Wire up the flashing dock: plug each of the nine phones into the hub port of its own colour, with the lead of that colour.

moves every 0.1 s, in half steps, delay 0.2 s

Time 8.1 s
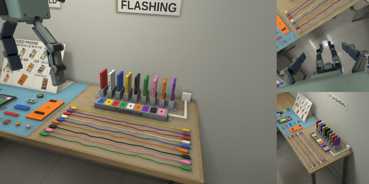C528 R439544339500600500587501451138e394438272

hold
B503498502
B511494506
B522488513
B533482519
B542477525
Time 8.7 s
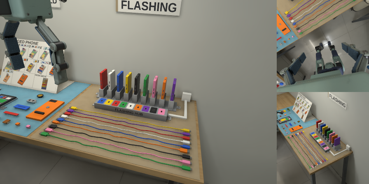C528 R440543341500600500588500452138e395438273

B550474529
B554472532
B556471533
B557470533
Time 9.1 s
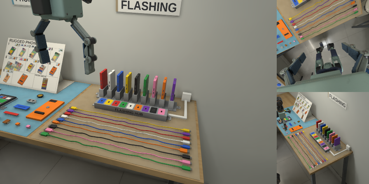C528 R452543357500600500591500459138e410438285

B556471532
B551473530
B544477527
B537481522
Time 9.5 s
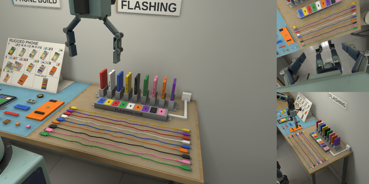C528 R465544379499600500595501469138e430438303

B527486516
B516491510
B506496504
hold
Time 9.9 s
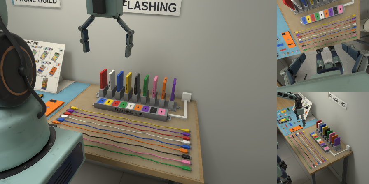C528 R471544393499600500597501475138e443438316

hold
hold
hold
R500502500
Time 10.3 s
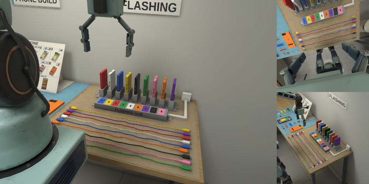C528 R471544393499600500597501475138e444438318

R500512500e500512500
R500528500e500528500
R500538500e500540500
R500540500e499542498
R500530500e499534498
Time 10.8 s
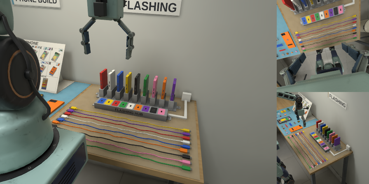C528 R471547393499600500597501475138e444441318

R500516500e502518499
hold
hold
R498500501
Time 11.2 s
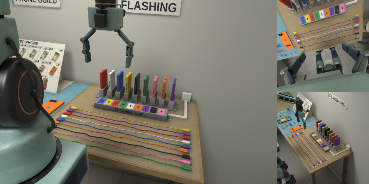C528 R471553393499600500597501475138e444448317

hold
R499502498498502501460
R489516498495512508460
R476532496492524514460
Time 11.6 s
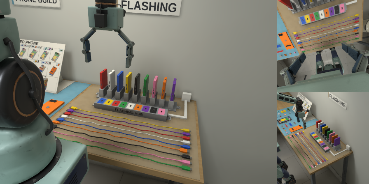C528 R471553394500600500597500475138e444448318

R462554493487538525460
R450568489483548532460
R445576488480554536460
R443576489480556536460
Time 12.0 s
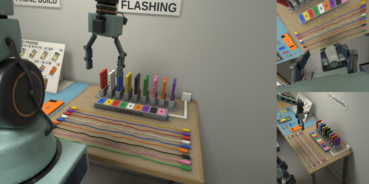C528 R466560392489599495591508459102e444449324

R443576489480556536460e516528578
R443576489480556536469
R443576489480556536500
R443576489480558536500
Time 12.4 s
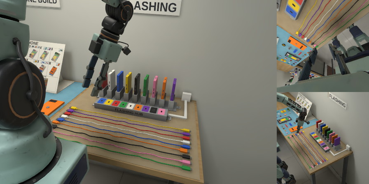C528 R454576390460591490562520424044e448454341

R444574490479556534500
R444576490480556536500
R444576490482556535500
R443576489481556533500
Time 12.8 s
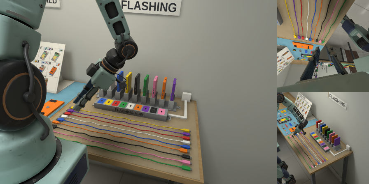C528 R442593388435576499520516403027e455464357

R442574480485542526500e554586563
R442572472491526515500
R450562473497512507500
R463544476
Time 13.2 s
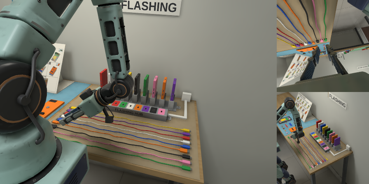C528 R430609385421559518480502402027e468481372

R481522486500500500500
R492508495
hold
R500500500
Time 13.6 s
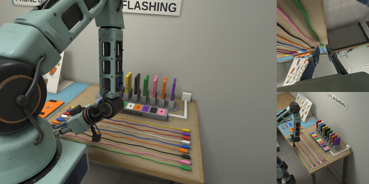C528 R422619380421557521474500403027e472493379

R500500500500500500497
R484504505
R469508510
R466512510
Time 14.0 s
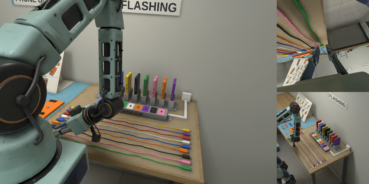C528 R422619380421557521474500403027e472493379

R474514507
R483514506
R488514503
R494508502
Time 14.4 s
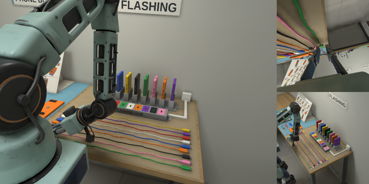C528 R415622382421557521474500403024e470495382

R498502501
hold
hold
R500502500
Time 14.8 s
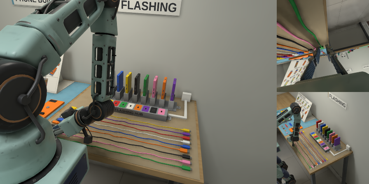C528 R413624382421557521474500403025e469497383

R497504499
R496504500
R496504500
R497504502
R497504502
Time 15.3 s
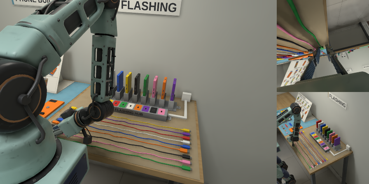C528 R413624382421557521474500403024e469498383

R500500500
hold
hold
hold
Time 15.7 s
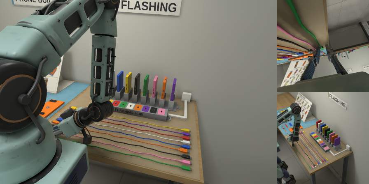C528 R413625383421557521474500403024e469498384

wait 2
R498498501
R496496498499500498500
R494498487
R493500478
R495500482
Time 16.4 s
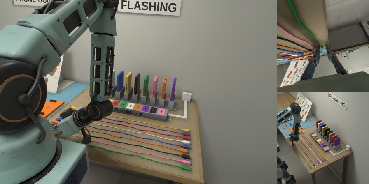C528 R412624382421558521474500403024e469498383

hold
R500500507
R501500516
R493500516
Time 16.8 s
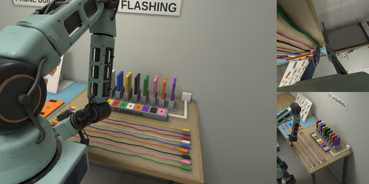C528 R411624379421558521474500403024e469498383

R485502510
R484504505
R488504503
hold
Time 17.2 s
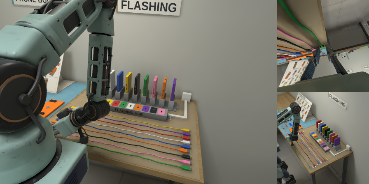C528 R409624382421558521474500403024e468498384

hold
hold
R498504501500500500476
hold
hold
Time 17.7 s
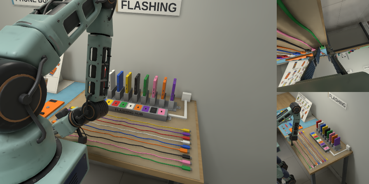C528 R409625382421558521474500403024e467498384

R498502497
hold
hold
R505490504499498498500
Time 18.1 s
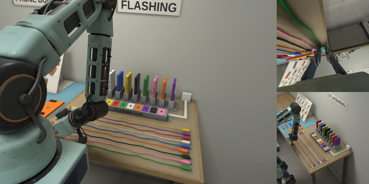C528 R409625383421557522474500404016e467498384

R517468515497498495500
R536446534496500486500
R557430549493500478500
R572440554491500470500
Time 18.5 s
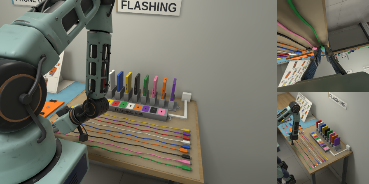C528 R410622384422559521474500403016e466493382

R582466552490500461500
R588488549488500455500
R589496548486500452500
R591498547485500446500
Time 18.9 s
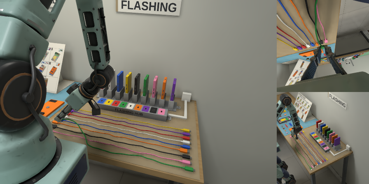C528 R424610395436575516475500403016e455472368

R590498545484502437500
R587498544483502432500e378508506
R586498547481500429500e355536521
R588498546478500424500e338570531
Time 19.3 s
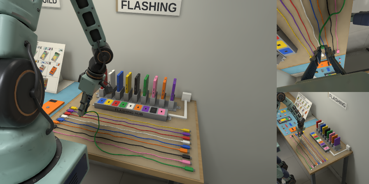C528 R446609406476597506474500403016e434467363

R590496545478500420500e327606536
R587492552480498420500
R576492563483498432500
R560496569487500454500
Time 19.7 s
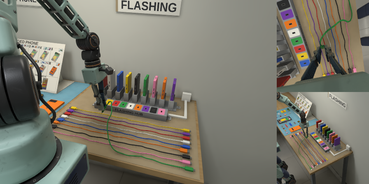C528 R462608415523597493474499404016e409479368

R540502567492500477500
R526504559
R520502554
R512502542
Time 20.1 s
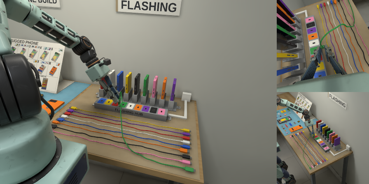C528 R474607429555582484474499404016e395504377

R506502520
hold
R500500500502498499500
hold
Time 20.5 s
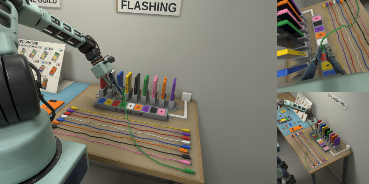C528 R477607438555582485474499403016e400508382

hold
R502514499
R502526499
R501526502
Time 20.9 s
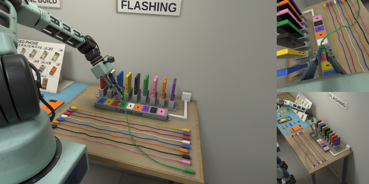C528 R477607438556582486475500403016e399509382

R500522500
R500520500
R500520500
R500516500
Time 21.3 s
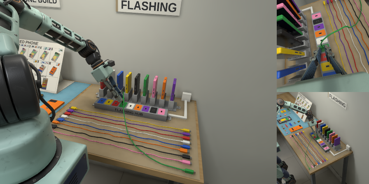C528 R477612438556582485474500403016e399511383

hold
hold
R502518499
R502524499
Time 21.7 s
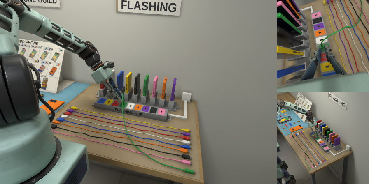C528 R477613438557581485475500403016e399513383

hold
R500516500
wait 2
R500506500
R500498500
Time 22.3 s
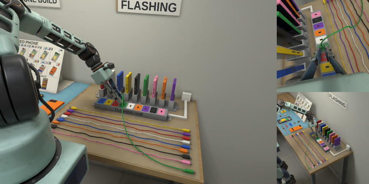C528 R477614438557581485475500403016e399513384

R500496500
hold
hold
R500496500500502500512
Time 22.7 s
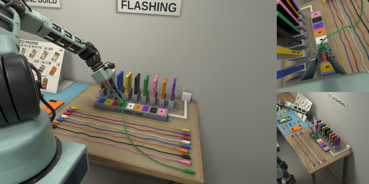C528 R478614438556582485475500403016e399512383

hold
hold
hold
R492488503
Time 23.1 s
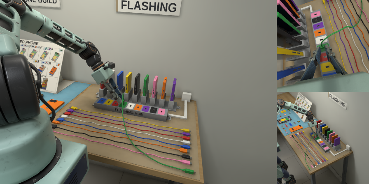C528 R478614438555582485474500403025e400512384

R475466506
R460442511
R451428512
R457424503487492499500
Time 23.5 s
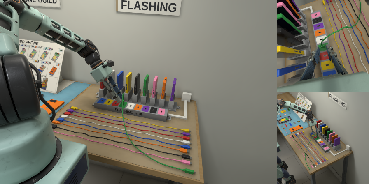C528 R474609439556582485474500403028e398509381

R475428483465480496500
R499444458440470498500
R524462437419462499500
R541472427408460501500
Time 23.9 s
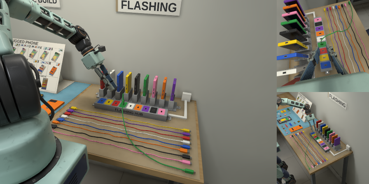C528 R467595438558579480481490402028e396504378

R546474419403462504500e514534522
R544476420407466509500e507530515
R542476421410468514500
R542474424415472518500
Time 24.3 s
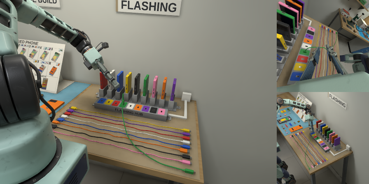C528 R474587424568558454508433427028e399508382

R542474424418476521500
R545476425422476523500
R544482427428478529500
R545494429433480533500
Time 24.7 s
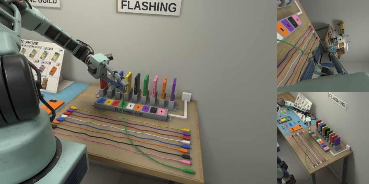C528 R485581405575529440531405493028e401508383

R551508430439480534500
R554518435445480537500
R558528435450478541500
R559532437458476543500
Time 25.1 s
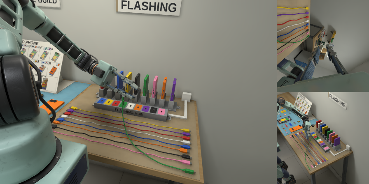C528 R494580391579518441547420538028e404504382

R559534437462474545500
R559534437468470546500
R559536437472466549500
R558534438476464548500
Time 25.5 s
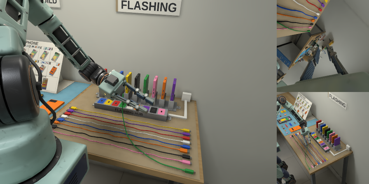C528 R509587376583526451556460572028e413494382

R558534438481460545500
R544534446487466536500e506488494
R523532462493478523500
R512528478497486514500
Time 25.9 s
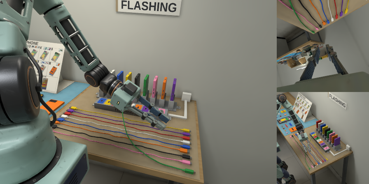C528 R522595362582547468541491591028e419487379

R513526480499488510500
R515524479498488508500e472552523
R510530475497490507500e505536523
R502556470497494507500e553524528
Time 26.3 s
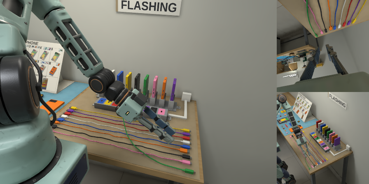C528 R526600358580554475531497595028e415493382

R498576471500496504500e575530533
R494572480e564540530
R493556485
R495530492
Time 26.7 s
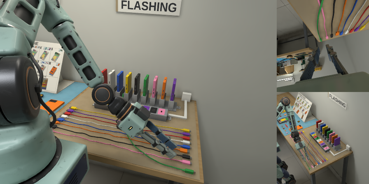C528 R527612351579557478526500597028e423501388

hold
R500500500
hold
hold
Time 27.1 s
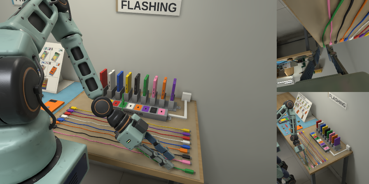C528 R526619349579557479526500597028e429507391

R504500500500500500488
R523500495
R545502488500498500500
R558504487
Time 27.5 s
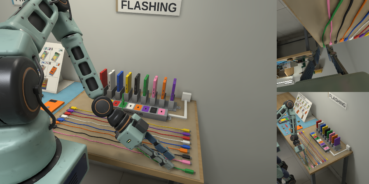C528 R526619349579558479526500597026e429507391

R558506487e568506502
R544512491
R525522494
R511524498
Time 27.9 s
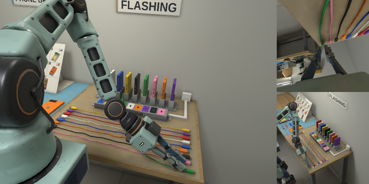C528 R537620347579558480525500597016e443507392

R506524498
hold
R500506500
hold
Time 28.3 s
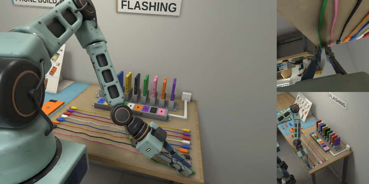C528 R541625346579557480525499597016e449512394

hold
R500506500499498503492
R500506500499498503492
R500506500498500501492
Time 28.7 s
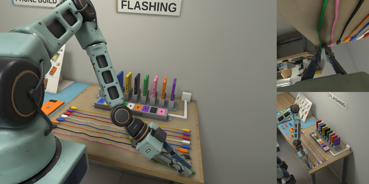C528 R541625346580557480525499597016e449512394

R498504497498502501491
hold
hold
R497492502
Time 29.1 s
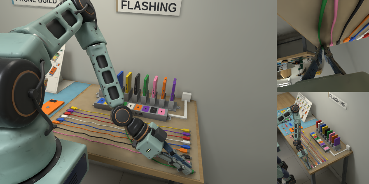C528 R541625347580557480525500597008e449513394

R496468512
R491436531510504496500e449440483
R485416552522514491500
R482408566536522486500
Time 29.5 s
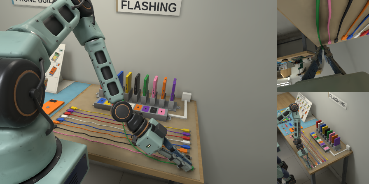C528 R541620348579558480525500597008e447509393

R479408575547526485500
R478408578554524485500e424426446
R476410579556522488500e443420436
R477412580556518495500e466412424
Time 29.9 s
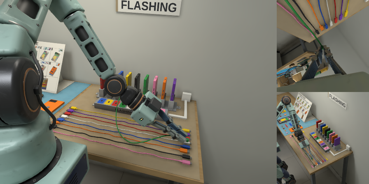C528 R536601363581556484539469587008e430492385

R479416582558514501500e484410415
R476426589556514507500e503414411
R473440595556512514500
R471456604553510521500
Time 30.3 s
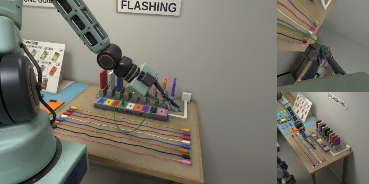C528 R531582380580560498548437560008e422474369

R466470611554510530500
R466482614551510536500
R467486616550512542500
R470488609545512545500
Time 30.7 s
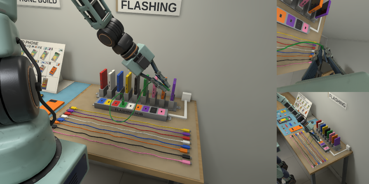C528 R522573406566573520569431524008e433458350

R471488604542514547500e588486471
R472488594540514548500e582496479
R470490595538516549500e583504485
R472492594536518550500e583512493
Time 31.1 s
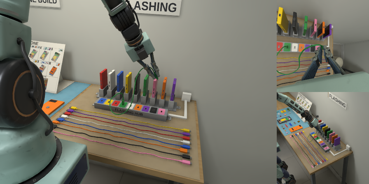C528 R516571425545582536587452500008e446456346

R473500593532520551500e581522505
R482518592527518542500e579534524
R492536578519512530500e567542536
R500546557510506515500e547538537
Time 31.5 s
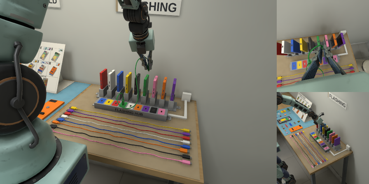C528 R510569446522583551597488479008e462458345

R502540534e529530531
R503524512501500502500e512516516
R500510500e505504504
hold
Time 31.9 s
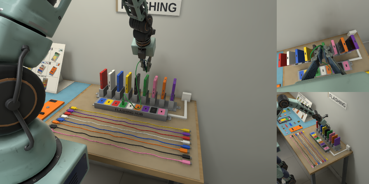C528 R510577457515582556597500474008e472466353

hold
hold
hold
R503512501
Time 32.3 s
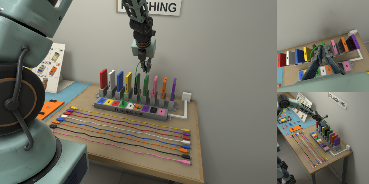C528 R510577456515582556597500474008e473466353

R505526504
R504530502
R502524499
R497522495
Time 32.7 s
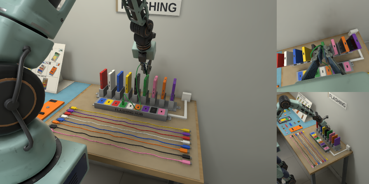C528 R511581457515582556597500474008e474468354

R498530497
R498526497
R498520497
hold
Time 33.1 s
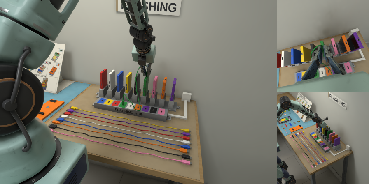C528 R511583457516581557597500474008e476469355

hold
R500508500
R499498503
R499496503
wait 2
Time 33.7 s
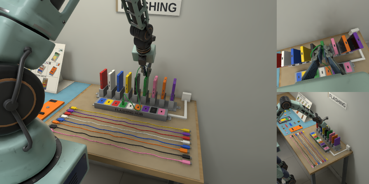C528 R511583457515581556597500474008e475469355

hold
R499498498500500500520
hold
hold
hold
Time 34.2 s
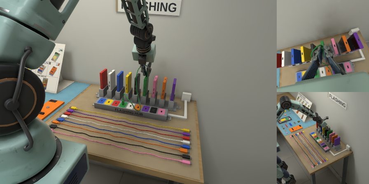C528 R511583457515582555597500474008e475469356

hold
hold
R499488491
R495466477
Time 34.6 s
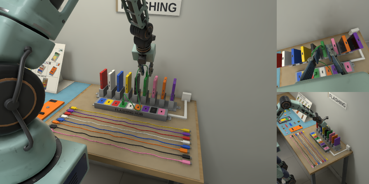C528 R511583457515582556597500474028e475469355

R490442461
R485426450
R476430444497504507500
R461442435491512515500
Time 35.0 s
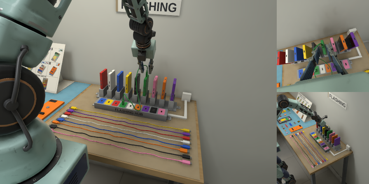C528 R510576452515582556597500474028e472464350

R439468430483524530500
R418494426476536544500
R409514427470540550500
R406520427469542552500
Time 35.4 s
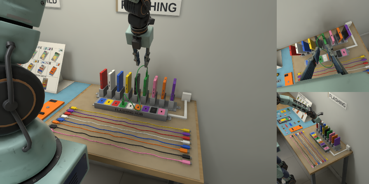C528 R501564438510586550593509465028e462455337

R404530426469544555500
R402540432469544555500
R406556441469542555500
R406570446470542554500
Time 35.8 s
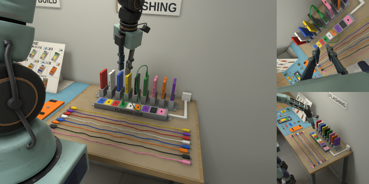C528 R481567422488595530570529435028e458453335

R410578451471540551500
R411580452471540551500
R412580454471540551500
R414580453473540550500
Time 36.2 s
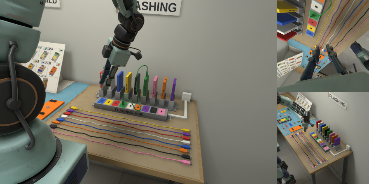C528 R459583409455588516528531409028e466459344

R411580452473540550500
R415578455473538548500
R417578455476534541500
R427576456484522527500
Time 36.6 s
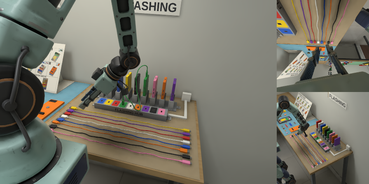C528 R443599400433572516495517402028e477469353

R439564460492512514500
R454552468
R473534479
R490514492
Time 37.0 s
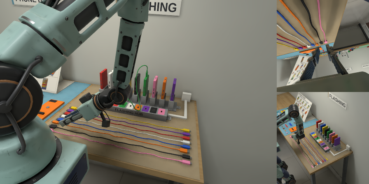C528 R427615391421558521475500403028e493488362

R499504498
hold
hold
R483504499500500500496
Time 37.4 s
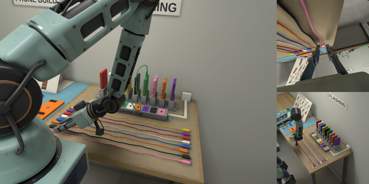C528 R423619388421558521474500403028e496493363

R465508501
R461514501500502500500
R466516502
R476516503
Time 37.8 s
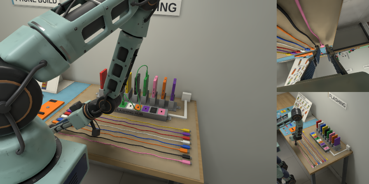C528 R419620388421558521474500403024e496495365

R484514501
R491510489
R492504479
R495500482
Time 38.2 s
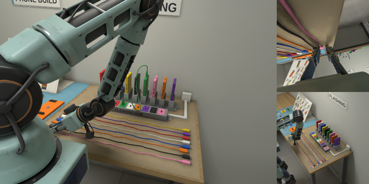C528 R414624388421558522474500404024e497500367

R496500490
R502500506
R501500516
R493500516
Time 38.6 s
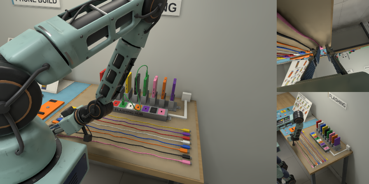C528 R413624385421558522473500404024e499501366

R485502510
R484504505
R488504503
hold
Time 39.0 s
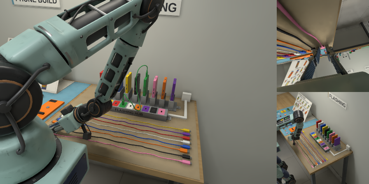C528 R411624388421558522474500404024e498502368

hold
hold
R497502499498500501490
R497502499498500501490
R497502499500500500477
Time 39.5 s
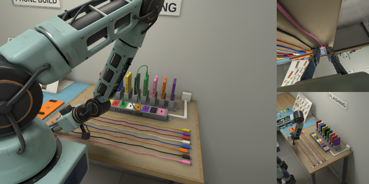C528 R410625388421558522473500404024e497502368

hold
hold
hold
R504492507498500497500
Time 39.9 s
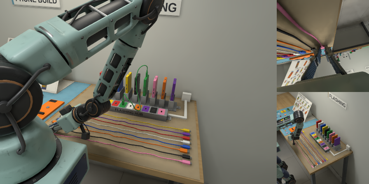C528 R410625388421558522473500404016e497502368

R515472516497500492500
R535448530495500482500
R560434538491500470500
R585442537488500463500
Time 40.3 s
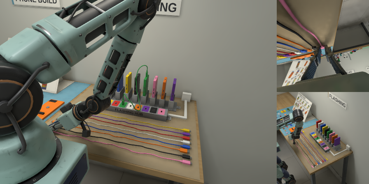C528 R411622390423560522473500404016e495497368

R606464530488500458500
R620484521487500454500
R627494517486500452500
R626498513485500450500
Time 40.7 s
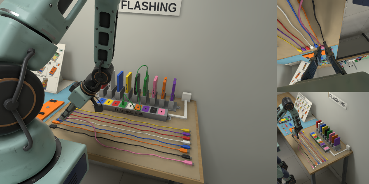C528 R428610397441579516473500404016e474471359

R630500510485498450500
R628498512485498450500
R628498512485500450500
R630498510487500449500
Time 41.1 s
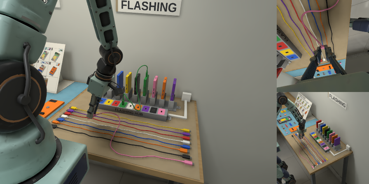C528 R455609400472596508474500404016e458464358

R627498510487500449500
R629498509485500450500
R630498510484500449500
R631498509484498449500
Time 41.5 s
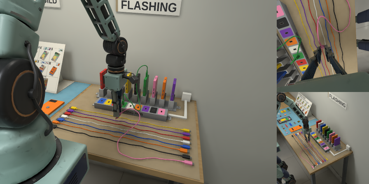C528 R482608403506600499474500404016e445467364

R630496510486498447500
R615496522488498455500
R592498541490498466500
R565504554493500478500
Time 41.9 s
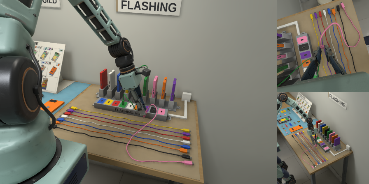C528 R512607407545589488474500404016e430485380

R543506560
R525506558
R518506550
R511506536500498500500
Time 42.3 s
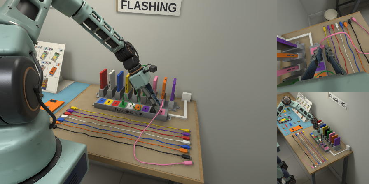C528 R523608417555582485473500404016e429496387

R505502516
hold
R500500500
hold
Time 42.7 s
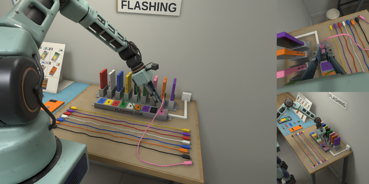C528 R526609425555582485474499403016e432500389

R501504502
R503512501
R503520501
R501520502
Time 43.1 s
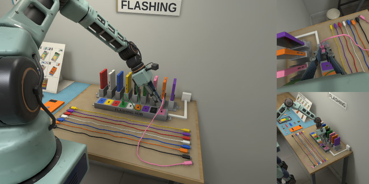C528 R526609425555582485474500403016e433501390

R500516500
R499516498
R499516498
hold
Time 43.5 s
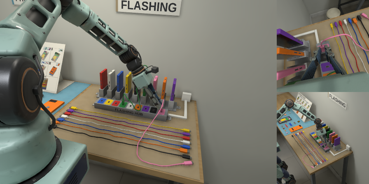C528 R526612425556582485474500403016e433503391

hold
hold
R500516500
R500520500
R500520500
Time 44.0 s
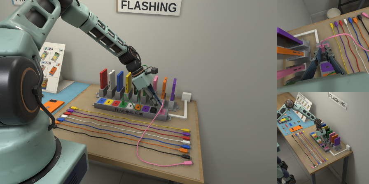C528 R526613425556581485474500403016e433504391

hold
hold
R500504500
R500498500
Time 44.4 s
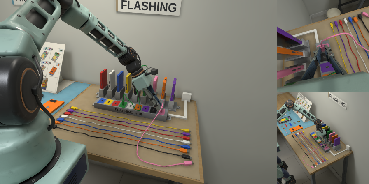C528 R526614425556581485474500403016e433505391

R500496500
hold
hold
R500500500
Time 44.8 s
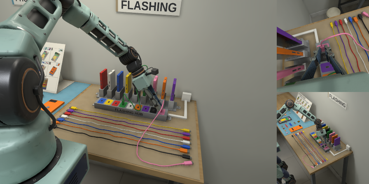C528 R526614425555582485474500403016e433504391

hold
hold
hold
R500500500500500500512
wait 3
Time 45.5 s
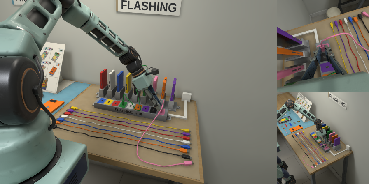C528 R526614425555582485474500403019e433504391

R494490502
R480468506
R463446509
R453430511
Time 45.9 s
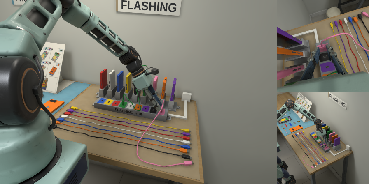C528 R526614425555582485474500403028e433504391

R451424509493494500500
R457428496476478503500
R472440475458460508500
R492458453438442513500
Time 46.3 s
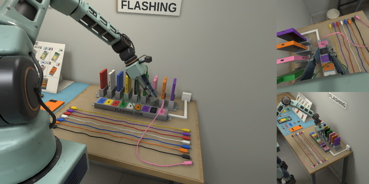C528 R517600428556582485476498403028e426495385

R503472441425428516500
R508478438422424516500
R508478438424426515500
R508478438425426516500
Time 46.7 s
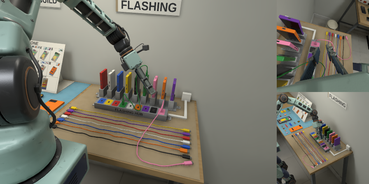C528 R514589419558578475518458411028e426486380

R508478441430430516500
R508478441433432514500
R507478439438434513500
R508480441442438513500
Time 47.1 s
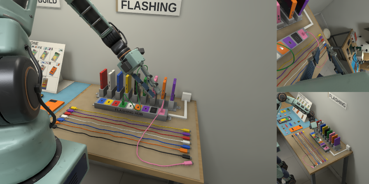C528 R516584405566568469560427467028e427479375

R509484440444440512500
R511492446447446510500
R513504449450448510500
R514516455454452510500
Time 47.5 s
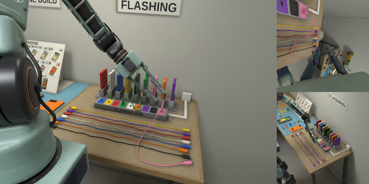C528 R518580392574562474567433532028e427471367

R517524456458456508500
R518528458464458506500
R518530460468462506500
R517530459470466505500
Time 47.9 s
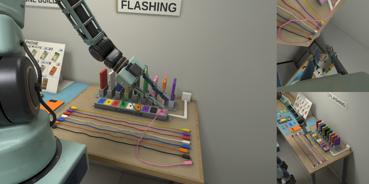C528 R521583382579559482550456575028e426469365

R518530460472468504500
R518530458473468503500
R519528455475470502500
R518530458478474502500
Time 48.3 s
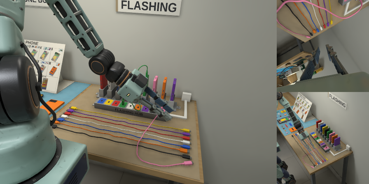C528 R526589374581558490528477593028e422475370

R516538462479476501500
R512556459482480502500
R505572459487484501500
R498582466e552584557
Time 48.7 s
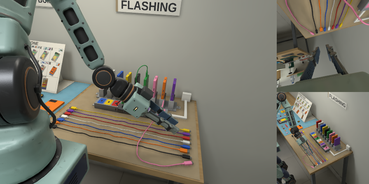C528 R530596364582557497509494599028e430479376

R494580471498496501500e540590553
R493568478
R495548484
R497524492
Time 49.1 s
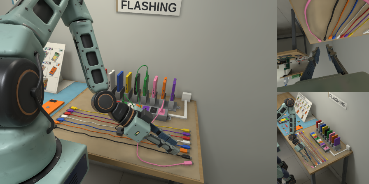C528 R530613356582557499501500600028e443496388

hold
R500500500
hold
R506500498500500500494
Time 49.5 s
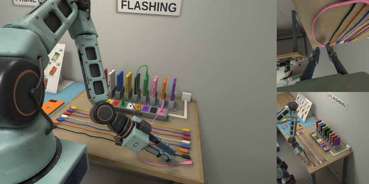C528 R529619354582558500501500600028e446504391

R526500496500496500500
R545502496500490500500
R555502494500488500500e562512497
R548506493500490500500e553518497
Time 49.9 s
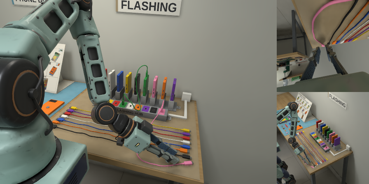C528 R532620354582558501499500600022e449504391

R530516495500494500500e536524501
R515522498
R506522501500498500500
R504518502
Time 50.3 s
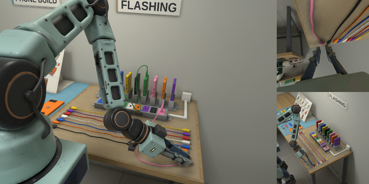C528 R541621353581558506493500600022e460508391

hold
hold
R500504500500500500478
hold
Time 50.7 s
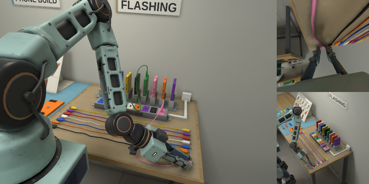C528 R542625353582557507492500600022e462512391

hold
hold
R500500500
R497482507
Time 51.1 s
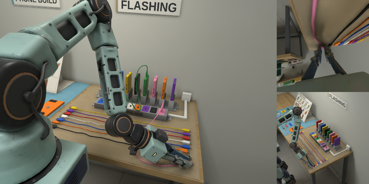C528 R542625353582557507492500600012e462512391

R495456518501502502500
R492434529512514500500e456414476
R491424541526526496500e443406470
R489430547536536494500e439418467
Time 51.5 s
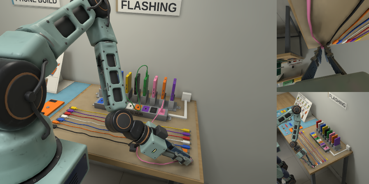C528 R542621355581558507492499600012e460506390

R491436546542542495500e439432467
R491442546542544495500e442444468
R490444549543542494500e445454469
R489442547543544494500e448460469
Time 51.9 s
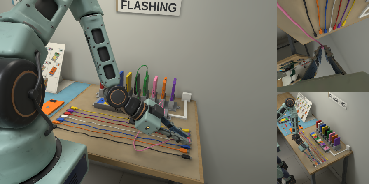C528 R540605364584555500517475595012e447488382

R489440547543544494500
R490442549546544495500
R491444546543544494500
R489444547545544496500
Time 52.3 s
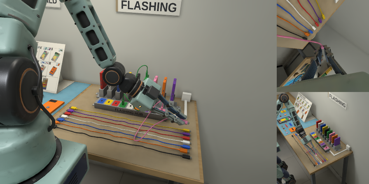C528 R537591376583554489546443568012e436476373

R489446547545544496500
R489452547543544494500
R489458554543546494500
R486470561545544496500
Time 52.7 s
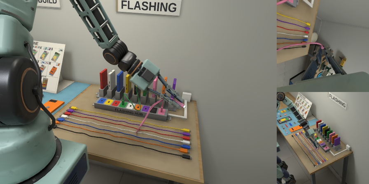C528 R534580385581556482559427534012e437469367

R487480565545544496500
R486486568543544494500
R485490571543542494500
R484492572546542494500
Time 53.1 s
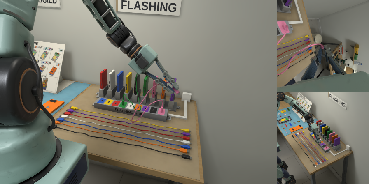C528 R531573397575561475560421487012e439469366

R484492572546542494500
R484492572543542494500
R484492572543544494500
R484492569545542496500
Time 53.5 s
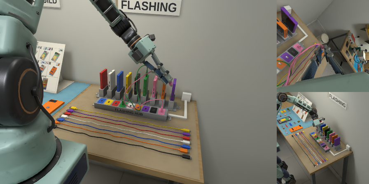C528 R527571413568568473546431444012e439474371

R485492571545542496500
R484492572545542496500
R484492572545542496500
R485492573546544494500
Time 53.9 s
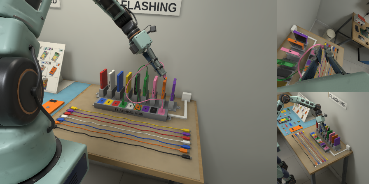C528 R523570428562574475520454414012e440480377

R485494573546542495500
R490508575539536494500
R497526573530528495500
R503540562518518498500
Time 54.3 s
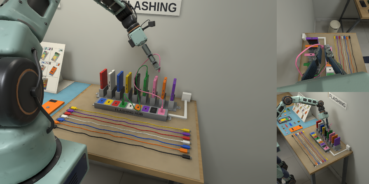C528 R519568444557580481489485402012e441487382

R507542545
R506526525504500500500
R503510508
hold
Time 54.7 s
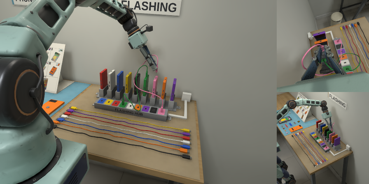C528 R519575457555582484474499404012e446500389

R500500500
hold
R500506500
R500516500
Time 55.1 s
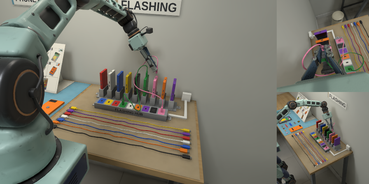C528 R520577458556582485474500403012e446501390

R500524500
R500524500
R497522499
R497520499
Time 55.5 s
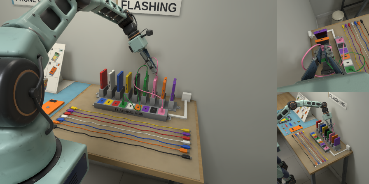C528 R520579458556582485474500403012e446502390

R498520501
R498526501
R498528501
hold
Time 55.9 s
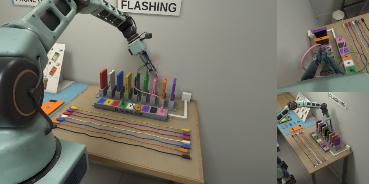C528 R519582458557581485474501403012e445503391

hold
hold
R500508500
R501498502
R503496501
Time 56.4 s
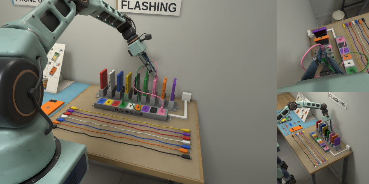C528 R519583458557581485474501403012e445504391

hold
hold
hold
R500498500500500500516
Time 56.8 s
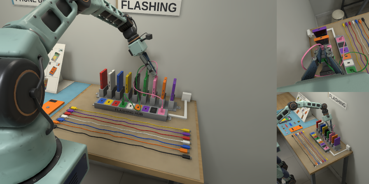C528 R520583458555582485474500403012e446504391

hold
hold
hold
hold
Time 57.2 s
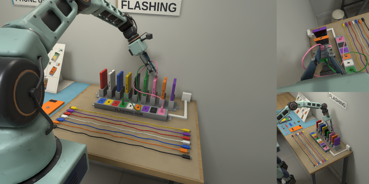C528 R520583458555582485474500403026e446503391

hold
R492488503
R478468507
R461446501
R448434485
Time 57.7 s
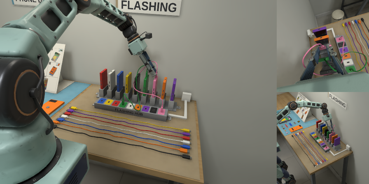C528 R518581459555582485474500403028e446503391

R435434465500500504500
R427450444503500512500
R421472427506502525500
R418496415510502539500
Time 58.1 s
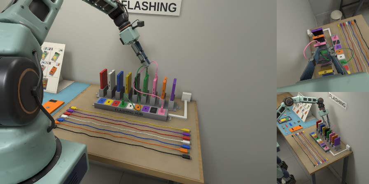C528 R506568454554583486475500403028e438492386

R415514410513502546500
R414518408514502548500
R410524410513502551500
R410532417514502553500
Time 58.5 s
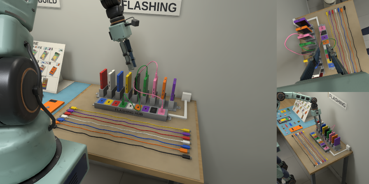C528 R489568435529596494474501403028e436470367

R411544426514502555500
R412556435514502555500
R411570445515502557500
R414578453516502556500
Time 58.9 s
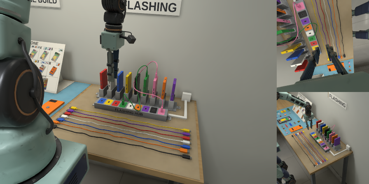C528 R469575418490599504473501404028e443458350

R416584456517502558500
R418584460516502556500
R416582461516502556500
R416584461516502556500
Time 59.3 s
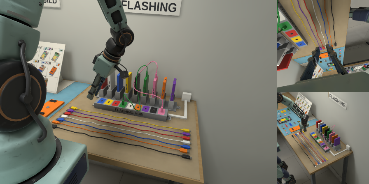C528 R451592407452586515471501404028e455459350

R421582460514502548500
R432574463510502531500
R441566466506502517500
R456554471
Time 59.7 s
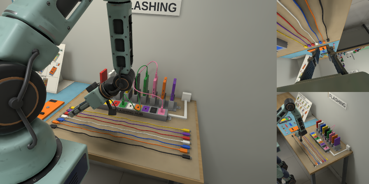C528 R434609398425562523470500405028e477477364

R474534481
R490514492500500500500
hold
hold
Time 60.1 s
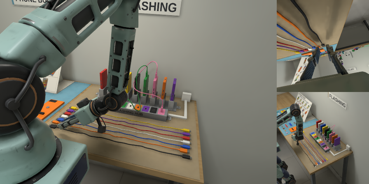C528 R425619393422558525469500405028e485491371

R500500500
R489502502500498500496
R474506507500494500500
R463512509500492500500
R461516510500494500500
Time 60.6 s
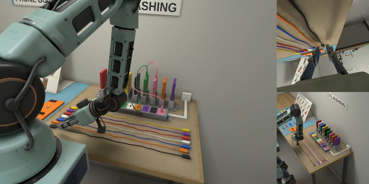C528 R425619393422557525470500405028e485491371

R472518508500496500500
R482516505
R489512498
R493506488
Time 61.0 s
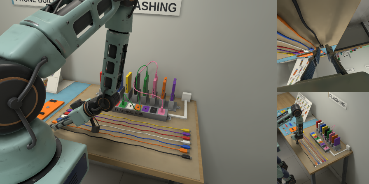C528 R417622395421557521474500403024e482495375

R495502484
R498500489
R500500500
R501500513
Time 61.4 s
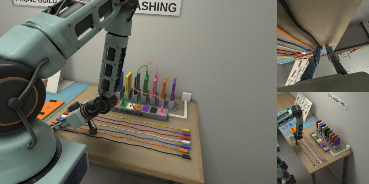C528 R415624393421557521474500403024e483497376

R497500518
R490500514
R484502505
R486504504
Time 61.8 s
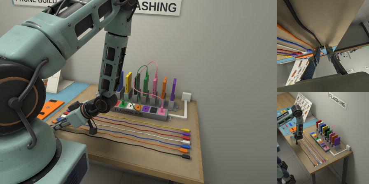C528 R415624395421557521474500403024e482497377

R489504502
hold
hold
R497502499500500500476
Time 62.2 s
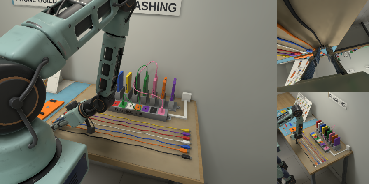C528 R413624396421557521474500403024e481497377

hold
hold
hold
hold
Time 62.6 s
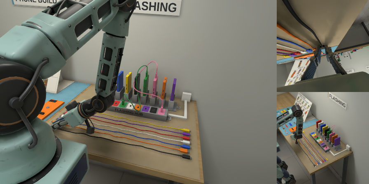C528 R412625396421558521474500403017e481497377

hold
R501498502499500498500
R510480508497500492500
R525456517496500486500
R551438525493500474500
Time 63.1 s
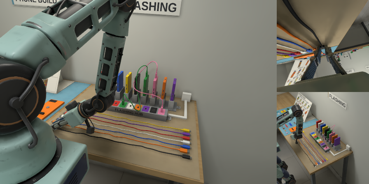C528 R413624396422558521474500403016e480494377

R576434530488498463500
R599454525486500455500
R616478519486500447500
R625492514485500446500
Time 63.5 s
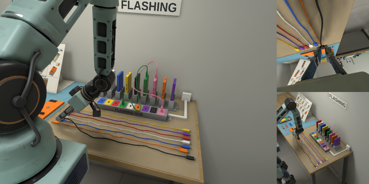C528 R422613401433572517475500403016e469477368

R628496512485500446500
R628498512486500445500
R631498512485500443500
R630498510485500443500
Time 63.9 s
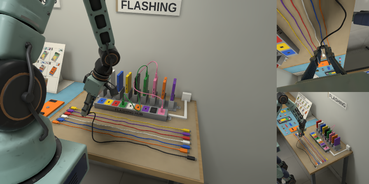C528 R448609404465593509474499403016e454466362

R629498509484500444500
R629496509484500444500
R627496510484500444500e405566555
R630494510484498441500e405586563
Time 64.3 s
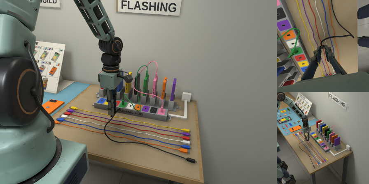C528 R476609406504600498474500403016e438469366

R625492514485498443500
R607496532487498454500
R581500550491500468500
R555504560495500482500
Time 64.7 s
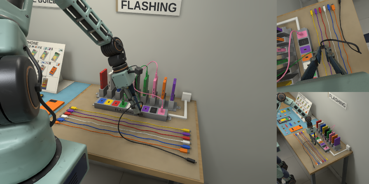C528 R502607409543590488474500403016e421485378

R531506561
R521506555
R515506547
R508504528
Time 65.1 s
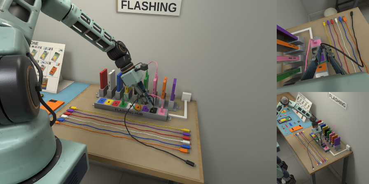C528 R514608421555582484473499404016e420500387

hold
hold
hold
R500510500
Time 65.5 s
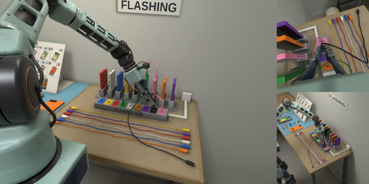C528 R516609428555582485474500404016e423504389

R500520500
R500522500
R500518500
R500516500
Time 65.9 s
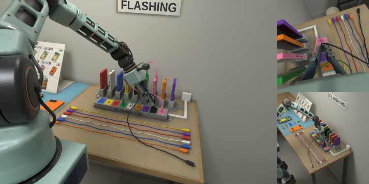C528 R516611428555582485474500403016e423505390

R500522500
hold
R500512500
hold
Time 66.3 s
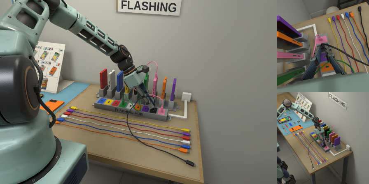C528 R516613428556581485474500403016e423507391

hold
R500512500
R500514500
R500516500
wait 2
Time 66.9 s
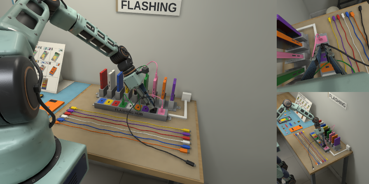C528 R516614428556581485474500403016e423508391

R502506499
R502498499
R502496499
hold
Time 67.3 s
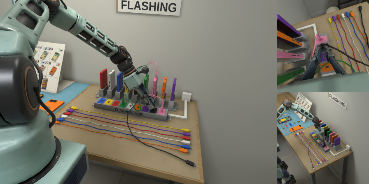C528 R516614428556581485474500403016e423508391

hold
R500496500499500498512
hold
hold
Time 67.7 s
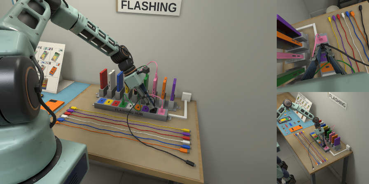C528 R516614428555582485474500403016e423507390

hold
hold
hold
R491488501
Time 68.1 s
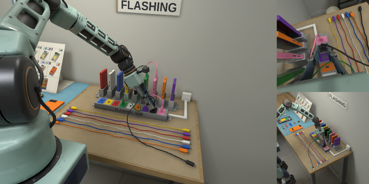C528 R516613428556582485474500403028e423507390

R475466506
R461444510
R450428515
R452422507492494503500
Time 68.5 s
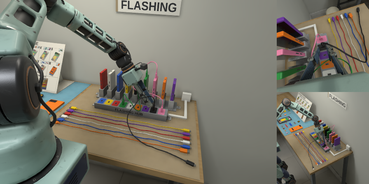C528 R513609429556582485474500403028e421505389

R463430486477482508500
R484444463461468513500
R503462444447456517500
R514474432437450521500
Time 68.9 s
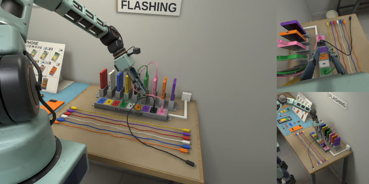C528 R504592426554582480488484402028e417492382

R517478433438450522500
R516476431438450522500
R516476428439450524500
R516476431442450525500
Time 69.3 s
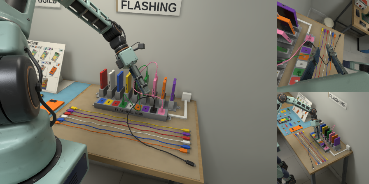C528 R507587414553578466524448418028e422487380

R517476433445450525500
R517480433445450525500
R518484434447448524500
R520494442451450524500
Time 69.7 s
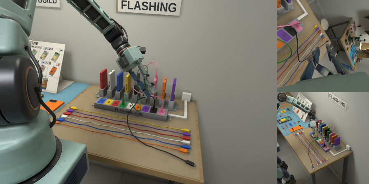C528 R511581399555570455559429462028e427481376

R524504447452450525500
R529518453454450524500
R531526459456448523500
R530530462459450521500
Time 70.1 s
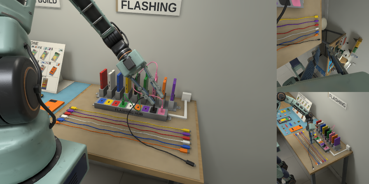C528 R516581386561563453576436514028e430476373

R530532462461450520500
R531534464462450519500
R531532464463450516500
R531530464465450515500
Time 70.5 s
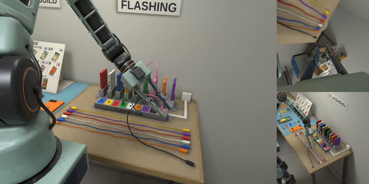C528 R523588378569559459570460559028e433476373

R532532461465448515500
R528544461466450514500e466550533
R520560461473458510500
R510574460481472507500e426632566
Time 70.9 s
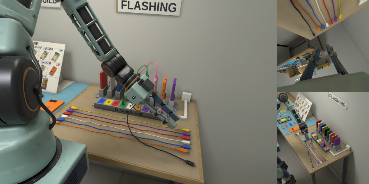C528 R531595370576558471544487589028e432480376

R500580462490488504500e459620554
R494578468496496500500e502582537
R492568477e529546524
R495548484e528526515
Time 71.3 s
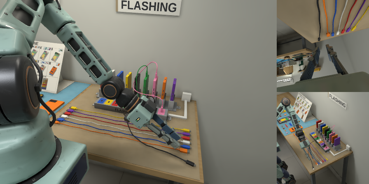C528 R532611362579558477528500596028e420503388

Re516508507
hold
R499500503
hold
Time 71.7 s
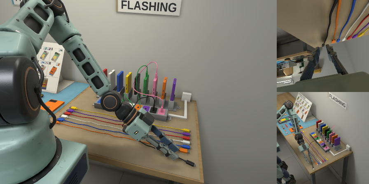C528 R532619359579557478527500596028e425511392

hold
R512494497500510500492
R525492498500518500500e511506502
R534492502502522499500
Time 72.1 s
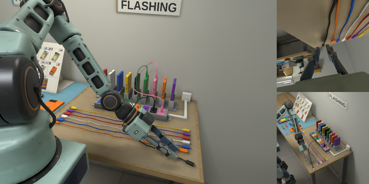C528 R532619359578558477528500596028e425510392

R540492496500528500500
R540500492500528500500
R536512489500522500500
R523524492500512500500
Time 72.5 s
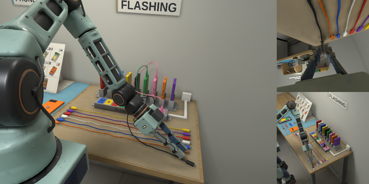C528 R539617358573557463546500589020e438505391

R513528494
R507528496
R503524498
R502514499
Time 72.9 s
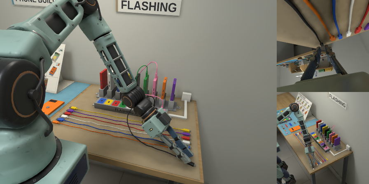C528 R544623356570557457553500585020e451506391

hold
hold
R500502500501500502490
R500502500501500502490
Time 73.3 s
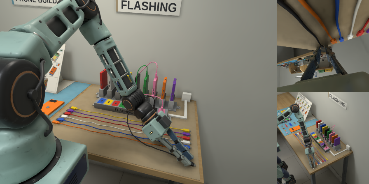C528 R544625356570557457553500585020e451510393

R500502500500500500490
R500502500500498500487
hold
hold
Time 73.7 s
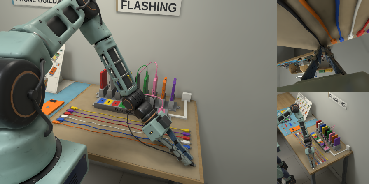C528 R544625356570557457553500585012e451509393

hold
hold
R497474507
R492446517502504499500
R483426532515518493500
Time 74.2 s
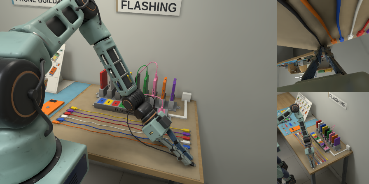C528 R544625356570558458552500585012e450510393

R477422545528530487500
R475424554535540485500
R473428555539544483500
R472432558542546481500
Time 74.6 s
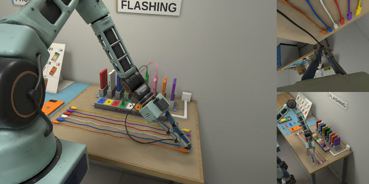C528 R540609364567560456564485576012e450493385

R471434559542546481500
R472434558540544482500
R474434559540544482500
R472436558539544483500
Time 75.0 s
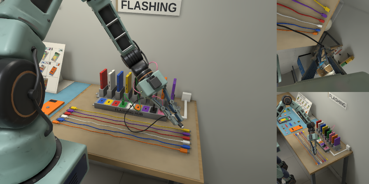C528 R533594377559566454580456541012e449480377

R472438558540544482500
R471446563540546482500
R468456570540546482500
R465470576539544480500
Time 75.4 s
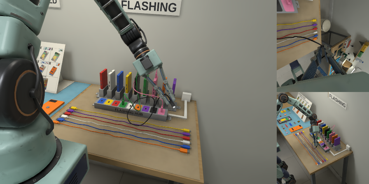C528 R526579391552574457579439491012e444472370

R463478580539544480500
R459484585540544482500
R458490588542544481500
R457492589542544481500
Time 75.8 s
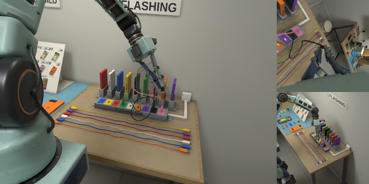C528 R519574406549578462563437454012e441473371

R458490590542544481500
R459490589542544481500
R458490588543542482500
R458490588543542482500
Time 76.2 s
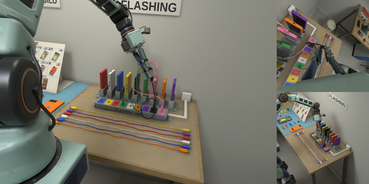C528 R508571427549582471529453416012e434480377

R460490587542544481500
R458490590542546481500
R461496588540542482500
R472514584534532486500
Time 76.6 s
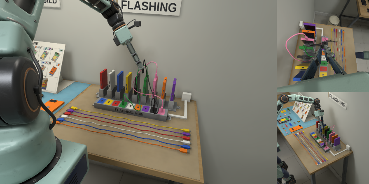C528 R500569444552583479498477403012e429486381

R489538573522522491500
R503548557513512494500
R507546538
R505526518
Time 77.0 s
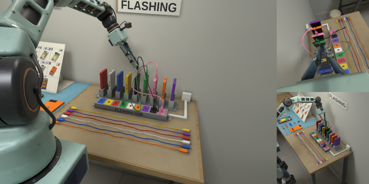C528 R494574461555582484474499403012e428500388

hold
R500500500
hold
hold
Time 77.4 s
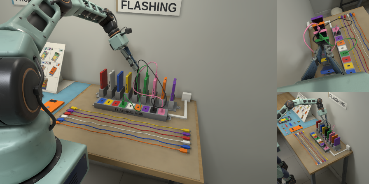C528 R495579464556582485474500403012e431507392

R500510500
R500522500
R500526500
R500522500
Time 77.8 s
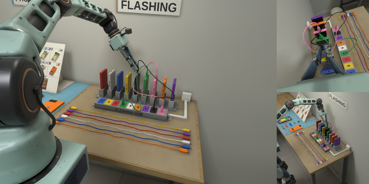C528 R495580464556582485474500403012e431507392

R498526501
R498532501
R498530501
hold
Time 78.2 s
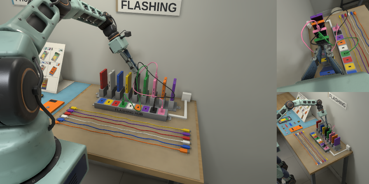C528 R495583464557581485475501403012e430509392

hold
R501510502
R503500501
R503496501
hold
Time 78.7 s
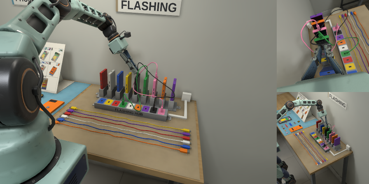C528 R495583465557581485475500403012e431509392

hold
hold
hold
R500498500500500500516
hold
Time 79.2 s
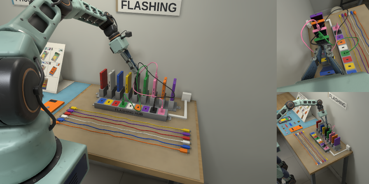C528 R495583465556582485474500403012e431509392

hold
hold
hold
hold
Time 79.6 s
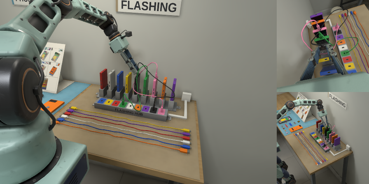C528 R495582465556582485474500403028e431509392

R494490502
R479468504
R461446501
R447432486
R446434463494494502500
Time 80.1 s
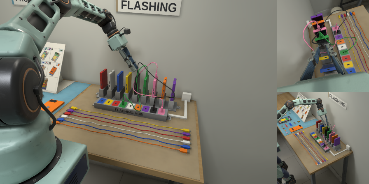C528 R492578465556582485475500403028e430508392

R462450436482482505500
R484470418468468509500
R505492407455458512500
R520506405449450513500
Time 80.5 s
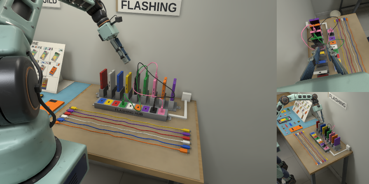C528 R483565453555582483488488402028e421491382

R526512406447450514500
R523510405447450514500e501460468
R523510405447448514500
R524512407447448514500
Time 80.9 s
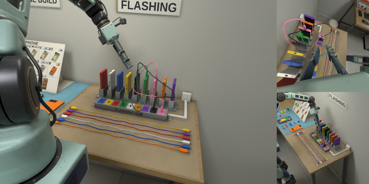C528 R487567435556579475522457412028e421482376

R527518412449450513500
R530526420447448514500
R533536429447448514500
R537546439447448514500
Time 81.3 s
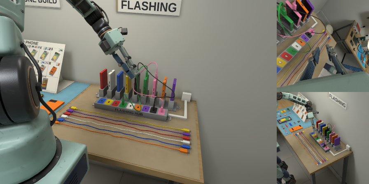C528 R493570415560574468555434450028e422474368

R537552446447448514500
R538552448449450513500
R538554448450450515500
R538554448450448515500
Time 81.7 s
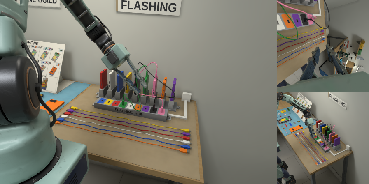C528 R502582401567566466572432510028e426474370

R538554448450446515500
R538554448450448515500
R538554448450448515500
R538554448449448513500
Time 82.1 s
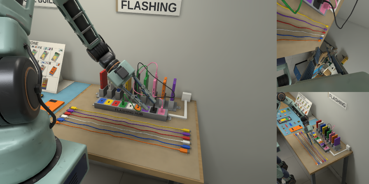C528 R510592391573561469566449554028e427477373

R538554448449448513500
R540558451454452513500
R545566455463460512500
R542568466475472509500
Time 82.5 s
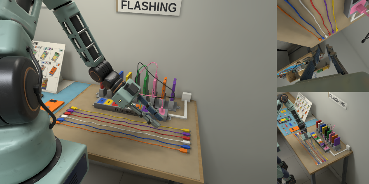C528 R519604380578557476541483590028e428484379

R537560479486486504500
R524542490
R512520497
hold
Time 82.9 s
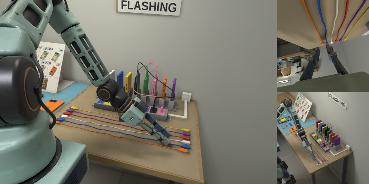C528 R528618373579557479525501597028e426501389

hold
hold
hold
R515506490500500500496
R532512482e503532512
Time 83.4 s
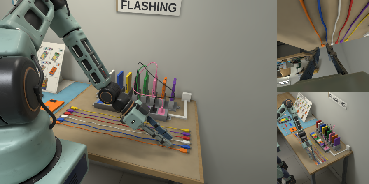C528 R529619373579557480525500597028e426505390

R537516479e507540515
R533516481500502500500e509538514
R523518488e507534512
R516516495e505524508
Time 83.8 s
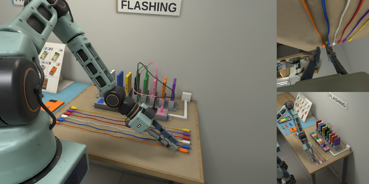C528 R535622370579557479525500597024e427510392

R502510489e498514504
R494504480e496508500
R493500481e497500499
Re500498500
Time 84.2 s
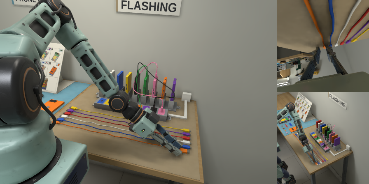C528 R537625367579557479526500597024e429516394

R505500504
R509500514e494510502
R514500510e499510503
R517502501e509506504
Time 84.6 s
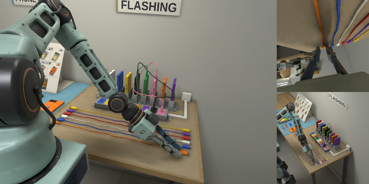C528 R537625366579557479526500597024e428516394

R517504497e518506503
R512504497e511504502
hold
hold
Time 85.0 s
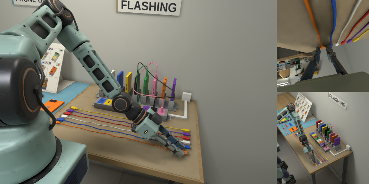C528 R540625367579557479526500597024e430518395

hold
R502502499500500500476
hold
hold
hold
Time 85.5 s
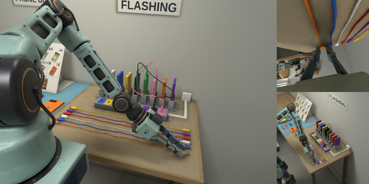C528 R541625367579557479525500597024e430518395

hold
hold
R497488502498500501500
R489464509495500503500e470476490
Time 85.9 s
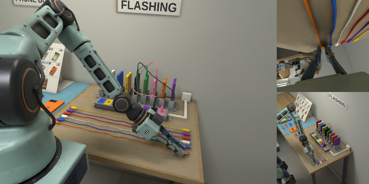C528 R541625367579557479525500597016e430518395

R481446522493500504500e502422477
R473440531491502508500
R468442535488504510500
R461458546486504516500
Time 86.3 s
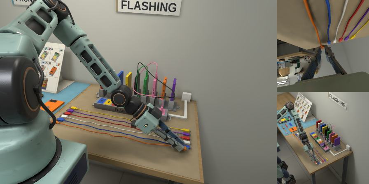C528 R539618369578558478525503597016e428510392

R455482557488506522500
R452494563494510532500
R451498564504512540500
R448496564513512551500e603446435
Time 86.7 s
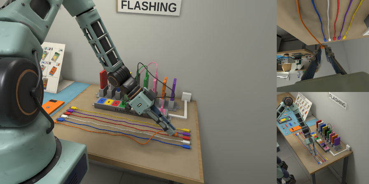C528 R530610379570564470528515595016e443487382

R448498564520510561500
R452498563528510570500
R451498561535510575500
R453496560540508581500e623506418
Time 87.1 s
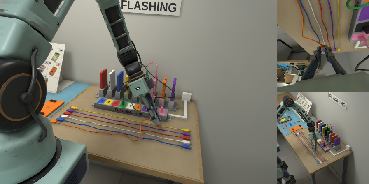C528 R518609392540587470529519594016e464476370

R453496560543506587500e627534424
R459496566543506584500e634564435
R471496578540506574500
R487498581531504556500
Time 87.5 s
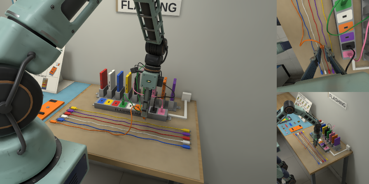C528 R507608405483598494526511596016e489477354

R502500579518502532500
R512502568
R515502557
R512504542
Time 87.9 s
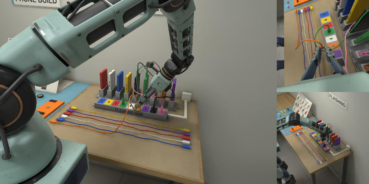C528 R504606422445582514525501597016e509496350

R507502522
hold
hold
R502512499
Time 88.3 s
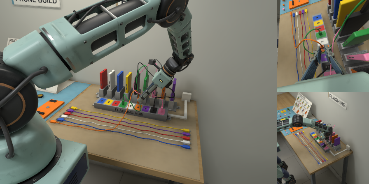C528 R506607431444582514525501597016e508502356

R502524499
R500526500501500502500
R500520500
R500520500
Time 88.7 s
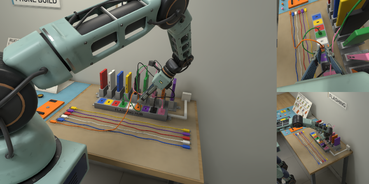C528 R506609431444582514526500597016e509504356

R500520500
hold
hold
hold
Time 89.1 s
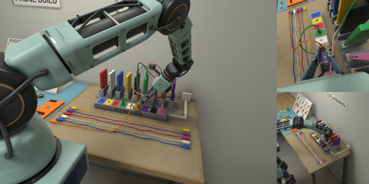C528 R506612431444581515526500597016e510506357

R499516498
R500522500
hold
hold
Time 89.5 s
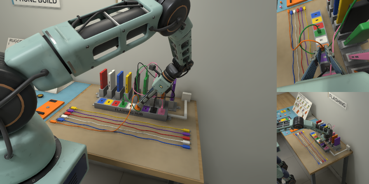C528 R506613431443581516526499597016e510507357

R499506498
R499498498
R499496498
hold
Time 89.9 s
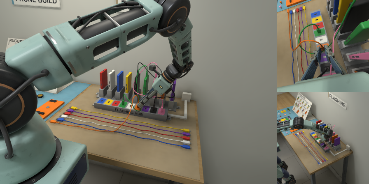C528 R506613431444581515526500597016e510507357

hold
R500500500
hold
hold
hold
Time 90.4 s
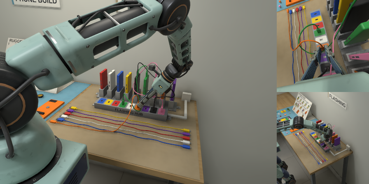C528 R506613431444582515526500597016e510506357

R500500500500500500512
hold
hold
hold
R505490497
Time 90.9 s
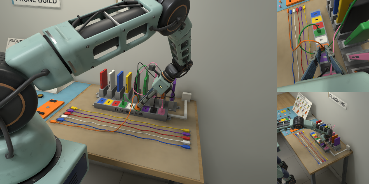C528 R506613431444582515526500597022e510507357

R520468494
R536444489
R548428486
R544424484496504500500
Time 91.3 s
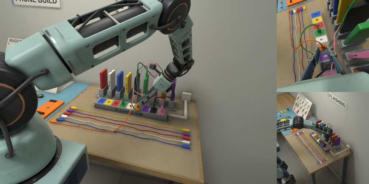C528 R508610430444582515526500597028e510505356

R522428479483516503500
R490440473470530509500
R454458472461542513500
R432474472454548513500
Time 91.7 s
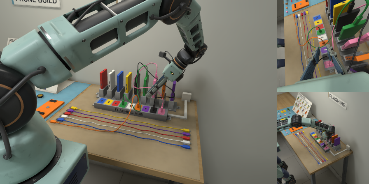C528 R516595427444582514531505595028e509499352

R424478470449552513500
R426478469449552516500
R426476469451552517500
R424476470450552515500
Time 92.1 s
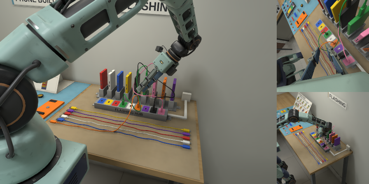C528 R503587420441580507559537572028e502488352

R425478471450550515500
R426480473450550515500
R426482473449552516500
R426490476450552515500
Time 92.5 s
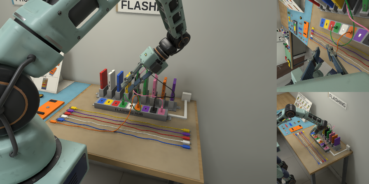C528 R485582413433574502573565520028e492477351

R422502481450552515500
R419514485450550515500
R419524487450552515500
R420530489450552515500
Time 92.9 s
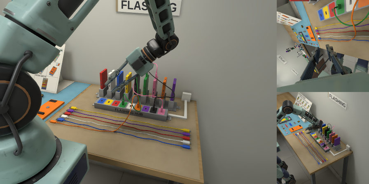C528 R469581408427568503563570466028e485473352

R418530490452550514500
R416532491450552515500
R419532492452552514500
R419532492452552514500
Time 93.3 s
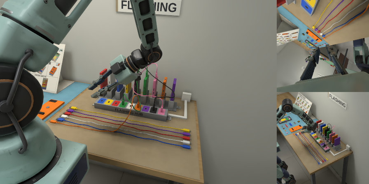C528 R451587405422562508535553423028e481472355

R418532490450552515500
R420538489452550514500
R431552492458544512500
R444568493466536510500
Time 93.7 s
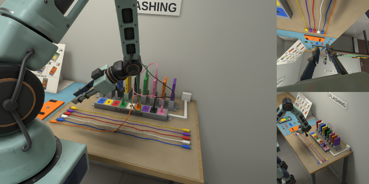C528 R433595403420558516496521402028e478474359

R469582496482520505500
R489584498
R498574501
R501554502500500500500
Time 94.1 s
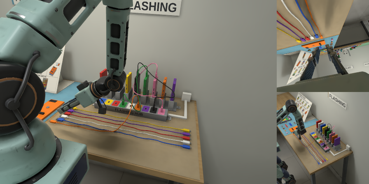C528 R423608402421557521474500403028e481482366

R502526499
hold
hold
hold
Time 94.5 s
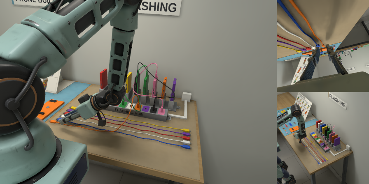C528 R423620402421557521474500404028e486493372

R480502506499500498484
R460504511
R454510513e480512520
R463516512
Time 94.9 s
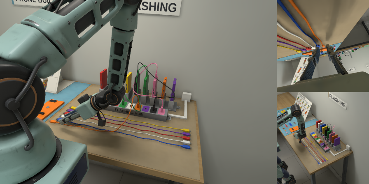C528 R421620402421558521474500404025e485493373

R475518509
R483516503
R490510495
R493504488
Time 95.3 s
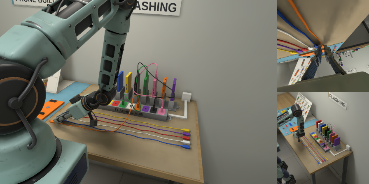C528 R413623405421558521474500404012e482496376

R495500484
R498500485
R499500491
R501498497
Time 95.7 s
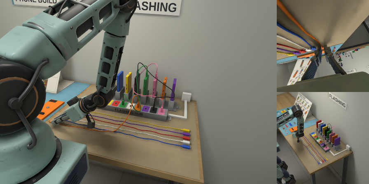C528 R411624403421558521474500404012e482498377

R510488496
R525478494
R545478496
R556482498
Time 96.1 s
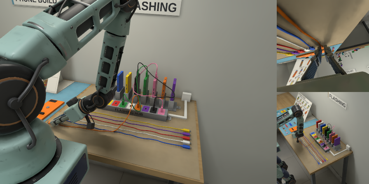C528 R412623401421558521474500404012e483496376

R540488500
hold
hold
hold
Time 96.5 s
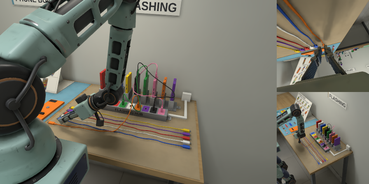C528 R422619401421558521474500404012e485492372

R479502504500498500508
R458502508
R445504511
R447504510
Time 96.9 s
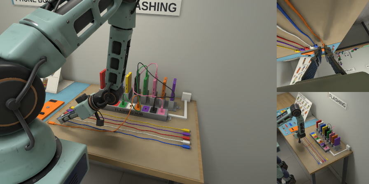C528 R420619401421558521474500403012e484492373

R462512507
R480520506
R492524503
R496522500
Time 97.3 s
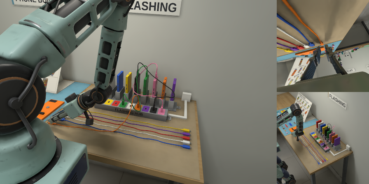C528 R409621403421558520475499403020e481494376

R497512499
hold
R500502500500500500500
hold
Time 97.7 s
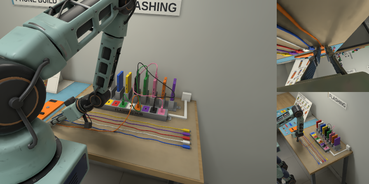C528 R408624403421558521474500403020e481499378

R500502500500500500480
hold
hold
R499502498
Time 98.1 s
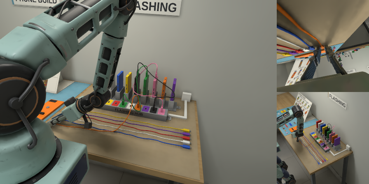C528 R408625403421557521474500403012e482499378

R501498497
R505474497
R514446500498500497500
R539422509496500486500
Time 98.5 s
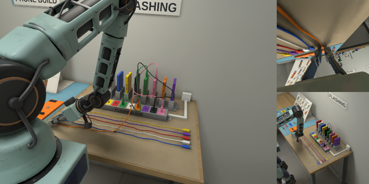C528 R408624403421558521474500403012e482499378

R565414521493500474500
R581412527489498464500
R587416533489498460500
R591416535488500458500
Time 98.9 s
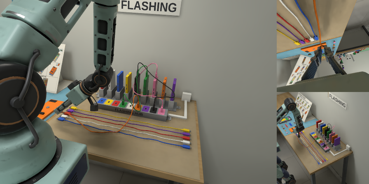C528 R421605406432571518474500403012e468472364

R593416536488500458500
R596420536488500458500
R600426539487500456500
R606438540488500455500
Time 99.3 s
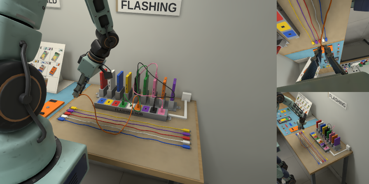C528 R438589413454588512475500403012e455461353

R611448541489500457500
R619460543489500457500
R620472545488500458500
R620482545489500460500
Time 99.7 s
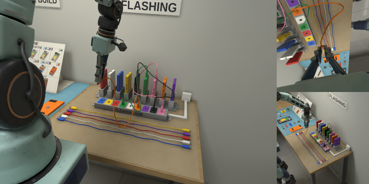C528 R460576421483598504475500403012e448458349

R623486545489500460500
R626488546489500460500
R623490545492500460500
R623490545492500460500
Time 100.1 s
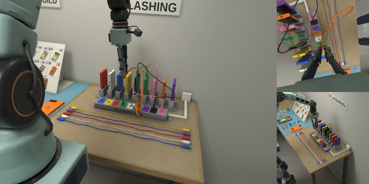C528 R486572431512599496474499403012e446464359

R623488545490500459500
R623490545489500460500
R617496547491498463500
R596516551494498471500
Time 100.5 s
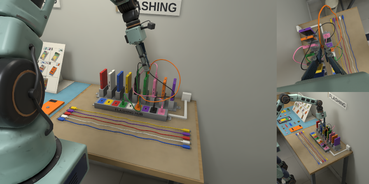C528 R515569442542590488473499404012e447479376

R567538550494498480500
R539548544497498488500
R519546533
R508526516
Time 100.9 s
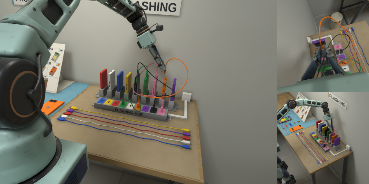C528 R530574451554582484474499404012e451493385

hold
hold
R498500501
hold
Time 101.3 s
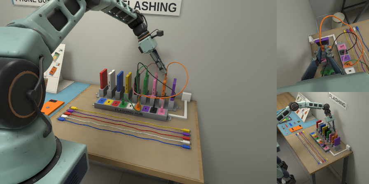C528 R532578454555582485474500403012e454501389

R500504500
R498512501
R499520503
R498522504
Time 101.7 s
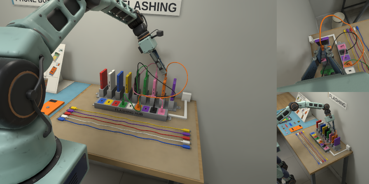C528 R531579455555582485474500403012e454501389

R498522501
R498522501
R498530501500500500500
R498530501
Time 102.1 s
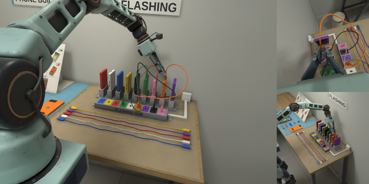C528 R531582455556581485474500403012e454503390

hold
hold
R501508502
R501500502
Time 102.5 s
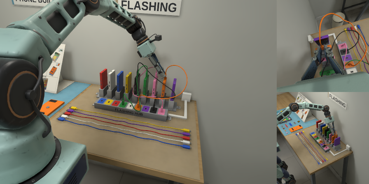C528 R531583455557581485474500403012e453504390

R501498502
hold
hold
R500498500
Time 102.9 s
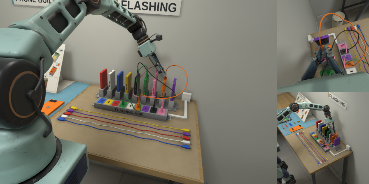C528 R531583455556582485474500403012e453503390

hold
R501496502
hold
hold
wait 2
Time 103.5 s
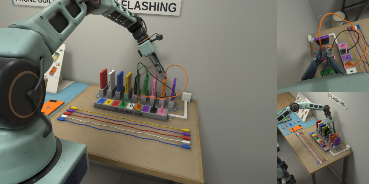C528 R531583455556582485474500403012e454503390

hold
R499498498500500500516
hold
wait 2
R498498501
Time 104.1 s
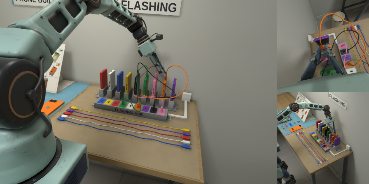C528 R531582455556582485474500403026e454503390

R484478505
R468456506
R454438494
R442432475501500502500
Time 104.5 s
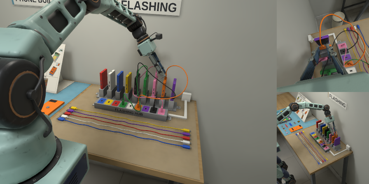C528 R530581456556582485474500403028e453502390

R429442455503500508500
R421460439505502518500
R415486426508502531500
R410506417510502541500
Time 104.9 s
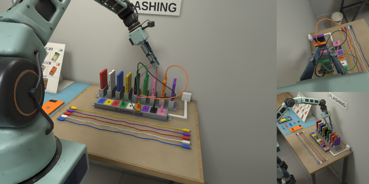C528 R518568451554583487475501403028e444488383

R405516413513502546500
R404518416514502548500
R402526420513502551500
R403534429513502551500
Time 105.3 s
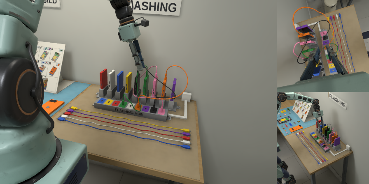C528 R499567433530595493474501404028e443468365

R401548440514502553500
R398560451515502557500
R402570465515502557500
R406578474516500556500
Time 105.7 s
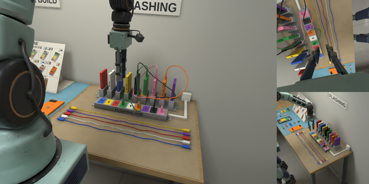C528 R478574417494600503473502404028e448457349

R405582477515500554500
R403584478516502556500
R406584479516502556500
R409584479516502556500
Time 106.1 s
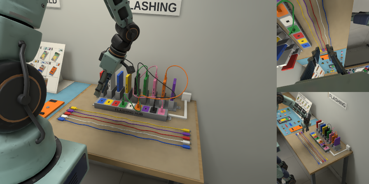C528 R457590410455588514472501404028e460461352

R417582488513502544500
R428580498510502531500
R443570503506502517500
R467554507
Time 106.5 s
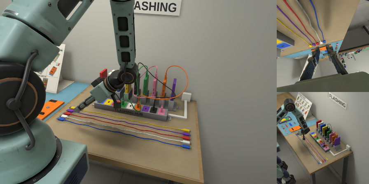C528 R438608406427564522471500404028e480479364

R484530505
hold
hold
hold
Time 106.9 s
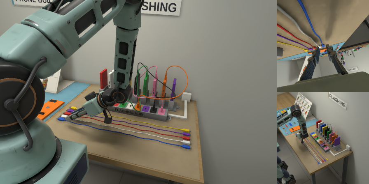C528 R429619407422558524470500405028e487493371

hold
hold
R500502500
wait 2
R501500502
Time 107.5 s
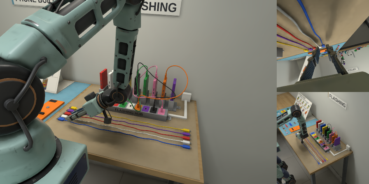C528 R429619407422558524470500405028e487493371

hold
R497500499501500502496
R485504498
R471508499500500500500
R469512503
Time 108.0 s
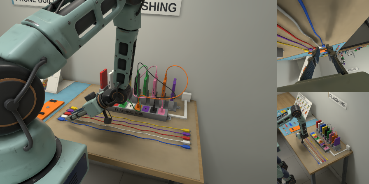C528 R429619407422558525470500405028e487493371

R473516503
R481518503
R488514500
R490508488
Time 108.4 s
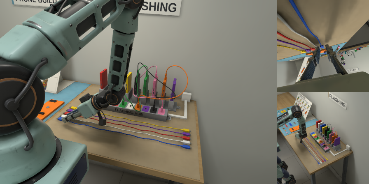C528 R423622407422558524470500405024e486496373

R491502475
R493500478
R495500489
R498500504
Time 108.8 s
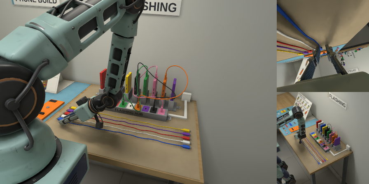C528 R420624405422558525470500405024e487498374

R499500517
R488500519
R475502513e482502513
R477504508
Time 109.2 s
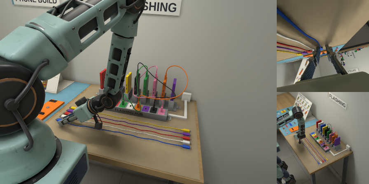C528 R420624405422558525470500405024e487498374

R483504506
hold
hold
hold
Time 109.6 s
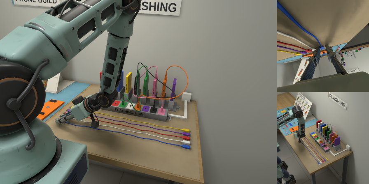C528 R415624407422558525470500405024e484498376

R496504500500498500476
hold
hold
R497502499
hold
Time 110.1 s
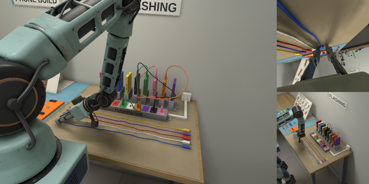C528 R415624407422558525470500405019e484498376

hold
R503488498496500498500
R511464495491500494500
R525442498485498488500
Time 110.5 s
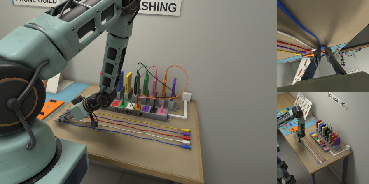C528 R415624407422558525470500405016e484499376

R537430503477496479500
R542440514472494470500
R539468525470492464500
R536492531471490462500
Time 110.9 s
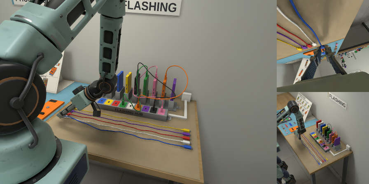C528 R420614407427567517471493405016e474483371

R536498534475488457500
R537498533481488448500
R539496535484488441500
R539496535487488435500
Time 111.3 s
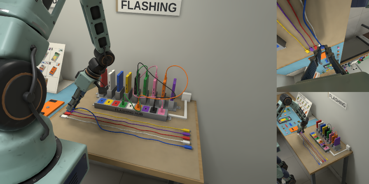C528 R427609413449586497474481405016e453474371

R540496537489488426500
R539496535495488421500
R540494537496490415500
R539494546498492418500
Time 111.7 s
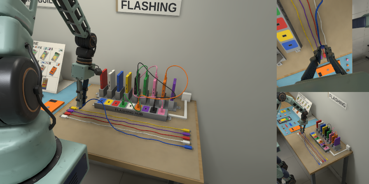C528 R436609420493599485474483405016e427476372

R537496562501494433500
R534500569500496455500
R527504568501498478500
R521506563
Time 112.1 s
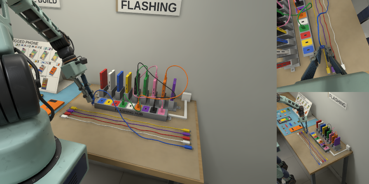C528 R443607430547587484474497404016e398492373

R518506555
R512506537
R506502517
R502500503
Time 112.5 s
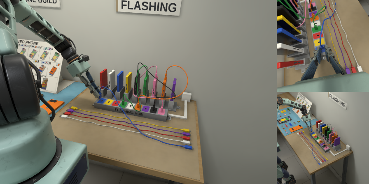C528 R448608443556582485474499403016e399504380

hold
hold
hold
R500510500
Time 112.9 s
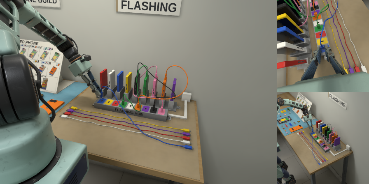C528 R449609446555582485474500403016e400506381

R500518500
R500520500
R497518499
R497516499
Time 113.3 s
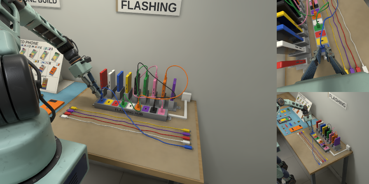C528 R449611446555582485474500403016e400507382

R498516501
R498514501
hold
hold
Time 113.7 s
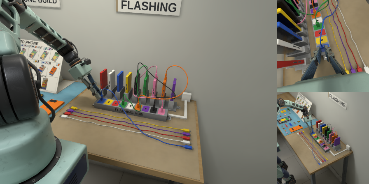C528 R449613446556581485474500403016e400509383

R500518500
R500522500
R498522501
hold
hold
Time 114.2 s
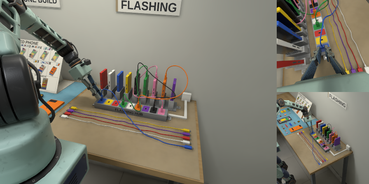C528 R449614446556581485474500403016e400510383

R500506500
R500498500
R499496498
hold
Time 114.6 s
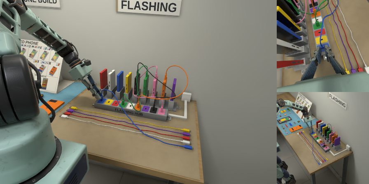C528 R449614446556581485474500403016e400510383

R498496501
hold
hold
R500500500
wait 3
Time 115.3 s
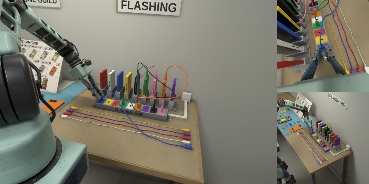C528 R449614446555582485474500403016e400509383

R500500500500500500512
hold
hold
hold
R499498498
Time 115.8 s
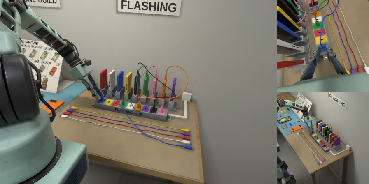C528 R449614446555582485474500403028e400509383

R486480504
R470456509
R455434512
R451424512
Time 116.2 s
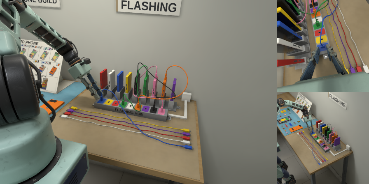C528 R447611446555582485475500403028e400509382

R467426500489490502500
R492432484477478505500
R528448461463464509500
R555466444454454513500
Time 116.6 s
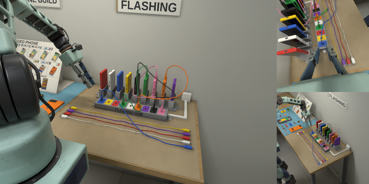C528 R438596447555582484480495402028e398502379

R567476437449450513500
R570476435449450513500
R568476436449450513500
R568476436449450513500
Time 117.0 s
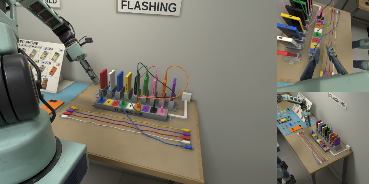C528 R450588435555580476515462409028e405491376

R568476436449448513500
R568476438449448513500
R569480437447448514500
R572486438449450513500
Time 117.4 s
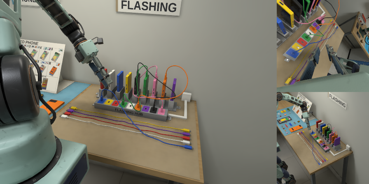C528 R467582420559574469554435447028e415479371

R576496440449450513500
R581506442449448513500
R583518445449448513500
R588528444449450513500
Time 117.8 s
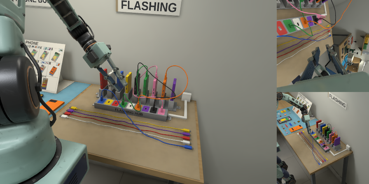C528 R482580409564569466571430492028e421474369

R589532446449450513500
R589532446449448513500
R591530445449446513500
R591530445452448514500
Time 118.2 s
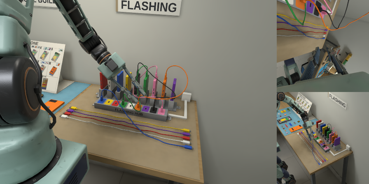C528 R501586397571562467570443544028e429474370

R591532445450448515500
R587532447452450514500
R582544450455452512500
R572560457460458511500
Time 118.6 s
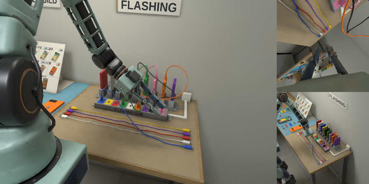C528 R524594384577558474545479587028e438476374

R546576471474472507500
R522588486488486503500
R506582498
R501566502
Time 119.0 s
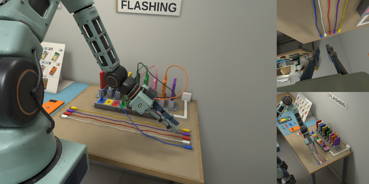C528 R534607377579558479526500597028e441486381

R498540501
R498514501
hold
hold
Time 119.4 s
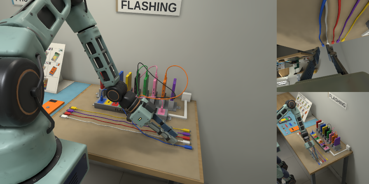C528 R535619377579557479525500597028e441500389

hold
R515506493500500500492
R529512486500498500500
R533516484
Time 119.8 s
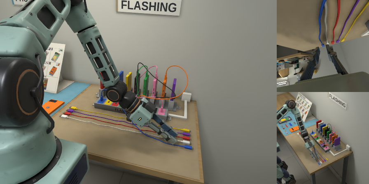C528 R535619378579557480525500597028e441500389

R525518487
R519518493
R511514495
R504508491
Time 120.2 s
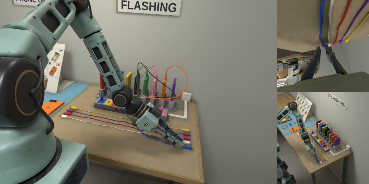C528 R541623375580557480524500597020e444505391

R498502485
R497500488
R498500494
R503500505
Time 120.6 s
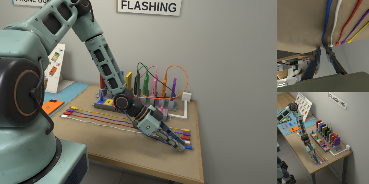C528 R542624372580557481524500597020e445507392

R509500511e498504501
R518500505
R522502498
R523504495
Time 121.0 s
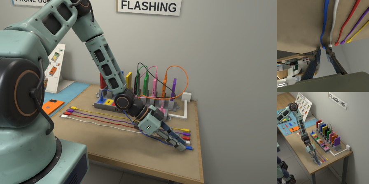C528 R543624374580557481524500597020e445507392

R517504497
hold
hold
hold
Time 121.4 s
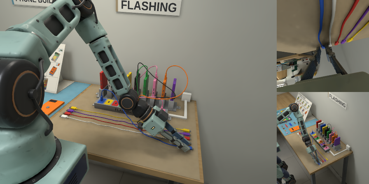C528 R547625373580557481524500597020e448509393

R503502498498500501490
R503502498498500501490
R502504499500500500481
R499502498
hold
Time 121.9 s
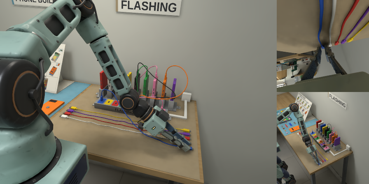C528 R547625373579558480524500597013e448509393

hold
R497488499
R491462501
R482432516505500504500
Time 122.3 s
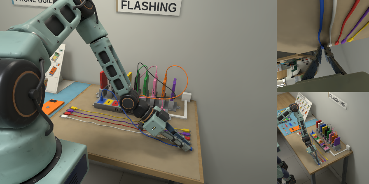C528 R547625373580557481524500597012e448508392

R467416537512500511500
R457406556518500517500
R452410563520498520500
R448410571522496524500
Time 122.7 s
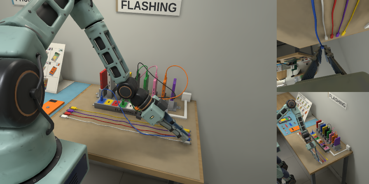C528 R543612377577561484523497597012e445493386

R449412573522496527500
R448416575521494529500
R446422579518492532500
R442430584515492535500
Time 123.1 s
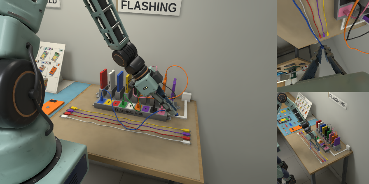C528 R532592391565576496523486596012e448467363

R436442590514492541500
R430454599513492546500
R425470602511492547500
R423482603509492551500
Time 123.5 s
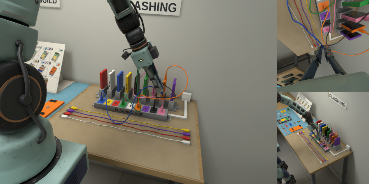C528 R519577408544590508522481596012e456457345

R422486606506492555500
R422488606506494558500
R421490607505494561500
R421490604503496562500
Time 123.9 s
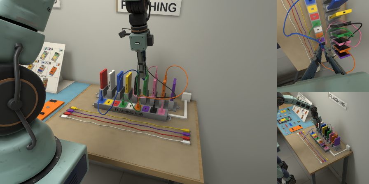C528 R502572429509599514523484596012e466461348

R421490604502498563500
R433502599503500557500
R452520592503500546500
R473536574502500529500
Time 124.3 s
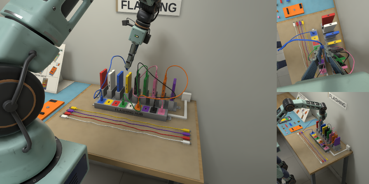C528 R483569454461591514525496597012e484484366

R491542553501500516500
R500532531502502506500
R501516513
hold
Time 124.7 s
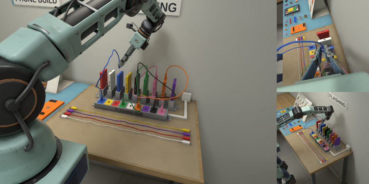C528 R479575467445582514525500597012e487501376

hold
hold
R504514502
R504526507
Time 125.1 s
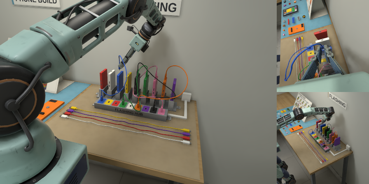C528 R479577468444582515526500597012e487503377

R503528505
R501524502
R502522499
R502532499
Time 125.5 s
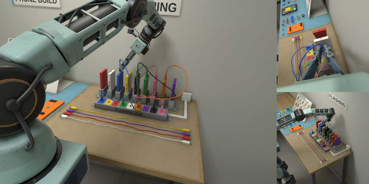C528 R479581469444582515526500597012e488507378

hold
R501528502
hold
hold
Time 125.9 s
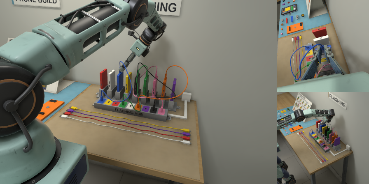C528 R479582469443581516526499597012e488508378

R501508502
R499500503
R499498503
R498498501
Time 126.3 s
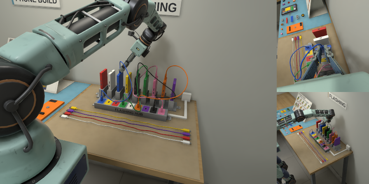C528 R480582469444581516526499597012e488507378

R500498500
hold
hold
hold
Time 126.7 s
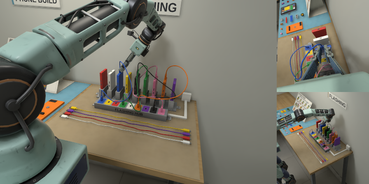C528 R479582469444582515526500597012e488507378

R500498500500500500516
hold
hold
hold
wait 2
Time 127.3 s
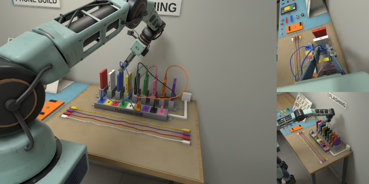C528 R479582469444582515526500597028e488507378

R508488497
R523466492
R536444478
R540432458
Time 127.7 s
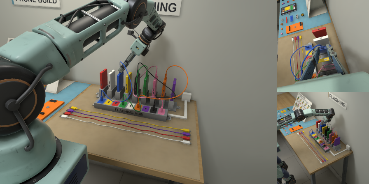C528 R480581469444582515526500597028e488507378

R524436440492506503500
R504448424480520506500
R478472417468534509500
R459496420458544512500
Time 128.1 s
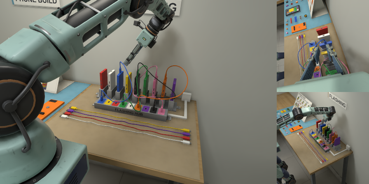C528 R487568461444582515528501596028e490498371

R448508424450550515500
R447510427449552516500
R446510425449552516500
R446510425447552514500
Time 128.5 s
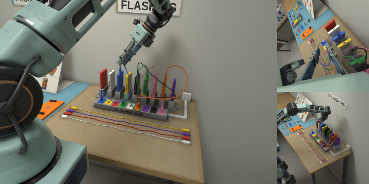C528 R480565444442581509554531578028e487482361

R446512430447550514500
R447518439449550516500
R451528453449552516500
R457538470450552515500
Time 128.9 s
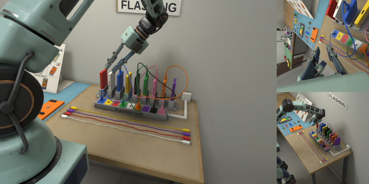C528 R467568426434576502573562528028e480472354

R463546483449550513500
R466552491449550513500
R464554495450552515500
R466554495450552515500
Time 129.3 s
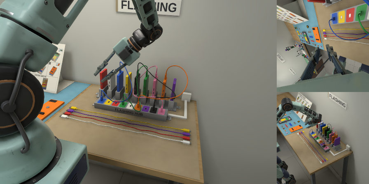C528 R459575420428570502568571481028e480472356

R466554495450552515500
R467556497451552512500
R465556496449552513500
R465554496449552513500
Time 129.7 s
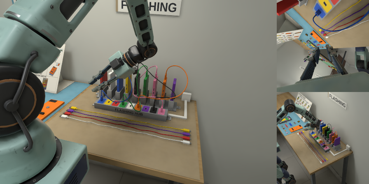C528 R452587419422563506544560433028e481478362

R467554497451554512500
R466556495451554512500
R463560497455548512500e495528529
R458570501461540510500
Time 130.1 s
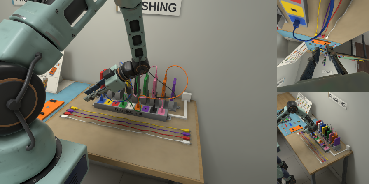C528 R444599418420559513506530405028e481483367

R457570503474528507500
R464562506486514504500
R474542507496504500500
hold
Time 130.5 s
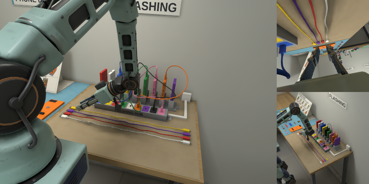C528 R435614418421557521476502403028e481491374

hold
R502498499
hold
R489504502500500500483
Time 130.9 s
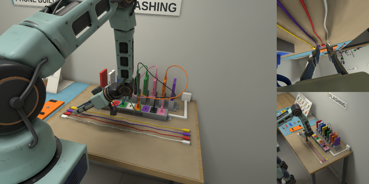C528 R432619419421557521474500403028e481496377

R468510509
R454514510
R459518510
R474520507
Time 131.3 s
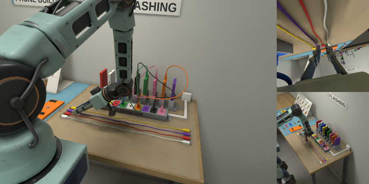C528 R429620420421557521474500403017e480496378

R483518506
R488514503
hold
R497504499
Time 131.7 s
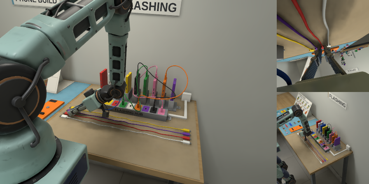C528 R422624422421557521474500403011e478500380

hold
hold
R497504499500500500494
R497504499500500500494
R497504499499500498495
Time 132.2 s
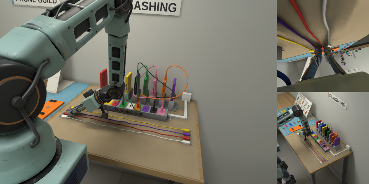C528 R422624422421557521474500403011e478500381

hold
hold
hold
R501492497498500497500
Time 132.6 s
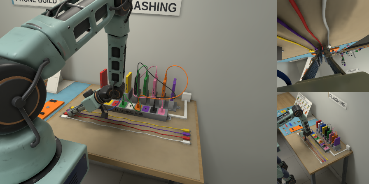C528 R422625422421558521474500403005e478500381

R509468492498500489500
R523442488495500477500
R539428483488500463500
R549438488484500449500
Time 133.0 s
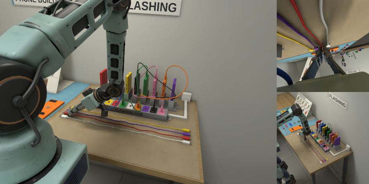C528 R423620421425562520474500403005e473490377

R556462498484500441500
R557484504483500440500
R557492509482500441500
R557492511482500441500
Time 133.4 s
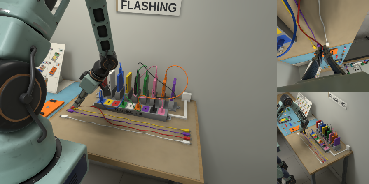C528 R432610418449585514474500403005e457473369

R557492509483498440500
R559490508485498439500
R559490508484500437500
R557490509482500438500
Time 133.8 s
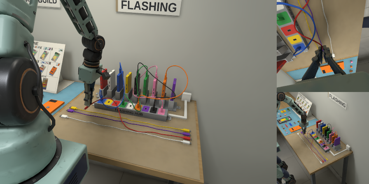C528 R444608420489599502474499403005e432470367

R559490510482500438500
R558488518484500441500
R554492537488500451500
R544498555492500465500
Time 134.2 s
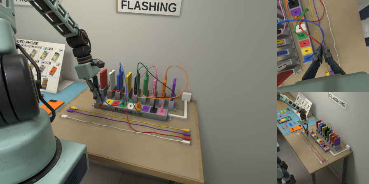C528 R456606421532594491474499403005e407481369

R532504562495498482500
R524504561
R518504555
R511504540
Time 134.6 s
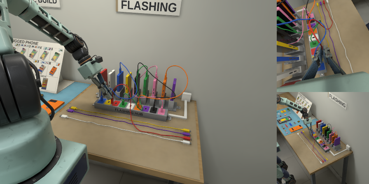C528 R465605432555582485474500403005e398498376

R506504520
hold
hold
hold
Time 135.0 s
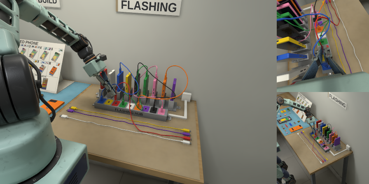C528 R468606441556582485474500403005e402503381

R499510498
R499520498
R500524500
R498520501
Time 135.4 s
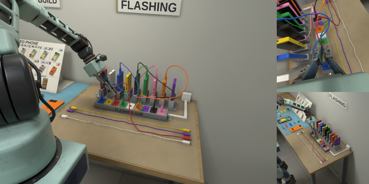C528 R468607440556582485475500403005e402503381

R498512501
hold
hold
R500516500
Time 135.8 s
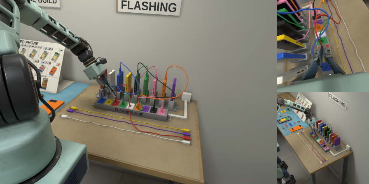C528 R468610440556581485474500403005e401506382

R500524500
R499528498
R497532499
R497528499
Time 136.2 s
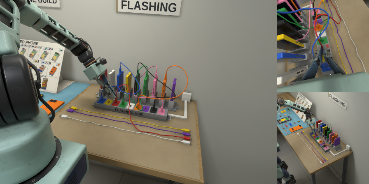C528 R468610441557581485474500403005e401507382

hold
hold
R500510500
R500498500
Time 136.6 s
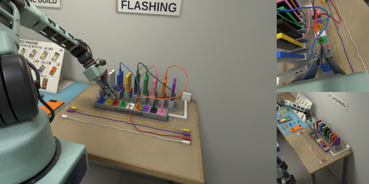C528 R468611440557581485474501403005e401508383

R499496498
hold
hold
R500500500
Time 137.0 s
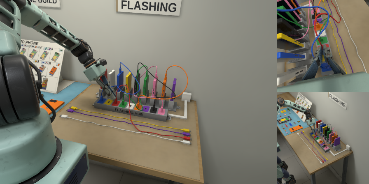C528 R468611440556582485475500403005e401506382

hold
hold
hold
R500500500499500498522
hold
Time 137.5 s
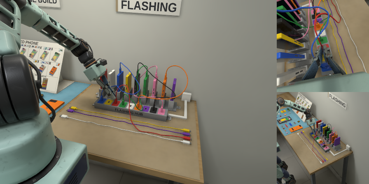C528 R468611440556582485475500403005e402506382

R500500500500500500500
hold
R500500500
hold
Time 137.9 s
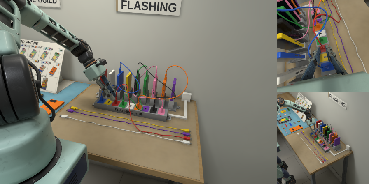C528 R468611440556581485475500403028e401507382

R494492502
R480468506
R464444511
R452428514
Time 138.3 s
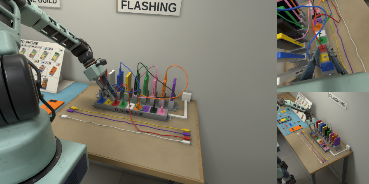C528 R468611440556582485475500403028e401506382

R455424512495496503500
R475430497484486505500
R501442483471472506500
R530462465459460510500
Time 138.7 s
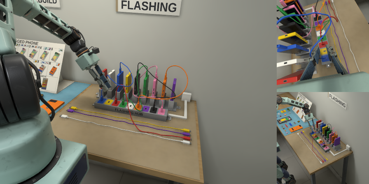C528 R459597443555582485476499403028e399499378

R551476454452452514500
R557482452450450515500
R556482453449450513500
R556482453449448513500
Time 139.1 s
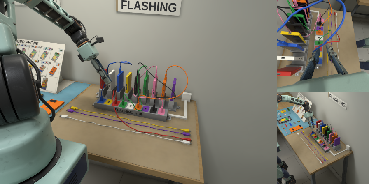C528 R464587436555581478505471404028e405490376

R557480452449448513500
R557480452449450513500
R556482453449450513500
R558486454449450513500
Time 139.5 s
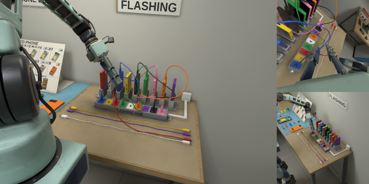C528 R478582425558576470546439436028e415483374

R561494454449448513500
R564504455450448515500
R569514456450450515500
R572524457449450513500
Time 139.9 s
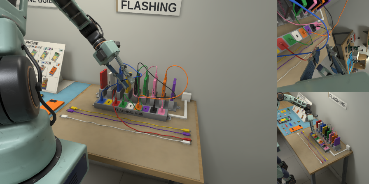C528 R489580416563570466567429477028e420479373

R571530460449448513500
R573532459449448513500
R573532459450448515500
R573532459450448515500
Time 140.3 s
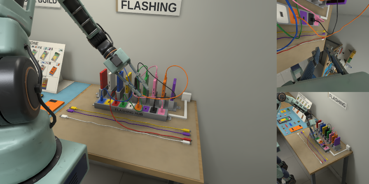C528 R507585406570563466571440537028e429479375

R573532459450448515500
R573532459450448515500
R570540461452450514500
R560552464458456512500
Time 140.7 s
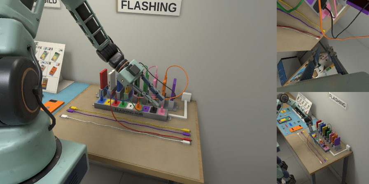C528 R523593397576559472553470580028e436481378

R550570471466464510500
R528582485482478505500
R508584495494492502500
R500574500
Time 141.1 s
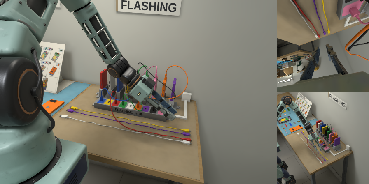C528 R535603391579558478529497596028e439488383

R501554502
R500526500
hold
hold
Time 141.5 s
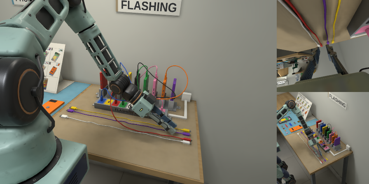C528 R536619390579557479526500597028e439503391

hold
hold
R515502493500500500489
R528506485
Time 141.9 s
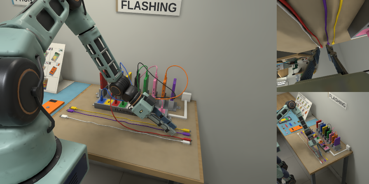C528 R536619390579558479526500597028e439503391

R535510480500502500500
R533510481e511522507
R528512487e507522507
R517512494e506518506
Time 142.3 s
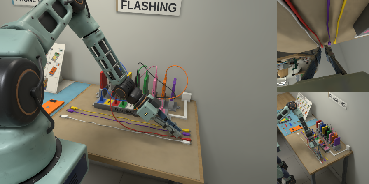C528 R542621387579557478527500596017e441505392

R509508504e507510503
R506502510e510504501
R505500511e507498500
R503502508
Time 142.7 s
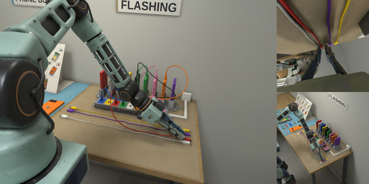C528 R546623387579557478526500596017e443509393

R499506506
R498508504
R498508501
R500508500
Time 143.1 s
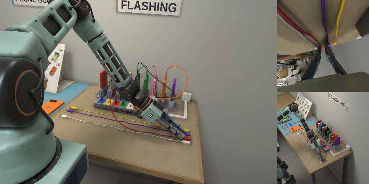C528 R546623388579557478527500596017e444509393

R498506494
R497504488
R498502485
R496498486
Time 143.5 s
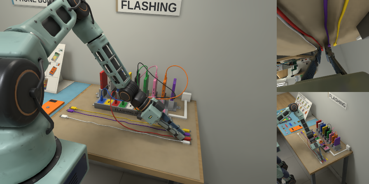C528 R545625387579557478527500596017e444510393

hold
R500500500
R503502505
R504500507
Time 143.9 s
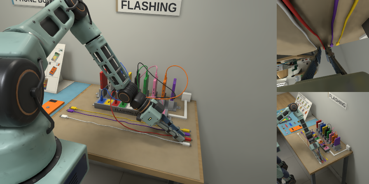C528 R545624385579557478526500596017e442511394

R503500505
hold
hold
hold
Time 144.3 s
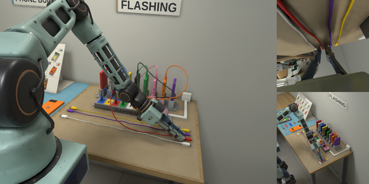C528 R545625386579557478526500596017e443511394

R508500497
R517500497
R521500496
R518502495
hold
R504504500
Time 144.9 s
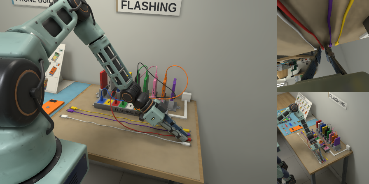C528 R548625385579557478527500596017e444512394

hold
hold
R500502500500500500492
R500502500500500500492
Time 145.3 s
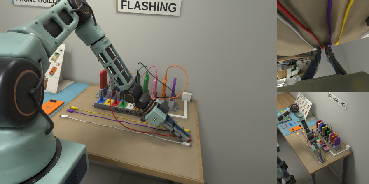C528 R550625385579557478527500596017e445512394

R500502500500500500492
R499502498500500500491
hold
hold
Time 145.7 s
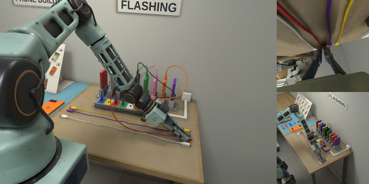C528 R550625385579557478527500596009e445513394

R500498500
R494474502
R485444507502502503500
R466424521514512508500
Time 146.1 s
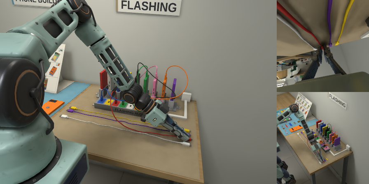C528 R550625385579557478526500596008e445513394

R449412539526522515500
R435410551533530519500
R430412558540532522500
R430414561541534524500
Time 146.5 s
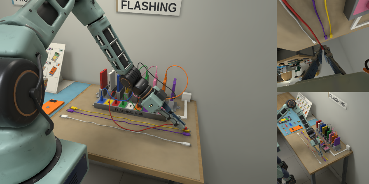C528 R543610390574564479534492594008e447492385

R428414562541534524500
R425416564541534524500
R421422566541534524500
R416434569542534525500
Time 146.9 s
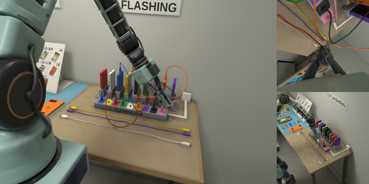C528 R527591402557581484558474577008e452470366

R410446575544534524500
R408462579540532522500
R404474584538532523500
R401482586538532523500
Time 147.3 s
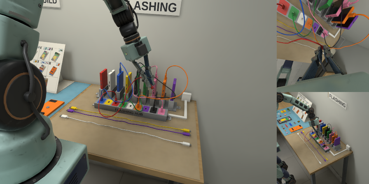C528 R509577416539592499579466551008e451460353

R400486585539530520500
R400488582539528520500
R400490582539528520500
R403488582537528521500
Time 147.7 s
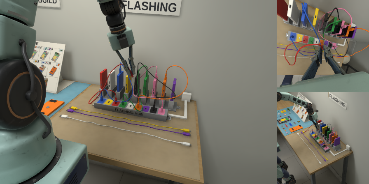C528 R488572434526595518593470521008e447459351

R403488582537528521500
R405488581537528521500
R407494582536528520500
R432516576528522515500
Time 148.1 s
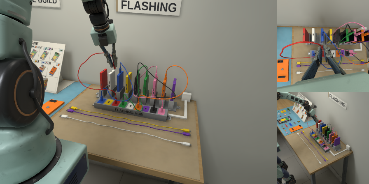C528 R466569452518590539598483494008e441459351

R458536569521514511500
R486544553
R502542537504502502500
R506526517
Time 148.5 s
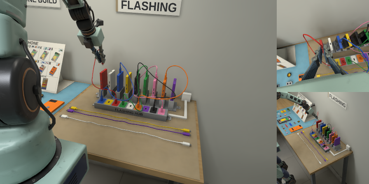C528 R450572468515583554597499475008e432464359

hold
R502500499
hold
hold
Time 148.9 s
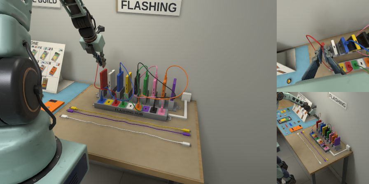C528 R450578473515582555597500474008e432468364

R500510500
R499522498
R499526498
R501524497
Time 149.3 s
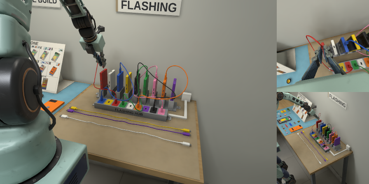C528 R450579473515582555597500474008e432468365

R500524496500500500500
R500532496
R500534496
hold
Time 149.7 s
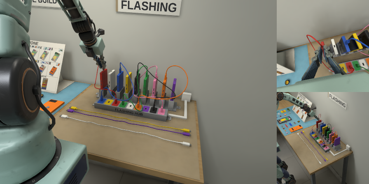C528 R450581473515581557597501474008e431470366

hold
hold
R500510500
R501500502
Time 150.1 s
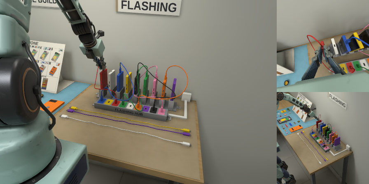C528 R450583473515580558597501474008e430470366

R501498502
hold
R500498500
hold
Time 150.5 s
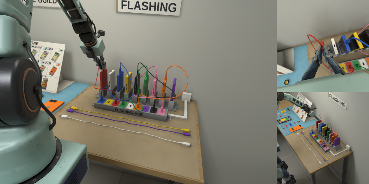C528 R450583473515582556597500474008e431470366

hold
hold
R500496500
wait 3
R500498500500500500520
hold
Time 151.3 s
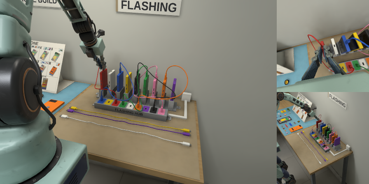C528 R450583473515582555597500474008e431470366

hold
hold
hold
hold
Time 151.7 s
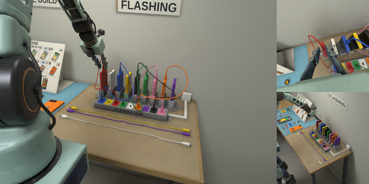C528 R450582473515582555597500474028e431470366

R497490492
R493468478
R489446464
R486430452
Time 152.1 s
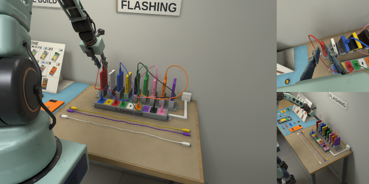C528 R450581472515582555597500474028e431469365

R485432443498504504500
R482438434493510511500
R478462424484520524500
R475492416477532538500
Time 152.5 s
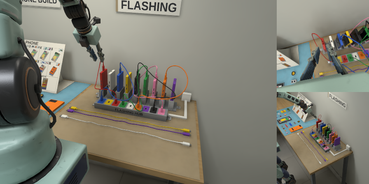C528 R447567461514583555596502472028e431460352

R473514413473538548500
R472518414471540551500
R473522416469542552500
R475532423470540550500
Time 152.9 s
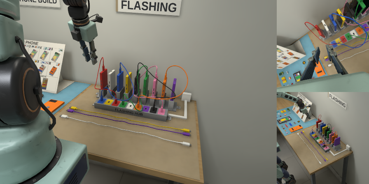C528 R442565443500592539583522449028e436454342

R480546435470540550500
R486562445471542551500
R494572457472542553500
R495578463472540553500e545540571
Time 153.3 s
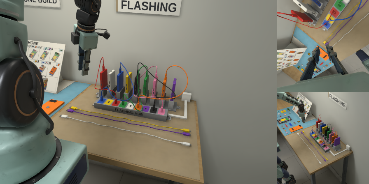C528 R437574426471593521548533419028e444455344

R498580466471540551500
R496580464470540550500
R496580464473540550500
R498580466474540549500
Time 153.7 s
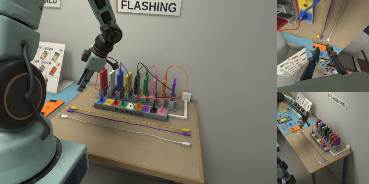C528 R437589419445582515514526405028e451462355

R491584470474538545500
R481586481479530534500
R473580491486520523500
R472562501495508510500
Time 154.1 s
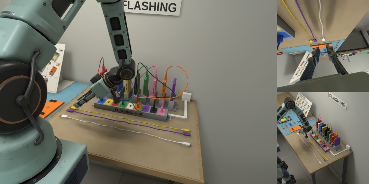C528 R435607413424563519480505402028e468479370

R479538504
R489516502
hold
hold
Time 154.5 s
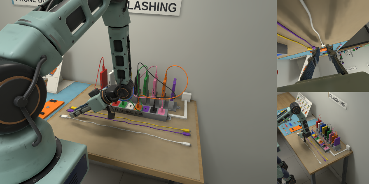C528 R430619413421557521474500403028e475493378

hold
R480500506500500500496
R458502512
R444502516
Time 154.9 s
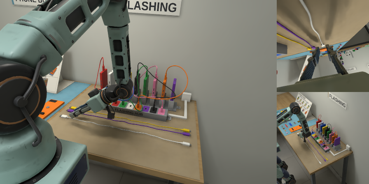C528 R429618413421558521474500403028e474493378

R447506517
R464512511
R482522505
R492524503
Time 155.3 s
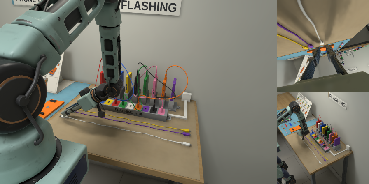C528 R419620416421558521474500403024e470493380

R497522502
R500512500
hold
R500502500
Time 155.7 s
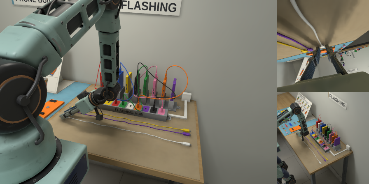C528 R417624416421557521474500403024e471498383

hold
R500500500500500500476
hold
hold
hold
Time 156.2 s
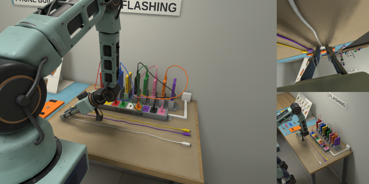C528 R417624416421557521474500403022e471498383

hold
hold
R502496499499500498500
R511476498497500492500
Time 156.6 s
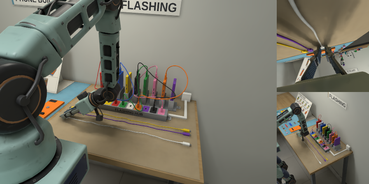C528 R417624416421557521474500403016e471498383

R521452496495500482500
R542434495491500468500
R562432494487498454500
R582454498484498444500
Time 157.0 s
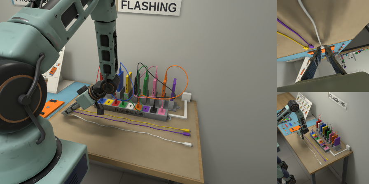C528 R420617416427565520474500403016e467490379

R588482501482500441500
R593496505482500438500
R593498505483500440500e399490493
R596498506484500437500
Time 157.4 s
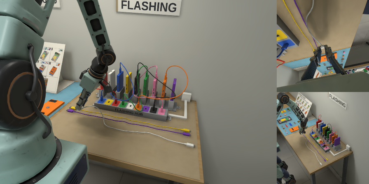C528 R437609415458590511474499403016e450471368

R593498505482500438500
R593496505482500438500
R593496505484500437500
R593494505484498437500
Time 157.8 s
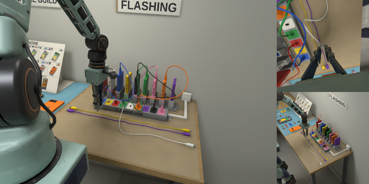C528 R457609416501600499474499403016e429471367

R591494509483498440500
R583496526486500447500
R569500546490500459500
R548502557495498477500
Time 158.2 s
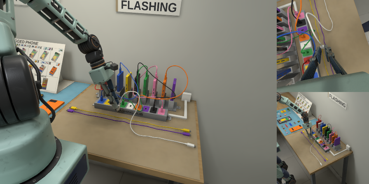C528 R477608418543589488474499403016e407486373

R532504562498498489500
R520506558
R514506548
R508504528
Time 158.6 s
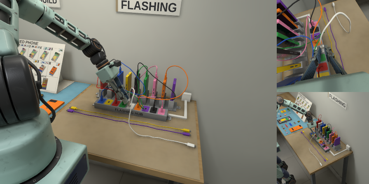C528 R486608430556581485474500403016e402503381

hold
R499500503
hold
hold
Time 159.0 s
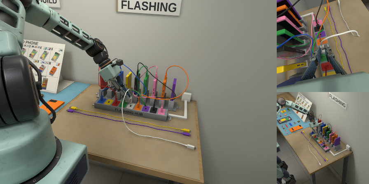C528 R487609435556582485474500403016e405506384

R501510502
R500518504
R500522504
R500518500
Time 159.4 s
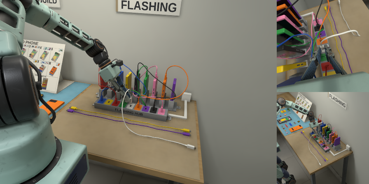C528 R487611436556582485474500403016e405508385

R502518499
R499518498
R500520500
hold
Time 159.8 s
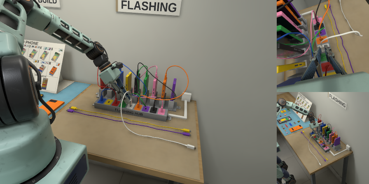C528 R487613436557581486474501403016e405509385

hold
R502506499
R502494499
R501490497
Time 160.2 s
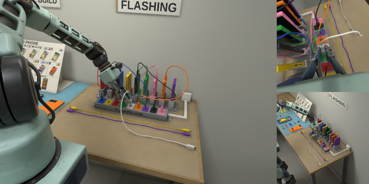C528 R487613436557581485474501403016e405510385

R500494496
R498504497
R499514498
R500518500
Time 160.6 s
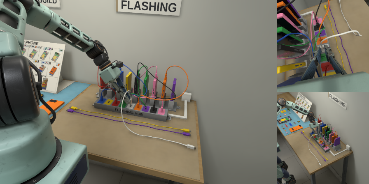C528 R487612435556582485474500403016e405508385

R500518500
hold
hold
R501514497
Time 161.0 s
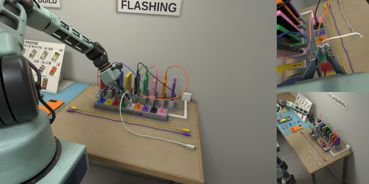C528 R487613435556581485474501403016e405509385

hold
R502514499499500503500
R502520499
R502524499
R501524497
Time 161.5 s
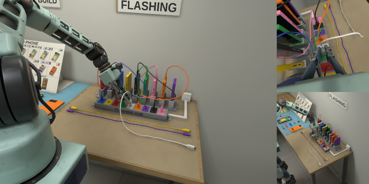C528 R487613435556581486474501403016e405509385

hold
hold
hold
R502524499
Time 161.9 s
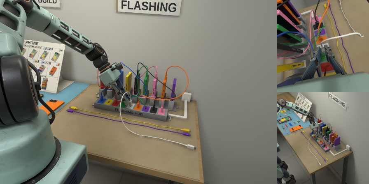C528 R487614435557581486474501403016e405510385

R502524499
R502524499
hold
hold
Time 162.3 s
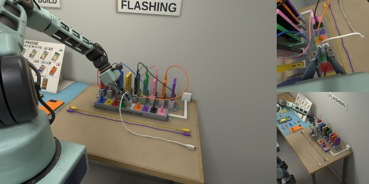C528 R487614435556581485474501403016e405510386

hold
R501508497
R501496497
R499492498
hold
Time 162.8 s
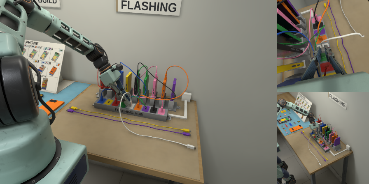C528 R487615435556582486474501403016e405510386

hold
R499498498500500500500
hold
hold
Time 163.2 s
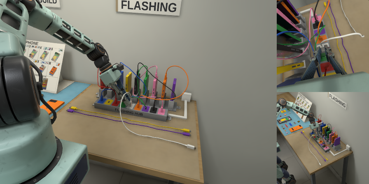C528 R487615435555583486474500403016e406509385

hold
R500500500500500500500
hold
hold
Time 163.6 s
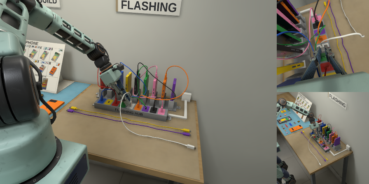C528 R487615435554583486474501403016e407508385

hold
R500500500499500498512
hold
R499502498500500500500
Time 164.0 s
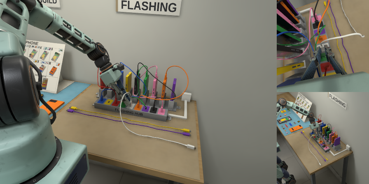C528 R487614435554583486474501403016e407508385

hold
R495496503499500498500
R483474506497500495500
R467450511
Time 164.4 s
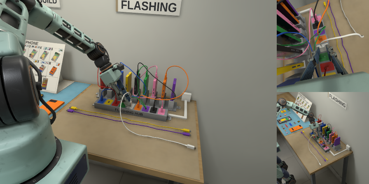C528 R487614435554583486474501403028e407508385

R455430514
R453420511496498500500
R466424498482488505500
R487436480466474510500
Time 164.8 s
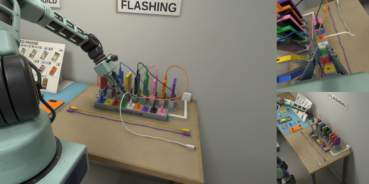C528 R478600438556582485475499403028e402502380

R514456463453462515500
R535470450443454519500
R545476443437450521500
R545476443438450522500
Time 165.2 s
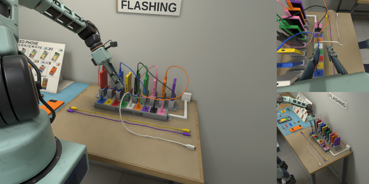C528 R479590432554581475498472404028e405495378

R545476443439448524500
R543476444441448526500
R541476446444450524500
R543476444444450524500
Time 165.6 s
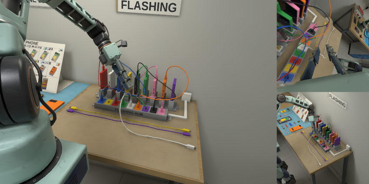C528 R489585420553575461538437432028e416489379

R545480443447450524500
R547488447449450525500
R549500450454450524500
R553510452453450523500
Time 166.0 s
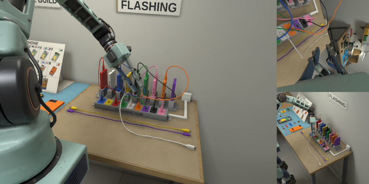C528 R498580408557567453568429481028e422484378

R556522453455450522500
R556530458457450522500
R559532455459450521500
R559532455461448520500e514498500
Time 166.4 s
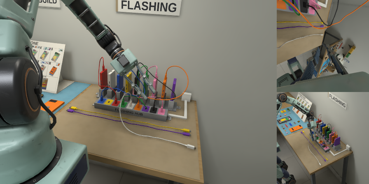C528 R512584397565560455576446537028e429481377

R556532458464450518500
R556532458464450518500
R558532456465450515500
R558536457466450514500
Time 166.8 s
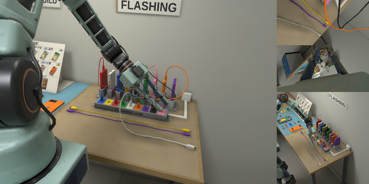C528 R523590389572558463562469572028e432481377

R549548462470454512500
R542566466473462510500
R525582480484476505500
R510586494494490502500
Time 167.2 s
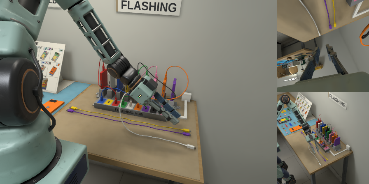C528 R535600380578558475534495594028e434485380

R503578501
R501558502
R498530501
hold
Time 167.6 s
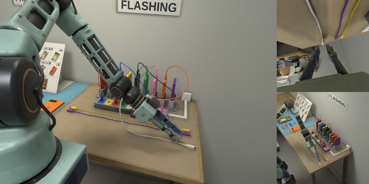C528 R538617378579557478527501596028e431504391

hold
hold
R520500494500506500488
R540502489500510500500
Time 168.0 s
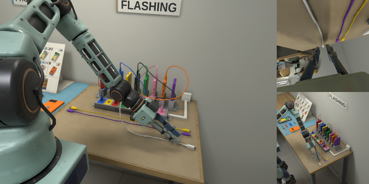C528 R538619378579557478527500596028e430509392

R553504486500512500500
R550506485500512500500
R536512489500508500500
R520520494501504502500
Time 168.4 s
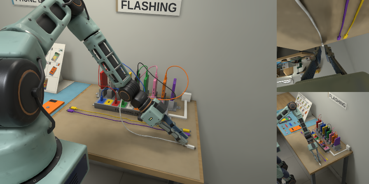C528 R546620376577557472534500594016e440508393

R506522498
R503522498
hold
hold
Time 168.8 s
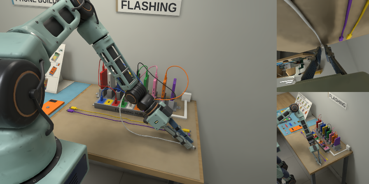C528 R550624375576558470537500593016e447511393

hold
R500502500
hold
R500500500
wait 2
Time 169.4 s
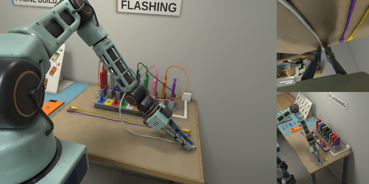C528 R550625375576558470537500593016e447513394

hold
hold
hold
R500500500500500500484
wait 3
R500498500
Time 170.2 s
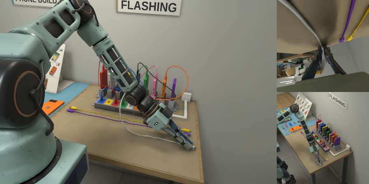C528 R550625375576558470537500593008e447513394

R495476503
R488448507502502499500
R472426523512510504500
R456414539524518511500
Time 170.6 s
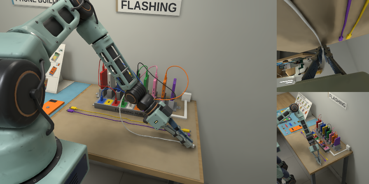C528 R550621375576558470537500593008e446511393

R444410554534526516500
R437410561541532519500
R436416564542532521500
R436416567542532521500
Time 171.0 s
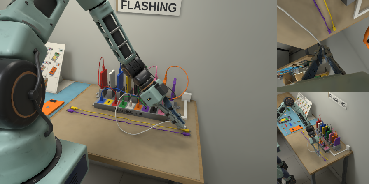C528 R539603384566570473550486585008e450485380

R435416569543532523500
R433422570542532521500
R428432576542532521500
R422444582542532521500
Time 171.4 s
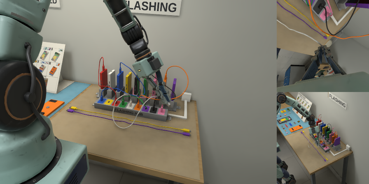C528 R525585398548586484571472564008e453466360

R417460586542530521500
R413472590542530521500
R413482590539530520500
R412486593539528520500
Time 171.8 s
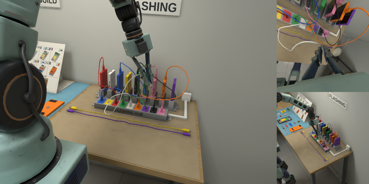C528 R507574415533595502588469537008e452459350

R413490590539528520500
R411488592541528519500
R413488590540526518500
R411488592540526518500
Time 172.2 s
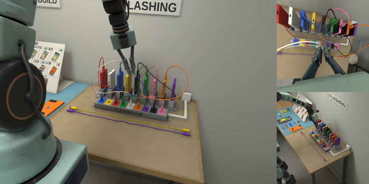C528 R488571435521595523597476508008e449458348

R413490590538528519500
R416494588538526519500
R439514583530520514500
R465534572520514509500
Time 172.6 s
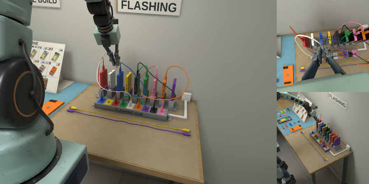C528 R469569454516588545598491483008e443458350

R489546557510508505500
R502544537
R506528517
hold
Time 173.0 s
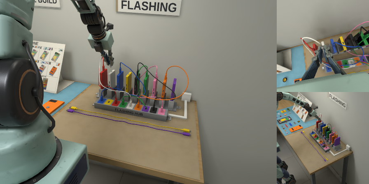C528 R462576468515583554596500473008e438464360

hold
hold
hold
R500502500
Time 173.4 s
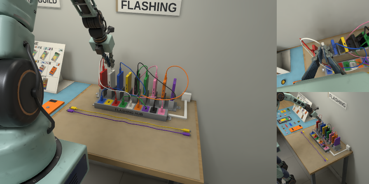C528 R462578470515582555596500474008e439467363

R500502500
hold
hold
R500512500
R500524500
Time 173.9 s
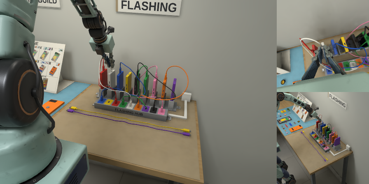C528 R462578470515582555596500474008e438467363

R502528499
R501522497
R500526496
R500534496498500501500
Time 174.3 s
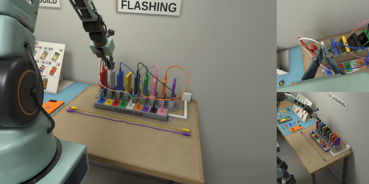C528 R462582470515582555597500474008e439468365

hold
R499526498
R499524498
hold
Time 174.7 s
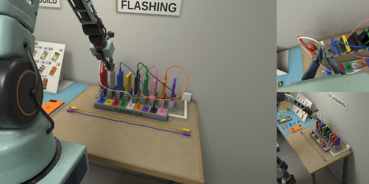C528 R462583469515580557597500474008e439469365

R499522498
R500512500
R501502502
R501500502
hold
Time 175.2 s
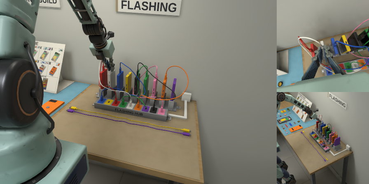C528 R462583469515581556597500474008e439469365

hold
R500500500499500498520
hold
hold
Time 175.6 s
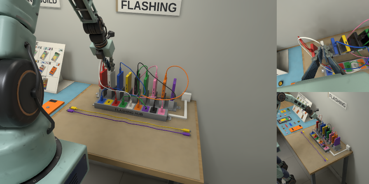C528 R463583470515582555597500474008e439469365

hold
hold
hold
R498488494
R494468480
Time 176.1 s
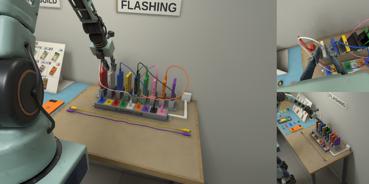C528 R462583470515582555597500474028e438469365

R489446464
R486432452
R483430442496504505500
R478438436492510514500
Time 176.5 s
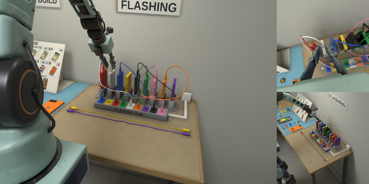C528 R461577466515582555597500474028e437464359

R473462427485520526500
R468492419477532538500
R460512414473538548500
R459520417471540551500
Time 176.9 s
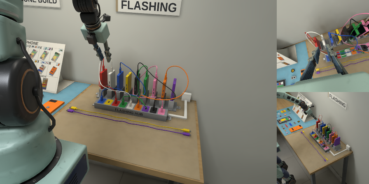C528 R457564452511586550594507467028e438455344

R460524421469542552500
R465532433471542551500
R468546449471540551500
R477560467471540551500
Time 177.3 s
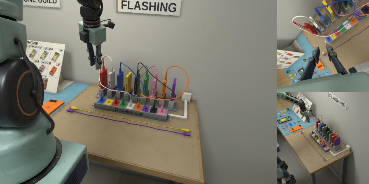C528 R449567434490595531573528438028e442453340

R484572482469542552500
R489578490471540551500e544552585
R490580492473540550500
R490580495473540550500
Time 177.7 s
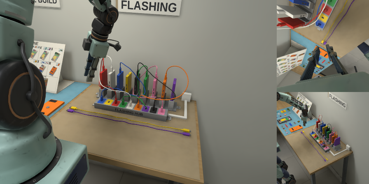C528 R444579426462591517538532414028e448459350

R490580495473540550500
R491580496473542550500
R485582498476538544500
R475584502481528533500
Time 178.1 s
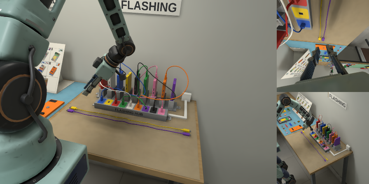C528 R441596425435575515500519402028e461474368

R469582503486520523500
R470564505495510510500
R479538504
R489516502
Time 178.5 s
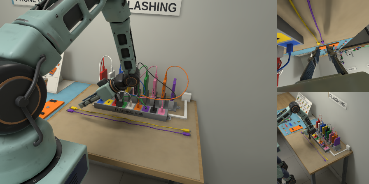C528 R437614425421558520475500403028e473494379

R498504501
R500500500500500500500
hold
R491502501500500500496
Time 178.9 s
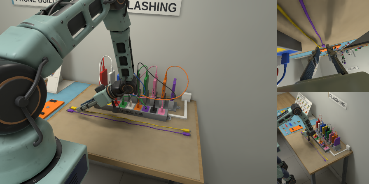C528 R434619425420557521474500403028e474498381

R472506501
R459512502
R460516504
R469518503
R481516503
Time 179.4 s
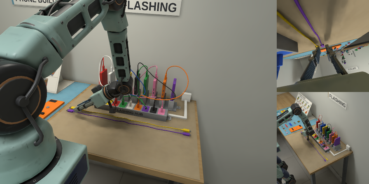C528 R429621426420557521474500403024e472499382

R488512496
R492506484
R493502478e499496498
R497500483e496496500
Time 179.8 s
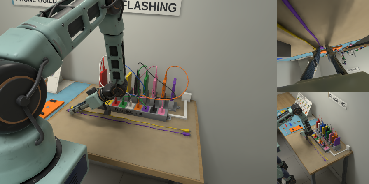C528 R424624426420557521474500403024e471501384

R498500497
R501500513
R497500518
R490502514
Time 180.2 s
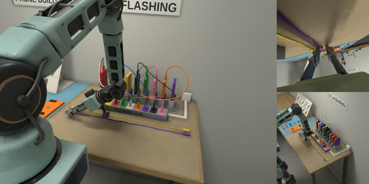C528 R423624423421557521474500403024e471500384

R485502507
R486504504
R489504502
hold
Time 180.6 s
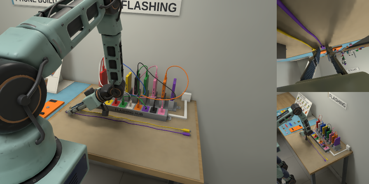C528 R421624426420557521474500403024e470501385

hold
R494504502500500500476
hold
hold
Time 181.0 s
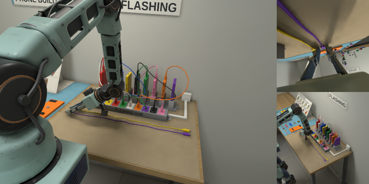C528 R421624426421557522474500404024e469501385

hold
hold
R496504498
hold
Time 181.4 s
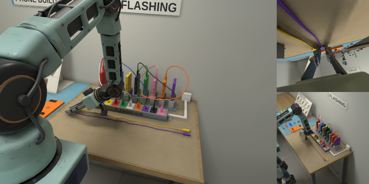C528 R420624426421557522473500404017e469501385

hold
R501490490498498497500
R506468480495500489500
R526442470492500477500
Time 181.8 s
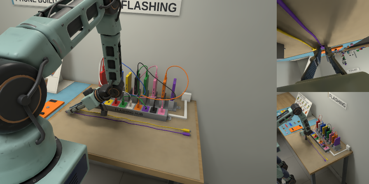C528 R420624426421557522474500404016e469501385

R552428462488500463500
R579440464485498450500
R603466475483498442500
R615490487482500441500
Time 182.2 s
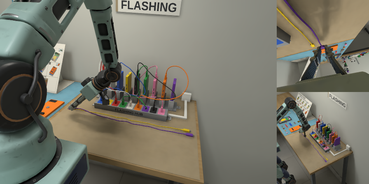C528 R428612419435574518473500404016e462483376

R622498491483500440500
R624496490482500438500
R624494490482500438500
R622494491482500438500e401526520
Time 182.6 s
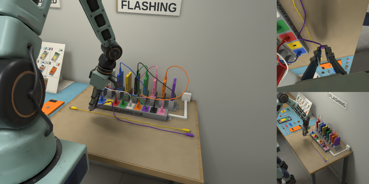C528 R453610416472596507474500404016e447471368

R622496491482500438500
R622494491483498435500
R624492490483498435500
R615490503484500441500
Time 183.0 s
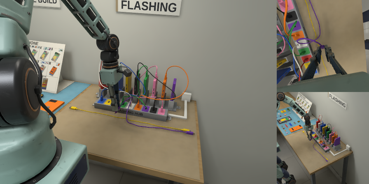C528 R478609414516599495473499404016e428475371

R600494527488500451500
R575500547491498468500
R547504560497498483500
R527504561
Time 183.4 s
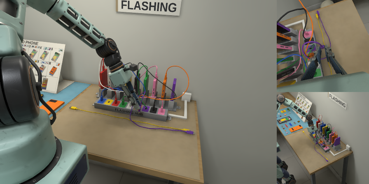C528 R501608417551585486473500404016e412493380

R518504555
R511504540
R505502518
hold
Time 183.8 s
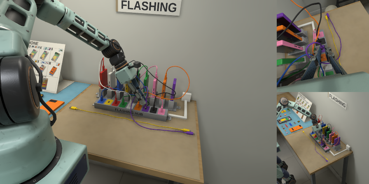C528 R507608430555582485474500404016e415505387

hold
R501500502
hold
hold
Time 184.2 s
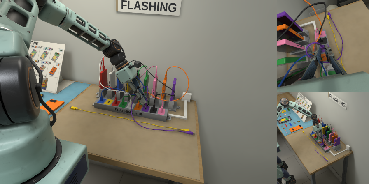C528 R507608430555583486474500403016e415505387

hold
R500502500
R498510501
R498518501
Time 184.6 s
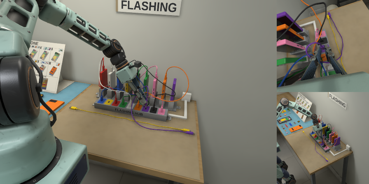C528 R507608430555583486474500403016e415505387

R501520502499500498500
R501518502
R500518500
R499518498
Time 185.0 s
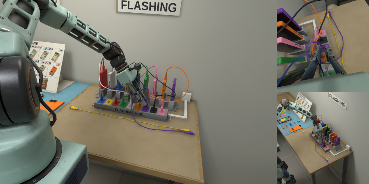C528 R507612431555582485474500403016e415507388

R499516498
hold
hold
R500516500
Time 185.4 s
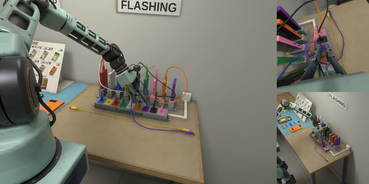C528 R507613431556582485474501403016e415509389

R500520500
R500522500
R500520500
hold
R500520500
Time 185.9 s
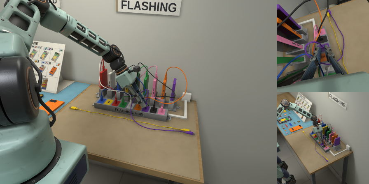C528 R507614431556582485474500404016e415510389

hold
hold
R500510500
R500500500
R500498500
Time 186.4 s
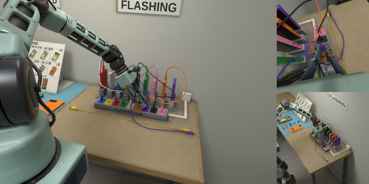C528 R507614430556581485474501404016e415510389

hold
hold
R500498500500500500512
hold
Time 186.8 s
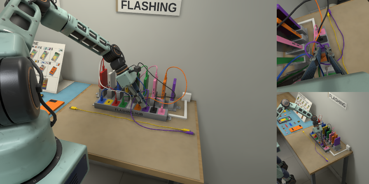C528 R507614430555582485474500403016e416509389

hold
hold
R489490502
R475468506
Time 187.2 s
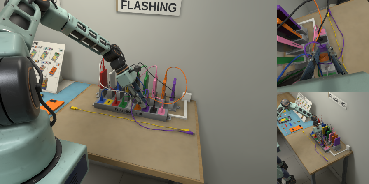C528 R507614431555582485474500403028e416509389

R460444511
R450428515
R456424509492494503500
R471428499482482505500
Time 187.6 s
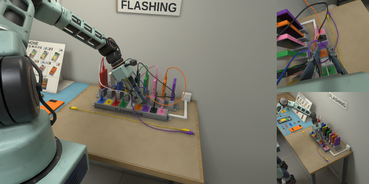C528 R501605432555582486474500403028e412505386

R493440485469468508500
R514462470458458512500
R529476463450452515500
R534478460447448514500
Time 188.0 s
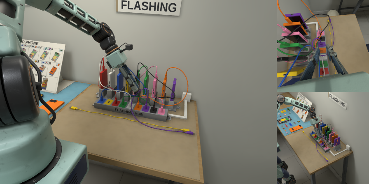C528 R496591431555582482491484402028e410495381

R531476459449448513500
R531476459449448513500
R532478461449450513500
R534478460449450513500
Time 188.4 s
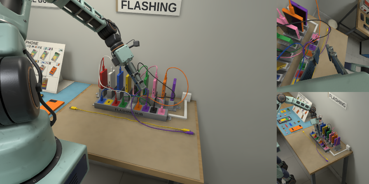C528 R503586422556578472530450419028e418489380

R533478463450450515500
R532482465450450515500
R535492469449450513500
R538504471449448513500
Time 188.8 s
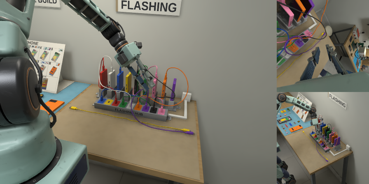C528 R510581414560573466561431460028e423484378

R542516476452450514500
R547526477450448515500e516514514
R547532480450448515500e515518516
R548532482449448513500e519516514
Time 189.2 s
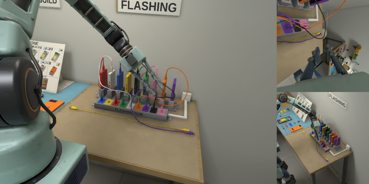C528 R519583408567566465573433512028e428483378

R548532482449448513500
R546532483452448514500
R545532481450448515500
R545532481450448515500
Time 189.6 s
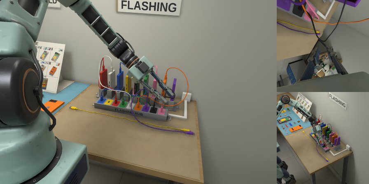C528 R530590404574560468564454562028e432487381

R543542482454450513500
R540558484458454512500
R530572488470468509500
R515586493484482505500
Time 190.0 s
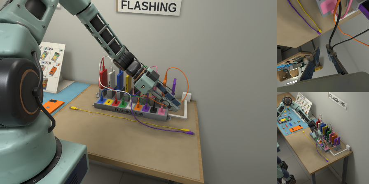C528 R539598400579557476537488592028e437491384

R504584500494494502500
R500570500
R500548500
R498522501
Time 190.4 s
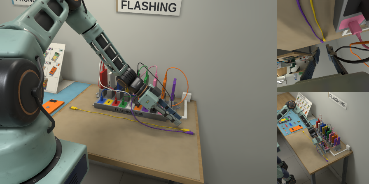C528 R543615399580557478526500597028e438504391

hold
hold
hold
hold
R510496494500492500484
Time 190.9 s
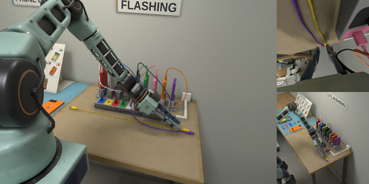C528 R543620399579557479526500597028e439510393

R522496486500484500500
R529500482500480500500
R530504484500480500500
R523514488500488500500
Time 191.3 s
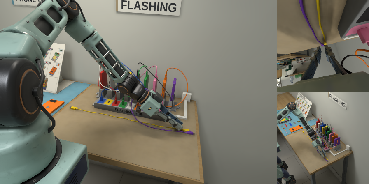C528 R546619397581557485518500598012e436511393

R517522494
R513524499
R511520498
R505516492
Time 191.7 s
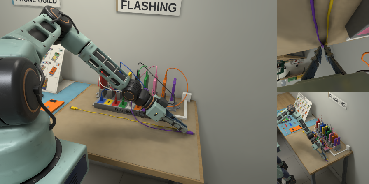C528 R551623395582557491511500599012e428524396

R505516485
R503516479
R503516475
R503516479
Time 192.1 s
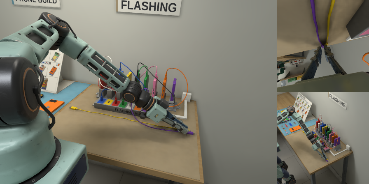C528 R551623395582556493510498599013e425529396

R502506496
R492494498
R478484502
R458476512
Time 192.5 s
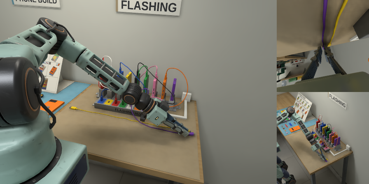C528 R551624392582557492511499599012e423532396

R446480520
R465488515
hold
hold
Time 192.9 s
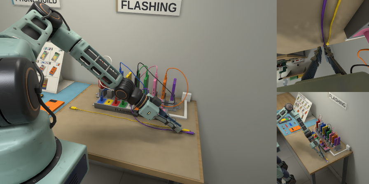C528 R542620395582557492511499599012e421521394

hold
R523500499500502500504
R548502501
R561504499500504500500
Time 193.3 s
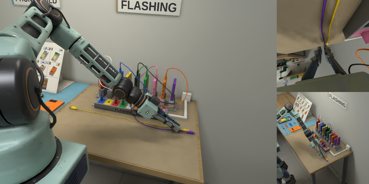C528 R543620395582557491511500599015e423519394

R558504501500504500500
R540510500
R522518498
R505512492500500500500
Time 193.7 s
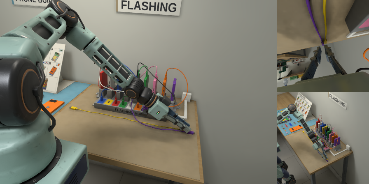C528 R555621395581557488514500599016e435520396

R499504484
R496500479
R494502480
R499502487
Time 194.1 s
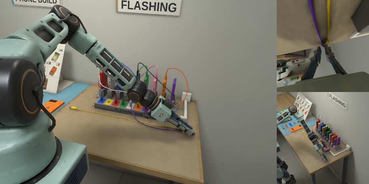C528 R555622393582557488514500599016e434523396

R500502496
R501502502
R500504504
R500510504
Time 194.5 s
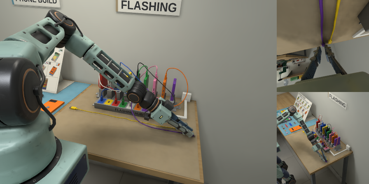C528 R555623390582557488514500599016e431527396

R499514503
R499518503
R499520503
hold
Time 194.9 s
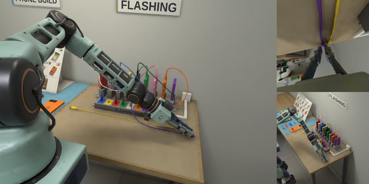C528 R555623391582556488514499599015e431527396

hold
R489500502500500504512
R479482504
R460478518
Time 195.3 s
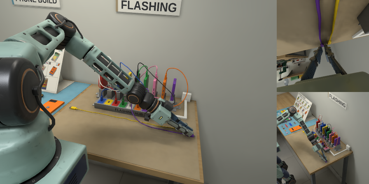C528 R555623391582555488515499599016e431528397

R449480525498500501500
R450494529
R460500523
R478502514
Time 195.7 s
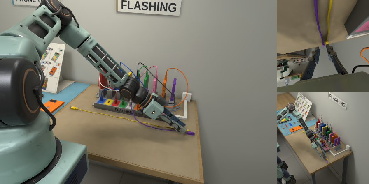C528 R546619395581557489514500599028e429518395

hold
hold
R500500500
R502500499500500500488
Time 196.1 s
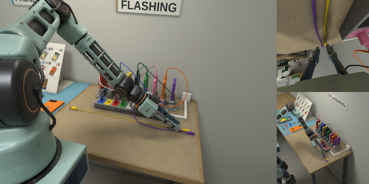C528 R542620397581557488514500599028e429514393

R522500493500502500500
R544500487500506500500
R556502484500506500500
R555504486500506500500
R539512490
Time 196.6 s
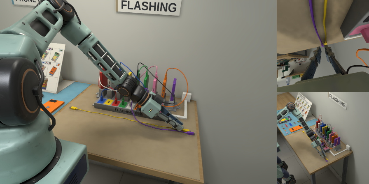C528 R547620396581557486516500599016e433514394

R520518494
R505512492
R499504487
R495500482
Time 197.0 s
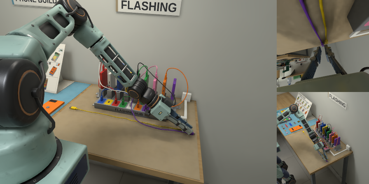C528 R555622394581557484519500598016e441517395

R495500484
R496502490
hold
R501504502
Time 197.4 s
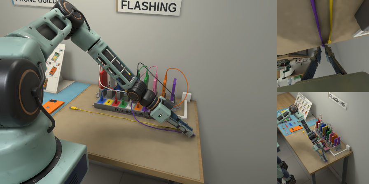C528 R555622391581557484519500598016e437520396

R500506504
R500510504
R501514502
R499518498
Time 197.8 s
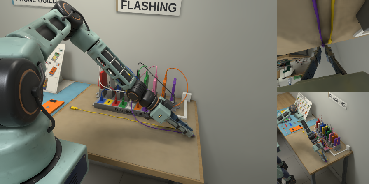C528 R555623391581556484519500598016e437520396

R498518494
hold
R502504499
hold
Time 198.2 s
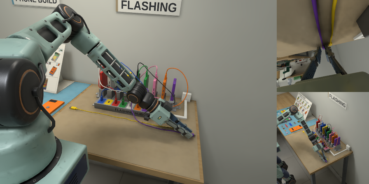C528 R555625391581557485519500598017e437522396

hold
R502504499501502502492
R502504499501502502492
R502504499500500500492
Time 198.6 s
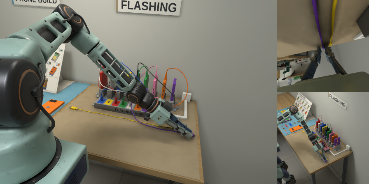C528 R555625391581557485519500598016e437522396

R501504502500498500490
hold
hold
hold
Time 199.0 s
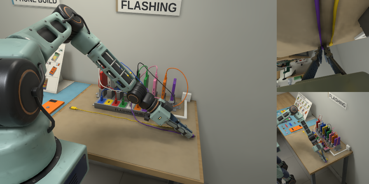C528 R555625390581557484519500598008e437522396

hold
R495478503
R490448506504502502500
R488422515514512508500
R491412523524524516500
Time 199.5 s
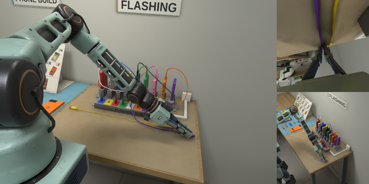C528 R554622391581557485519499598008e437517395

R496408531533532522500
R496406535540534527500
R496408538545536526500
R497406540545538526500
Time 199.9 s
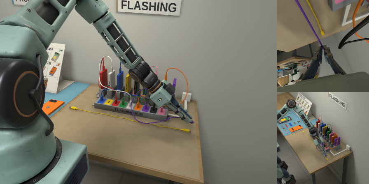C528 R552604396570569483537484592008e455484378

R497412540542536525500
R495418541543536527500
R494432544543536527500
R495446548543536527500
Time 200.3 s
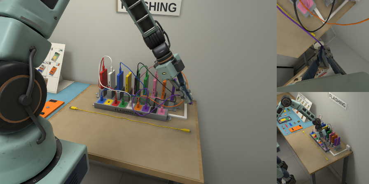C528 R551587403554584490561469573008e465471363

R493464552542536525500
R493476556545538526500
R493484556545536526500
R494486558544536524500
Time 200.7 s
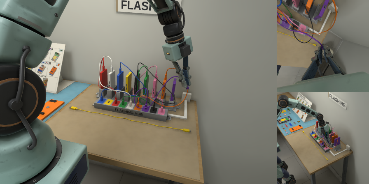C528 R549574414535593506583466543008e472466352

R492486559544536524500
R491488557542534525500
R493486556543536527500
R494490558543536527500
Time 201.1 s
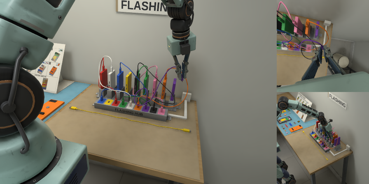C528 R547571426522593529596475508008e478466348

R498512560536528520500
R504536559525520513500
R507548552514512508500
R508544535
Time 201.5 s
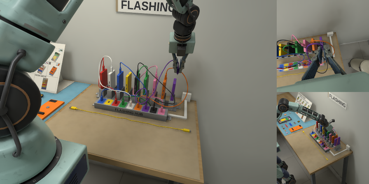C528 R546570439515585551598495479008e484468345

R503526519
R502510506
R500500500
hold
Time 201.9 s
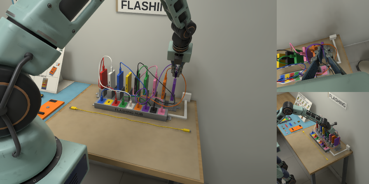C528 R547578447515582555596500474008e490475350

hold
R499512498
R499522498
R499526498
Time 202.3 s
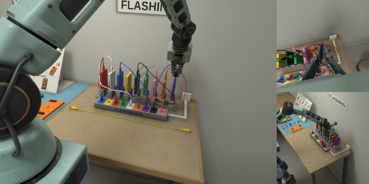C528 R547578447515582555596500474008e490475350

R499522498
R498524497
R498530497
R498528497
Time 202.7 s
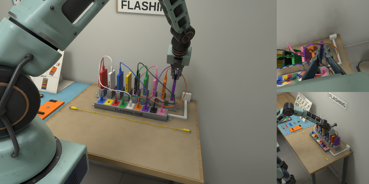C528 R547582447515582556596500474008e492476350

hold
hold
R499510498
R498502501
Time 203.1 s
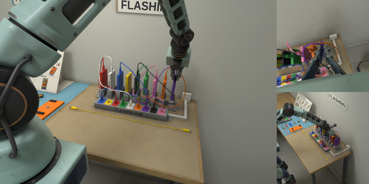C528 R547583447516581556596499474008e493477350

R498500501
hold
hold
R500500500
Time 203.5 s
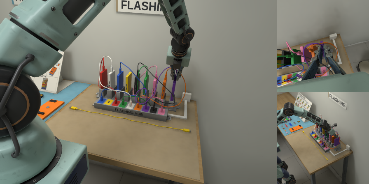C528 R547583447515582555596500474008e492477350

R500500500500500500520
hold
hold
hold
R500496496
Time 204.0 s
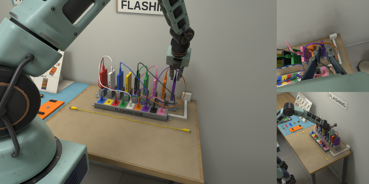C528 R547583447515582555596500474024e492477350

R495478484
R491454470
R488434458
R484428449499500503500
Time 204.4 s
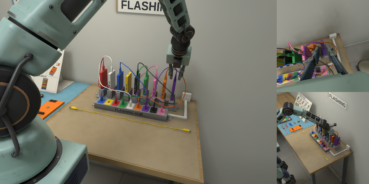C528 R546580445515582555596500474028e491475349

R466434443494506509500
R448450440490514518500
R417476444483524530500
R398502444476532541500
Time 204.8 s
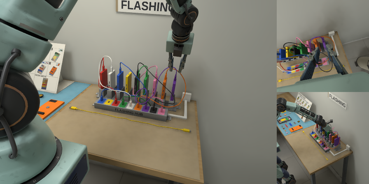C528 R539564432513585552595505469028e479462338

R389514447474536545500
R387516448474538545500
R382522452473538548500
R384530462473538550500
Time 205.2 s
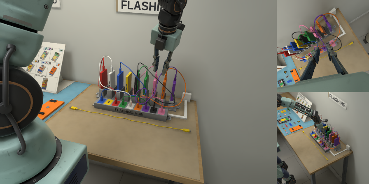C528 R516566420496594535579524444028e468457337

R385544483473538550500
R388556502472538549500
R393566518473538548500
R398570526475536547500
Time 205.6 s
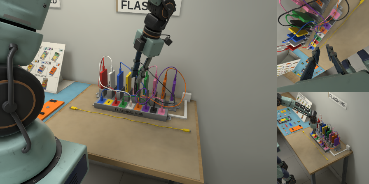C528 R494572415474594522553533422028e467458340

R400570530477534545500
R403570533477534543500
R402570531476536544500
R403568533477536543500
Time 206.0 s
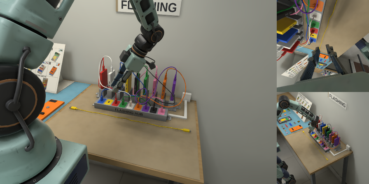C528 R472587420448584515519528406028e474467353

R403570533477536543500
R406570531479534542500
R414574528483528532500
R430572523489520521500
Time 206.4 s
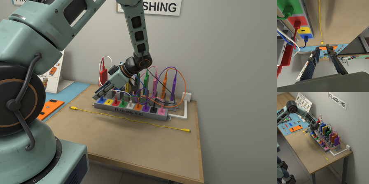C528 R451603427427566517487510401028e481482366

R446564515496512512500
R466550510
R484528505
hold
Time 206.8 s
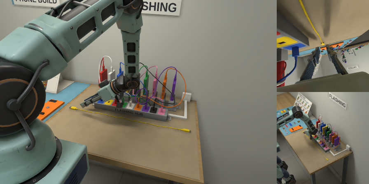C528 R437617431420556521474499404028e485498375

R500500500
hold
hold
hold
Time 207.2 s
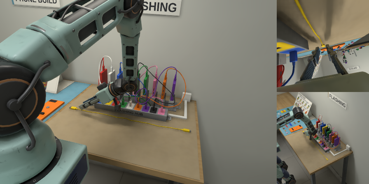C528 R435619431421557522473500404028e486501377

R480500506500500500496
R458500512
R446502515
R447504514
R464512511
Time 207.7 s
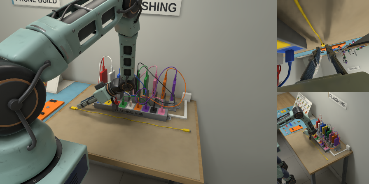C528 R431619433421557522473500404024e484501378

R482522505e488516515
R495524503e494520513
R496522500e501520509
R498514501
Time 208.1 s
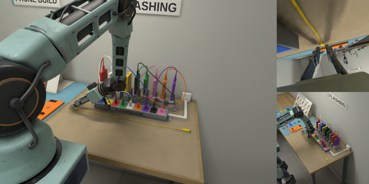C528 R423622435421557522474500404024e480503381

hold
hold
R500504500499500498490
R500504500499500498490
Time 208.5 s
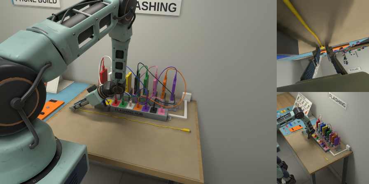C528 R422624435420556522474500404024e481506382

R500504500499500498490
R499504498497500499481
hold
hold
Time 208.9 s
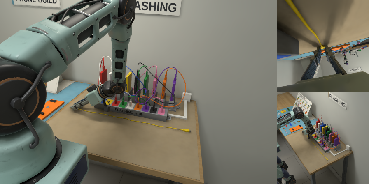C528 R422624435421557522473500404016e480505382

R501494487498500497500
R504474469496500490500
R510446451494500480500
R517428437490498466500
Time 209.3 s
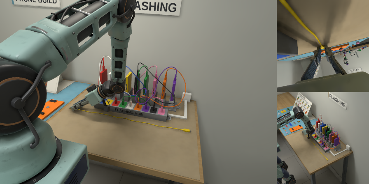C528 R423623434422558521473499404016e480504381

R527438445486498455500
R538464471484498444500
R543488494482498441500
R546496506480500439500
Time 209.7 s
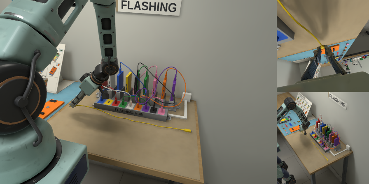C528 R427611422441579517473500404016e468480371

R546496509482500438500
R546494509484500437500
R548494508483500435500
R546494509483500435500
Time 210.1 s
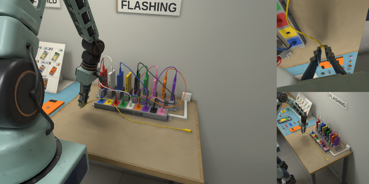C528 R437610423480598505474499404016e442471368

R547494511484500437500
R548494508484498437500
R547494518485498439500
R545494538489500448500
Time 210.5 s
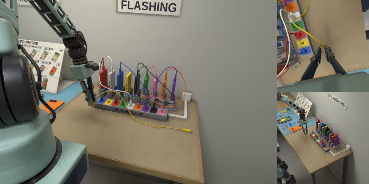C528 R447609424525597492473499404016e413478369

R540500555491500463500
R531504563494500483500
R522504562
R517504558
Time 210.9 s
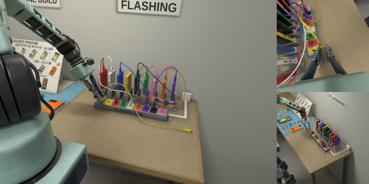C528 R455609433554583485473500404016e396497374

R511504540503498501500
hold
R500500504
hold
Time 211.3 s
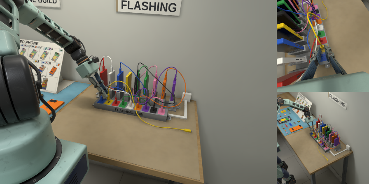C528 R458609443555582485474499404016e400505381

hold
R501510502
R501520502
R501524502
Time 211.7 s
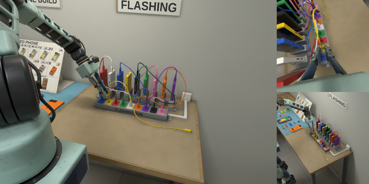C528 R458609443555582485474500403016e400505381

R500520500
R499520498
R500524500
R500522500
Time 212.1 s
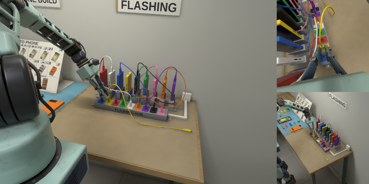C528 R458613443555582485474500403016e400508382

R500520500
hold
hold
R500522500
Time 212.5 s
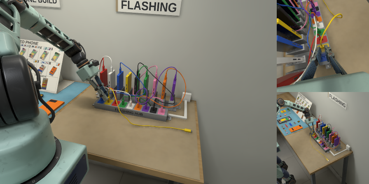C528 R458614443555582485474500404016e401509383

R500524500
R500528500
R500530500
hold
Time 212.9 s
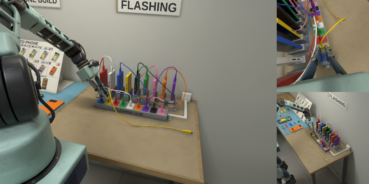C528 R458614443555582485474500404016e400509383

hold
R500512500
R500500500
R500498500
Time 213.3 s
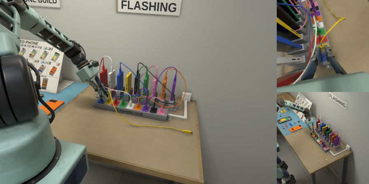C528 R458614443556582485474500404016e400510383

hold
hold
hold
R498498501499500498512
hold
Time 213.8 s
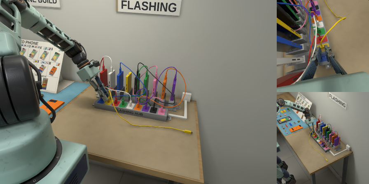C528 R459614443554583485474500403016e401508383

hold
R500502500
R498498501
R486478504
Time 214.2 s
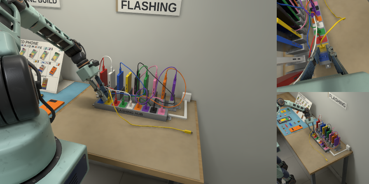C528 R458614443555582485474500403028e401508383

R470456509
R456436513
R451424512498498501500
R468424501488488503500
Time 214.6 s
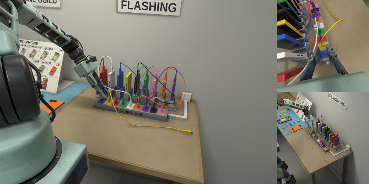C528 R454607444555582485474500403028e400506381

R498434485475476506500
R530454469461462510500
R555470456454454513500
R564478452449450513500
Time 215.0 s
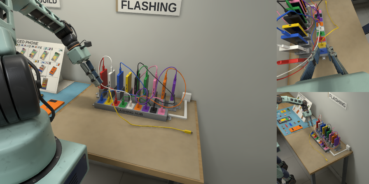C528 R450592443554582483487487402028e400498377

R566476451449448513500
R566476451447448514500
R566476451449450513500
R564476452449450513500
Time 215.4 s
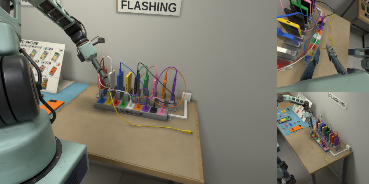C528 R465586432555578472531450419028e411488376

R563478451449450513500
R567480453449450513500
R569486456450448515500
R574498460449448516500
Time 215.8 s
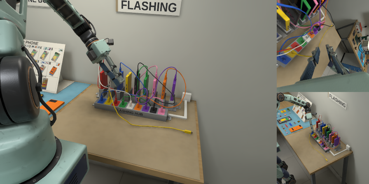C528 R478582423559573466557432454028e417483375

R579510464449448513500
R584524468449448513500
R587530469449448513500
R588532471449448513500
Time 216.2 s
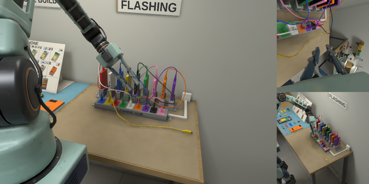C528 R495582415566566465573432507028e425480375

R586532472450448515500
R588532471450448515500
R590532470450448515500
R584532473452448514500
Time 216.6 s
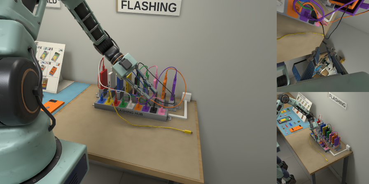C528 R514589409573560467566451557028e433482378

R584534473452448514500
R578548474456454513500
R564564478464462511500
R540580489478474507500
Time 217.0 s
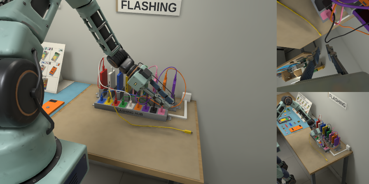C528 R535598402578557475537489592028e444487382

R518586495491488501500
R504578500
R498562501500500500500
R498534501
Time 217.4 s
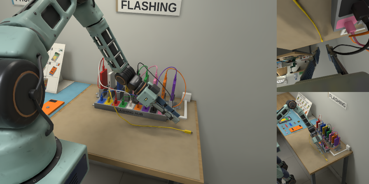C528 R541616400580556478526500596028e446501390

hold
hold
hold
R519500493500500500488
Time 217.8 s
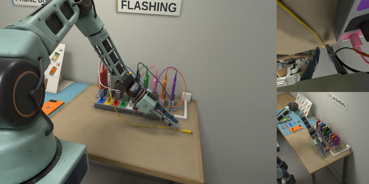C528 R541620400579557478526500596028e447505391

R539502487
R553504483500502500500
R550504485
R536510489
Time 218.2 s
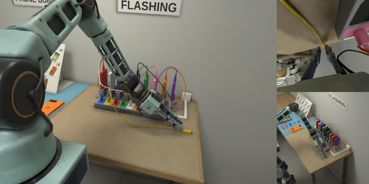C528 R548620398579557478527500596016e451506391

R519520493
R506524498
R503522501
hold
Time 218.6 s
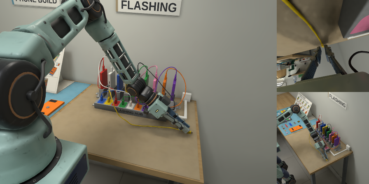C528 R553623397579557478527500596016e454509392

R500504500
R500504500501502502500
hold
hold
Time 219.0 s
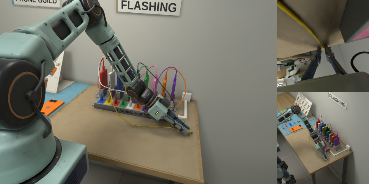C528 R553625397579556478527500596016e454512393

R500504500500500500492
R500504500500500500492
R501504502501498502493
hold
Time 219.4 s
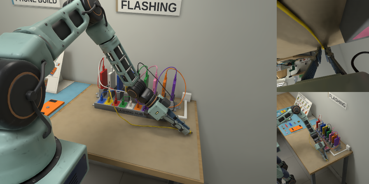C528 R553625396579556477528500596010e455512393

R500504504500500500500
hold
hold
hold
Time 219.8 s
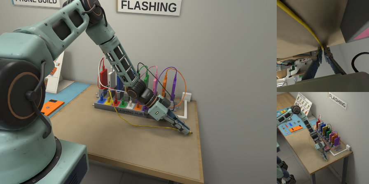C528 R553625396579556477528500596008e454512393

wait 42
R499500503
R495478503
R488448507504502502500
R473422517514510508500
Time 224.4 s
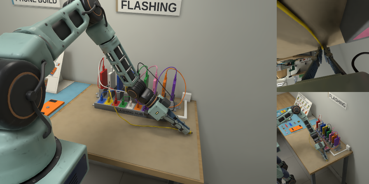C528 R553625396579556477528500596008e455512393

R460410530526520515500
R454404539536530520500
R451408543541534524500
R449408546544536524500
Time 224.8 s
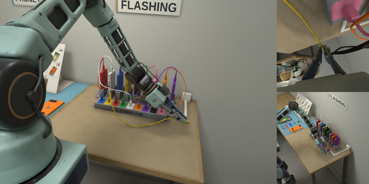C528 R548610400574563478535492593008e455494385

R449412546544536524500
R447412550544538524500
R446420549542536525500
R442436553544534524500
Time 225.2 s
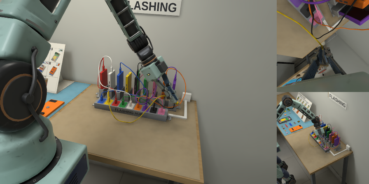C528 R537591410556581484560473576008e460474368

R436448559545536526500
R428464566545536526500
R426476570544534524500
R423484572544534524500
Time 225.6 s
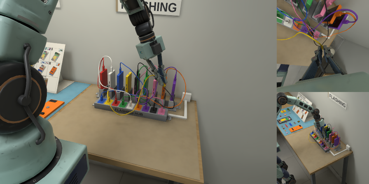C528 R523576421538593500582466546008e461464356

R423486572544534524500
R422488571544534524500
R422486571544534524500
R420486572545534526500
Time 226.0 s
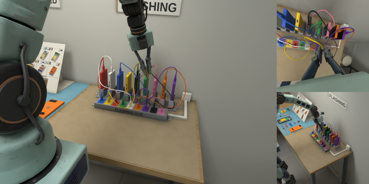C528 R507572436523594523595473513008e458461352

R429490571543532523500
R448512571533526519500
R470538564522516512500
R490548551511508507500
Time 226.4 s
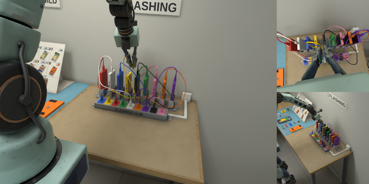C528 R490569451516587547598492482008e455459350

R502540534
R505524516
hold
hold
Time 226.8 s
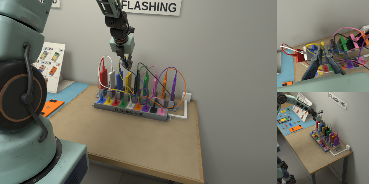C528 R486577463515583554596500473008e456465359

hold
R500506500
R498510501
R497512499
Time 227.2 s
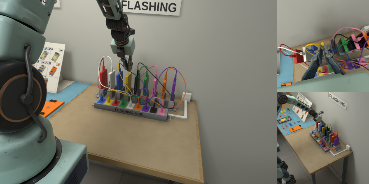C528 R487578463515582555597500474008e456465359

R499510498
hold
hold
hold
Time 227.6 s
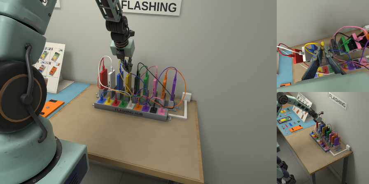C528 R486581463515582555597500474008e457466360

R499504503
R499508503
R500512500
R501514497
R499516498
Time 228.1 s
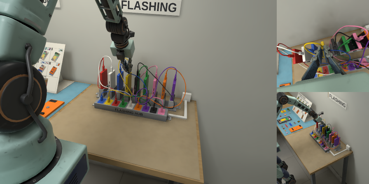C528 R486581463515582555597500474008e457467361

R499518498
hold
hold
R499506498
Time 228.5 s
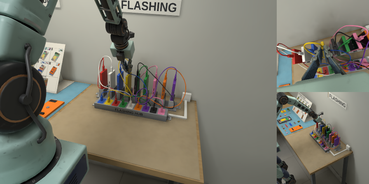C528 R487582463515582556597500474008e457467361

R499498498
R499496498
hold
R499506498
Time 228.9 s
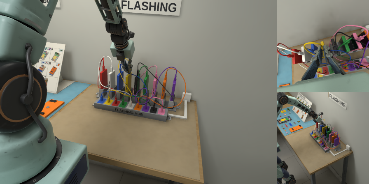C528 R486581463515582555597500474008e457467360

R499512498
R499518498
R500522496
R500522496
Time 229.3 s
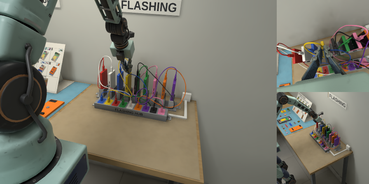C528 R486582463515582555597500474008e457467361

hold
hold
R498528497
R498532497
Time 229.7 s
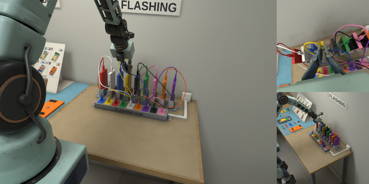C528 R486582463515581556597500474008e457467361

R497532495
R498530494494500502495
R498522497496500500495
hold
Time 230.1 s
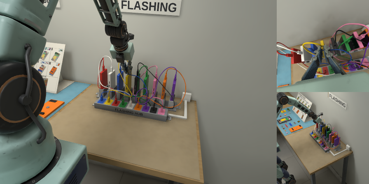C528 R486584463515581556597500474009e457467361

hold
hold
R500524496
R500528496
R500530496
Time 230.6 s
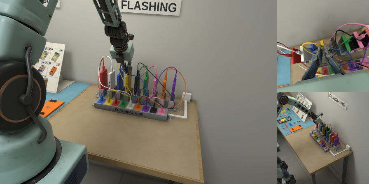C528 R486584463516581557596499474008e457467362

hold
hold
hold
hold
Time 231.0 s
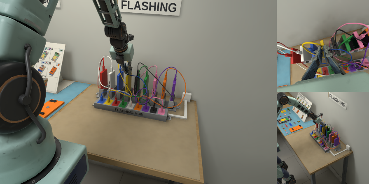C528 R486584463516580557597500474008e458468362

R498524497495500503500
hold
hold
R498518497
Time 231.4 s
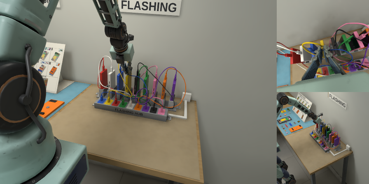C528 R486584463516581557597500474008e457468362

R499510498
R500504500
R500498500
hold
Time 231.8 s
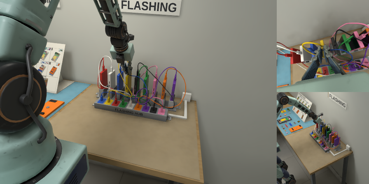C528 R486584463515582556597500474008e458468362

hold
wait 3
R499498503
hold
hold
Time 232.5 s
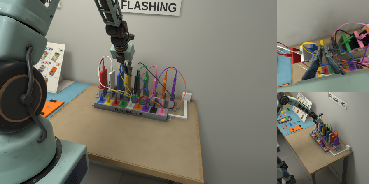C528 R486584463515582555597500474008e458468362

R500498500500500500510
R500498500500500500506
hold
hold
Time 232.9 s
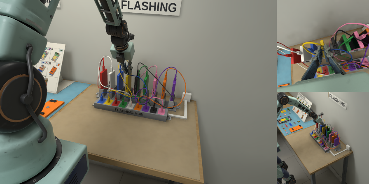C528 R486584463515582555597500474013e457468362

R500498500
R500494500
R500494500
R500496500
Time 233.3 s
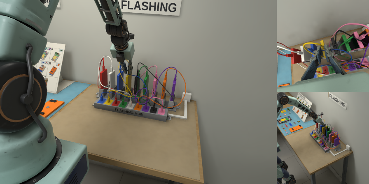C528 R486583463515582555597500474014e457467362

hold
hold
R500500500500500500486
hold
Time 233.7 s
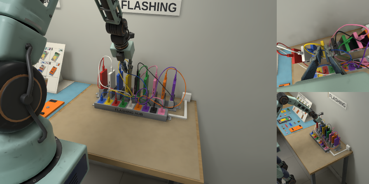C528 R486582463515582555597500474014e457467361

hold
hold
hold
hold
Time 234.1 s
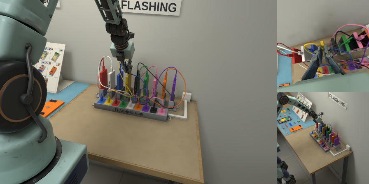C528 R486582463515582555597500474008e457467361

R499508498
R498516497
R498522497
R498528497
R500530496
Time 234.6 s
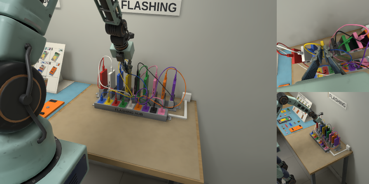C528 R486583463515581556597500474008e457467361

hold
hold
R498532497
R498534497
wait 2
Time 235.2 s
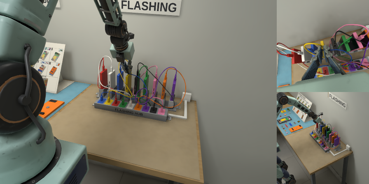C528 R486583463515581557597500474008e458467361

R498540497
R499544498
hold
hold
R497542495
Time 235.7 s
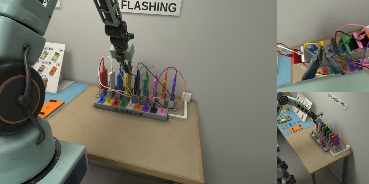C528 R486583463516580558597500474008e458467361

R495542489
R494542490
R493542493
R496542493
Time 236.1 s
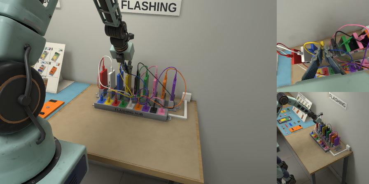C528 R487583463516580558597500474008e458467361

R499542491
hold
R497542495
hold
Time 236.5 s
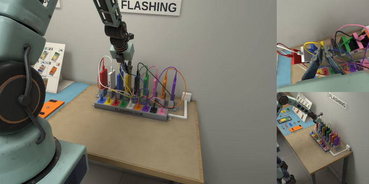C528 R487583463516580558597500474008e458467361

hold
R498532497
R498522497
R499510498
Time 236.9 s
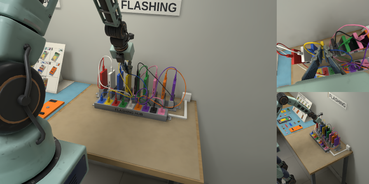C528 R487583463516580558597500474008e458467361

R498500497
R498496497
hold
hold
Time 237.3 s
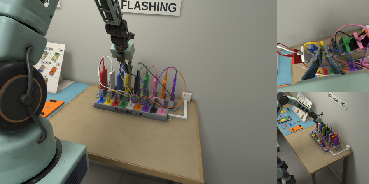C528 R487583463515582555597500474008e457467361

R500496500
R500494500
R500494500
hold
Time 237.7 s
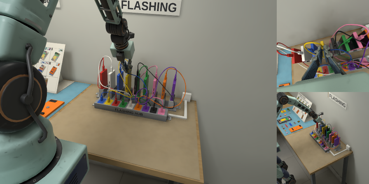C528 R486582463515583555597500474008e457467361

hold
R500502500
R500504500
R500504500
hold
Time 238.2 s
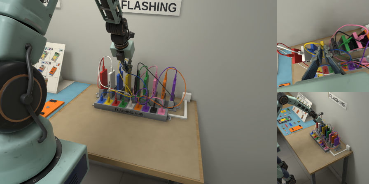C528 R486582463515583555597500474008e457467361

hold
R500500500500500500540
R500500500500500500540
R499500498500500500539
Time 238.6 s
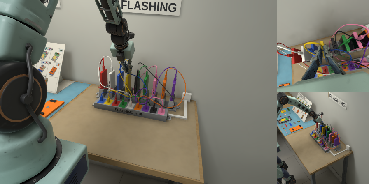C528 R486582463515582555597500474008e457467361

hold
hold
hold
R499498498
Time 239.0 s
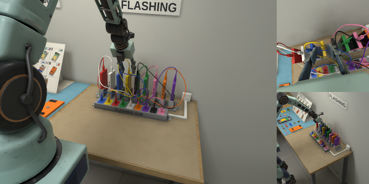C528 R486582463515582555597500474050e457467361

R495484489
R492464477
R490444461
R488434455
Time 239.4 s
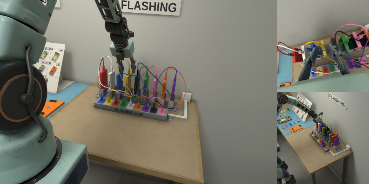C528 R486580461515582555597500474050e457466360

R488432451
R485430450
R484432444
R484434441
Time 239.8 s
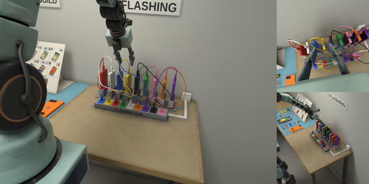C528 R483566451515582555597500474050e453457347

R488448451
R489462464
R494482483
hold
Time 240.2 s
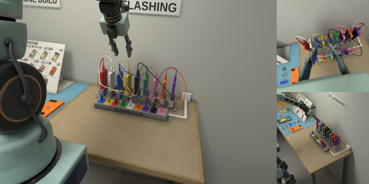C528 R480553440515582555597500474050e448451330

hold
hold
hold
hold
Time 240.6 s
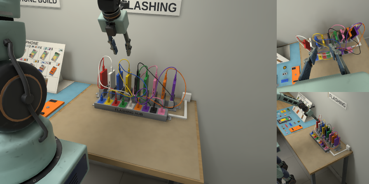C528 R480551439515582555597500474050e447450327

hold
hold
hold
hold
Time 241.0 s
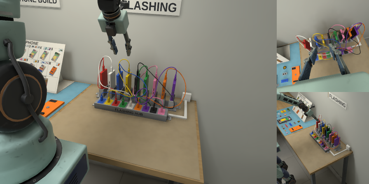C528 R480551439515582555597500474050e447450327

hold
hold
hold
hold
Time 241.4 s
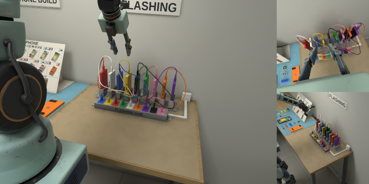C528 R480551439515582555597500474050e447450327

done
